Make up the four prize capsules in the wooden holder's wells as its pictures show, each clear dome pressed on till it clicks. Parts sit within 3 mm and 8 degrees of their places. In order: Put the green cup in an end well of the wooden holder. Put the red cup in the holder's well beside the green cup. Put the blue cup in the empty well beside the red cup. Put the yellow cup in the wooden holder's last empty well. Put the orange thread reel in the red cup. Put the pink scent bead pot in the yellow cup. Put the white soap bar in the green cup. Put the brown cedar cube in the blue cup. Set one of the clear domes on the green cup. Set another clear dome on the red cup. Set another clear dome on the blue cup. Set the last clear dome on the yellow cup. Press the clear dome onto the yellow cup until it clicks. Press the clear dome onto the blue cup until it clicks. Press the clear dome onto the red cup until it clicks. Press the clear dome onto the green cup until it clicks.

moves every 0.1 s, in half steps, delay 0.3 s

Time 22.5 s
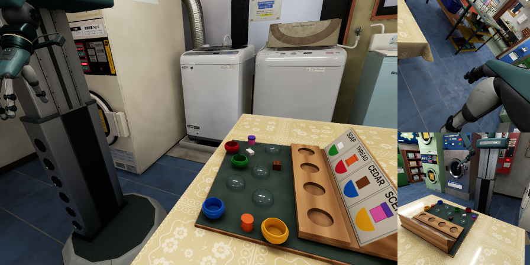C526 R386537373501600500498500400096t515488623i521606624m504606625e382407358

hold
Rm500498500
Ri498500500m500481499
Ri496500500m500456485
Ri495500500m501444462
Ri496500500m502456456
Rm502480467
Rm501495485
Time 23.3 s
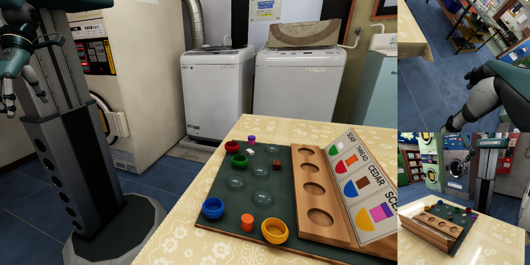C526 R386537373501600500498500400082t515488623i518606624m504564611e382407358

Rm501498493
Rt500501501i500498501m500500495
R505502502500498500500t500511501i500483501
R514504504499496498500t500512501i500484501
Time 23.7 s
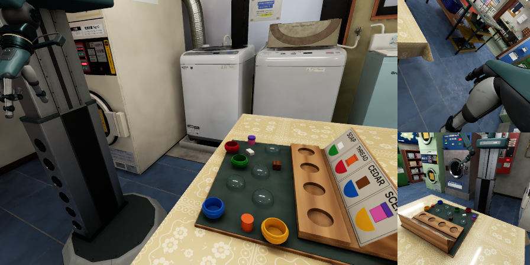C526 R386537373501600500498500400072t515488623i516605624m506544579e382407358

R525506509498494496500t500513501i500487500
R537508514499492494500t500509501
R545512516499490494500i499495500
R550512516498490492500t500503498
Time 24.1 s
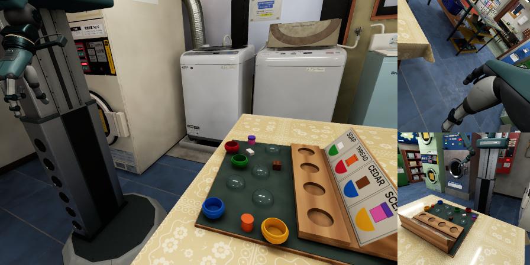C526 R389538373502600499501499400053t515499625i516589625m506544574e386409358

R551512518497490490500t500500499i500498500
R551512518497492490500t500506500i501490500m500500499
R548512517499492489500t500504500i500499500m500499500
R547512515499492489500t500505500i500496500
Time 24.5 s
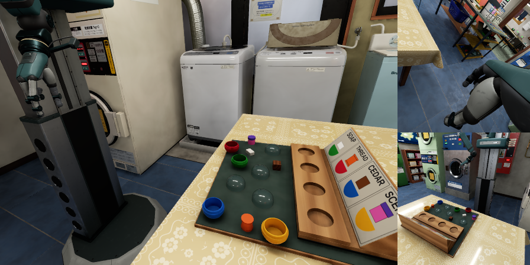C526 R399541377507600498508498400044t515505625i515585625m506544574e398415358

R545512516499494489500t500502500i500504500
R545512516500494487500i500503500
R545512516500494487500m500501500
R544512514500496487500
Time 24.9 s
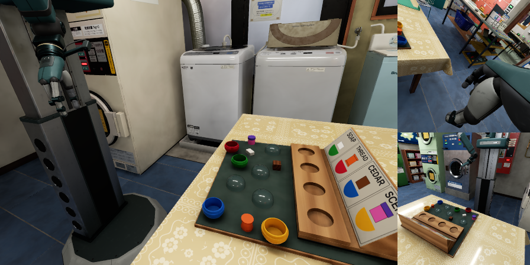C526 R410543380516599498513496401038t515509625i515581625m506543574e410421360

R544512514502496487500
R544512514502496487500
R547512515501496486500
R547512515501496486500
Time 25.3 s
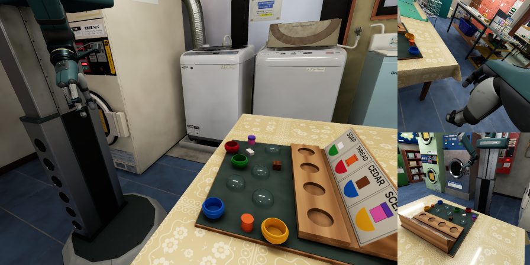C526 R419546383525597499517495402039t515509625i515584625m506544574e421426365

R547512515504496486500
R547512515504496486500
R548514517504494486500
R551514518506494485500
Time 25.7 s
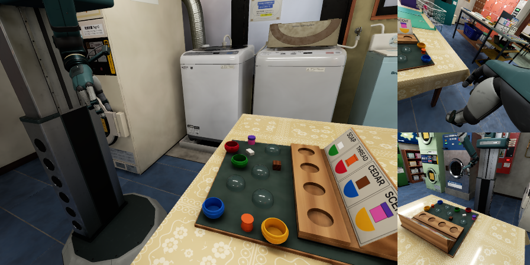C526 R430548387535594502519495402039t515509625i515584625m506544574e432430371

R553514517506496485500
R555514518506494485500
R558516518507494487500
R561516519507494487500
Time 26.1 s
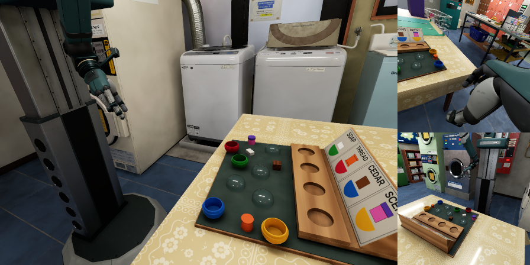C526 R441551390545589507522496403039t515509625i515584625m506544574e441433378

R561516519507492487500
R555514518506492490500
R542510514503494494500
R528506510503496496500
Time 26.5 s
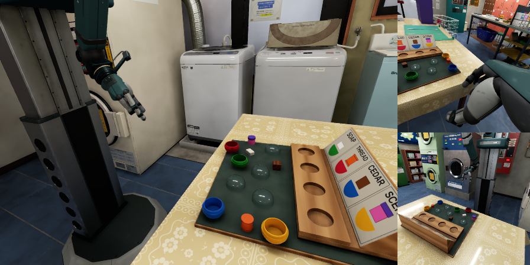C526 R454555395552584513527498404039t515509625i515584625m506544574e449435387

R517504507
hold
R503500501500500500500
R500500500
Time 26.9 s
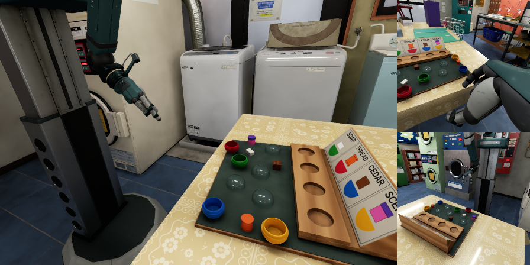C526 R461556397555582517530500405039t515509625i515584625m506544574e453436392

hold
B505500500
B516500500
B532500500
B545500500
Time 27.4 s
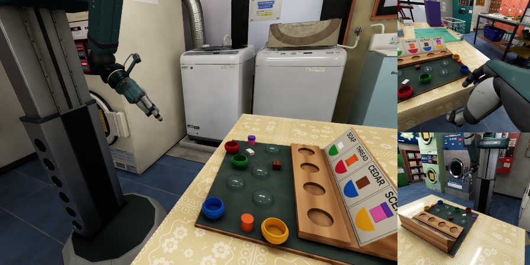C526 R461556397555582517530500405039t515509625i515584625m506544574e453436392

B554500500
B557500500
B554500500
B546500500
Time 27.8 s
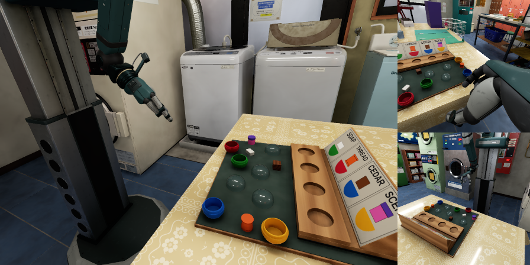C526 R475556391555582517530500405039t515509625i515584625m506544574e470436385

B534500500
B519500500
hold
hold
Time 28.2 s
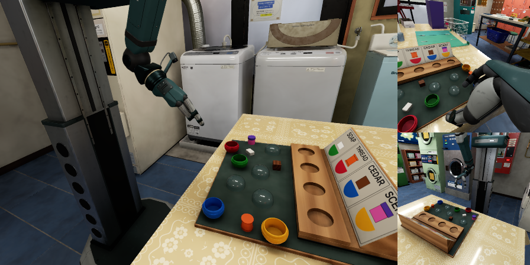C526 R496557383554582517530500405039t515509625i515584625m506544574e488436377

hold
hold
hold
hold
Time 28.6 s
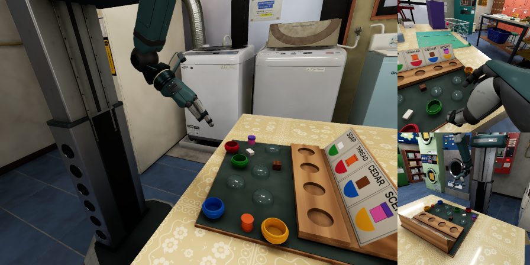C526 R498556382555582517530500405039t515509625i515584625m506544574e489436377

hold
hold
hold
hold
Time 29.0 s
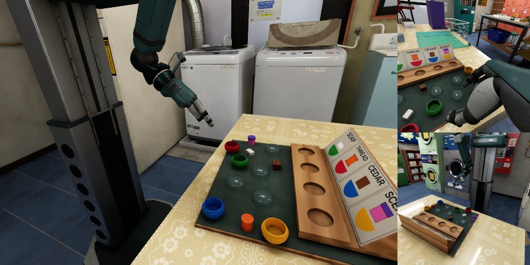C526 R498556382555582517530500405039t515509625i515584625m506544574e489436377

R500510500e500510500
R500526500e500526500
R500540500e500540500
R500550500e500550500
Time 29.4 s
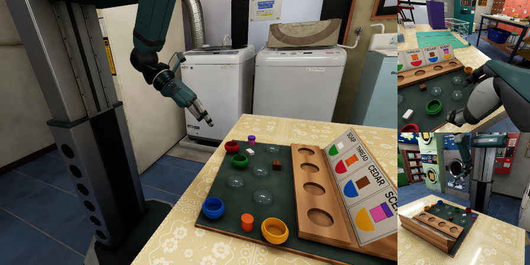C526 R498557382555582517530500405039t515509625i515584625m506544574e489437377

R500554500e500554500
R500548500e500550500
R500540500e500540500
R500528500e502528499
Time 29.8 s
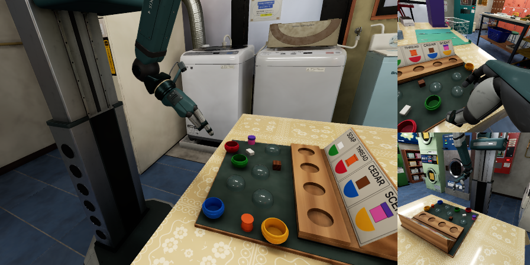C526 R498566382555582517530500405039t515509625i515584625m506544574e489447377

hold
hold
hold
hold
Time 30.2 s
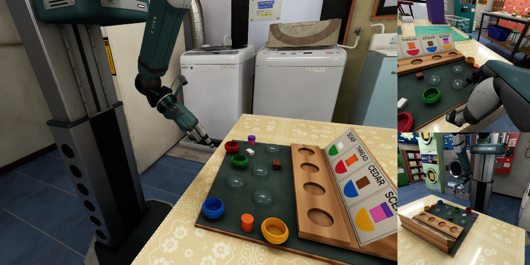C526 R498574382555582517530500405039t515509625i515584625m506544574e489453377

hold
R519508501500496500500t500499500i500502500
R540518503500490500500
R562530505498484505500
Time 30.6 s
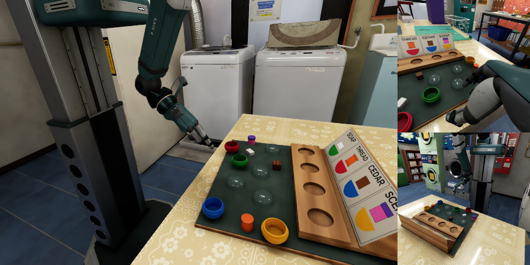C526 R498574382555582517530500405039t515509625i515584625m506544574e489453377

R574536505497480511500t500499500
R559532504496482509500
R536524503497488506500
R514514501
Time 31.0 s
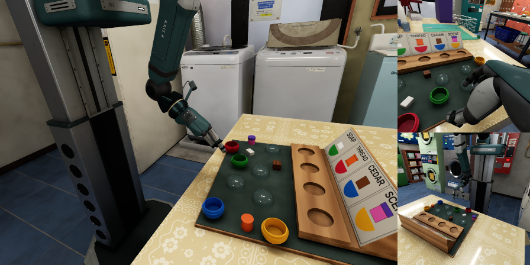C526 R510580383550584522540500408041t515509625i515586625m506544574e493453383

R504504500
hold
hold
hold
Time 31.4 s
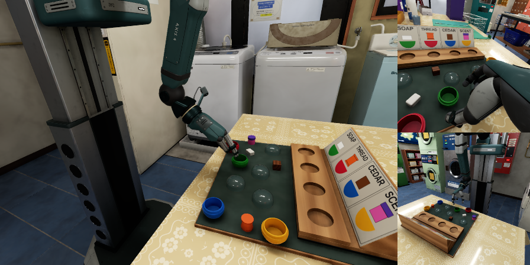C526 R515583383546586523545500411042t515508625i515586625m506544574e494455385

R515500503500498500500
R532500505500494500500
R550500509500492500500
R559500511502492499500
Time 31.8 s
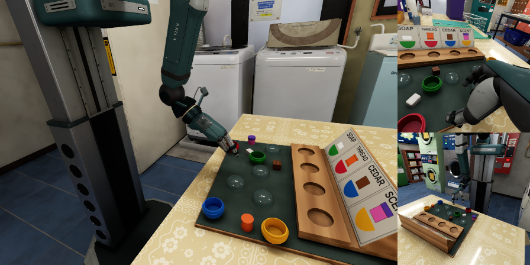C526 R516583384546586523546500411042t515508625i515586625m506544574e495454385

R550500509501494497500
R533498507499496498500
R515498503500498500500
hold
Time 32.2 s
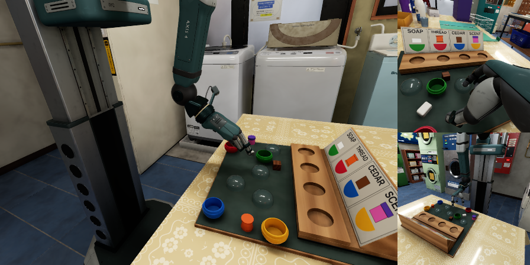C526 R527583386545585526550500414042t515508625i515586625m506544574e497453390

hold
hold
R514500501498498501500
R528500501499494503500
R528500501493488508500
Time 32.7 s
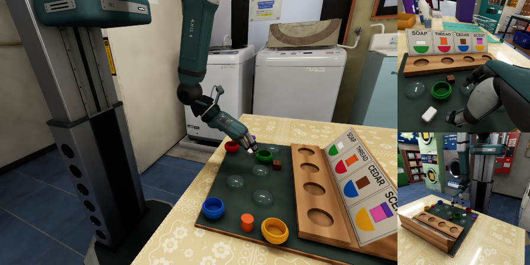C526 R529583386545585527551500414042t515508625i515586625m506544574e497453391

R521498500490482515500
R516496500487478518500
R514498501485476519500
R514498501485474518500
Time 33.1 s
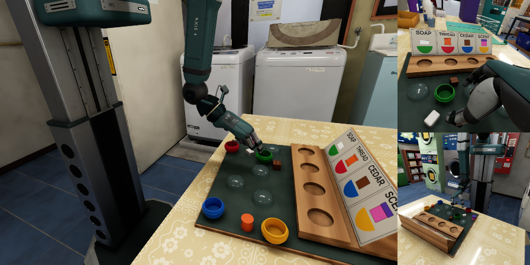C526 R533583386539588527557500418042t515508625i515586625m506544574e498450392

R514498501485474515500
R513498502486478512500
R511498503490480510500
R508500502493486508500
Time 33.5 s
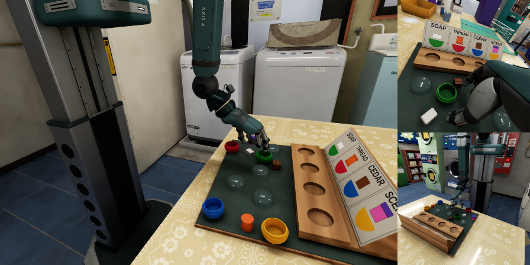C526 R536583386523595522571500429042t515508625i515586625m506544574e499446394

R507500501496492505500
R504500500498496501500
R500500500
hold
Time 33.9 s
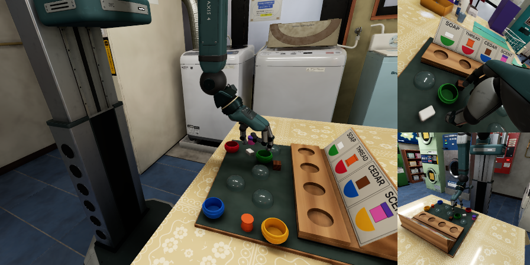C526 R538583386513598517579500439042t515508625i515586625m506544574e499445395

R500500500500500500500
hold
R508512502500498500500
R518524504
R528534505500498500500
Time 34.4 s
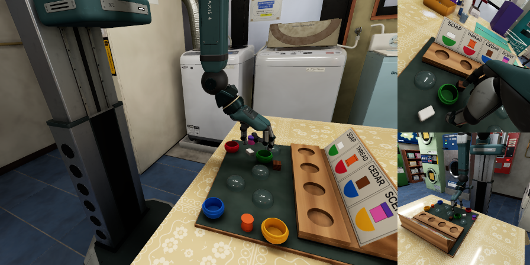C526 R538583386513598517580500440042t515508625i515586625m506544574e499445395

R532538505500496500500
R523534504
R510524501
hold
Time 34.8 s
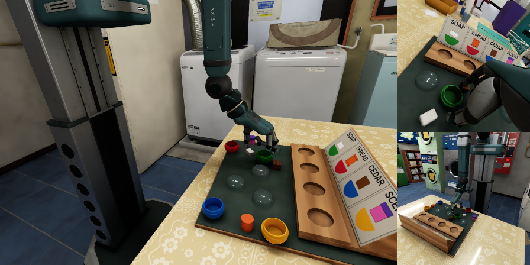C526 R543589387512598517581500441042t515508625i515586625m506544574e500452397

R500502500
hold
hold
Rt500503500i500495500
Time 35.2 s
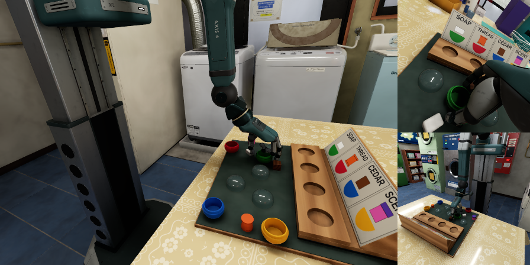C526 R545593388512598517581500442042t515508625i515586625m506544574e500455397

hold
Rt500503500i500495500
Rt500503500i500495500
Rt500503500i500495500
Rt500503500i500495500
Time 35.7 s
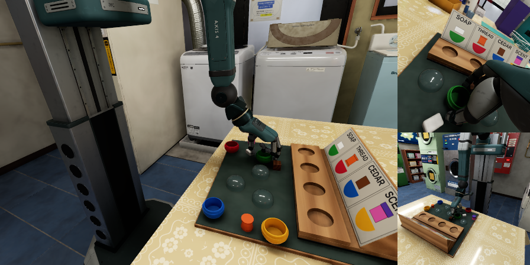C526 R545593388512598517581500442037t515511625i515581625m506544574e500455397

Rt500503500i500495500
Rt500499500i500499500
Rt500504500i500497500m500500499
Rt501508499i501493499m500500497
R500498500
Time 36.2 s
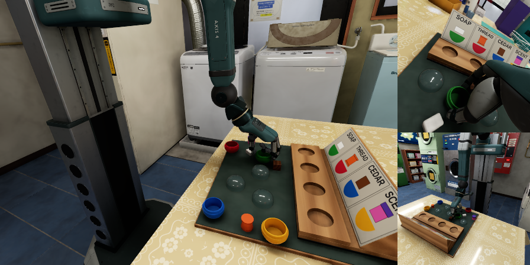C526 R545593388512598517581500442033t515512625i515577625m506544574e500455397

R502488499t500509499i500491499m500500497
R506478499i500491499m500500497
R521472500500498500500m500500497
R539470501500496500500m500500497
R564472501500494500500
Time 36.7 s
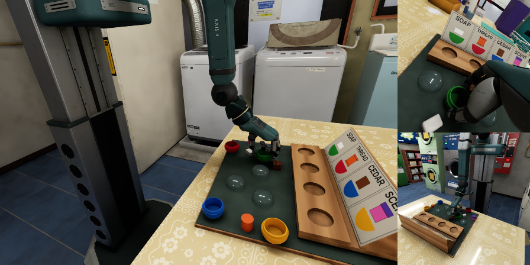C526 R545592387512598517581500442031t515514624i515576625m506544571e500454397

R583478502500494500500m500500497
R595484503500494500500
R593488504500494500500
R582492503m500500497
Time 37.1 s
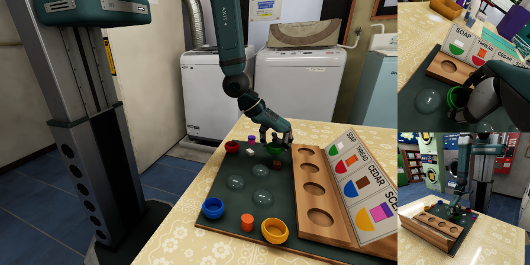C526 R558585388511598517583500445031t515514624i515575625m506544567e501450400

R564496501500496500500
R544502501
R525508500
R512506500
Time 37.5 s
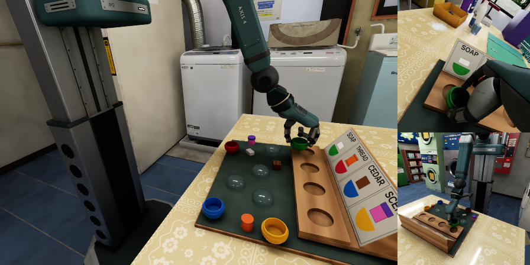C526 R576584388510598518585501448031t515514624i515575625m506544564e501456403

hold
R498498501499500498500
hold
R500500500
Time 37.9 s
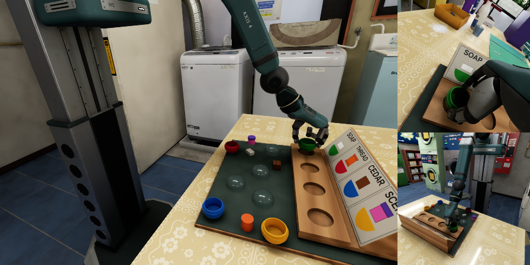C526 R579585388510598518586501449031t515514624i515575625m506544563e501460403

hold
hold
R500506500
R501512497
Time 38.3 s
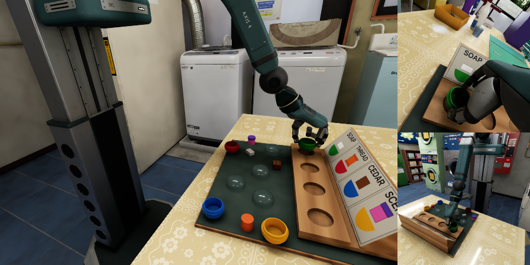C526 R579585388511598518586500449031t515514624i515575625m506544563e501460403

R501516497
R500518500
R500514500
R500510500
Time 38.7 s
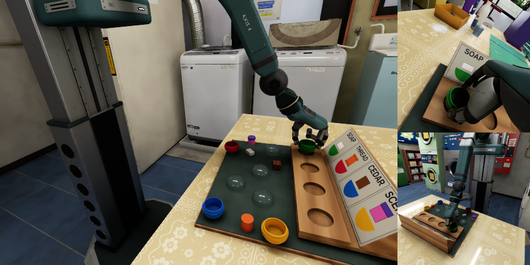C526 R579587388511598518586500449031t515514624i515575625m506544563e501463403

R500506500
hold
hold
Rt500506499i501494499m500501499
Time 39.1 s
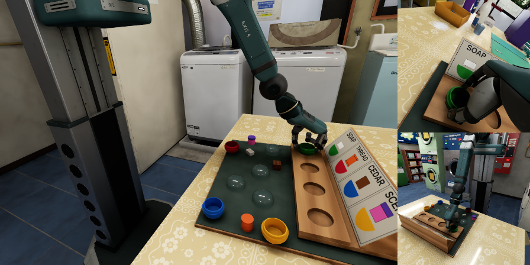C526 R579589388511598518586500449031t515514624i515575625m506544563e500466404

Rt500502500i500498500m500501500
Rt500499500i500501500m500499500
Rt500497500i500503500m500499501
Rt500495500i500505500
Rt500492500i500510500m500500505
Rt500496500i500508500m500500506
Rt500499500i500505500m500499507
R500498500m500500506
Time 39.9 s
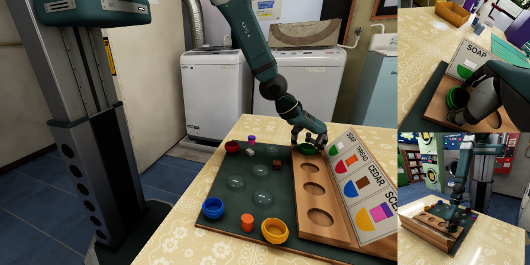C526 R579589388511598518586500449039t515509624i515581626m506544564e500466404

R500486500
R496474500m500501503
R480468504502504499500
R460470510504506498500m500500501
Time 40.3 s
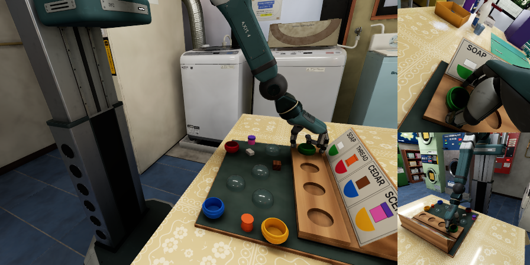C526 R579588388511598518586500449042t515507624i515586626m506543573e500464404

R432476517507510496500
R408484523511516494500
R394492526513520491500
R389496526517522489500
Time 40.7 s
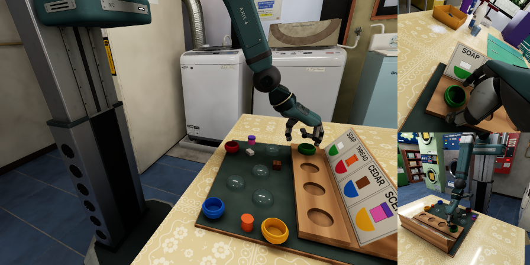C526 R571582390514597520583500445042t515508624i515586626m506544574e502452403

R387498527516522487500
R388498529516522487500
R388500529516520487500
R395504528514518488500
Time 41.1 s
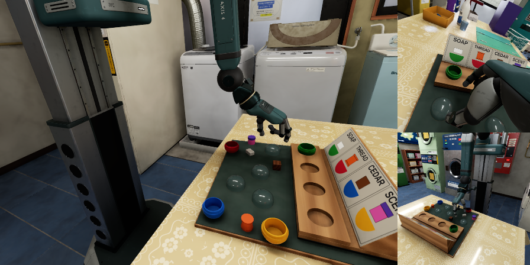C526 R551580395524594526575499434042t515508624i515586626m506544574e502446402

R409508525510514490500
R426512520507510492500
R452518512
R473520508502502499500
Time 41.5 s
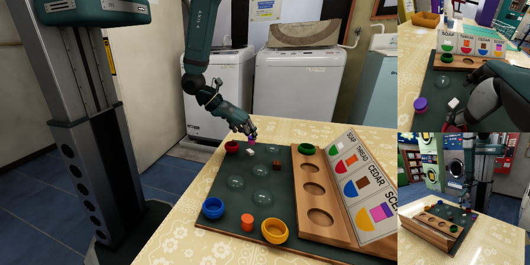C526 R526580402538587531564500423042t515508624i515586626m506544574e501449401

R489512504
hold
hold
R504514503
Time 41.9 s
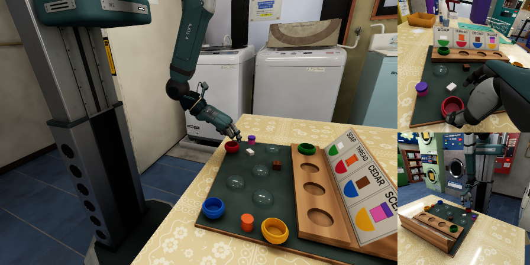C526 R519583404540586532562500422042t515508624i515586626m506544574e501455400

R507526505500498500500
R508536507
R510540506500498500500
R505534504
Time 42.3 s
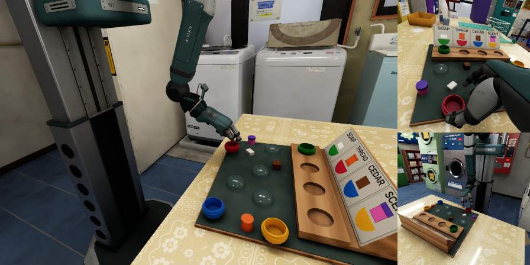C526 R520586405540586532563500422042t515508624i515586626m506544574e501458401

R501522502
R502510499
hold
R500500500
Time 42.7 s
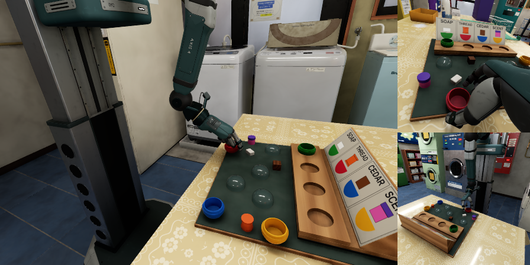C526 R521593406540586533563500423042t515508624i515586626m506544574e500464403

hold
Rt500504500i500496500
hold
Rt500504500
Rt500504500i500495500
hold
Rt500503500i500495500
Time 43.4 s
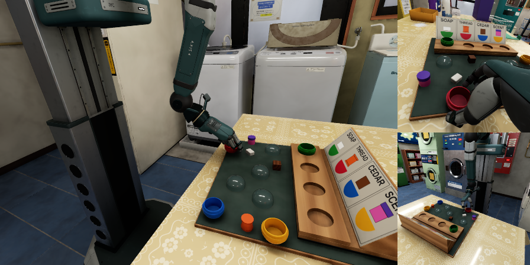C526 R521594406540586533563500423037t515511624i515583626m506544574e500464403

Rt500503500i500495500
Rt500503500i500494500
Rt501501500i501497500
Rt501506499i501494499m500500498
R500498500t500508499i501493499m500500497
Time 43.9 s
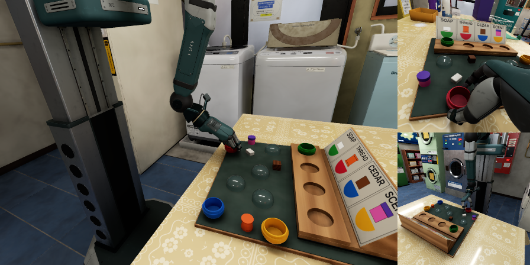C526 R521594406540586533563500423032t515514624i515578626m506544574e500464403

R502486499t500508499m500500497
R506476494t500509499i501492499m500500497
R521472484500502500500m500500497
R542472468500504500500m500500497
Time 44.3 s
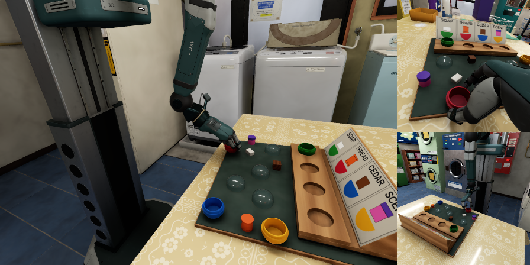C526 R521592405540586533563500423031t515514624i515576625m506544571e500463403

R562476450500508500500
R577484440500508500500m500500497
R583488434500508500500
R583490432500508500500
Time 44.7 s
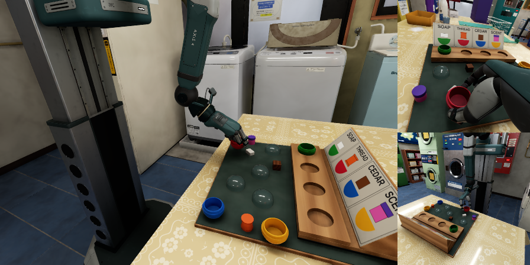C526 R530587399541586531561500421030t515515624i515576625m506544568e500456399

R585490431500508500500m500500497
R583492432500506500500
R582492433499506498500
R576494435499506498500m500501498
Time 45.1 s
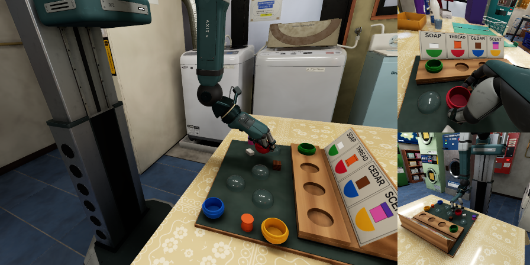C526 R548585385543586529556500417030t515515624i515576625m506544566e499454395

R567496443
R552500453498504501500
R536506466
R519510481
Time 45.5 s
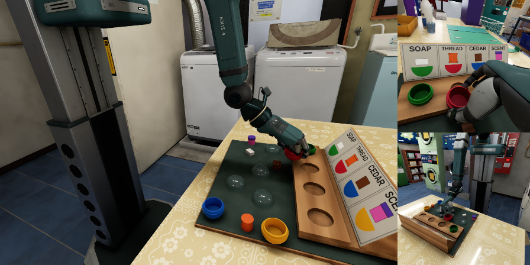C526 R564584373544585528553500415030t515515624i515576625m506544563e498456393

R508506489
hold
hold
hold
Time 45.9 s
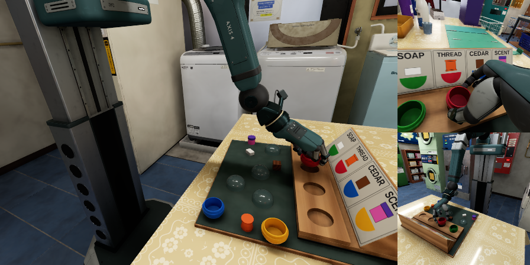C526 R571585367544586527552500415031t515515624i515576625m506545562e496461391

R500504500
R498510501
R498516501t501509500
R500518500
R500516500
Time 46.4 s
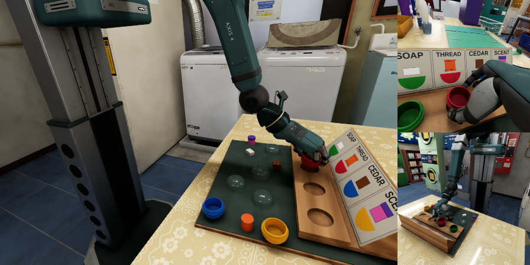C526 R571586367544586526552500415031t515515624i515576625m506545562e496462391

R500510500
hold
hold
hold
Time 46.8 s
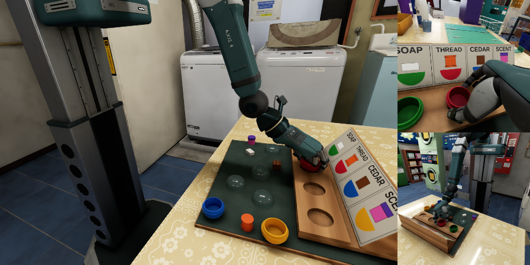C526 R571589367544586527552500415031t515515625i515576625m506545562e495467392

Rt501504500i500496500
Rt499500500i500499500
Rt500498500i500502500
Rt500496500i500504500
Rt500492500i500509500m500499503
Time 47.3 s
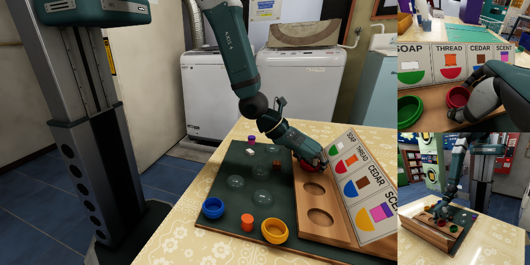C526 R571590367544586527552500415032t516514625i515577626m506545562e495467392

Rt500494500m500499507
Rt500497500i500505500m500499509
Rm500499507
R498494501m500500505
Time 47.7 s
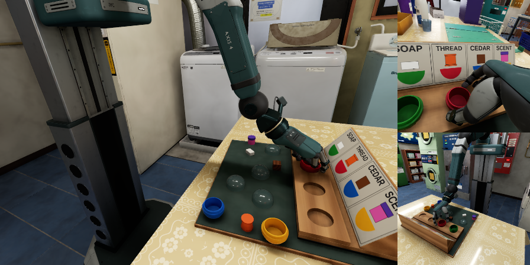C526 R571590367544586526552500415041t515508625i515584626m506544565e495467392

R496484500m500500503
R481476494500504500500
R457476485500506500500
R435482476500510500500
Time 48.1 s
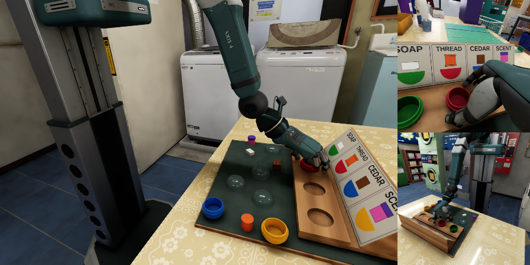C526 R570589367544586526552500415042t515507625i515586626m506543572e495466392

R415488469500512500500m500500501
R401492465500516500500
R396496464500516500500
R396498464500518500500
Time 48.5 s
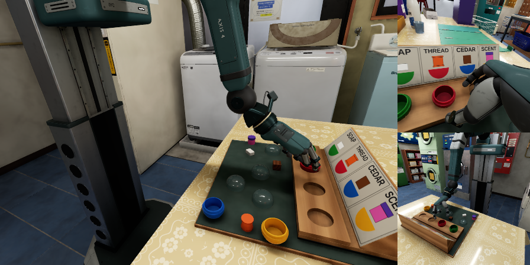C526 R557584362546586523546500411042t515507625i515586626m506543574e495456386

R398498464500518500500
R397498465501520502500
R396498464501520502500
R398498463500520500500
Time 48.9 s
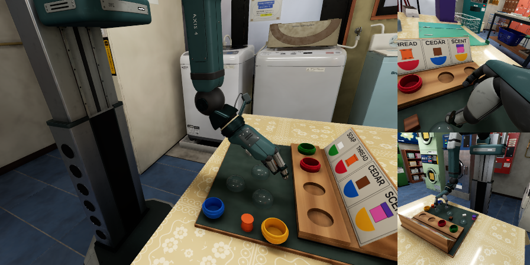C526 R538583355549585518536499407042t515507625i515586626m506543574e491453379

R398498464500522500500
R407500467500520500500
R423502471500518500500
R443504479500514500500
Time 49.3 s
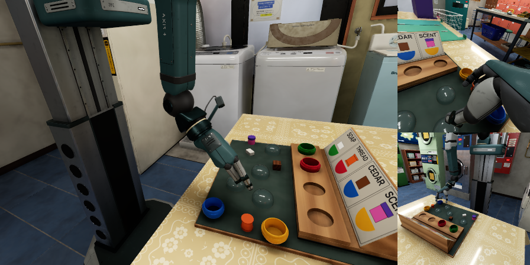C526 R513582346551585510519500402042t515507625i515586626m506543574e481451366

R460506485500508500500
R477506492498504501500
hold
hold
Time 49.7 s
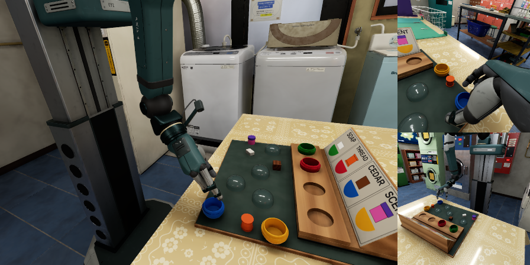C526 R501583342552585505509500400042t515507625i515586626m506543574e475452361

R499500498
hold
hold
R501512493502502499500
R501524486
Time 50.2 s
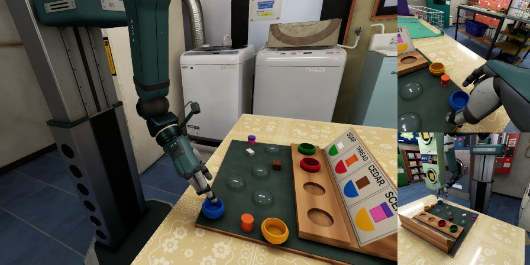C526 R498583341551586503508499400042t515507625i515586626m506543574e473453359

R503534480500502500500
R501538477500502500500
R499534485
R498522492500502500500
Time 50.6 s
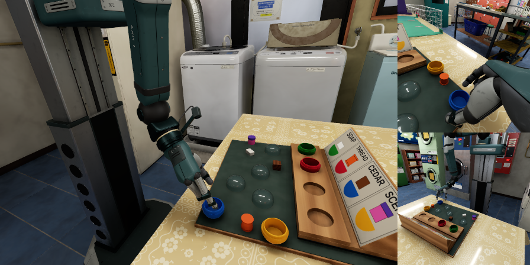C526 R499588338552586503506500400042t515507625i515586626m506543574e472457359

R498510496
R499504498
hold
hold
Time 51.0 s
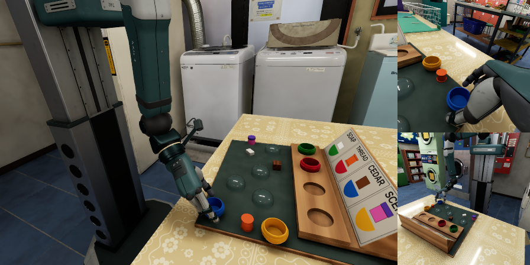C526 R499593336552586502505500400042t515507625i515586626m506543574e471462359

Rt500502500i500497500
hold
Ri500497500
Ri500496500
Rt500502500i500496500
Ri500496500
Ri500495500
Rt500503500i500495500
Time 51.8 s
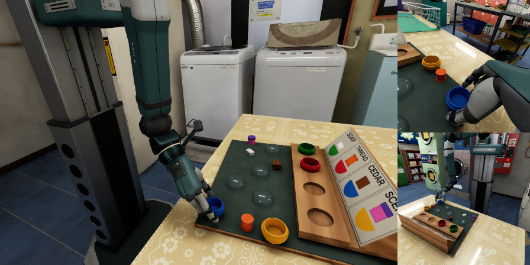C526 R499593336552586502505500400038t515509625i515581626m506543574e471462359

Ri500494500
Ri500494500
Rt500501499i500497499
Rt500505499i500494499m500500498
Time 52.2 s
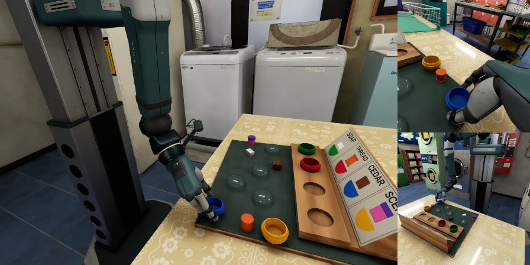C526 R499593336552586502505500400034t515511625i515577626m506543574e471462359

R500498500t501508499i501493498m500500497
R500488500
R503474501t500510500i501491499m500500497
R514466501500496500500m500500497
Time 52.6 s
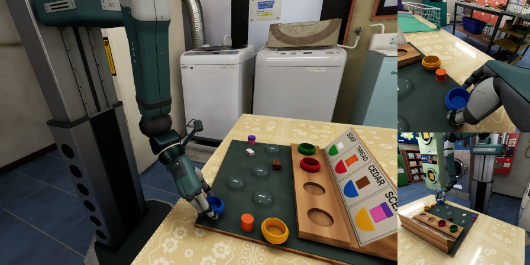C526 R499593336552586502505500400032t515512624i515574625m506543573e471462359

R531466503500494500500t500509499m500500497
R557472508500488500500m500500497
R580478513500484500500
R594484513500482500500m500500497
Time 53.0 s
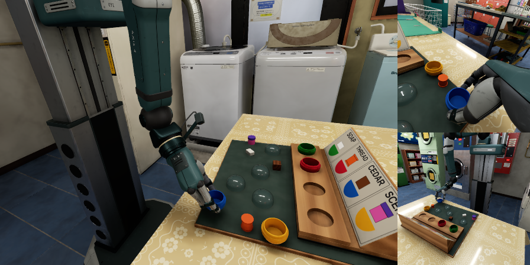C526 R502587336552586504507500400031t515512625i515574626m506543569e473456360

R601488513500482500500
R602490515500482500500m500500497
R603490517500484500500
R604490516500484500500
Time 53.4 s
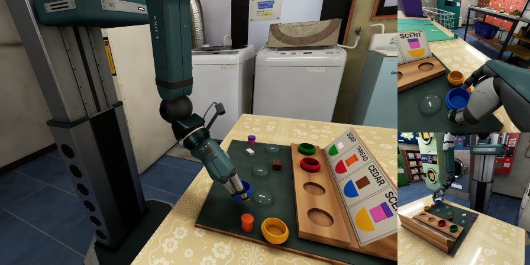C526 R521583339551586510520500402031t515512624i515574626m506543566e481452366

R602492515500486500500m500501498
R599494514500486500500
R593498515500488500500
R577504512499490498500
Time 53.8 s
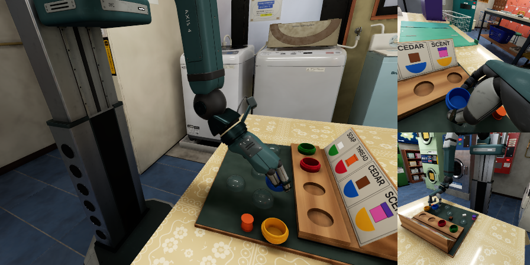C526 R541582342549586515530500405031t515512624i515574626m506543564e486452372

R560512510499492498500
R537516505
R517516502
R504510500
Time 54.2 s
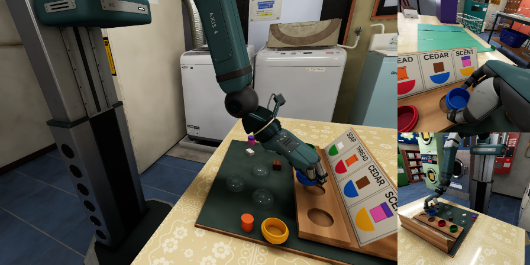C526 R560583345547586520539500408032t515512624i515574626m506544563e491459380

R500504500500500500500
hold
hold
R501506497
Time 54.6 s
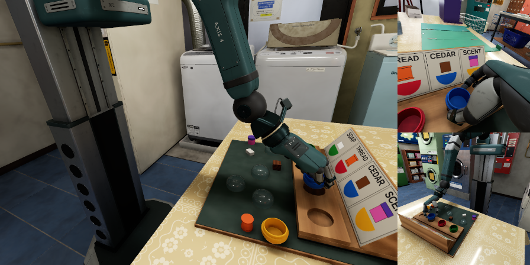C526 R563585346547586520539500408032t515512624i515574626m506544563e491463381

R501512497
R501516497
R501516497
R499514498
R497512499
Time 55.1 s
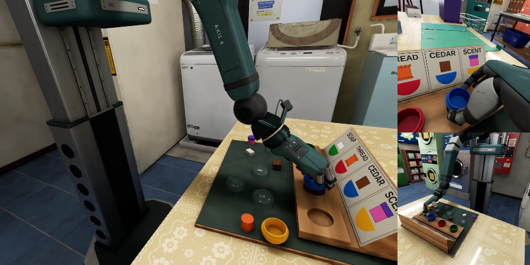C526 R563587345547586520539500408032t515512624i515574626m506544563e490466381

hold
hold
hold
Rt500504500i500496499
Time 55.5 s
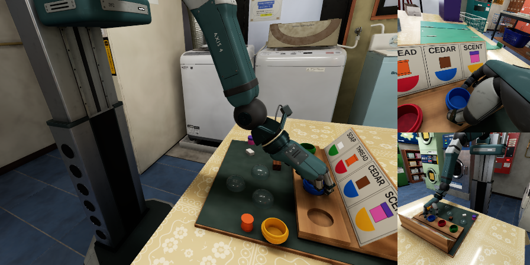C526 R563590345547586520539500408032t515512624i515574626m506544563e489468382

Rt499500500i500499500
Rt500498500i500502500
Rt500496500i500504500
Rt500491500i500514500m500499503
Rm500499506
Rt500498500i500508500m500498507
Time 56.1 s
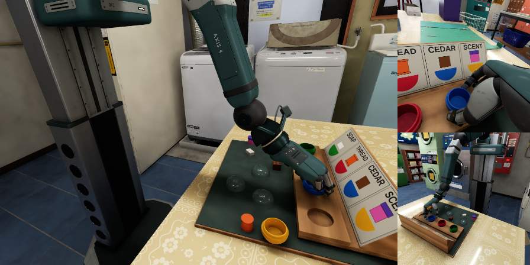C526 R563590345547586520539500408034t515510624i515575626m506544563e489468382

Rm500500506
R500494500t501503500m500501506
R497482499m500501504
R484476491500504500500
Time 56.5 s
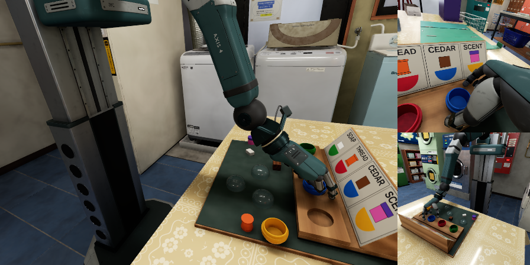C526 R563590345547586520539500408046t515504624i515587626m506543569e489468382

R462476477502508499500t500501500m500500501
R441480464501514497500
R422486454503518496500
R409490447502522495500
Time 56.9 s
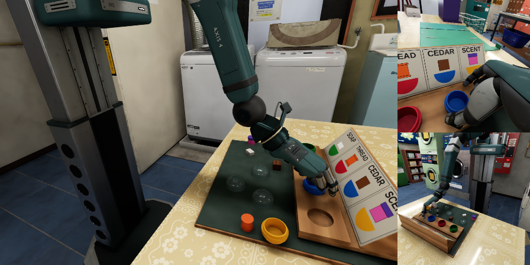C526 R560586343548586519538500407044t515506624i515587626m506543574e489462379

R409494445502522495500
R417498452502520495500
R430500459501518497500
R446502468501514497500
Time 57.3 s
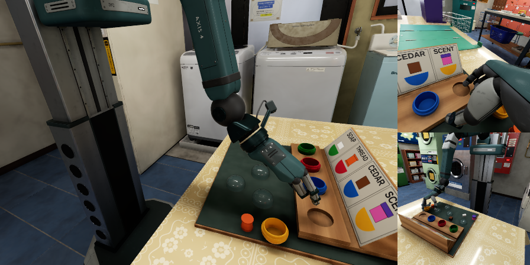C526 R543583333553584513524500403044t515507624i515587626m506543574e484457370

R463506479499508498500
R480506488500504500500
R493504495
hold
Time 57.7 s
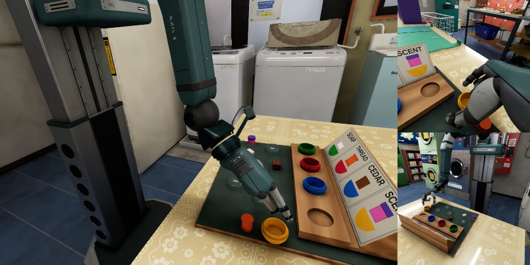C526 R530583325557582507512500401044t515507624i515587626m506543574e479456365

R499500498
hold
hold
R501510493500500500500
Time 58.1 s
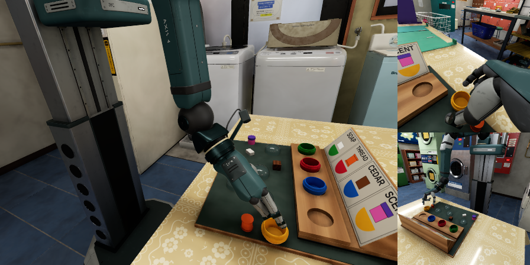C526 R528584324557582506511500401044t515507624i515587626m506543574e478457364

R501524486500502500500
R500536479
R499540478500502500500
R500532484
R499522494
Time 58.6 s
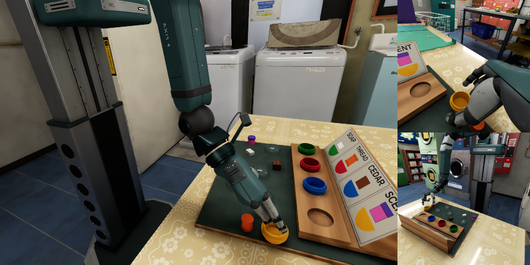C526 R529587322557582506510500401044t515507624i515587626m506543574e477462364

R498512496
hold
hold
hold
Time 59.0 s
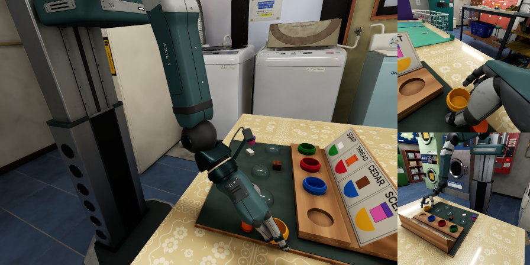C526 R529593319557582505509500400044t515507624i515587626m506543574e475468365

Rt500505500i500497500
hold
Ri500497500
Rt500504500i500497500
Ri500496500
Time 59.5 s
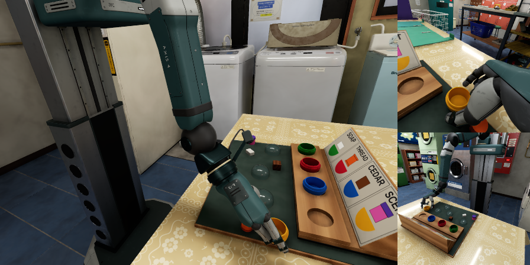C526 R529593319557582505509500400040t515510624i515585626m506543574e475468365

Rt500503500
Rt500503500i500496500
Rt500503500i500495500
Rt500504500i500495500
Rt500499500i500499500
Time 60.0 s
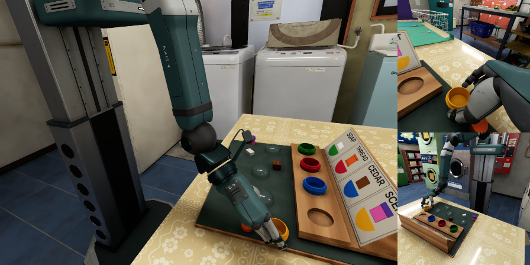C526 R529593319557582505509500400034t515514624i515581626m506543574e475468365

Rt500504500i500496500
Rt501508499i501492499m500500497
R500490500
R500476500t501510499i501491499m500500497
R511464503t500509499m500500497
R528460505500496500500m500500497
R556462510500492500500m500500497
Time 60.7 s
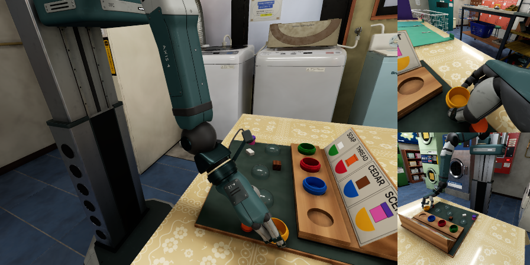C526 R529592319557582505509500400030t515516624i515577626m506544571e476466364

R584468516500488500500
R593480520500486500500t501509499m500500497
R585492517500488500500
R562504514500490500500
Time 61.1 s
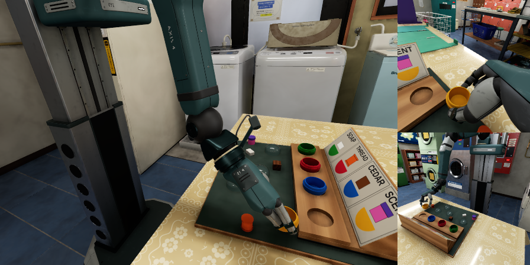C526 R535585320557582507512500401030t515516624i515577626m506544568e478460366

R536516508m500500497
R518516504
hold
R500502500m500501499
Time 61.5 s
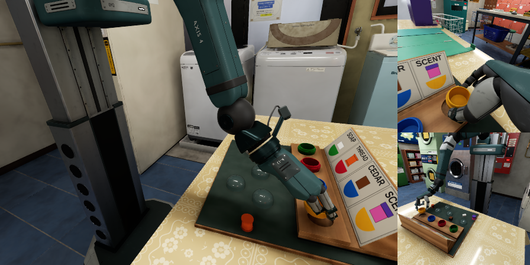C526 R553583324555582512522500402030t515516624i515577626m506544565e483465372

hold
hold
R500506500
R499512503
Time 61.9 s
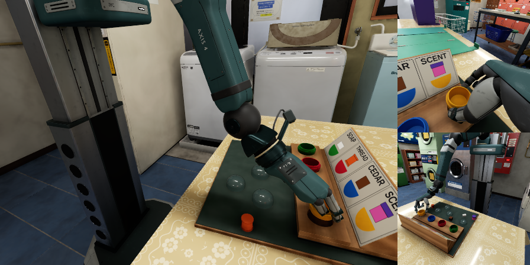C526 R554585324556582513522500402030t515516624i515577626m506544563e483467373

R499516503
R500518500
R500516500
R499510498
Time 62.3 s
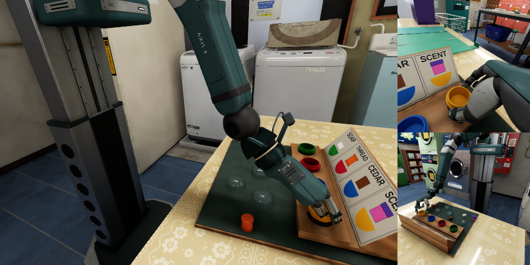C526 R554587324556582513522500402030t515516624i515577626m506545563e483469373

R498506501
hold
R500500500
hold
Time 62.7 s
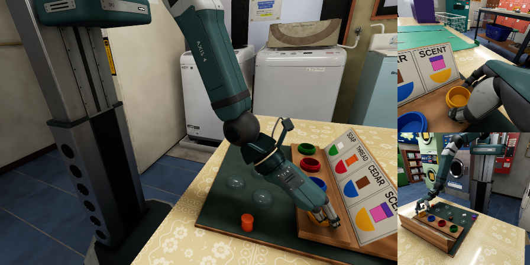C526 R554590324556582513522500402030t515516624i515577626m506545563e482472374

Rt500507499i500493499
Rt500502500i500498500
Rt500499500i500501500
Rt500497500i500503500
Rt500495500i500505500
Rt500493500i500507500m500499505
Rt500496500i500505500m500498507
Ri500502500m500498508
R500498500m500500506
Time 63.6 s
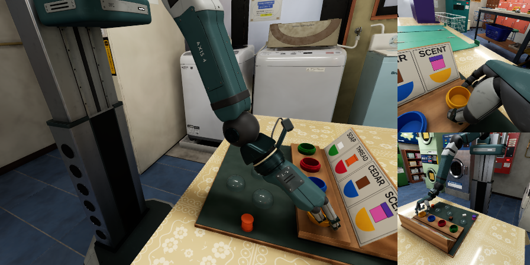C526 R554590324556582513522500402036t515512624i515581626m506545563e482472374

R500484500m500501505
R500468500499498503500
R500464500
R500470500500496504500
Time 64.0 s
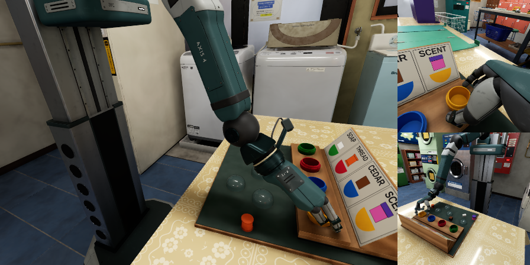C526 R554590324556582513522500402040t515509624i515585626m506542571e482472374

R500484500
hold
R501500502500500500500
hold
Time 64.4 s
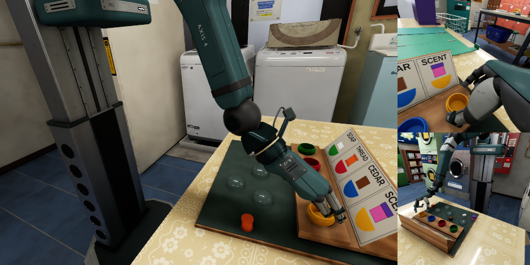C526 R554583324554583513524500403040t515509624i515585626m506544574e484464372

hold
Rt500498500i500503500
Rt500491501i500510500
Rt500484500i500517499
Rt500482499
Rt500487498i500511498
hold
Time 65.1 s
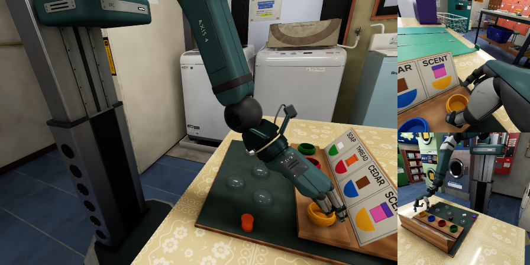C526 R554582324553584513524500403048t515504625i515591626m506544574e484463372

hold
hold
R500494500t500505501i500495501
R500488500t500511501i500489501
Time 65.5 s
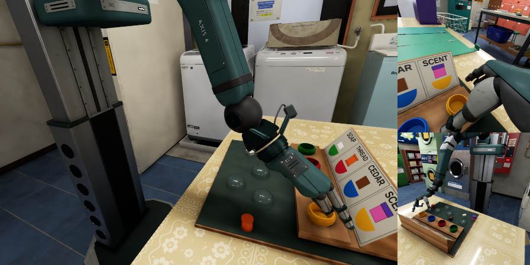C526 R554582324553584513524500403071t515488623i515605624m506544574e484463372

R496484500t500514501i500488501
R489484501t500512498i500487495
R477490504500502500500t500511493i500487488
R469494506t500512485i501487483
R459500509500504500500t500510484i501489487
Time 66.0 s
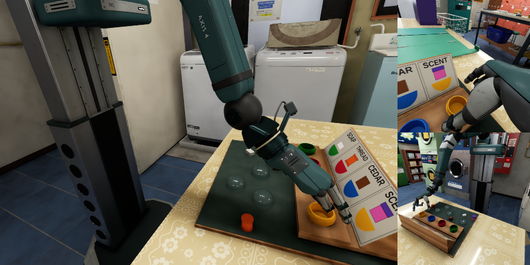C526 R554580325553584513524500403054t515500624i515594625m506544574e484459371

R450502509500504500500t501511488i501492493
R444508510500506500500t501505494i501497498
R440512510500506500500i500497500
R440512510500506500500t500501500i500499500
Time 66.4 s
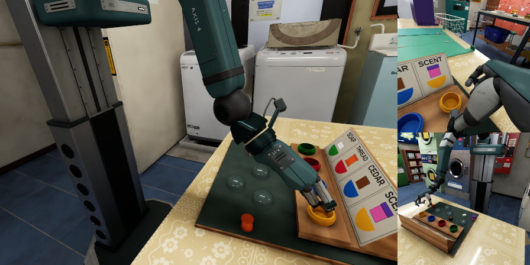C526 R546579326554584512521500402031t516514610i516577608m506544574e483455369

R440512512500506500500t500504499i501496499m500500499
R444514510501506502500t499501500i500498499m500500501
R448514510501506502500t500504499i501495499m500500498
R455512509500506500500t500499500i500500501m500500501
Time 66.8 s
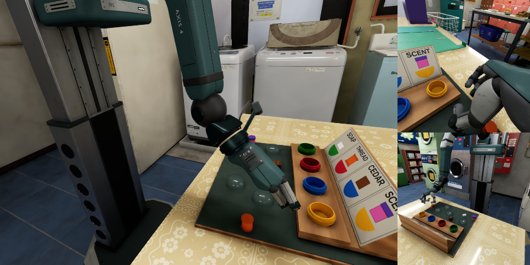C526 R535581328554584509518499402025t517519606i516573608m506544574e481454367

R461510508500506500500t501500501i500502501
R469510506m500500501
R477510504500502500500
R483508502500502500500
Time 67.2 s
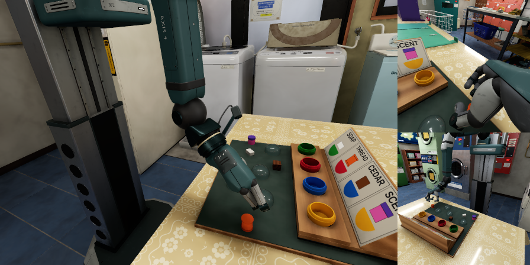C526 R522584330554584507513500401020t516521606i517570607m506544574e478455364

R489506501
R496504500
Rt500500499
hold
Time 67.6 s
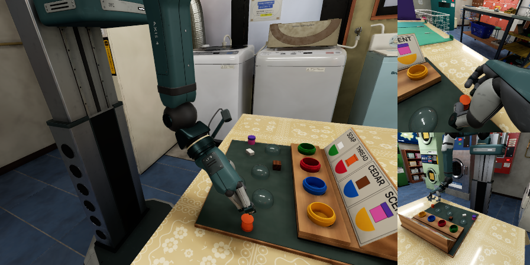C526 R518586331554584506511500401022t517521607i517573608m506544574e477456363

hold
R501510493500502500500
R501522486
R503534480500502500500
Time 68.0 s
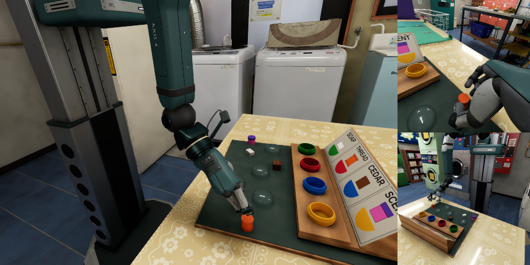C526 R517586331554584506511500401022t517521606i517573608m506544574e477456363

R500538479500502500500
R500530484500502500500
R500520491
R498510496
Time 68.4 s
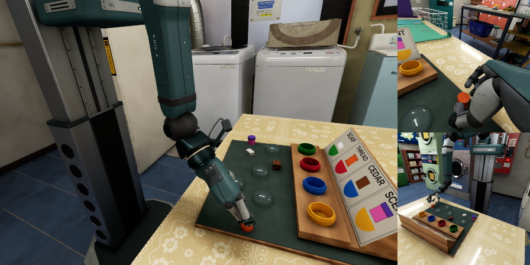C526 R518593327554584505509500400022t517521606i517573608m506544574e475463363

hold
hold
hold
Rt500505500i500495500
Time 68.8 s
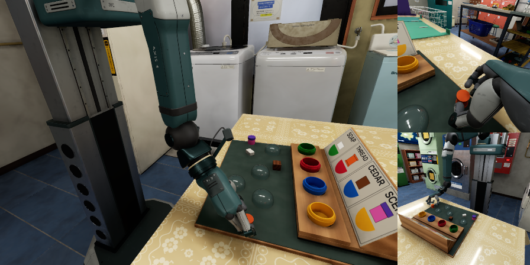C526 R518595326554584505509500400022t517521606i517573608m506544574e474466363

hold
Ri500495500
Ri500495500
Rt500501500i500495500
Rt500497500i501495500
Ri501495500
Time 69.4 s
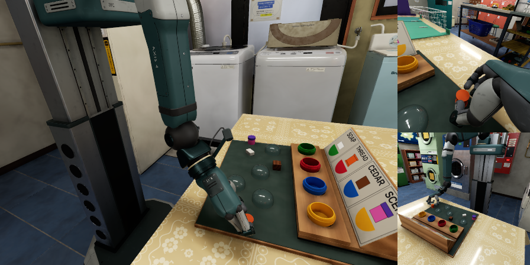C526 R518595326554584505509500400015t517526606i517568608m506544574e474466363

Ri501495500
Ri501495500
Rt500501500i500499499
Rt500504499i500499498m500500497
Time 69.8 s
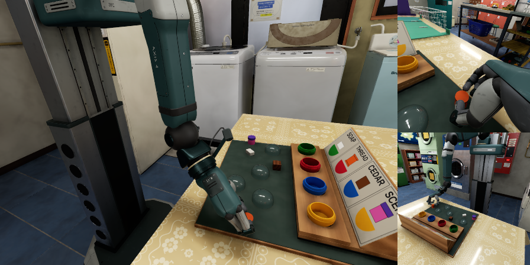C526 R518595326554584505509500400014t517524606i518562608m506544574e474466363

Ri500499499
R500494500i500498499m500500497
R500482500m500500497
R510472506500498500500t500501500m500500497
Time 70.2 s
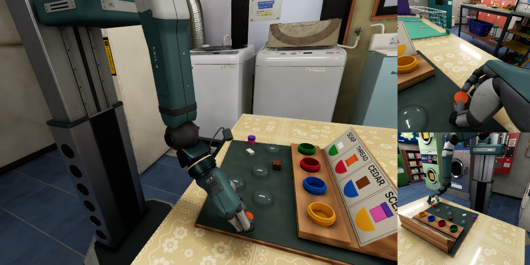C526 R518595326554584505509500400013t517524606i518561608m506544573e474466363

R525466516500494500500
R542468532500490500500
R563472548500484500500
R577478558500480500500
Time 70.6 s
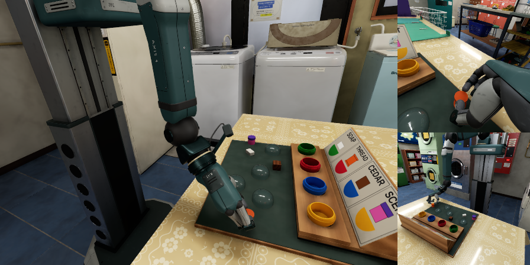C526 R519591327554584505510500400012t517525607i518562608m506544569e476461363

R583482564500480500500
R585484563500480500500
R586486565500480500500
R584486566500480500500
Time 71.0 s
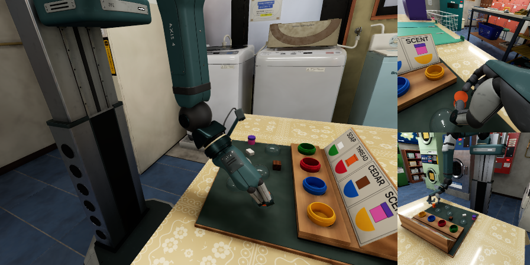C526 R533585337553584512522500402012t517525607i518561608m506544568e484456371

R584484566500482500500
R583486564502482499500
R582488562500482500500
R572494556500484500500
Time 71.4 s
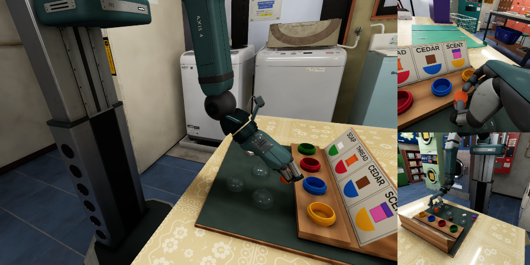C526 R549583349551584519535500406012t517525607i518561608m506544568e490455378

R560500547500488500500
R544506535502492499500
R526510522501496497500
R511510512499498498500
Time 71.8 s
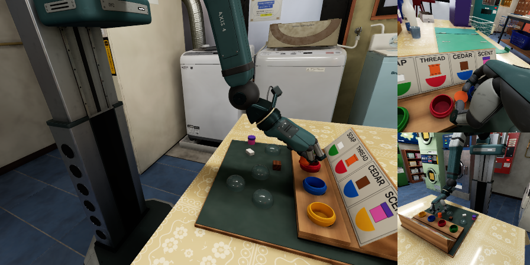C526 R567580364548584526547500412012t517525607i518561608m506544568e496457389

hold
R502500499500500500500
hold
hold
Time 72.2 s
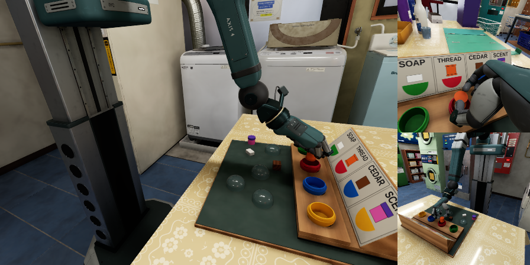C526 R572582368548584527550500413012t517525607i518561608m506544568e497460392

hold
R499508498
R500518496
R499526494
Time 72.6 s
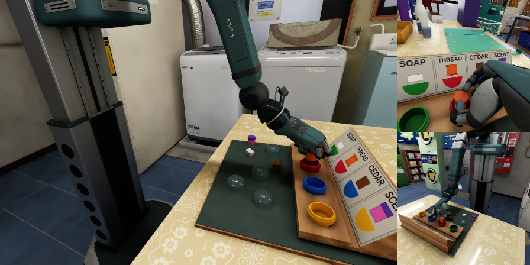C526 R572582368548584527550500413012t517525607i518561608m506544568e497460392

R498528496
R497524499
R499516498
hold
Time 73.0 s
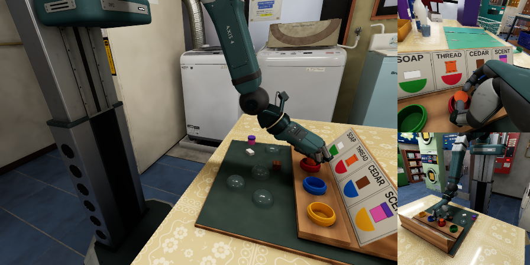C526 R572587367547584527550500413012t517525607i518561608m506544568e496466392

hold
hold
R500500500500500500500
Rt499501499i500498499
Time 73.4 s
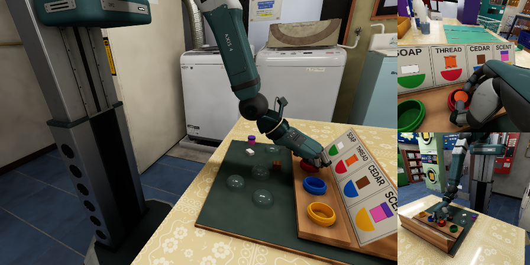C526 R572589367548584527550500413012t517525607i518561608m506544568e495468392

Rt500500499i500499500
Rt500499500i500501500
Rt500496501i500503500
Rt499494502i499506500
Rt499494500i498512500m500500503
Rt500497500m500500504
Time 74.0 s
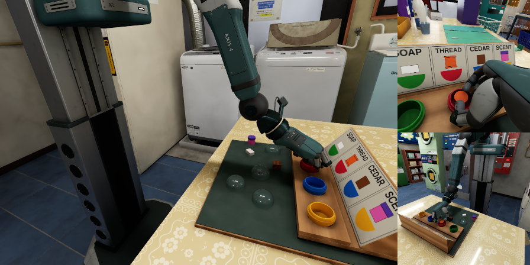C526 R572589367547584527550500413012t517525606i518562608m506544568e495468392

Rt500499498m500500504
Rt500501499i500502499m500500503
hold
R500498500
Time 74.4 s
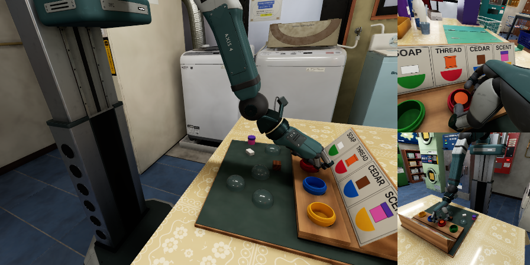C526 R572589367547584527550500413024t516519607i516573608m506543571e495468392

R498488501m500500501
R497480506
R486478521500498500500
R471482539500496500500
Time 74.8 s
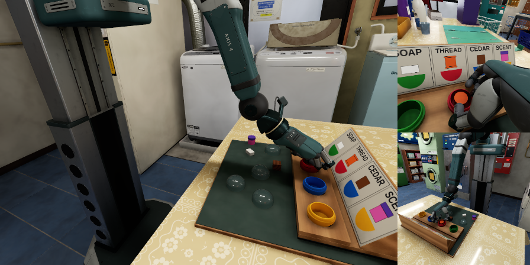C526 R572588367548584527550500413024t516520606i516574607m506543574e495467392

R458486557500492500500
R448492572499490503500
R444498581499488503500
R443500584499488503500
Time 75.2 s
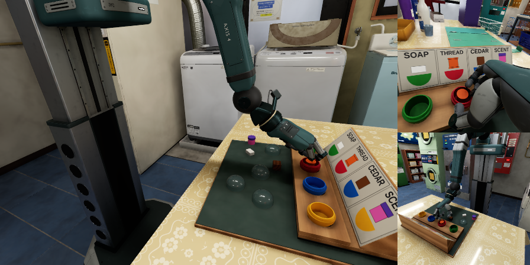C526 R566584374547584528552499415024t516520606i517574607m506543574e498459393

R441502584499486503500
R441502584499486503500
R445502583500486500500
R449502578500486500500
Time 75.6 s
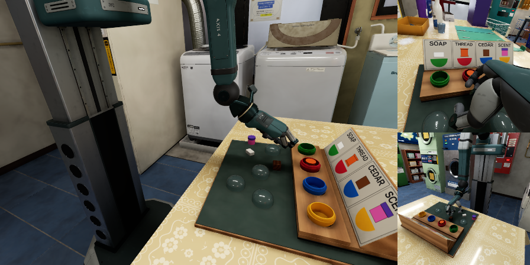C526 R553584392542585532560500420024t516520606i517574607m506543574e501454400

R455504568499486503500
R463506554499488503500
R474508537500492500500
R486508524
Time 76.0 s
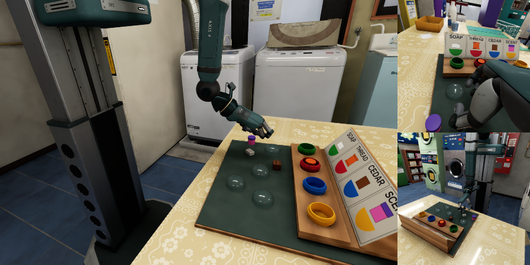C526 R543584406539585535567499426024t516520606i517574607m506543574e502453405

R495504512
hold
hold
hold
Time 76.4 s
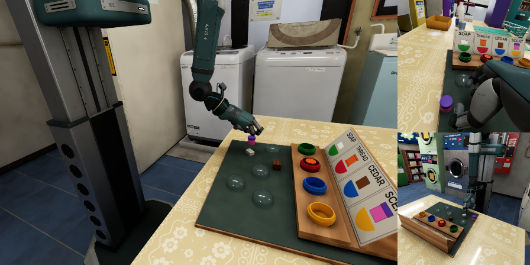C526 R538586413537585536571500429024t516520606i517574607m506543574e503455410

R508510510500498500500
R517522518500494500500
R522534524500494500500
R522538524500494500500
R514534517500494500500
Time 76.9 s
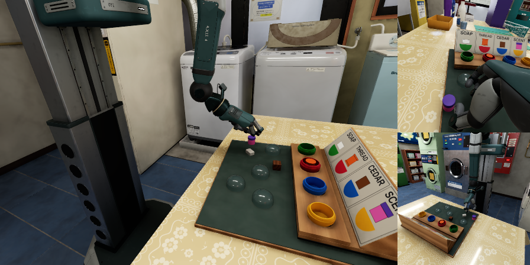C526 R539588415536585537572500431024t516520606i517574607m506543574e503457412

R508522510
R504510503
R500504500
hold
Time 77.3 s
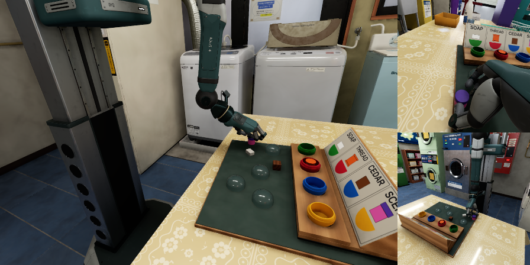C526 R543595419535585539575500434024t516520606i517574607m506543574e503464415

hold
Rt501504500i501495500
hold
hold
Rt500503500i500495500
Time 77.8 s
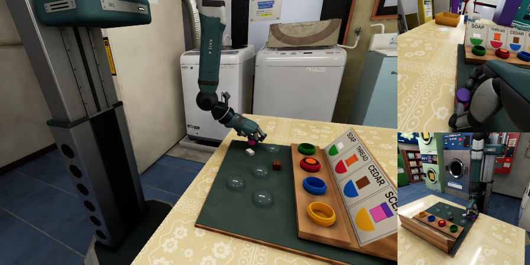C526 R543596419535585539575500434023t516520606i517573607m506543574e502464415

hold
Rt500502500i500496500
Rt500502500i500496500
Rt501503500i500500501
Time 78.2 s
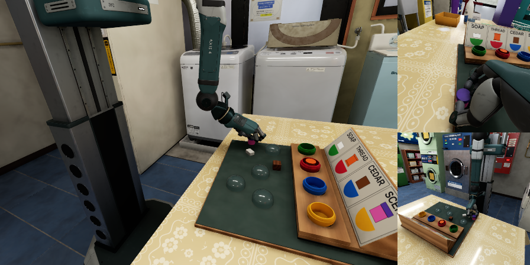C526 R543596419535585539575500434015t517525606i517567607m506543574e503464415

Rt500500499i500499500m500500499
Rt500501499i500498499m500500497
R500498500
R501488497t500503500i501496499m500500497
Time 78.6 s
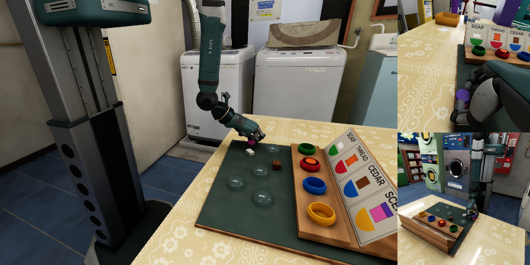C526 R543596419535585539575500434013t517526607i517566608m506543574e503464415

R501476493500502500500m500500497
R502472474500506500500m500500497
R507470451500510500500t500502499m500500497
R510476426500516500500i500496498m500500497
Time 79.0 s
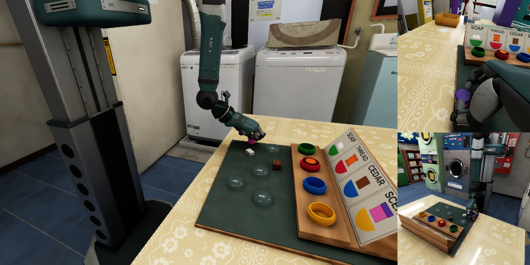C526 R543593418535585538574500433013t517526607i518565608m506544570e503462415

R513482406500520500500
R514486397500522500500
R515488394500522500500
R514490392500520500500
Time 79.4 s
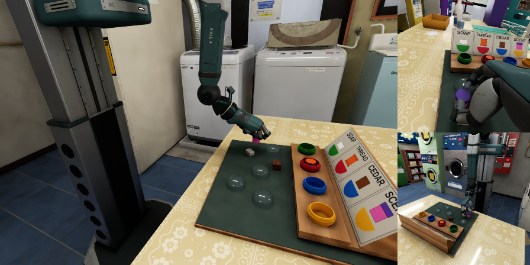C526 R545588404539585534566500425013t517527607i517565608m506544567e502457406

R512490393498520501500
R512490393500518500500
R512490393500518500500
R511488391500518500500
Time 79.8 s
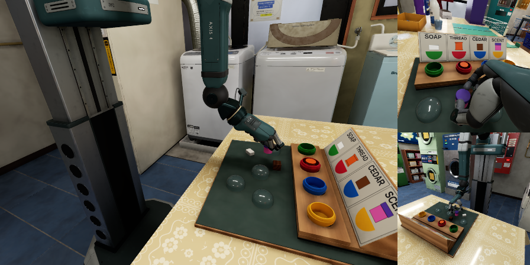C526 R548586384543585529556500417013t517527607i517565608m506544566e499455396

R512488393500516500500
R512490393500516500500
R512490393500516500500
R510490394498514501500
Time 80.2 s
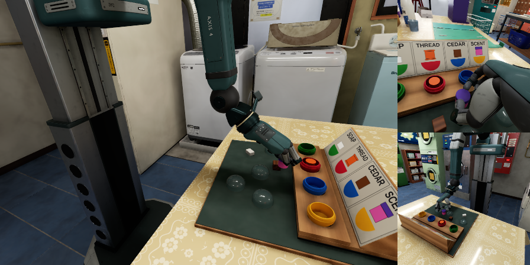C526 R552583359547586522542500409013t517527607i517565608m506544566e493455383

R510492401498512501500
R508496414500510500500
R506500431499510498500
R504506452
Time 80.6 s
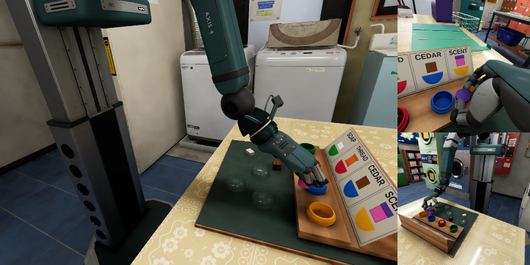C526 R555582337548586517533500406013t517527607i517565608m506544566e488458376

R500508470
R500506487500502500500
hold
hold
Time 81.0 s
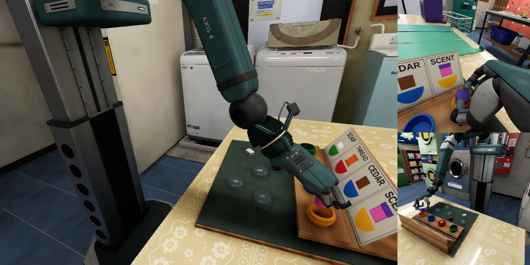C526 R556582326550586515528500404013t517527607i517565608m506544566e485462373

hold
R497508499
R497516499
R497524499
R499526498
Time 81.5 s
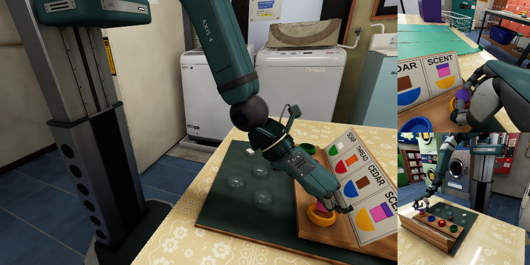C526 R556583325550585514528500404013t517527607i517565608m506544566e484465373

R497522499
R500514500
R500506500
hold
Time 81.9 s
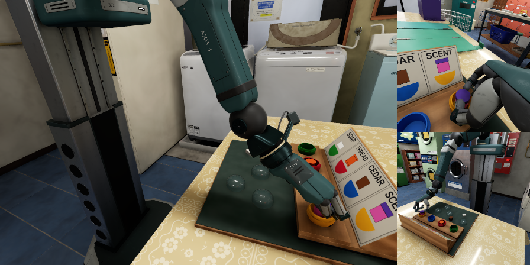C526 R556588325550586514528500404013t517527607i517565608m506544566e483471374

hold
hold
Rt499501499i500498499
Rt500499500i500499500
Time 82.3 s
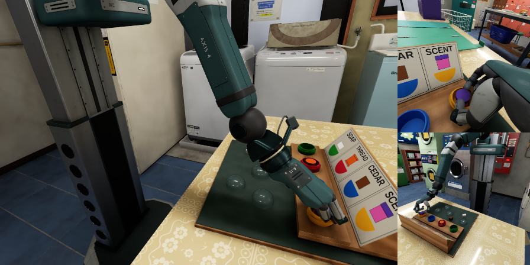C526 R556589325550586514528500404013t517527607i517565608m506544566e483472374

Rt500498500i500502500
Rt500495501i500504500
Rt499493501i499508500m500500502
Rt499496500m500500505
Ri499504499m500500506
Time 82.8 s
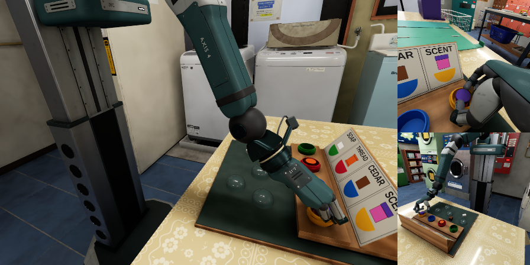C526 R556589325550586514528500404014t517525607i517566608m506544566e483472374

Rt500501499m500500505
R499494503m500500503
R498482505i500499500m500500502
R495474523499494503500
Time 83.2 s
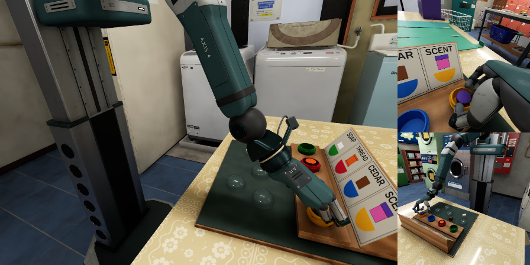C526 R556589325550586514528500404023t516520607i516573607m506543572e483472374

R488476552498486508500
R483484573496480514500
R482492580493474517500
R484496579492470518500
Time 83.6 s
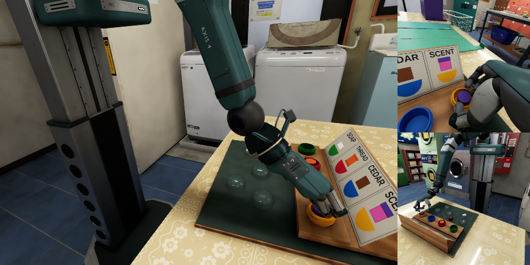C526 R554585331547587515532500405022t516521607i517572607m506543574e486463374

R486498574490470519500
R487500568490470519500
R489500563489470517500
R490500560488470516500
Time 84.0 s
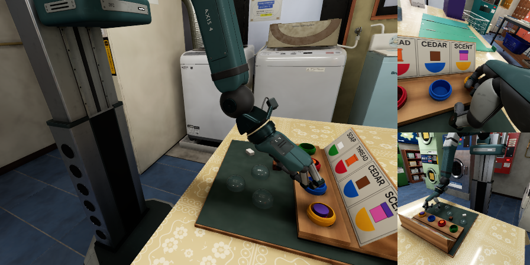C526 R550584347531593518551499414022t516521607i517572607m506543574e490454378

R490498558488470516500
R490500558488468516500
R490500556487468514500
R491500555488468511500
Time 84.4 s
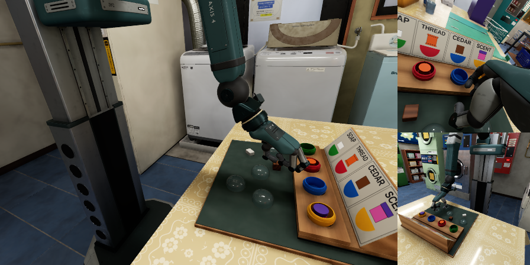C526 R547584358518597515567499426022t516521607i517572607m506543574e493450382

R490500553487468509500
R489500554486468508500
R490498556486468508500
R490500556486468508500
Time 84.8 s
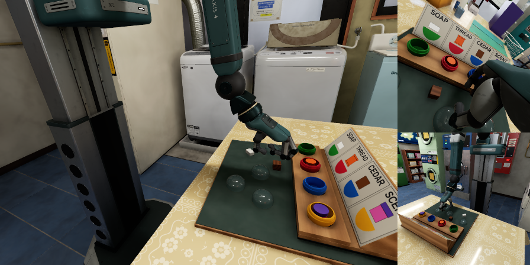C526 R544584369506600508583500444022t516521607i517572607m506543574e496447387

R488500557485468506500
R487502560485466506500
R486502562485466506500
R486502562488470502500
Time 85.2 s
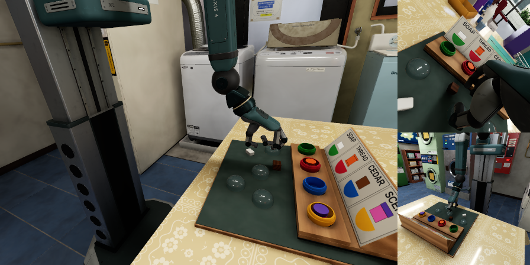C526 R540584382499600496595499469022t516521607i517572607m506543574e499444395

R487502560489474501500
R489504547491478500500
R493508533494486501500
R497508520498492501500
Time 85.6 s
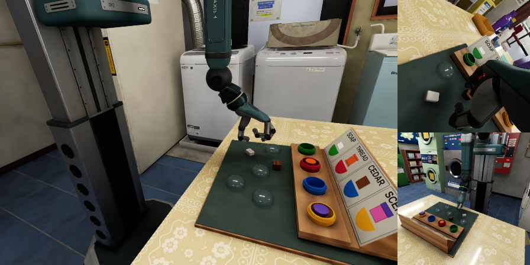C526 R537584394499599485600500491022t516521607i517572607m506543574e502444402

hold
R499500503
hold
hold
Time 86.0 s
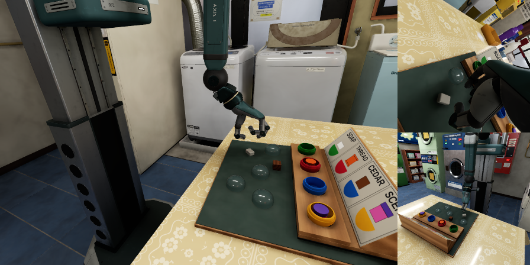C526 R536586399500598482600500499022t516521607i517572607m506543574e503445406

R501516502
R500536500
R500552500
R500558500
R501546502
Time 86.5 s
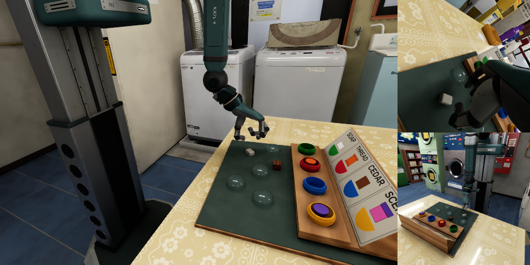C526 R536588399500598483600500499022t516521607i517572607m506543574e503446406

R500528500
R498514501
hold
R500500500
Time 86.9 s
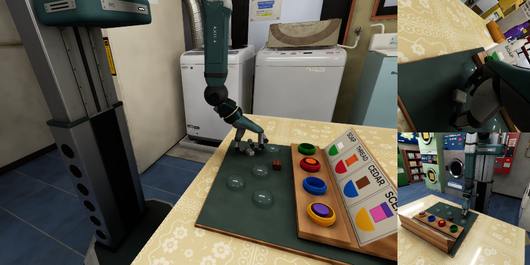C526 R537599399500598483600500499022t516521607i517572607m506543574e502458406

hold
Rt501505500i501495500
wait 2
Ri500496500
Rt500502499
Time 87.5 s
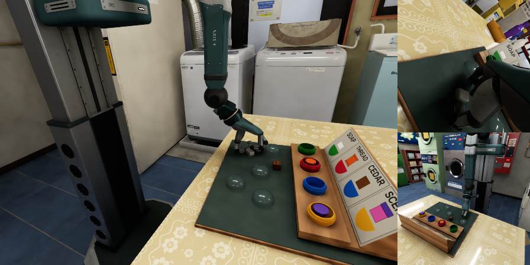C526 R536600399500598483600500499019t517523607i517570608m506543574e502459406

Rt500502500
Ri500500501
Rt500501499i501497499
Rt500501500i500499500
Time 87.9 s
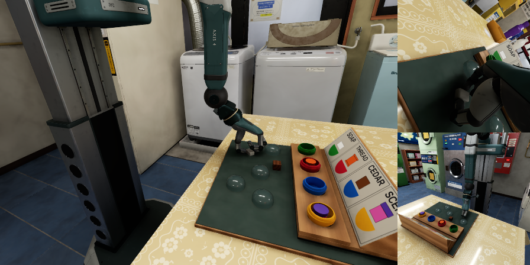C526 R536600399500598483600500499012t517527606i517565608m506543574e502459406

R500500500503504501500t500502499i500497499m500500499
R500500500506510499500t500501500i499501500m500500501
R499500498512518498500i500501500
R499500498517524498500m500500501
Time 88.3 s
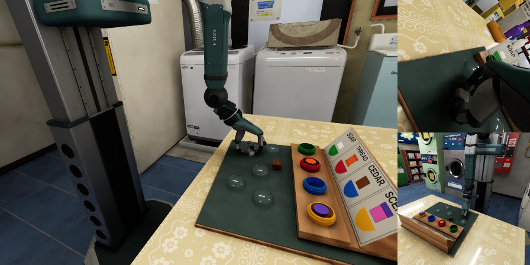C526 R536600399500599483600500499010t517528606i518564607m506543574e502459406

R501500497520526498500
R501500497519528497500
R498500496519530494500
R496500497521530493500
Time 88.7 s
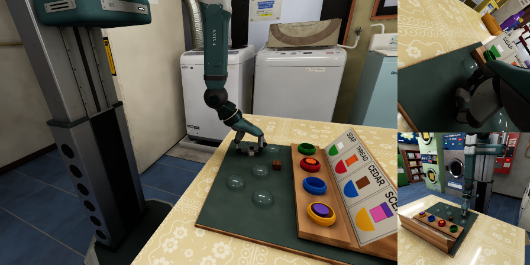C526 R536600399499600491599500487010t517529606i518565608m506543575e502459405

R498500496521530493500
R498502496519528492500
R497502499516526491500
R497500499514522492500
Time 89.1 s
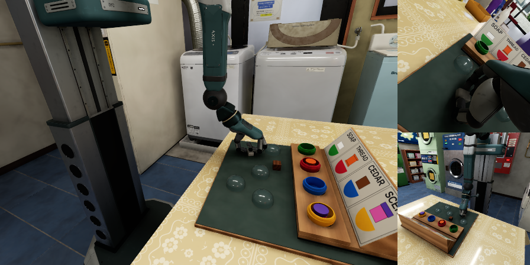C526 R536600399504600508593500463010t517529606i518565608m506543575e501460404

R499500498511514494500
R499500498504508495500
R500500500503504496500
hold
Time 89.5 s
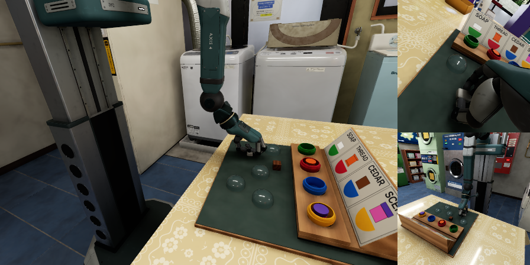C526 R536600399512598519585500447010t517529606i518565608m506543575e501461403

R500500500
hold
Rt499494500i499506500
R499500498499498503500t499493501
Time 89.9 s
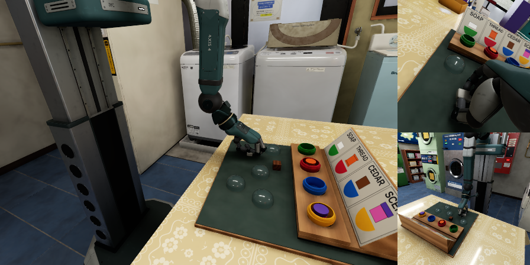C526 R536600399514597520583499444010t517529606i518565608m506543575e500462403

R499500498497494504500
R502500499493490504500t500497500
R502498499491488505500i500501500
R499498498491488505500
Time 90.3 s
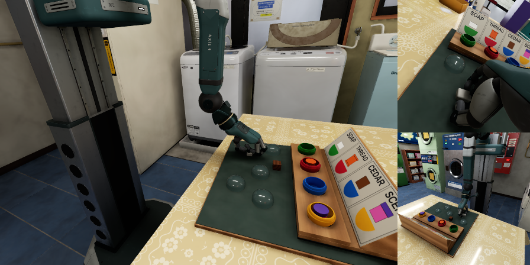C526 R536600399512597519584500446019t516523607i517570608m506543575e501461403

R499500498493490504500
R499500498496494502500
R499500498498498501500
R499500498
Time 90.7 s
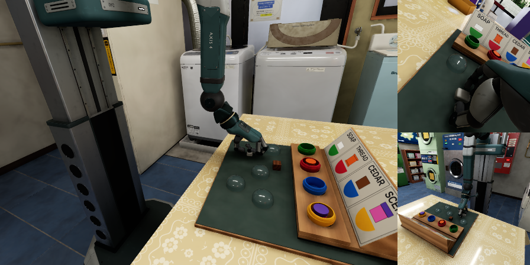C526 R536600399508599514588500453020t517522606i517571608m506543575e501461403

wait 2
Rt500505500i500495500
hold
Ri501495500
Ri501495500
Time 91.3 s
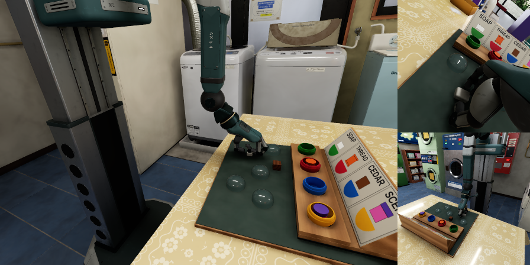C526 R536600398507599513589500454019t517523606i517571608m506543575e501460403

Rt501501500i501495500
Rt500497500i500495500
Ri500495500
Ri500495500
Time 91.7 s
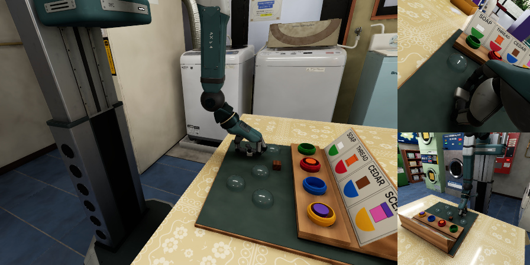C526 R536600398507599513589500454011t517527606i518564608m506543575e501460403

Ri501495500
Ri501495500
Ri501495500
Rt500501500i500499499
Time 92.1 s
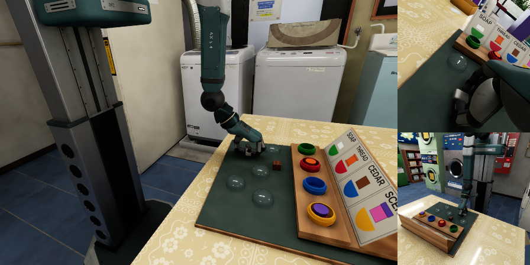C526 R536600398507599513589500454011t517524606i518558608m507543575e501460403

Rt500504499i500499498m500500497
Ri500499498
R500494500i500497498m500500497
R500482500m500500497
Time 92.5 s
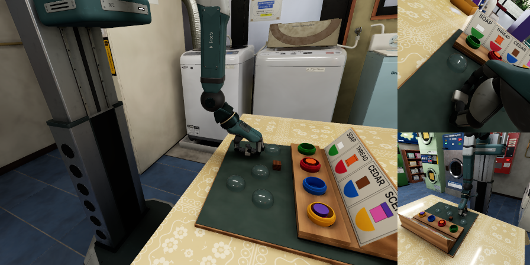C526 R536600398507599513589500454010t517525606i519557608m507543574e501460403

R510470497m500500497
R526464493m500500497
R551464488500498500500
R574468485m500500497
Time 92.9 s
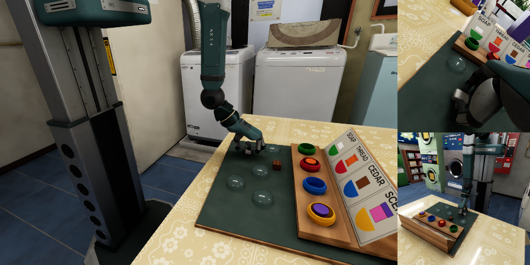C526 R537596398507599513589500454009t517526606i518558608m507543570e501457402

R590470481
R595474478500498500500
R597478477
R593482479500498500500
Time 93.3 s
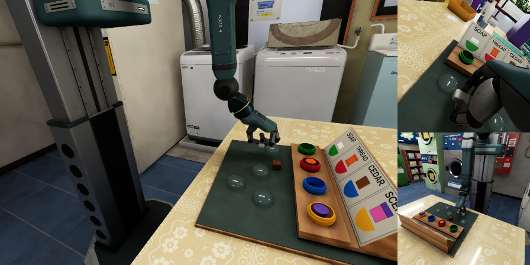C526 R551589395507599513589500455009t517526606i518558608m507543567e502452403

R585486481
R570494482
R551500486
R530508493
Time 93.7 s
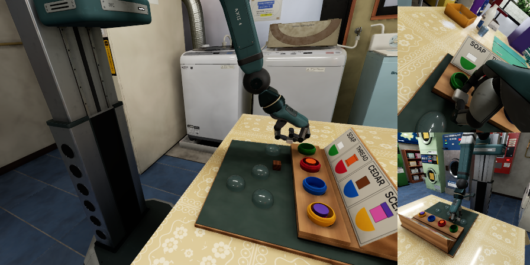C526 R571586390506599513590500456009t517526606i518558608m507543566e502455404

R512510498
R504506498
hold
hold
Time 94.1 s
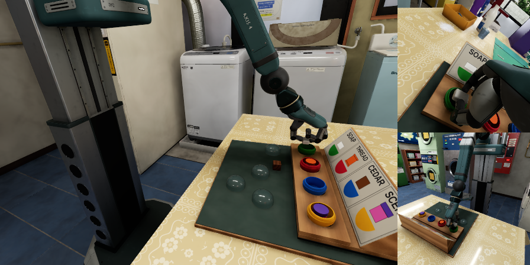C526 R579587389506599513590500456009t517526606i518558608m507543566e501462404

hold
R504502498
R505504497
R504508495
R503510496
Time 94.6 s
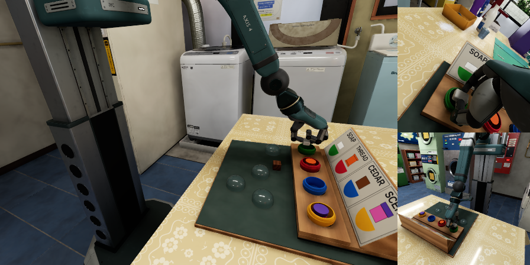C526 R579587388507599513590500456009t517526606i518558608m507543566e501463404

R502510499
R500508500
R500504500
hold
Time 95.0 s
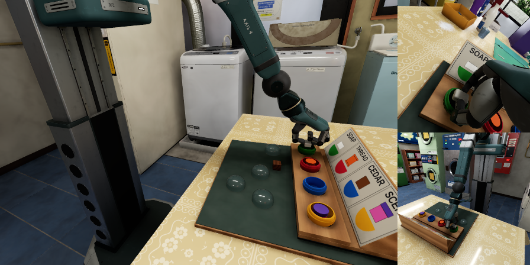C526 R580589388506599513590500456009t517526606i518558608m507543566e500466404

hold
Rt500501500i501498499
Rt501500500i500499500
Rt500498500i500502500
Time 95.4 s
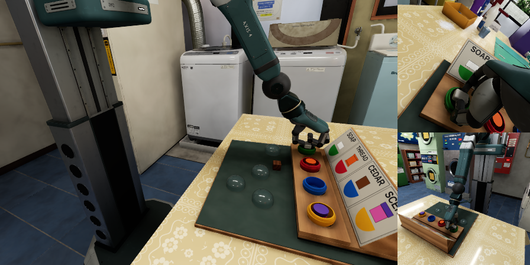C526 R580589388507599513590500456009t517526606i518558608m507543566e500466404

Rt499495500i499504500
Rt499491501i498515499m500500502
Rt498492500m500500505
Rt500499500i499509500m500500506
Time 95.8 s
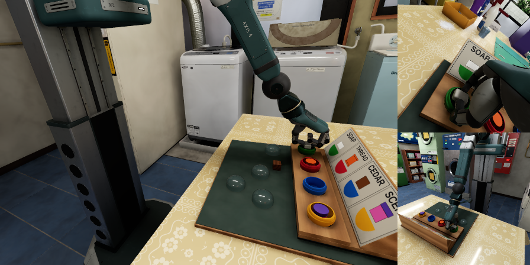C526 R580590388507599513590500456012t517524606i518559608m507543566e500466404

Rt500504500i500502500m500500505
R497492499m500500503
R494480497
R483474493496498502500m500500501
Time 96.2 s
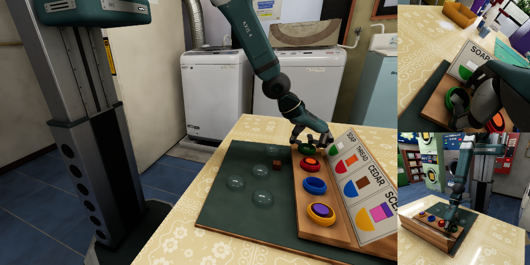C526 R580590388507599513590500456023t516520607i517572608m507543572e500466404

R465478490493492504500
R454486486489488506500
R451492486485484506500
R453496485483480507500
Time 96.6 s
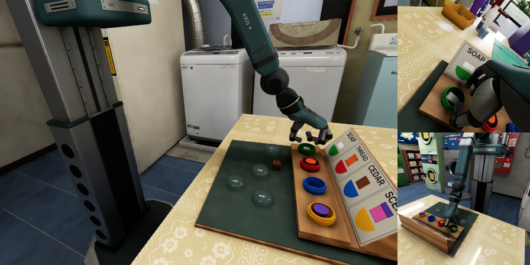C526 R577586387506599511590500457020t517523607i517572608m507543573e501461403

R456498486481478508500
R456500486481478508500
R454500486482480505500
R454502486484482504500
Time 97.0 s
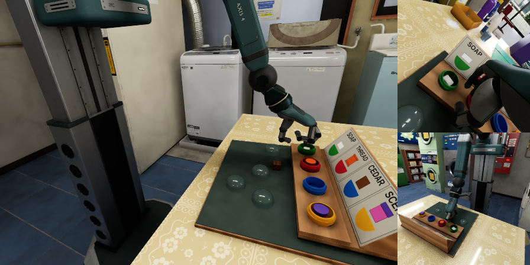C526 R565584383500600499596500471020t517523607i517572608m507543574e501452400

R458504486486484503500
R466506489488488502500
R473508492492494502500
R483506493496498502500
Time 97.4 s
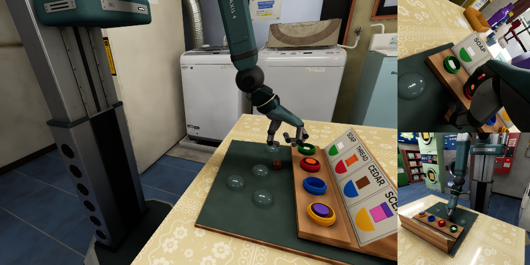C526 R556584380498599486599500485020t517523607i517572608m507543574e500449397

R494502497
R497502499500500500500
hold
R500500500
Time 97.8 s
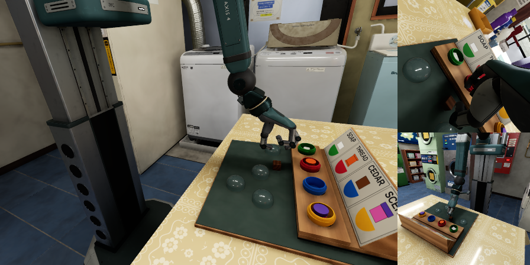C526 R552585378498598482599500488020t517523607i517572608m507543574e500449396

R501506497t500501499i500498499
R499522494t500504498i500495498m500500499
R497538490500502500500t500501499i500498499m499500500
R498548488t501504499i501496499m500500498
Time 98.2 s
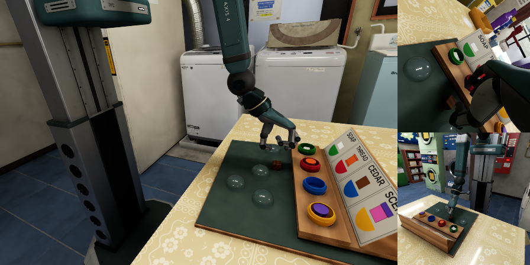C526 R552586378498598482599500488019t517523607i517571608m507543574e500449396

R499544489500502500500t501499501i500501501m500500501
R499534494t500499501
R499520498
hold
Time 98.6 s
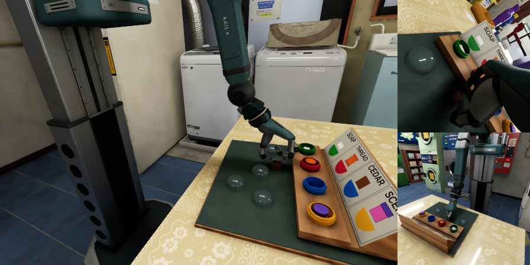C526 R551595376497598482599501487014t517526606i518567606m506543573e499459395

hold
Ri499502501
R502502499500500500500
Rt500505500i500496501
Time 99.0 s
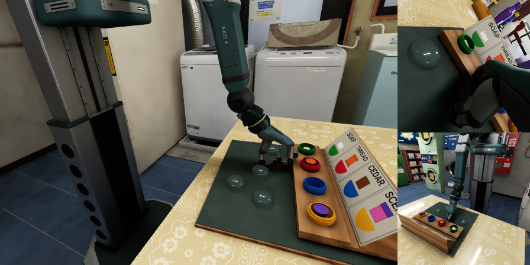C526 R551598376497598482599500486016t517524606i517568607m506543574e498461395

Rt501505500
Ri501495500
Rt501503500i501495500
Rt500497500i500499500
Rt499499499i500498499m500500499
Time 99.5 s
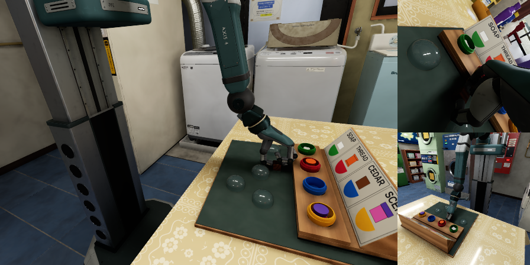C526 R551598376497598482599500486011t517528607i517565608m506543574e498462395

R500492500t499501498i500498498m500500497
R500478500t500503499i501497498
R502466492500502500500m500500497
R506460478500504500500m500500497
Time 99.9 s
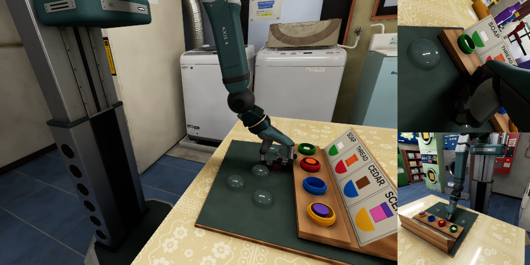C526 R551598376497598482599500486011t517527606i518563608m506543574e498462395

R515460457500506500500i500497499m500500497
R525460434500510500500m500500497
R532462417500512500500
R532470409500512500500
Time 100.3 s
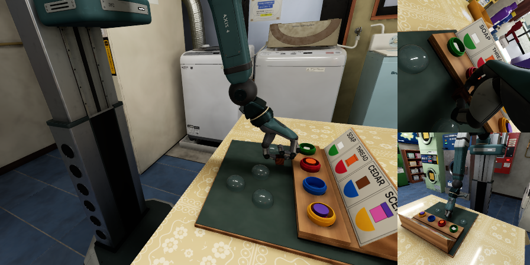C526 R553589371497598482599500484009t517529606i518563607m507543569e498454393

R531480415500512500500m500501499
R526490427500510500500
R519502447500506500500
R511512469
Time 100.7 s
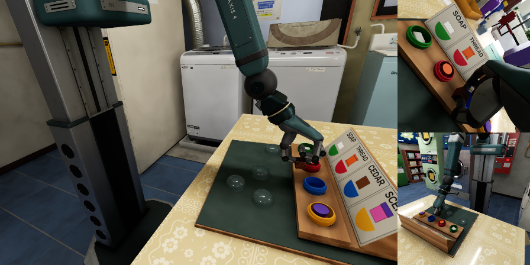C526 R560583353495598483597500475009t517529606i518563607m507543567e495454386

R503514485499502498500
hold
hold
hold
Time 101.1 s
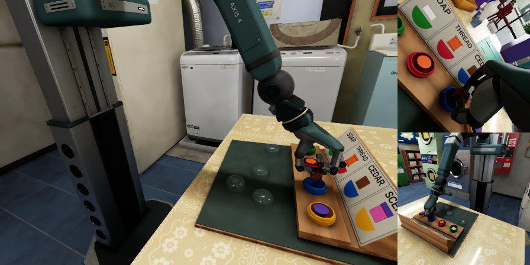C526 R563585345495598483596500472010t517529606i518563607m507544567e493460384

R501506502
R501512502
R499516503
R498518501
R500514500
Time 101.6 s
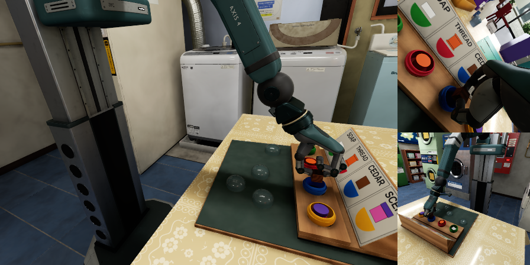C526 R563585345495598483596500472010t517529606i518563607m507544567e493462384

R500512500
R500506500
hold
hold
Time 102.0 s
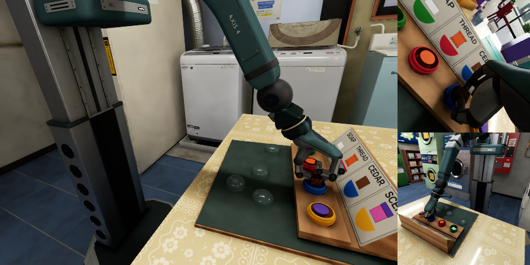C526 R563589345495598483596500472010t517529606i518563607m507544567e492465385

Ri500498500
Rt500501500i500499500
Rt500498500i500502500
Rt500495500i500504499
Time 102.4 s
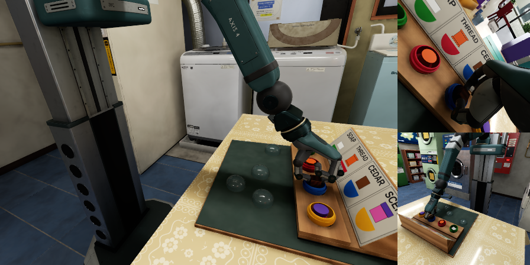C526 R563589345495598483596500472010t517529606i518563607m507544567e492466385

Rt499494500i499505499
Rt499496500
Rt500499500i500503500m500499504
Rm500499505
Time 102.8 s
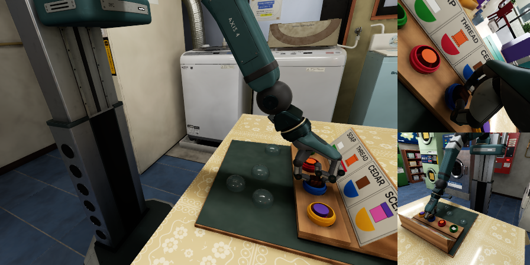C526 R563589345495598483596500472016t517525606i518567607m507544567e492466385

R500494500t500501500m500500506
R500480500
R501474497504506500500m500500503
R499476498512516498500
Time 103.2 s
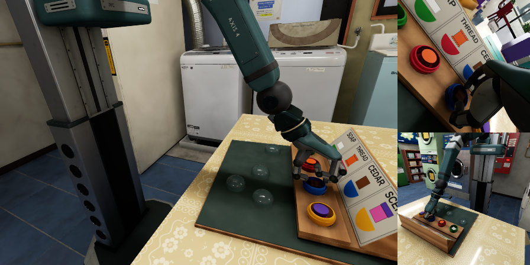C526 R563589345495598483596500472018t517524606i517569607m507543571e492465385

R499482498515520494500
R498486496513520495500
R500486496511516496500
R499490498507512496500
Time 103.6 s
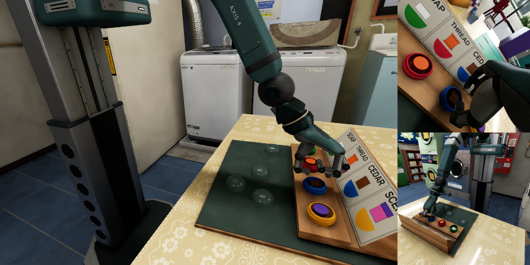C526 R563584345496599490593500463017t517524606i517570607m507543574e493459384

R499494498504506498500
R499498498502502499500
hold
R500500500
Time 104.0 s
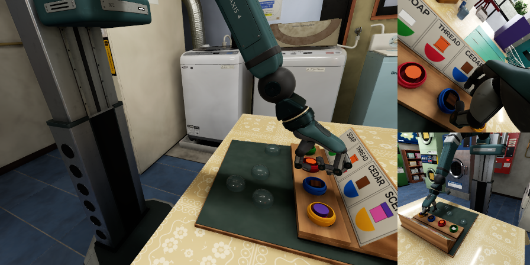C526 R563582345498600496589500454017t517524606i517570607m507543574e493457383

hold
Rt500499501i499501503
Rt501494509i498508511
Rt502482516i497522517
Rt500474517i499529514
Rt500472509i500524506
Rt498480501
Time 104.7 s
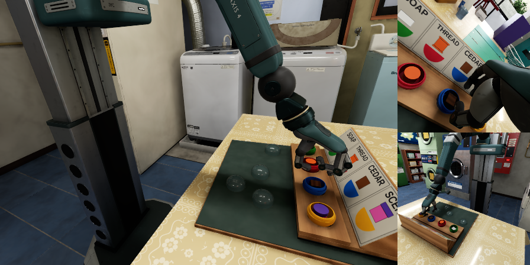C526 R563582345498600496589500454020t517523609i516572611m507543574e493457383

Rt498489498i501506499
hold
Ri500502499
hold
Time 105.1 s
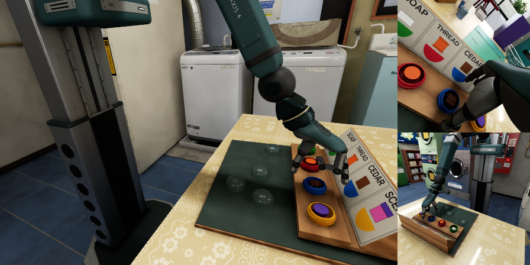C526 R563582345498600496589500454067t517491624i515603625m507543574e493457383

R498500508t499512501i499488501
R495500523500496500500t500516501i500488500
R490500540502498499500t500515501
R487500548507506496500t500508500i500496499
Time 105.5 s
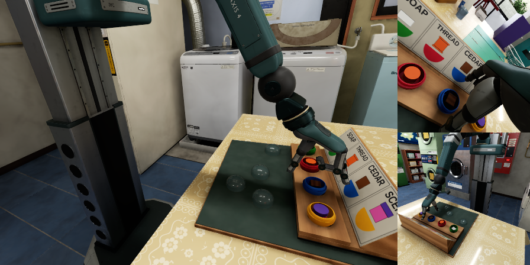C526 R563582345498600496589500454069t516488623i515602625m507543574e493457383

R487502551512512493500t500510500i500491500m500500499
R487502548514516492500t500504500i500496500m500501500
R488502545516518491500t500510500i500490500m500500499
R489500542516518491500t500499500i500501500m500500501
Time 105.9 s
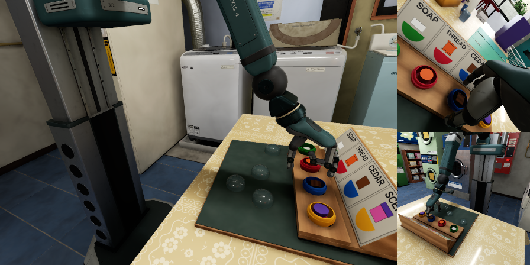C526 R561582354500600500588500452047t516505624i515590625m507543574e495453386

R488502541515518490500
R487502539515518490500
R489502538514518488500i500502500
R489502538514518488500
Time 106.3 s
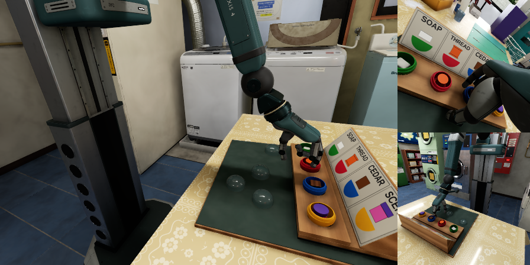C526 R558582364508599510581500441037t515511625i515583625m507543574e497450388

R487502539514516488500
R488502541513516486500
R488502541513514486500
R487504543513514486500
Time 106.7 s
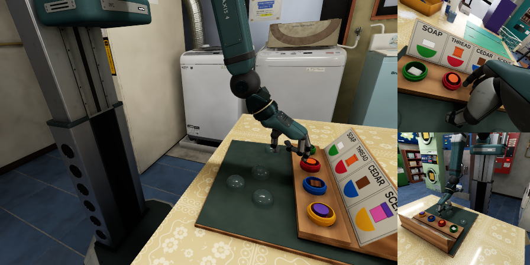C526 R556583371517597518573500432041t515508624i515586625m506543575e498449390

R486504546515512485500
R486504549514510483500
R484504550512508484500
R486504549509504488500
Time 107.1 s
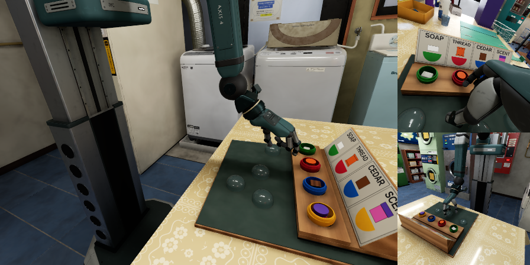C526 R554583381531591526564500424042t515508624i515586625m506543575e499450395

R490502540509502491500
R494500531505500493500
R496500518503500496500
R499502510
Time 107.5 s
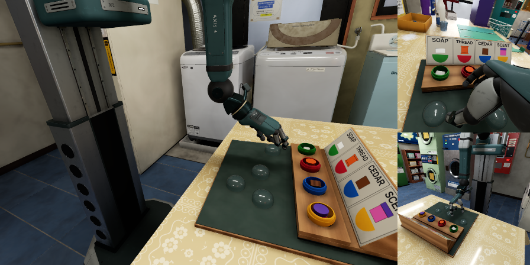C526 R551583390541586531561500420042t515508624i515586625m506543575e501452398

hold
hold
hold
R506514506500498500500
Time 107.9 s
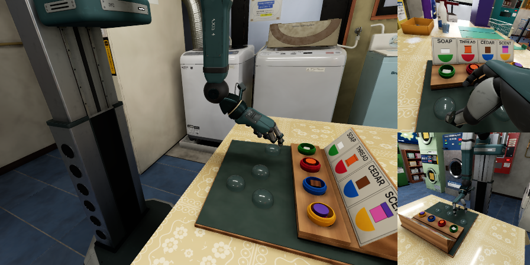C526 R550583395544584533560500420042t515508624i515586625m506543575e501453401

R514530513500496500500
R522544520500494500500
R525552521500494500500
R518544515
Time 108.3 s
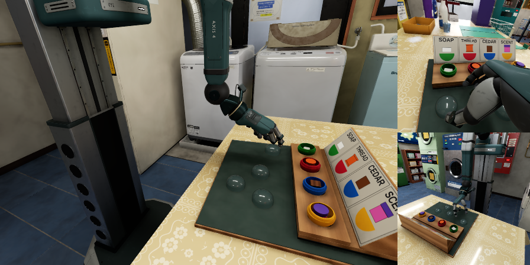C526 R551586396543584533561500421042t515508624i515586625m506543575e501454401

R508528507500498500500
R503514501
R500504500
hold
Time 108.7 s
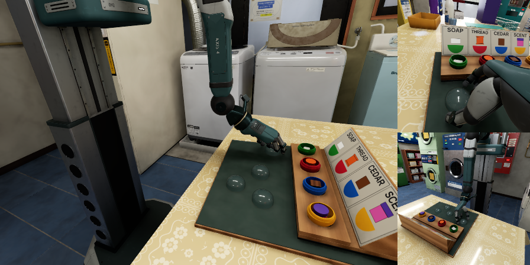C526 R556596400542584535564500423042t515508624i515586625m506543575e500466405

hold
Rt500505500i500494500
hold
hold
Rt500503500i500495500
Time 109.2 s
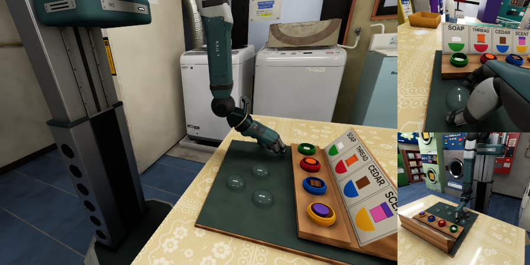C526 R556596400542584535564500423041t515508624i515585625m506543575e500467405

Rt500503500i500495500
Rt500503500i500495500
Rt500499500i500499500
Rt500504500i500496500m500500499
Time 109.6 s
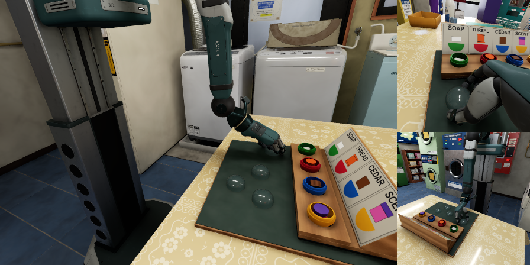C526 R556596400542584535564500423033t515513624i515578625m506543575e500467405

Rt500508499i501493499m500500497
hold
R500498500t500509499i501492499m500500497
R500486500m500500497
R502472499i500492499m500500497
R509462495m500500497
R521454488
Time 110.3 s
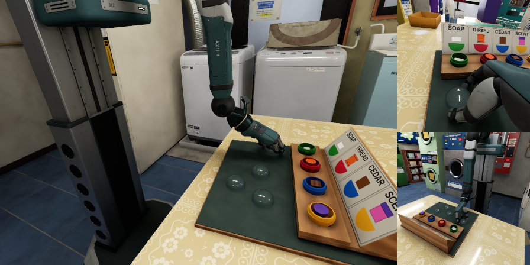C526 R556596400542584535564500423030t515515624i515576625m507543572e500467405

R541454480500502500500m500500497
R557458471
R568464465500504500500
R570472462m500500497
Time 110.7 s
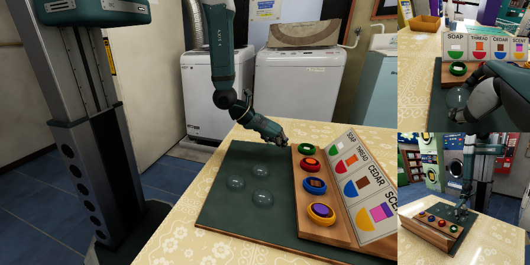C526 R559587398542584534564500423030t515515624i515576625m507544568e502457404

R560488467500502500500
R546502475500502500500
R527514483m500501499
R513516491
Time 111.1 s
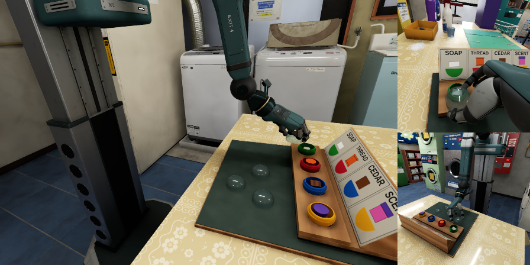C526 R572581392543584534562500421030t515515624i515576625m507544566e502455403

R503512496
hold
hold
hold
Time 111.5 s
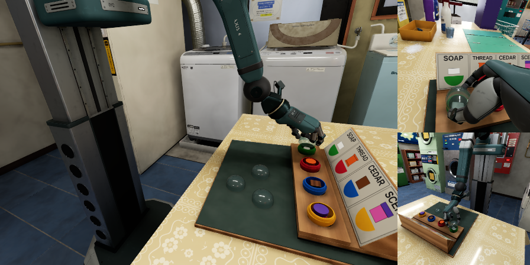C526 R579583388543584533561500421031t515514624i515576625m507544563e500461402

R499502498
R499506498
R499508498
R499508498
R499508498
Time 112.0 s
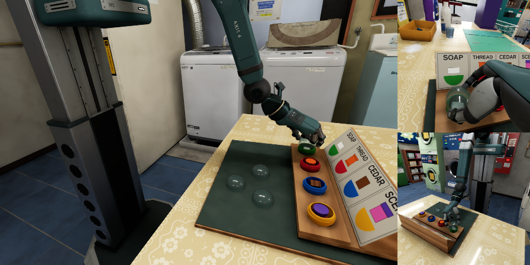C526 R579583388543584533561500421031t515514624i515576625m507544563e500462402

R499508498
R500506500
R500504500
hold
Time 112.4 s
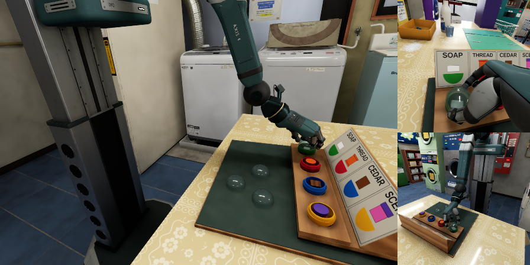C526 R578585388543584533561500421031t515514624i515576625m507544563e500464402

hold
hold
Rt500504500i500496500
Rt499500500i500499500
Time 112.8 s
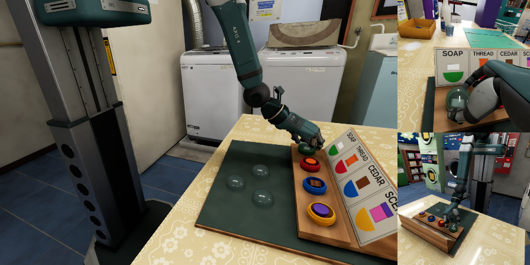C526 R578586388543584533561500421031t515514624i515576625m507544563e500464402

Rt500498500i500502500
Rt500496500i500504500
Rt500492500i500509500m500499503
Rt500493500m500500506
Rt500497500m500498507
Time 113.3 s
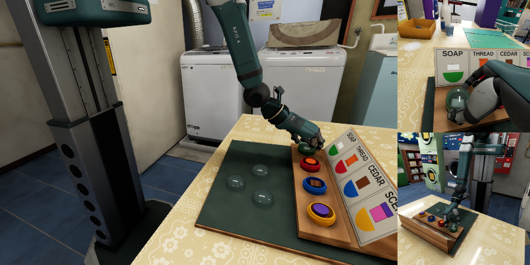C526 R578586388543584533561500421034t515513624i514578625m507544563e500464402

Ri501502500m500500506
R499494498m500500505
R496484497m500501504
R483478493500502500500
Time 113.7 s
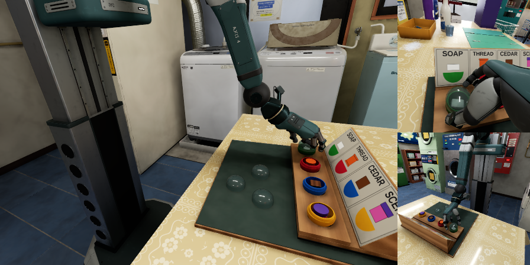C526 R578586388543584533561500421043t515507624i515586625m507543570e500464402

R461478487500506500500
R437484477500508500500
R416492471500510500500
R404498466500512500500
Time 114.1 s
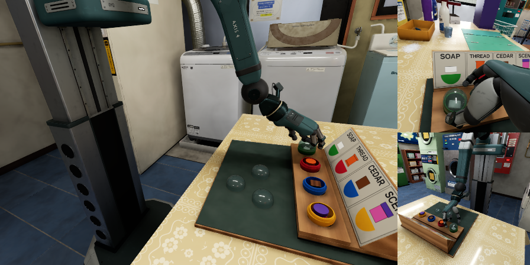C526 R574582386544584532560500420043t515507624i515586625m507544574e500458400

R400502463499512503500
R401504465499514503500
R403504464500514500500
R414504467500514500500
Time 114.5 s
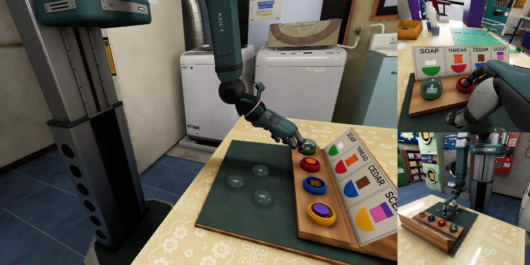C526 R555581379546584528553500415043t515507624i515586625m507544574e498452393

R427506471499512503500
R446508480499510503500
R464510488
R480508493500504500500
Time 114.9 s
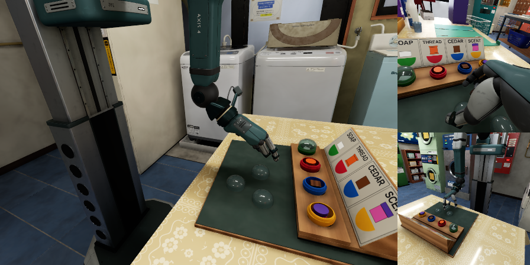C526 R536582372548585523544500410043t515507624i515586625m507544574e495451385

hold
hold
hold
R508514498
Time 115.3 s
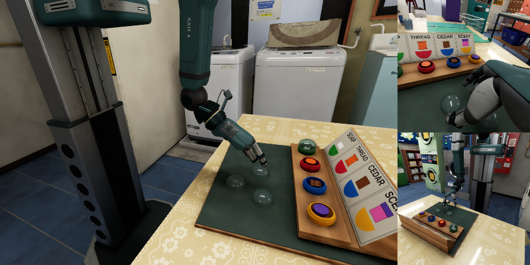C526 R531583370549585522541500409043t515507624i515586625m507544574e493453382

R517530498500498500500
R522546499
R525550500500496500500
R516542500
R508528498
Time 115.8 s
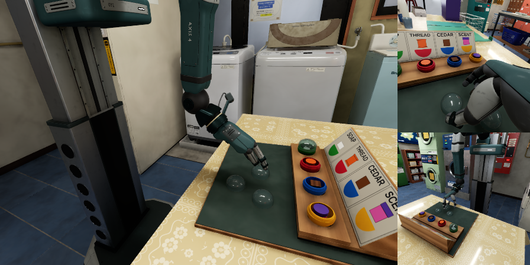C526 R533587370548585522541500409043t515507624i515586625m507544574e493456383

R502514499
hold
hold
hold
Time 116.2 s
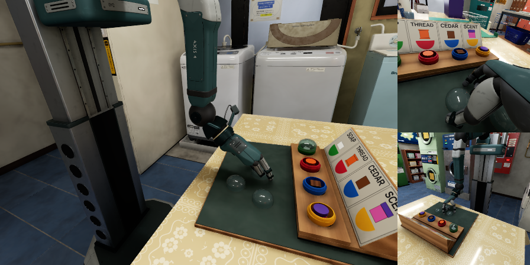C526 R536596370548585523543500410043t515507624i515586625m507544574e492465385

hold
R501498497
hold
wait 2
Rt501504500i500495500
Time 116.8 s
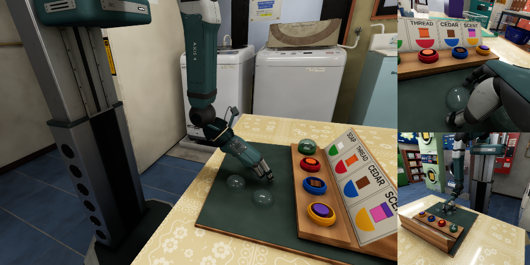C526 R537596369548585522543500410043t515507624i515586625m507544574e492465385

hold
Rt500504500
Rt500504500i500495500
Ri500495500
Rt500503500i500495500
Rt500503500i500495500
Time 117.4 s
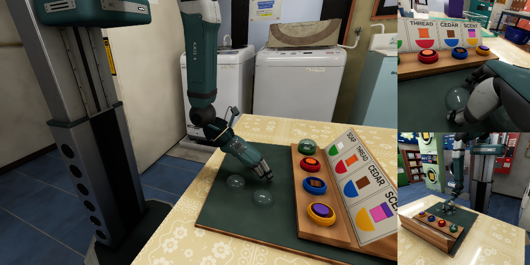C526 R537596369548585522543500410036t515511624i515581626m507544574e492465385

Rt500499500i500499500
Rt500504500i500496500m500500499
Rt501508499i501493499m500500497
R500492500
R500478500t500510499i500491499m500500497
R508466498i500491499m500500497
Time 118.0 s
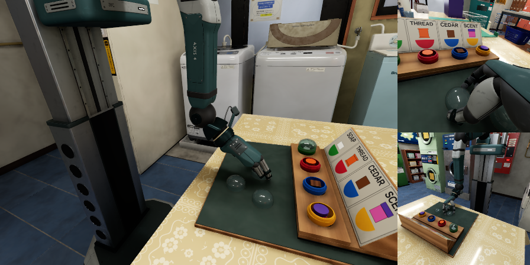C526 R537596369548585522543500410032t515513625i515576626m507544573e492465385

R521462497500498500500m500500497
R546460497500496500500m500500497
R574460494500494500500
R591462491500492500500m500500497
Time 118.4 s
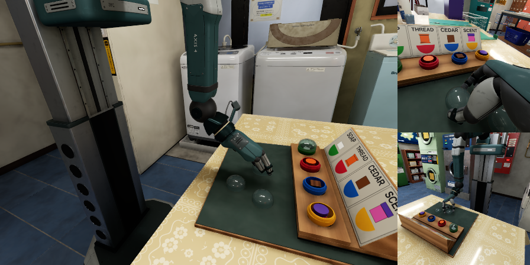C526 R539590369548585523543500410030t515514624i515575626m507544569e493459385

R598468492500492500500
R594476492500494500500
R581488494500494500500m500500497
R559500495
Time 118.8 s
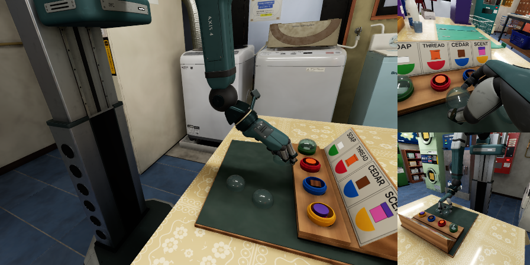C526 R557582368547585525548500412030t515514624i515575626m507544566e496454388

R532512496500498500500
R512514498
hold
R500502500
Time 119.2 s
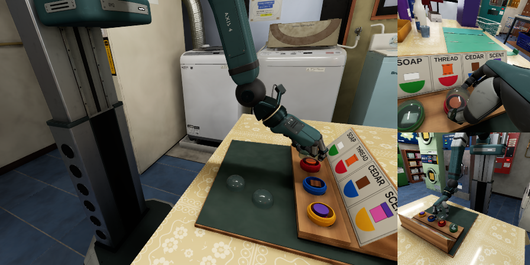C526 R570582367545585527550500414030t515514624i515575626m507544563e497458391

hold
hold
R500502500
R500504500
R500508500
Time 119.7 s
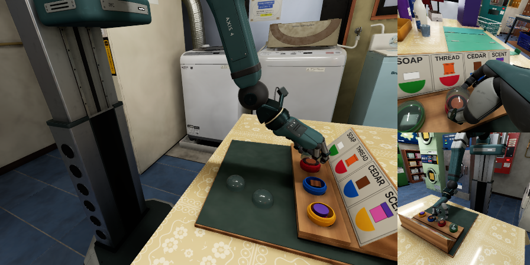C526 R570583367546585527551500414031t515514624i515576626m507544563e497459391

R500510500
R500510500
R500510500
R500506500
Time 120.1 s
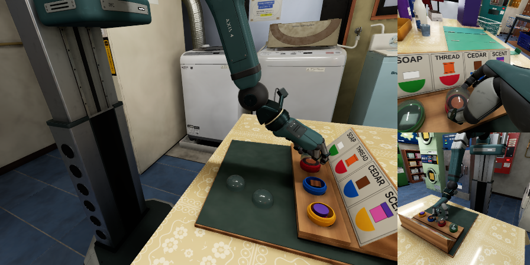C526 R571584367546585527551500414031t515514624i515576626m507544563e496461391

R500504500
hold
hold
hold
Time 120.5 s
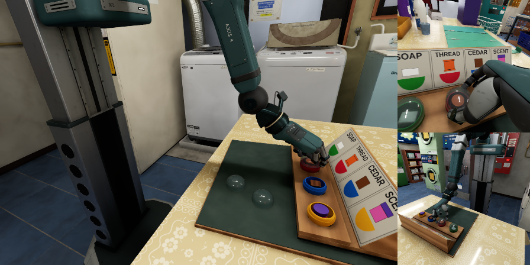C526 R571586367545585527551500414031t515514624i515576626m507544563e496463391

Rt500504500i500496500
Rt500501500i500499500
Rt500498500i500502500
Rt500496500i500504500
Rt500491500i500510500m500500503
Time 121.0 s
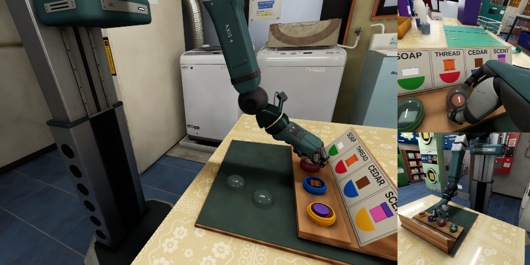C526 R571586367546585527551500414031t515514624i515576626m507544563e496463391

Rt500493500m500500506
Rt500497500m500499507
Ri501501500m500499507
R500494500t501502500m500500505
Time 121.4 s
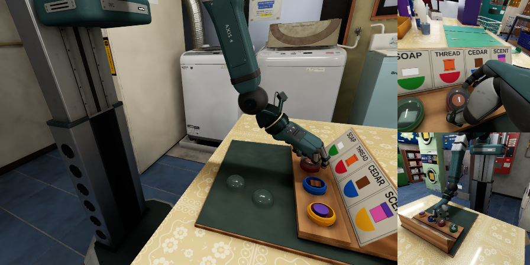C526 R571586367546585527551500414043t514507625i515585626m507544566e496463391

R497484499m500500504
R484478500
R462480498500502500500
R439484497500506500500
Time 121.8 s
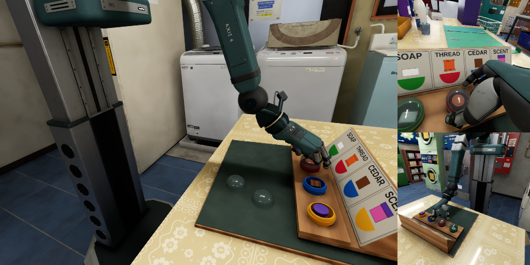C526 R570584367546585527551500414042t515507624i515586626m507543573e496461391

R417492495500508500500
R406498494500508500500
R401500495500510500500
R400502496501510502500
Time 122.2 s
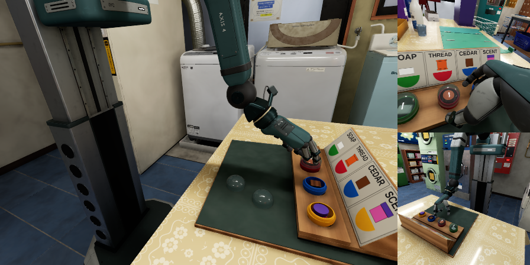C526 R558581366547585525547500412042t516508624i515586626m507543574e496453387

R399504494499510503500
R399504494499512503500
R401504495501512502500
R413506495500512500500
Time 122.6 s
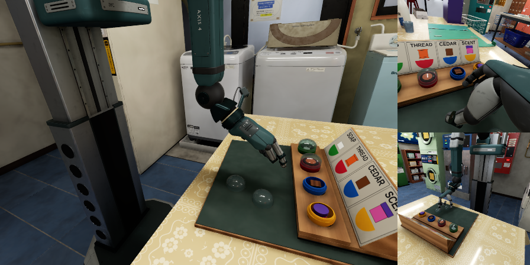C526 R536581364548585521540500409042t516508624i515586626m507543574e493450381

R427506496500510500500
R446508497500508500500
R465508499500506500500
R481506499
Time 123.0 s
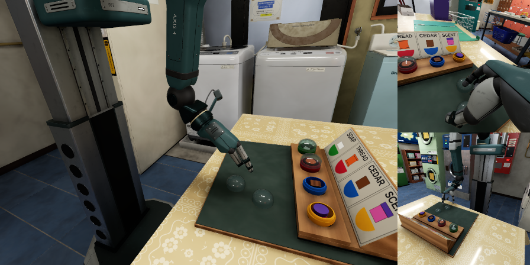C526 R517582363549586516532500405042t516508624i515586626m507543574e488451375

R492504498
hold
hold
hold
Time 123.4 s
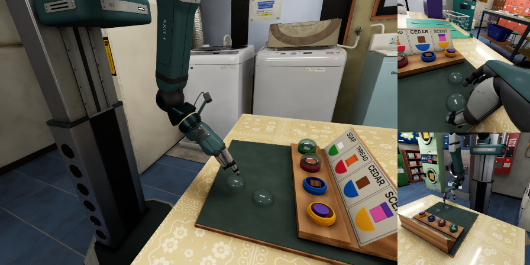C526 R512583363550586515529499404042t516508624i515586626m507543574e486453373

R506514494
R512532489
R516546484
R518552483
R511542487500500500500
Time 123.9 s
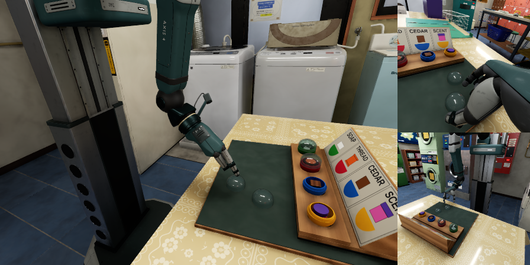C526 R513586362549586515529499404042t516508624i515586626m507543574e486456373

R505528493
R500514496
hold
hold
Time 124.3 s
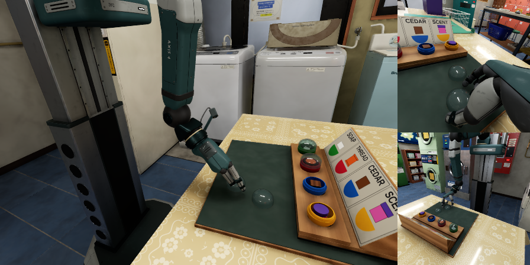C526 R516594360549586515529500404042t516508624i515586626m507543574e485463374

R500498500
Rt500504500i500498500
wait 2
Rt500504500i500497500
hold
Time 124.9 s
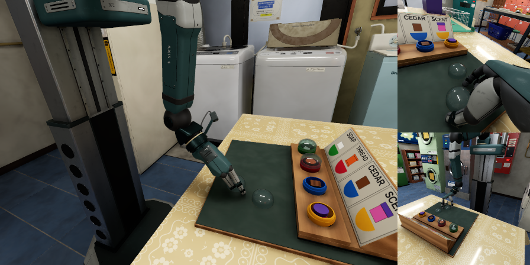C526 R516596359549586515529499404038t516511624i515585626m507543574e485465374

Rt500503500
Rt500503500i500497500
Rt500503500i500496500
Rt500503500
Rt500504500i500499500
Rt500503499i500497499
Rt500506499i500493499m500500497
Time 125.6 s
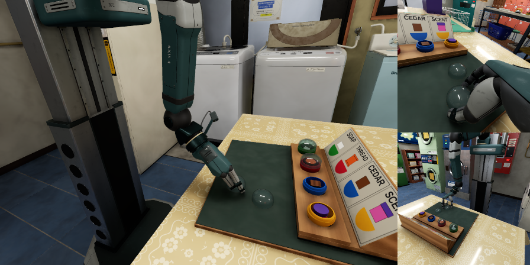C526 R516596359549586515529499404031t515515625i515580626m507543574e485465374

R500498500t500506499i500492499
R500488500t500508499i500491499m500500497
R502476499i501492499m500500497
R508466498t500508499m500500497
R521460493m500500497
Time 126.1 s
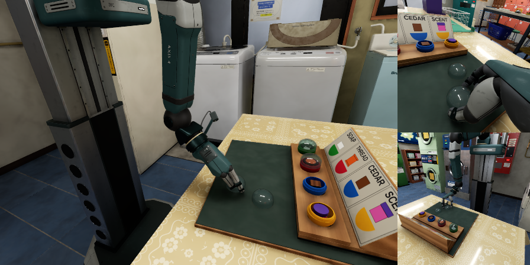C526 R516596359549586515529499404029t515516624i515579625m507543572e485464374

R545462487501496502500m500500497
R566466480501494502500
R582470476500494500500m500500497
R590474473500492500500
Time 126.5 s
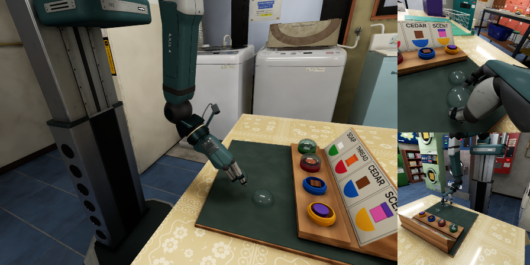C526 R519589358550586515529500404029t515517624i515578625m507543569e486458373

R592478472500492500500
R592480472500494500500m500501498
R590484473500494500500
R584490475
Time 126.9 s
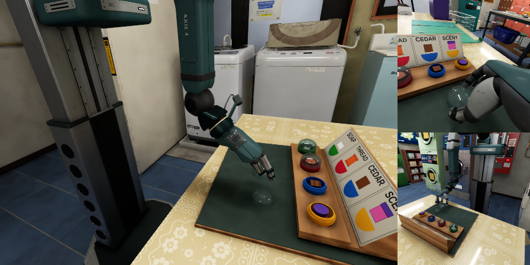C526 R538582353548586518535500406029t515517624i515578625m507543565e490451377

R568502479499496498500
R552512483
R531516490
R513518495500500500500
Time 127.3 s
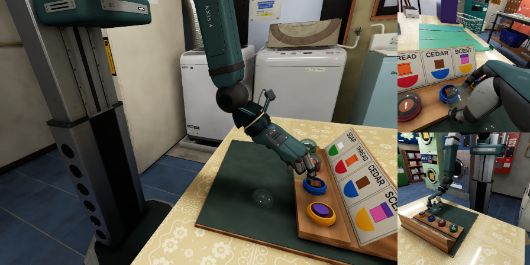C526 R555580348547586520538500408029t515517624i515578625m507544564e491453379

hold
hold
hold
hold
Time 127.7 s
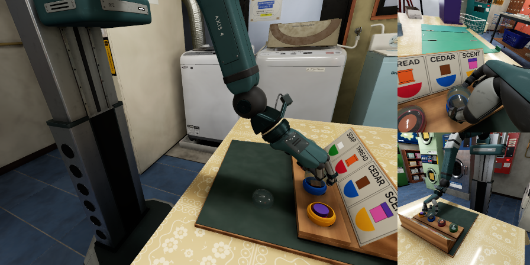C526 R563583346547586520540500408030t515517624i515578625m507544563e491461381

R498504501
R498506501
R498508501
R498508501
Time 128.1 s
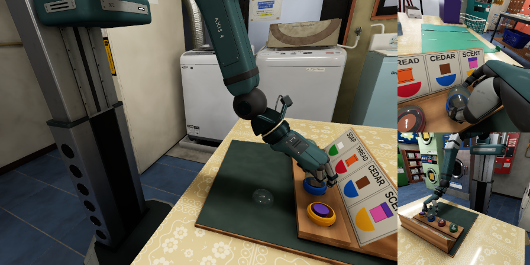C526 R562583346547586520539500408030t515517624i515579625m507544563e491461381

R499508503
R500508500
R502506499
R500504500
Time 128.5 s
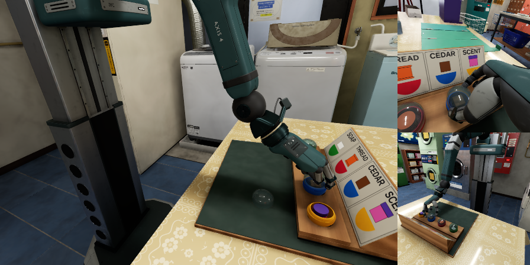C526 R562585346547586520540500408030t515517624i515579625m507544563e491463381

hold
hold
hold
Rt500504500i500496500
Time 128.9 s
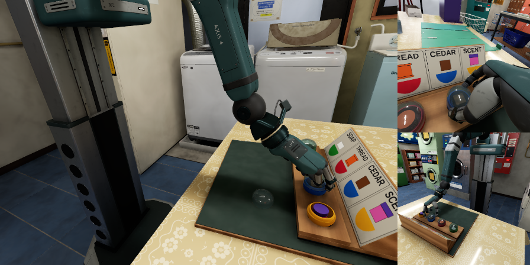C526 R562586346547586520540500408030t515517624i515579625m507544563e490464381

Rt499500500i500499500
Rt500498500i500502500
Rt500496500i500504500
Rt500493500i500506500m500500503
Rm500500506
Rt500496500i500502500m500499507
Rm500499507
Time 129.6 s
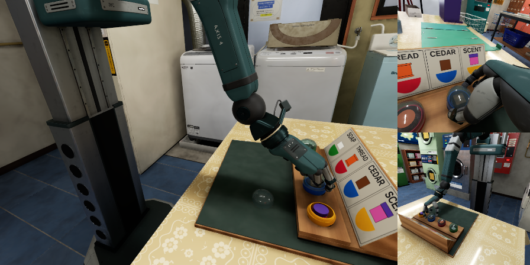C526 R562586346547586520540500408034t515514624i515582625m507544563e490464381

R500494500m500500505
R500482500
R502474499497496504500
R502476499494490510500m500500501
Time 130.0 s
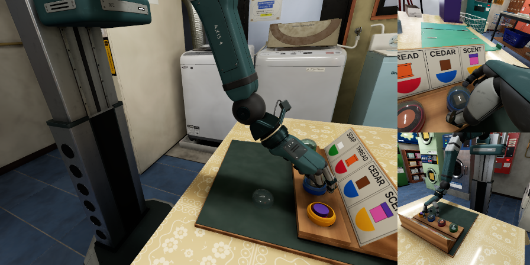C526 R562586346547586520540500408040t515509624i515585625m507543572e490463381

R502480499494486515500
R503484501494486515500
R503486501495488512500
R500490500497492506500
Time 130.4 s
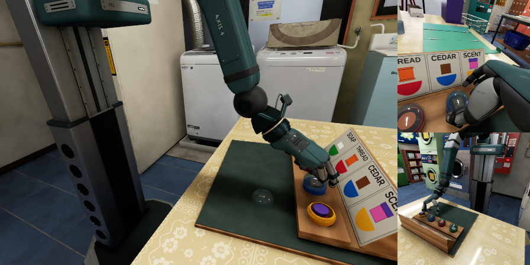C526 R562581346542588520544499410041t515508624i515585625m507544574e491457381

R500494500497496504500
R500496500
hold
hold
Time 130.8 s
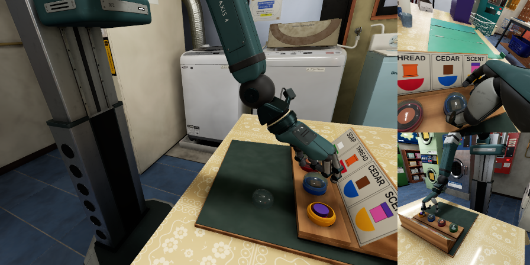C526 R562579346534592520550500414041t515508624i515585625m507543574e492454381

hold
Ri500501500
Rt500495501i499506501
Rt500488501i500514500
Rt500483499i500518498
Rt501484498i501514498
hold
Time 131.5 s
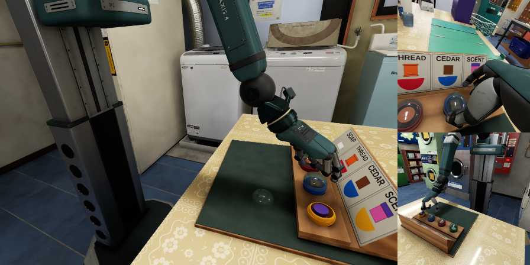C526 R562579346534592520551500414045t515506625i515589626m507543574e492454381

hold
hold
hold
R500492500t500511501i500484500
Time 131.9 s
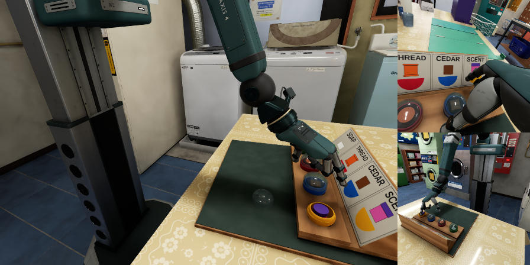C526 R562579346534592520551500414070t515489623i515605624m507543574e492454381

R499484498
R498484492t500514501i500485496
R496488484500502500500t499510496i500486483
R493494479499500503500t499512490i500488484
R492500477497498506500t500513483i501490488
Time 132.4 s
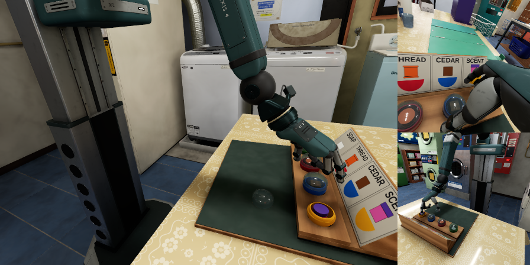C526 R562577345534592520551500414054t516497624i516590624m507543574e492452380

R491504475496494509500t501510486i501498496
R492506473494492510500t501510490i500496499
R492508473494492510500t499501500i500497499
R491508475492490511500t500506501i501491498m500500498
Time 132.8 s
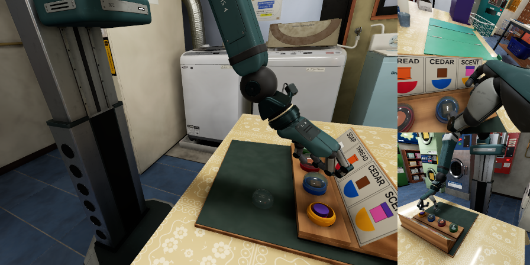C526 R561576342532593518551500414034t515511616i516577608m507543574e491451379

R492510477492488511500t500501499i500499500m499500500
R492510477492488511500t501508496i501495499m500500498
R492510477491488509500t501512494i501492497m500500497
R493508479491488509500t501500500i500502501m500500501
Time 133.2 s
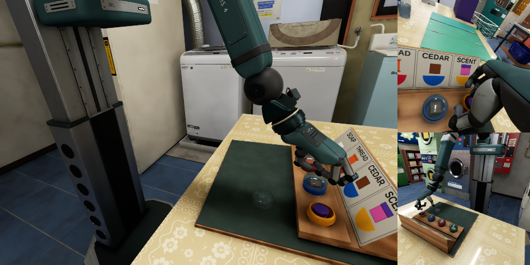C526 R558578335522596515557500418023t516519609i517570606m507544573e489454376

R493510479491488509500t500497501
R495510478493488508500
R493512479493490508500
R492512481495490507500
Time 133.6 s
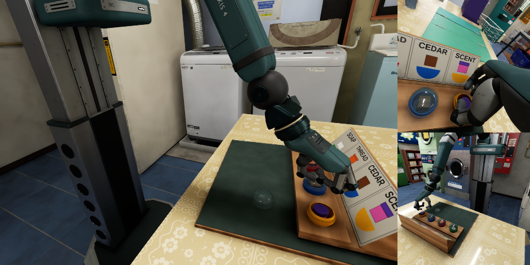C526 R557580331513598511564500424014t517526605i517567606m506543572e487457375

R494512485494492506500
R495512487495494503500
R497510490496496502500
R499508494
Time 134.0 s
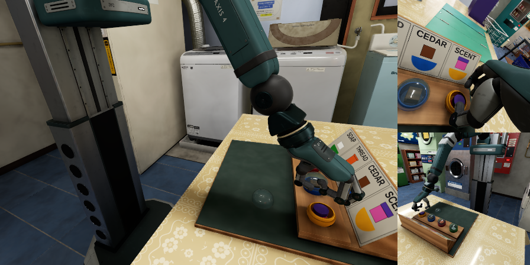C526 R555583326507600507570500429021t516522606i517572608m506543574e486462374

hold
hold
hold
R500506500
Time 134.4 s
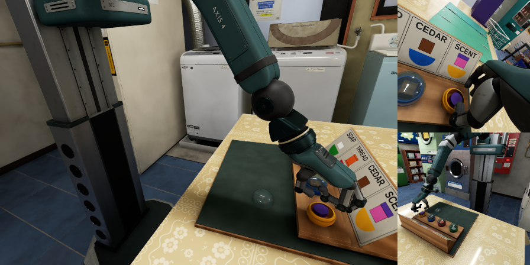C526 R554585324505600505572500431021t516522606i517572608m506543574e485464374

R500514500
R501518502
R499518503
R500516500
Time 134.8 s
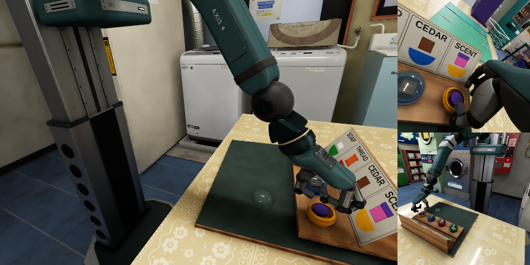C526 R554586324505600505572500430021t516522606i517572608m506543574e485466374

R500512500
hold
hold
hold
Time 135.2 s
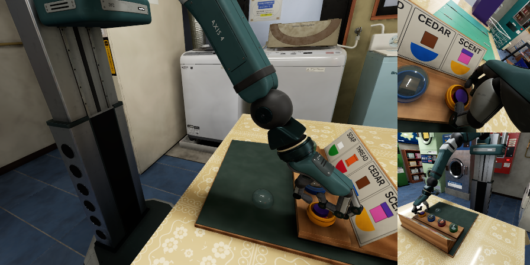C526 R554589325505600505572500431021t516522606i517572608m506543574e484471375

Rt501505500i500495500
hold
Ri501495500
Ri500495500
Rt500501500i501495500
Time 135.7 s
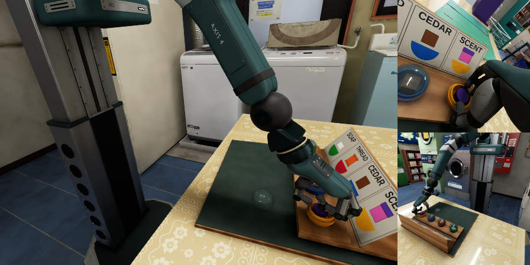C526 R555590325505600505572500431016t517525606i517569608m506543574e484471375

Rt500501500i500495500
Rt499498500i500499500
Rt500501499i500498499m500500498
Rm500500497
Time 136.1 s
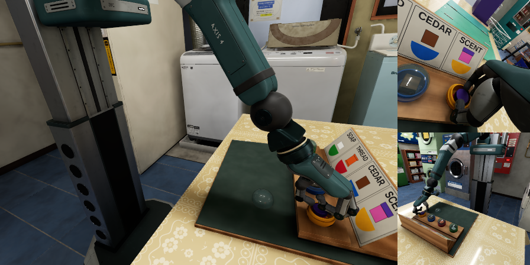C526 R555590325505600505572500431012t517526607i518565608m506543574e484471375

R500498500t501503499i501497498m500500497
R500496500t500503499m500500497
R500494500m500500497
R500494500i500496499m500500497
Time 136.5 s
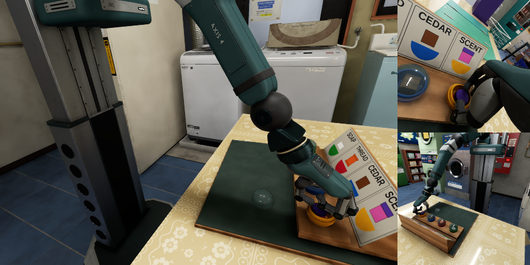C526 R554590325505600505572500431012t517526606i518564608m506543571e484470375

Rm500500497
hold
hold
hold
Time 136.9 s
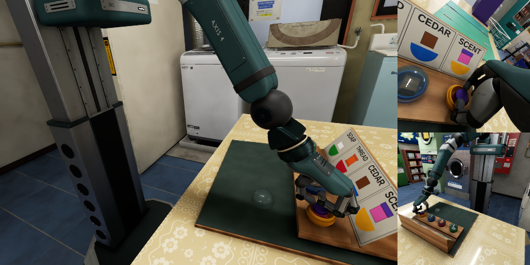C526 R555589325505600505572500431012t518527607i517565608m506544568e484469375

hold
R502502499
R504504498
R504504498
R502502499
R500502500
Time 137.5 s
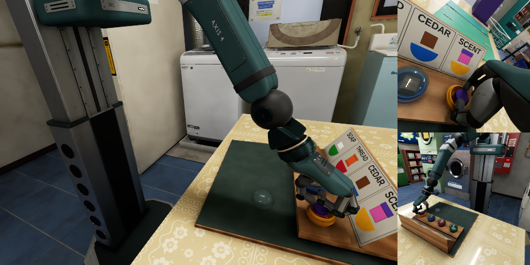C526 R555589324505600505572500431012t518527607i517565608m506544567e484470375

hold
hold
hold
Rt500501499i501498499
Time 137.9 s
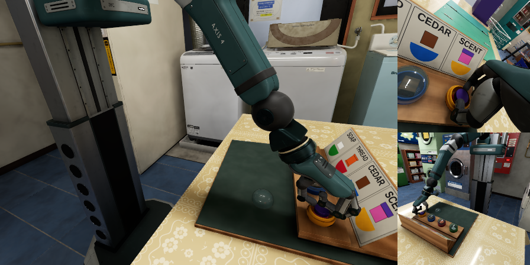C526 R555589324505600505572500431012t518527607i517565608m506544567e484471375

Rt500499500i500499500
Rt500498500i500502500
Rt499495500i499505500
Rt499493500i499509500m500500502
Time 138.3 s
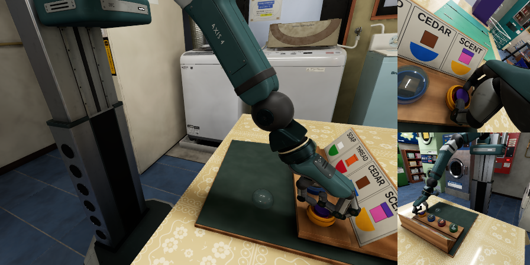C526 R555590324505600505572500431012t518527607i518565608m506544567e484471375

Rt499496500m500500504
Ri500503499m500500506
Rm500500505
R500494500
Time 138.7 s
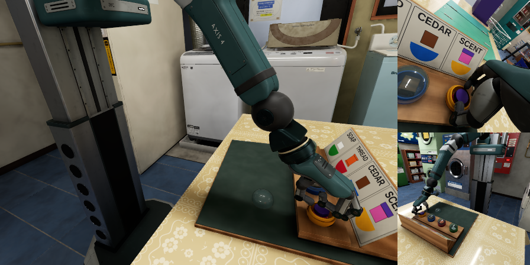C526 R555590324505600505572500431022t517521607i517572608m506543569e484471375

R500482500m500500502
R499474498504506498500
R498476496508516493500
R498482496510520490500
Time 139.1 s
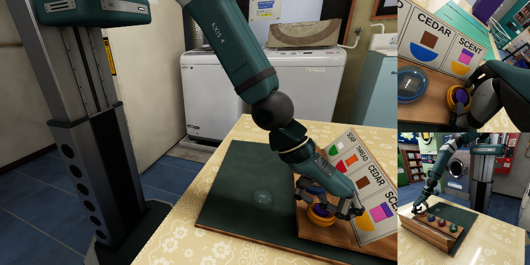C526 R555589324505600505572500431022t516521607i517573607m506543573e484471375

R497486499509520488500
R499486498506516490500
R498490501506510494500
R500494500503506496500
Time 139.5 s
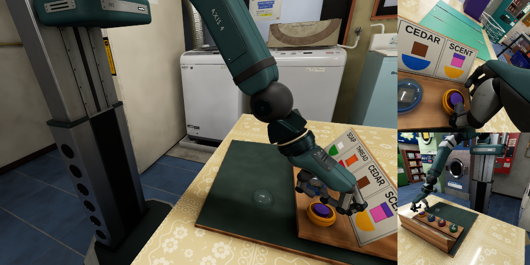C526 R555584324512599510564500423022t516521607i517573607m506543574e485464374

R500498500
hold
hold
hold
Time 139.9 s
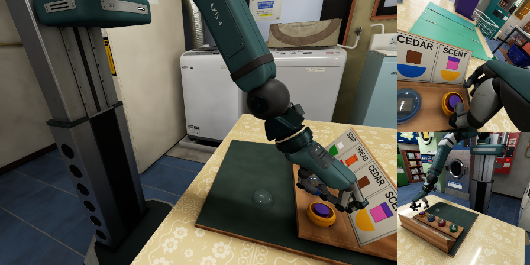C526 R555582324517598512558500419022t516521607i517573607m506543574e485461373

hold
hold
R498500501
hold
R500500500
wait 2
Rt501498504i499504506
Rt502490513i498514515
Rt501478517i498525516
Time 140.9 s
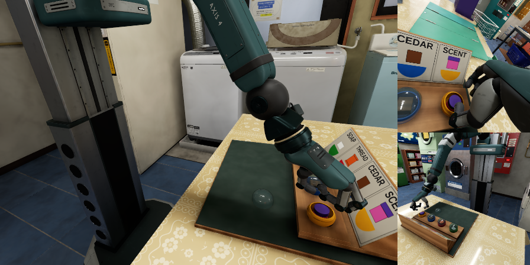C526 R555582324517598512558500419022t516521607i517573608m506543574e485461373

Rt500471512i500527509
Rt500476504i501518502
Rt499487500
Rt498496500i500503500
Rt498498500
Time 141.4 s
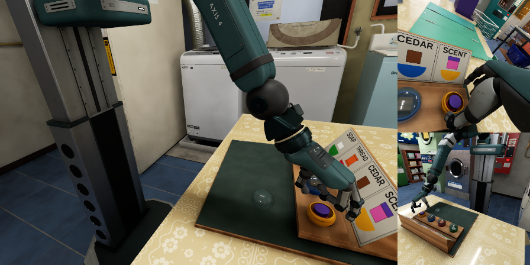C526 R555582324517598512558500419060t518497624i515601624m506543574e485461373

hold
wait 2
R485500510t500507501i500490502
R468502520502504499500t500514502i500483502
R452502529505512493500i500484501
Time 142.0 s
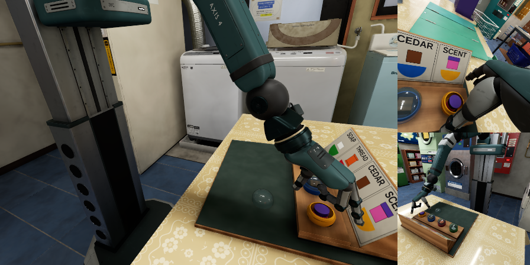C526 R555582324517598512558500419072t516488623i515606624m506543574e485461373

R443502533508522486500t500511501i500489500
R443502533511526483500i500496500
R444504531512528480500i500498500
R446504530511528478500t500501498i500499500
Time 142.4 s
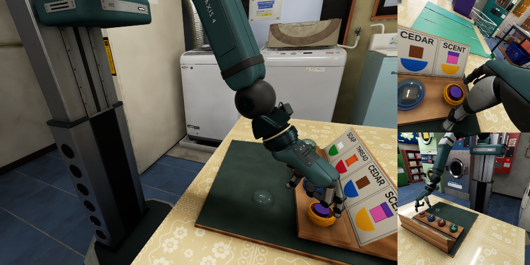C526 R547583329521597513553500415052t516499625i515589625m506543574e485454371

R447504531510526476500t499496499i500496500
R449504532508522477500t500508500i501486499m500500498
R451504531506518481500t500503500i499500500m500501500
R461504524504514486500t500503500i500504500
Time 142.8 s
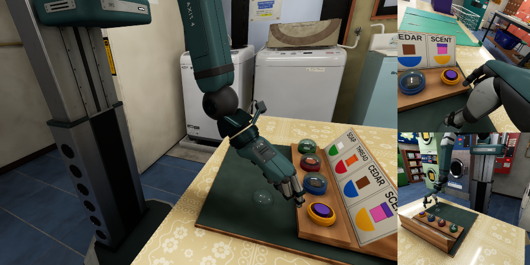C526 R536583336539591514534500406045t516505625i515586625m506543574e484452370

R470502516502508492500t499500499i499508500m500500501
R484502509i500503500
hold
R501502502500500500500
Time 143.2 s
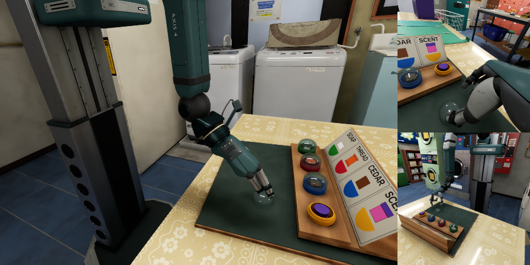C526 R527583342552584512522500402042t516507625i515584625m506544574e483453369

hold
R501502502
R505514502
R514530504500498500500
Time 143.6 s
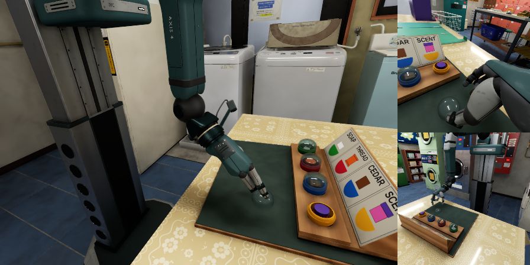C526 R525583342553584511521500402042t515508624i515586625m506544574e483453369

R521544505500496500500
R523550505500496500500
R516542505
R506528503
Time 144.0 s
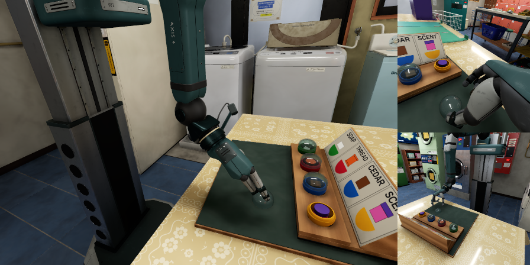C526 R527588343553584512522500403042t515508624i515586625m506544574e483460371

R500514500
hold
hold
R500500500
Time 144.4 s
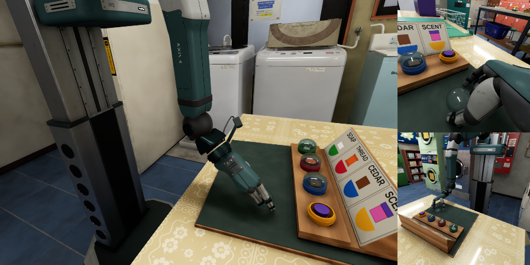C526 R530596344553584513524500403042t515508624i515586625m506544574e483467373

Rt501506500i500495500
hold
Ri500495500
Rt500504500i500495500
Rt500503500i500495500
Rt500503500i500495500
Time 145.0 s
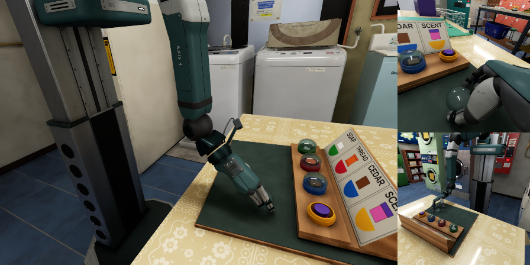C526 R530596344553584513524500403035t515512624i515582625m506544574e483467372

Rt500501500i500498500
Rt500505500i501495500m500500498
R500498500t500507499i501493499m500500497
R500486500m500500497
R502472499t500509499i500492499m500500497
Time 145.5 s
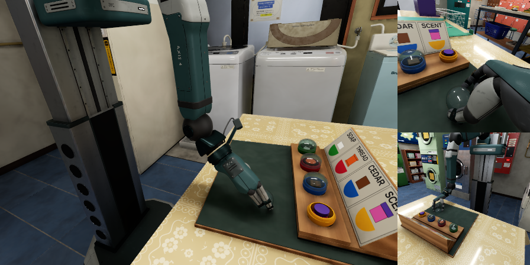C526 R530596344553584513524500403032t515514624i515578626m506544574e483467372

R511464492m500500497
R524458482m500500497
R543456465i501492499m500500497
R560460451
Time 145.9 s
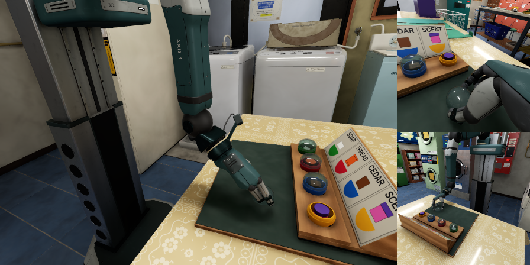C526 R531592343553584513524500403030t515515624i515577625m506544570e484464372

R570466444500498500500m500500497
R571470443
R562480450m500500497
R549494460
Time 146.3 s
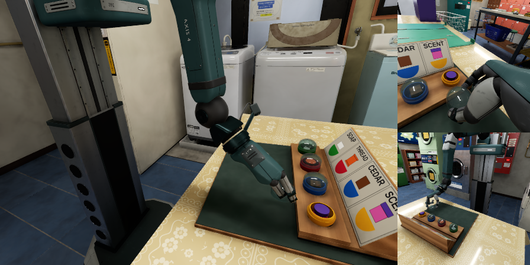C526 R543583334553584513524500403030t515515624i515577625m506544567e485457371

R531506474
R515514485m500501498
R503510494
hold
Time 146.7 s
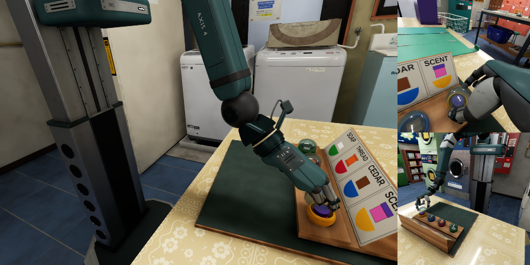C526 R554581326553584514525500403030t515515624i515577625m506544564e485459372

hold
hold
R500504500500500500500
R500506500
R498510501
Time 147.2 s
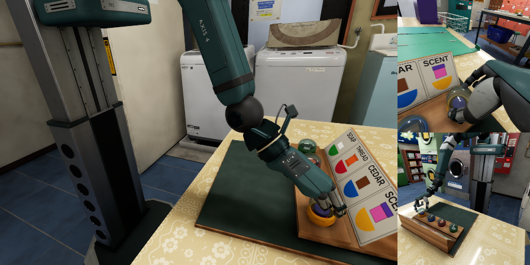C526 R555582324553584513525500403031t515515624i515577625m506545562e484463372

R497512499
R499512498
R500508500
R500508500
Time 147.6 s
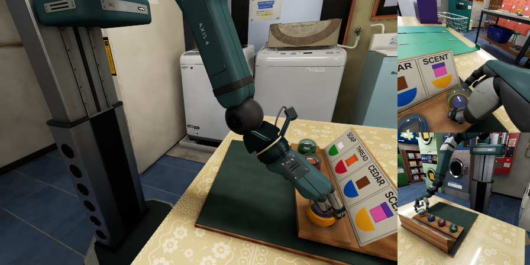C526 R554584324553584513525500403031t515515624i515577625m506545562e484465373

R500506500
hold
hold
hold
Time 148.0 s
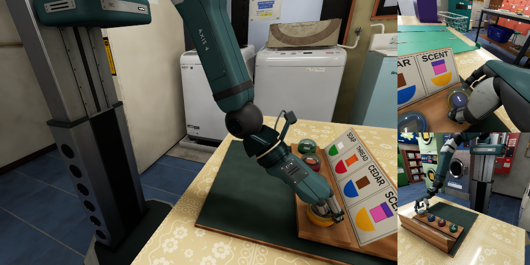C526 R555586324553584513525500403031t515515624i515577625m506545562e483468373

hold
Rt501504500i500496500
Rt500501500i500499500
Rt500498500i500502500
Rt500496500i500504500
Rt500494500i500507500m500499503
Rm500499507
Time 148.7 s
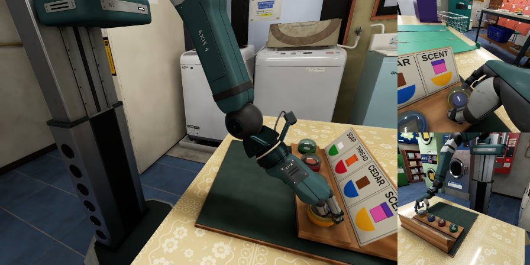C526 R555586324553584513524500403032t515514624i515578625m506545562e483468373

Rt500497500m500498507
Ri500501500m500499507
R500498500499498503500m500500505
R500492500498496505500m500501504
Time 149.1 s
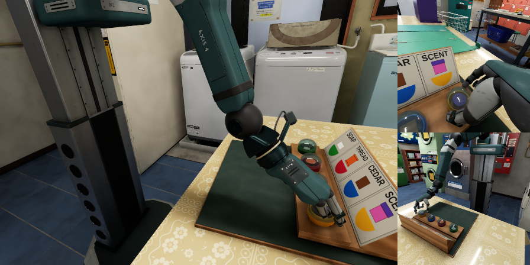C526 R555586324553584513524500403040t515509624i515584626m506544567e483468373

R502484499498494508500
R502480499496488514500
R503480501495486516500t500501500m500500501
R504480500494486515500
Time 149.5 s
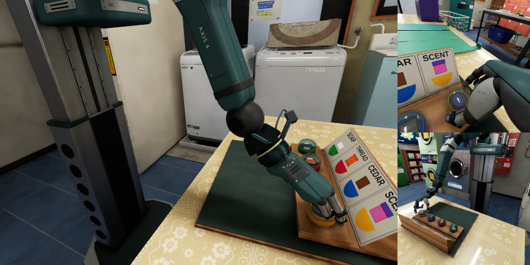C526 R555584324549586514527500404041t515508624i515585625m506543573e484465373

R503482501495488512500
R501488502498492508500
R502492499498496505500
hold
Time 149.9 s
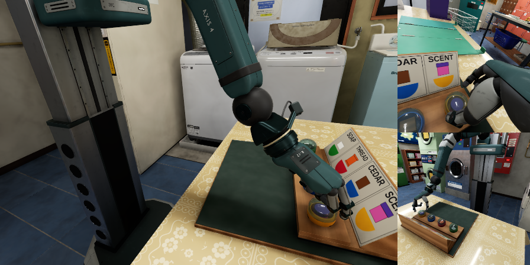C526 R555581324538591515537500407040t515509624i515585625m506543574e485460372

hold
R500500500500500500500
hold
R501498502t500512500i500489500
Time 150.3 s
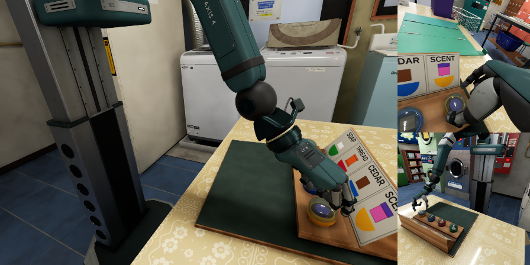C526 R555580324536592515539500408040t515509624i515585625m506543574e485459372

R501496502499498503500i500488500
R503494501498494505500t500511500i500488500
R503494501496490509500t500509500i500487500
R503492501494486510500t500508500i500487500
R504490500493484513500t500509500i500494500
R506490499492482514500t500504500i500497499
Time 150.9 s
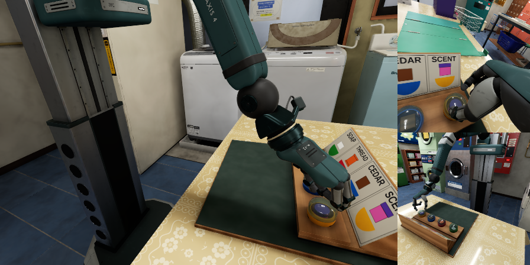C526 R555579324532594515543500410021t515521624i515571626m506543574e485457372

R506492499492480514500t501507498i502490497m500500499
R505494502492480514500t500503500i500497500m500500501
R506494499492480514500t500503500m500500501
R508496498491480512500m500500501
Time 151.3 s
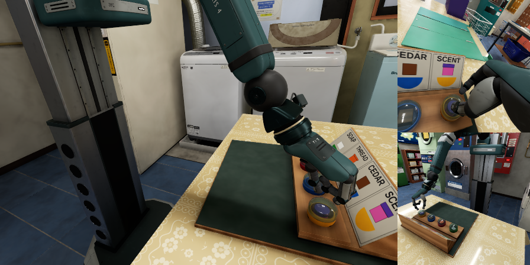C526 R556577324521597513554500416009t515529624i516562625m506544574e486456372

R506498499491480512500t500507498i501493498m500500499
R506500499491480512500t501516495i503483494m500500497
R505504497490480510500t500500501i500501500m500500499
R505506497490482508500m500500501
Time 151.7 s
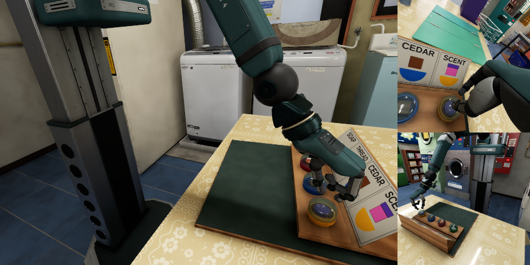C526 R557576324510599509567500425004t515533624i516560625m506543575e486456373

R504504500492484507500t499493502
R503506501494488506500m500500501
R501512502496492505500t500499500
R500514500
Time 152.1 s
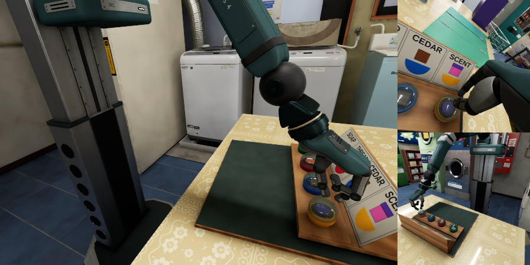C526 R558577323502600502576500435003t515534625i516559625m506544574e486458374

R500514500
R500514500
R498518501
R498524501
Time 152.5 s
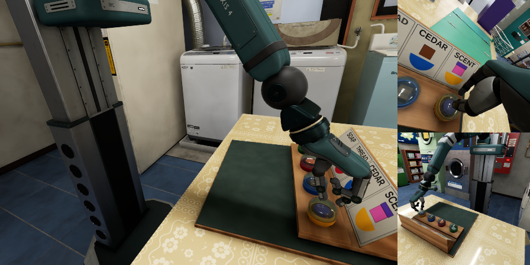C526 R558580323500600500578500438004t515532624i516560625m506544575e486462374

R498530501
R496536502
R495538503
R495540503t501502500
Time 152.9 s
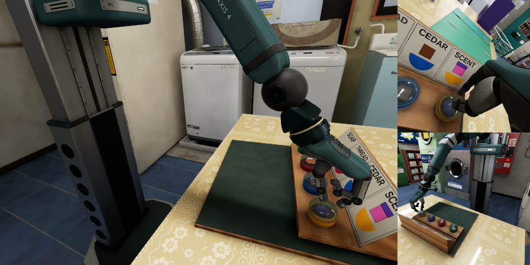C526 R558580323500600500578500438005t515532624i516560625m506544575e486464375

hold
hold
R496528502
R496516502
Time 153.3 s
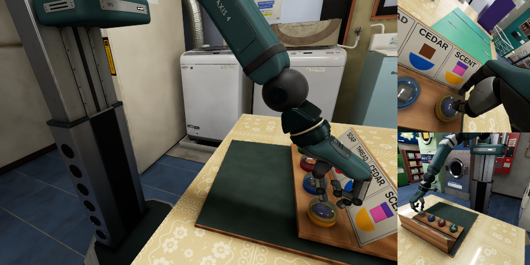C526 R558580323500600501578501438005t514532624i516560625m506544575e485465375

R498504501
R499492503
R503482510497498499500
R508476523497496499500
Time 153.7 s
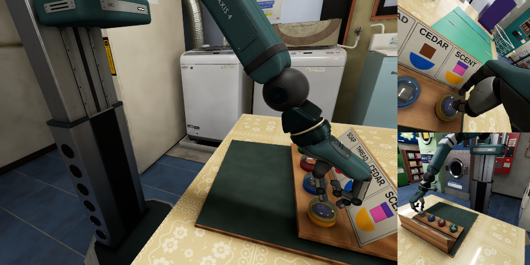C526 R558580323499600501578501438004t515533624i516560625m506544575e486463374

R517482548499492498500t500499500
R525494571500488500500
R527500579500486500500
R525504575500488500500
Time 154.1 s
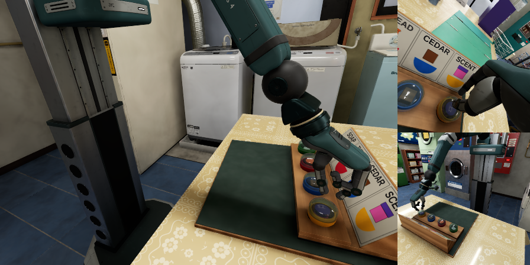C526 R559576328500600500581500441003t515533624i516560625m506544575e488456376

R520510553500492500500
R513518532500494500500
R506520515
R501516506
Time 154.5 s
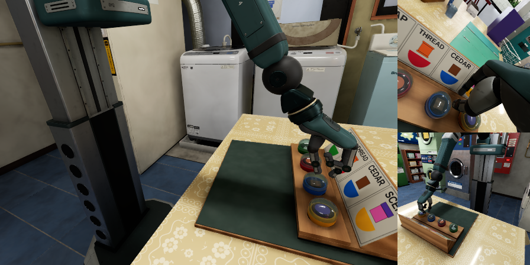C526 R565577343500600500585500448004t515533624i516560625m506544575e493454382

R499516503
R498520501
R498526501
R498532501
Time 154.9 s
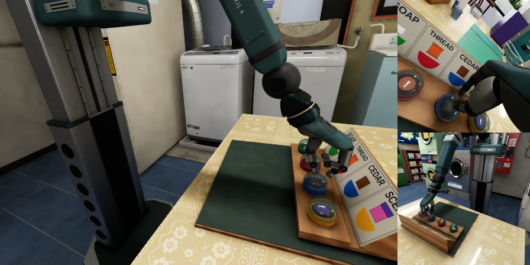C526 R565580345500600500586499449004t515533624i516560625m506544575e493457383

R496534502
R494538501t501501501
R496538500
Rt502500501
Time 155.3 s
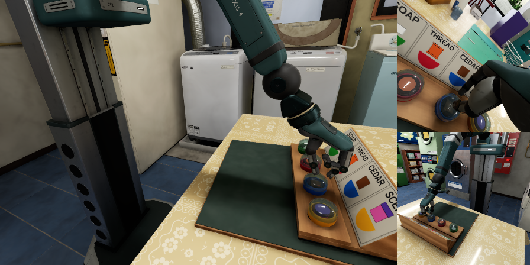C526 R566580345501600500586499449004t514532624i516560625m506544575e493458383

hold
Rt502500501
R496536502500500500500
R496526502
R496516500
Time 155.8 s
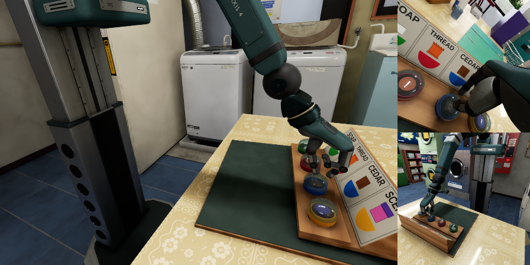C526 R566580345500600500586500449004t514533624i516560625m506544575e493459383

R497504499t503499501
R498492501
R503482510499498498500t502498501
R508476523499496498500t500499500
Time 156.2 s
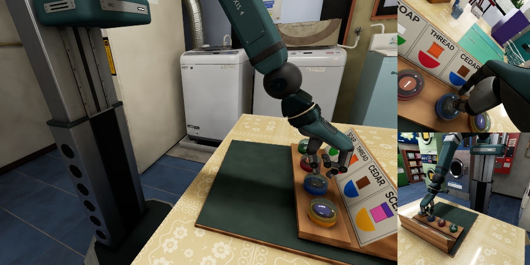C526 R565580345499600501586501449002t515534624i516560625m506544575e493457383

R520482549500492500500t499500499
R528494571500488500500t498500499
R529500578500486500500
R528504571500486500500
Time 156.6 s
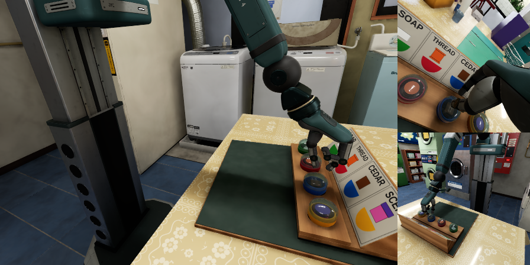C526 R567576350500600500588500452004t517533625i516560625m506544575e495452385

R520512553500490500500
R511518533500494500500
R506518515
R501518506
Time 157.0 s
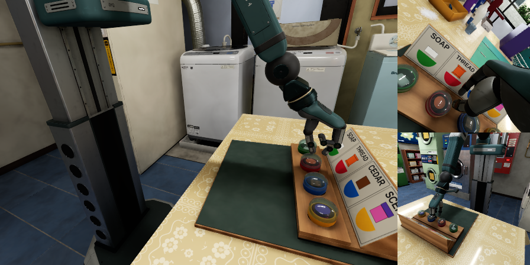C526 R572577364500600500592500460004t515533624i516560625m506544575e498451391

R499516503
R498518501
R498524501
R498530501
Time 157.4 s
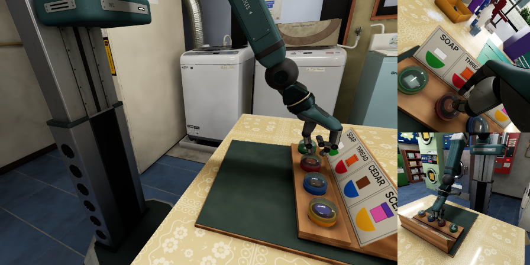C526 R573580366500600500592500462004t515532624i516560625m506544575e498455393

R496534500t501501501
R496536500
R496536500
Rt502501501
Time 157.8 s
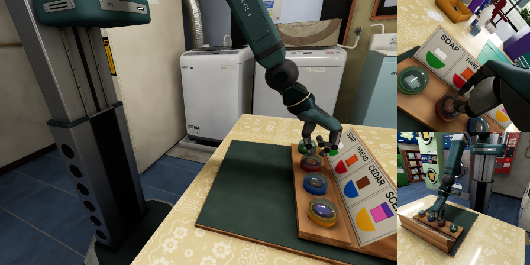C526 R574580367500600500592500462005t514532624i516560625m506544575e498457394

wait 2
R496526500
R497514499
R499502498t503500501
R500492500t503500500
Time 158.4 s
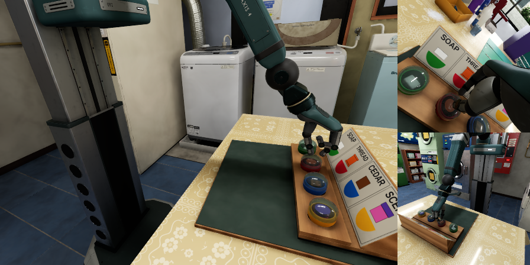C526 R573580367500600500592501462003t514533624i516560625m506544575e498457394

R503482510499498498500
R508476523499496498500t500499499
R517484548500492500500t498499500
R527492570500488500500t498499500
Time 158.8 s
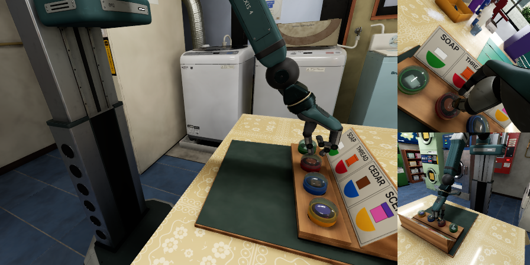C526 R574579367500600500592501462003t517534625i516560625m506544575e499453394

R531498577500486500500
R526504572500486500500
R517512552500490500500
R512518530
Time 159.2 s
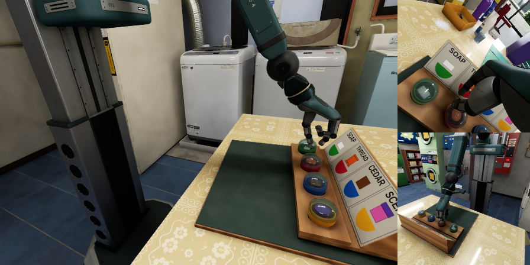C526 R578576378500600500595500469004t516533625i516560625m506544575e501451400

R506520515500498500500
R501516506
R499516503
R498518501
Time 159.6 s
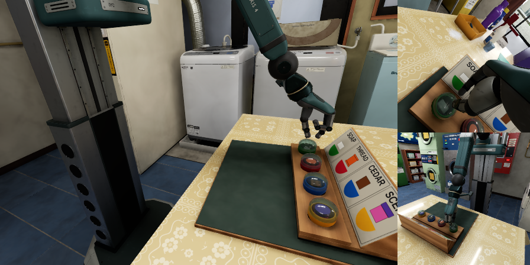C526 R581579388500600500597500475004t515533625i516560625m506544575e502455405

R497524499500500500500
R497530499
R497534499
R496536500t500501500
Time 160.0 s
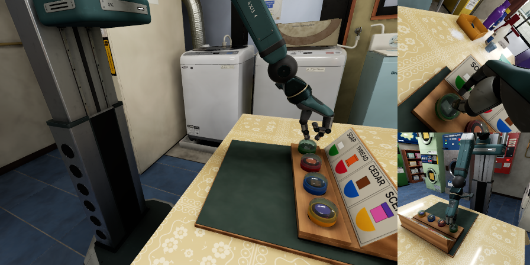C526 R582580388500600500597500475004t515533624i516560625m506544575e502457405

hold
R495536498
hold
R495536498
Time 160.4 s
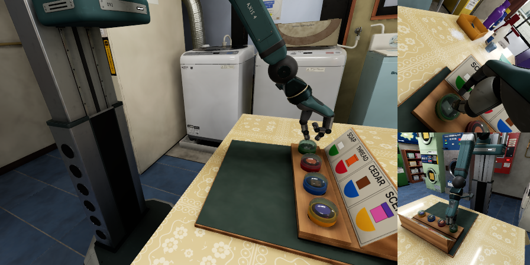C526 R582580388500600500597500475005t514532624i516560625m506544575e502458405

R495534498
R496524497t502501501
R496512497
R499502498
R499490498
R499476498
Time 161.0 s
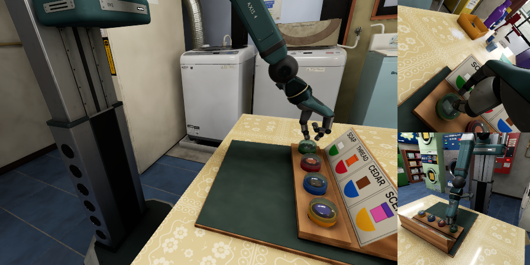C526 R582580388499600500597501475003t515533624i516560625m506544575e502457405

R499464498t499500500
R499468498
R500476500
R500488500
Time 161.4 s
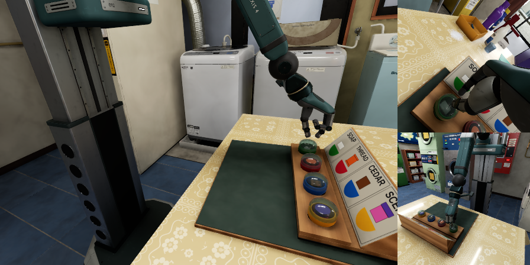C526 R582577388500600500597500475003t516533625i516560625m506544575e502454405

hold
hold
hold
R494508501t500488499i499512500
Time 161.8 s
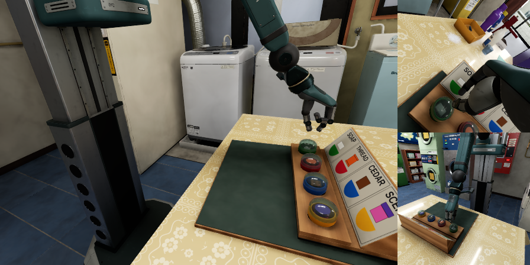C526 R582572388500600500597500475003t515533625i516560625m506544575e503448405

R490514503502502499500t500476499i499524500
R492512502506508499500t500476500i499523500
R495506498510514497500t500484500i500515500
R496504497513520495500
R496506497515522494500
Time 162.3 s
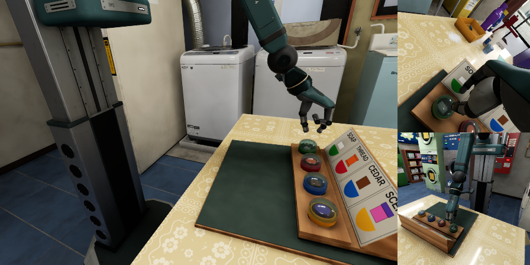C526 R580574389500600501596500474025t515519624i515575626m506544575e503449405

R496506497515522494500
R496506497516524491500
R496504497516524491500
R496506497516522491500
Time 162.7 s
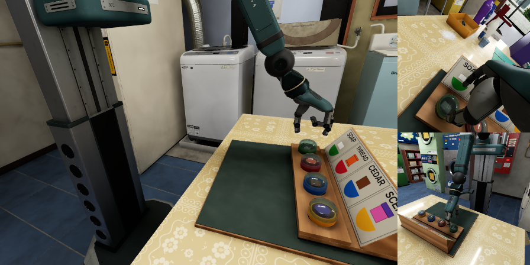C526 R580575389505599511592500460041t515508624i515585625m506544575e502450404

R496506497513522491500
R495506498513520491500
R496506497511516492500
R497504499510514492500
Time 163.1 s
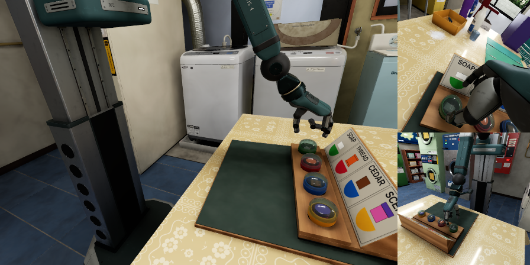C526 R580576388513597519584500446041t515508624i515585625m506544575e502451403

R499504498506510494500
R499502498503506496500
R499502498502502499500
R500500500
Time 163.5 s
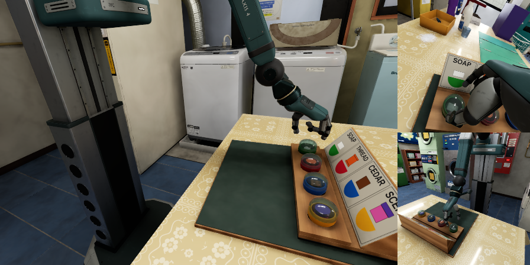C526 R579577388522594526576500435041t515508624i515585625m506544575e502452402

hold
hold
R500510500
R500520500
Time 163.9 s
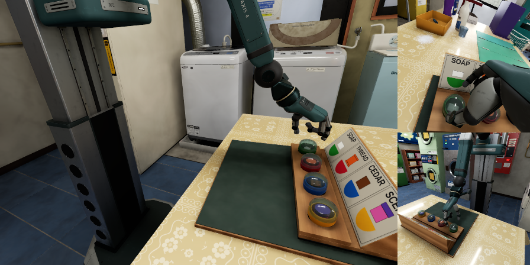C526 R579577388524593527575500434041t515508624i515585625m506544575e502452402

R500526500
R500528500
R499524498
R501516497
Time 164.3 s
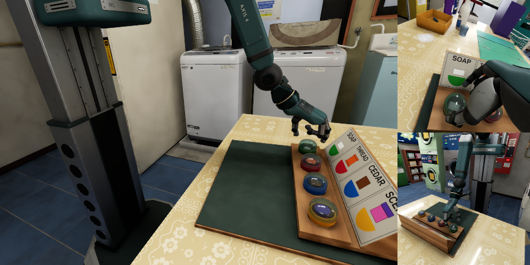C526 R579581388524593527575500434041t515508624i515585625m506544575e501456403

R499508498
R500502500
hold
hold
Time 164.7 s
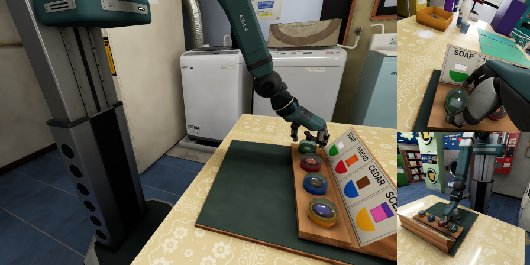C526 R579585388523593527575500434041t515508624i515585625m506544575e501460403

Rt500507500i500495500
hold
Ri500495500
Rt500504500i500495500
Rt500503500i500495500
Rt500503500i500495500
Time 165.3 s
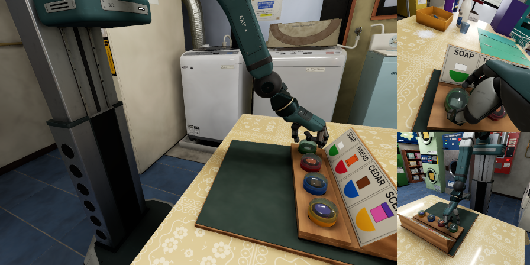C526 R579585388524593527575500434033t515514624i515580625m506544575e501460403

Rt500501500i500498500
Rm500500498
R500500500498498501500t500502500m500500497
R500500500496496502500t500503500i500497500
R502500499494490506500m500500498
R503500501489484508500
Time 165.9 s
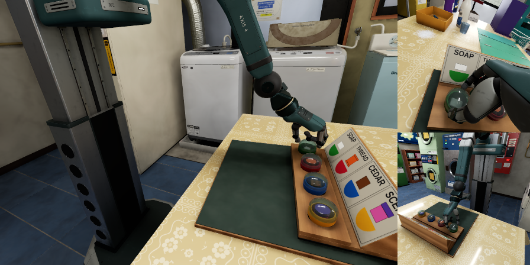C526 R579585388524593527575500434030t515515625i515577626m506544574e501460403

R503500501487480509500
R503498501485478510500
R502498504485478510500
R502500504486480508500
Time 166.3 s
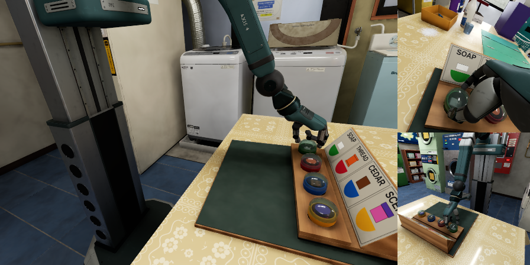C526 R579585388517596522581500441030t515515625i515577626m506544571e501460403

R501500502489486506500
R500500500493490504500
hold
hold
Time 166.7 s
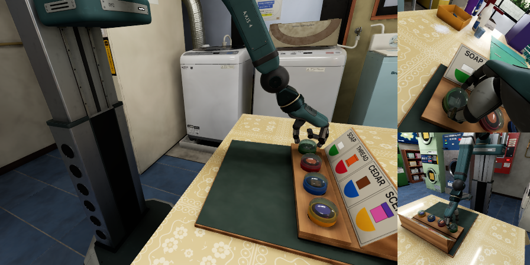C526 R579585388508599514589500454030t515515625i515577626m506544571e501460404

hold
hold
R502500499
hold
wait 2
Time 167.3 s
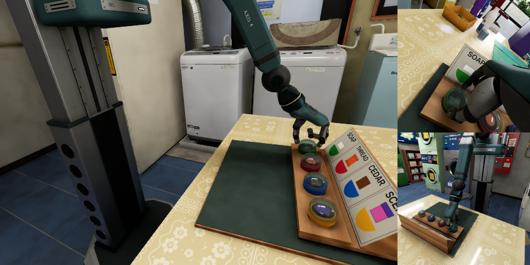C526 R579585388506599512590500457030t515515625i515577626m506544571e501460404

Rt499501500i500499500
Rt500499500i500499500
Rt500498500i500502500
Rt500496500i500505500
Rt500492500i500510500m500500501
Rt500494500i500508500m500500502
Rt500497500i500504500
Rm500500502
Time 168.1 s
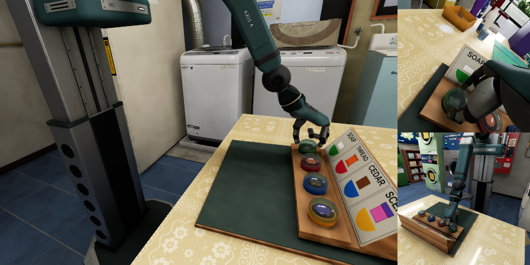C526 R580585388506599512590500457033t515513625i515579626m506544571e501460404

R500496500
R500488500
R500478500
R500470500
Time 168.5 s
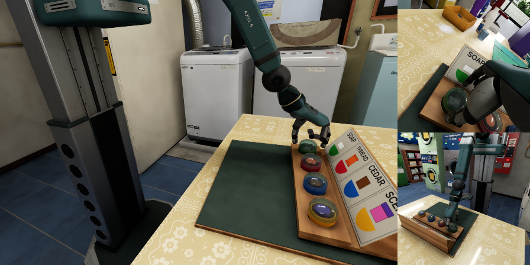C526 R579584388506599512590500457042t515508625i515586626m506544574e501460404

R499470498
R499478498
R500486500
hold
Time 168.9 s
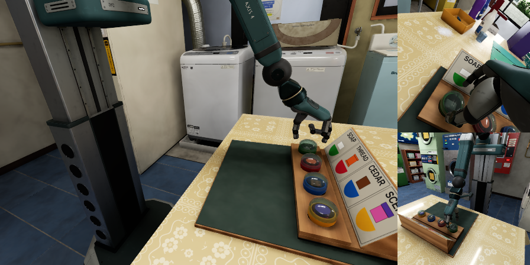C526 R580579388506599512590500457041t515508625i515586626m506544574e502455403

hold
hold
R489490497502502499500t500491500i501508500
R475478491504508498500
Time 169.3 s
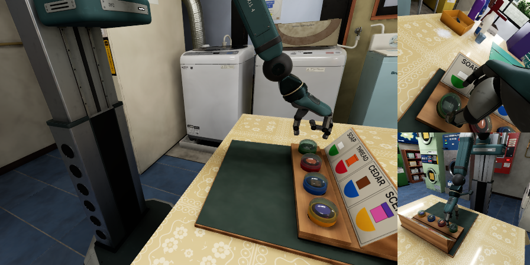C526 R579577388506599512590500457041t515508625i515586626m506544574e502452403

R452474483507516496500i500507499
R430478477511524494500
R418484472514528492500
R417488473514530492500
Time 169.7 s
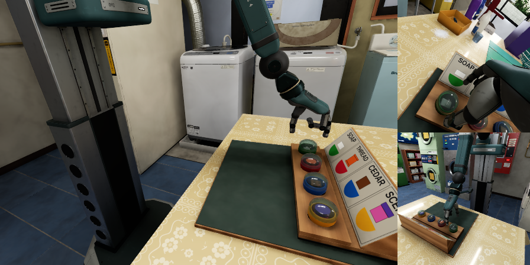C526 R574573386509599514587499451053t515500625i515593626m506544574e502445401

R417490473513530491500
R419492473514530488500
R419492473514532488500
R419490473511530487500
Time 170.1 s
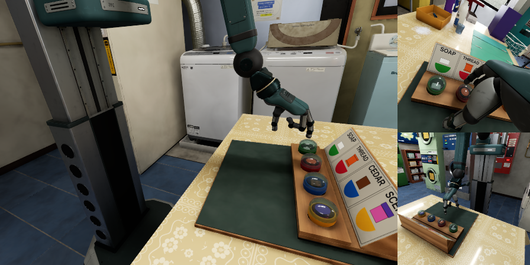C526 R557570381519596521574500433054t515499625i515594625m506544574e499436395

R415492474511530487500
R413492475510530485500
R419492476507526487500
R428492480504522491500
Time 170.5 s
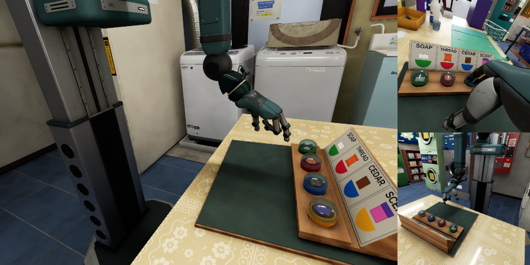C526 R540568375534591524557500418054t515499625i515594625m506544574e496434388

R446494484504516495500
R465498490503510496500
R483500493
R495500498500502500500
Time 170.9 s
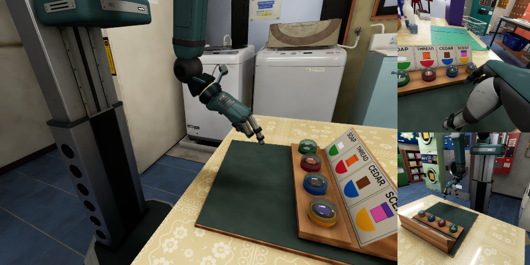C526 R525566371545587521542500409054t515499625i515594625m506544574e492434381

R499500498
hold
hold
hold
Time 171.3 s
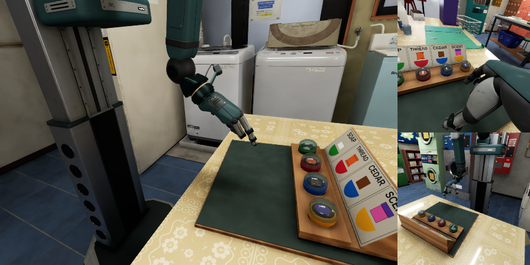C526 R523566370546586520540500408054t515499625i515594625m506544574e491434380

hold
hold
hold
hold
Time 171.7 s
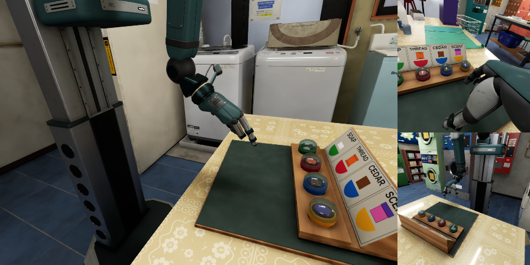C526 R523566370546587520540500408054t515499625i515594625m506544574e491434380

hold
hold
hold
hold
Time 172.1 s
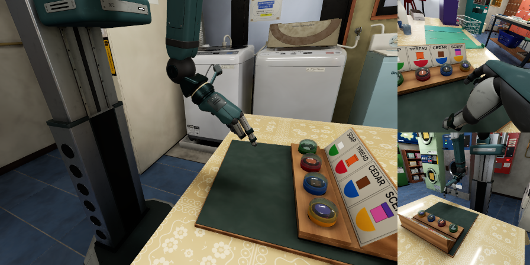C526 R523566370546587520540500408054t515499625i515594625m506544574e491434380

done
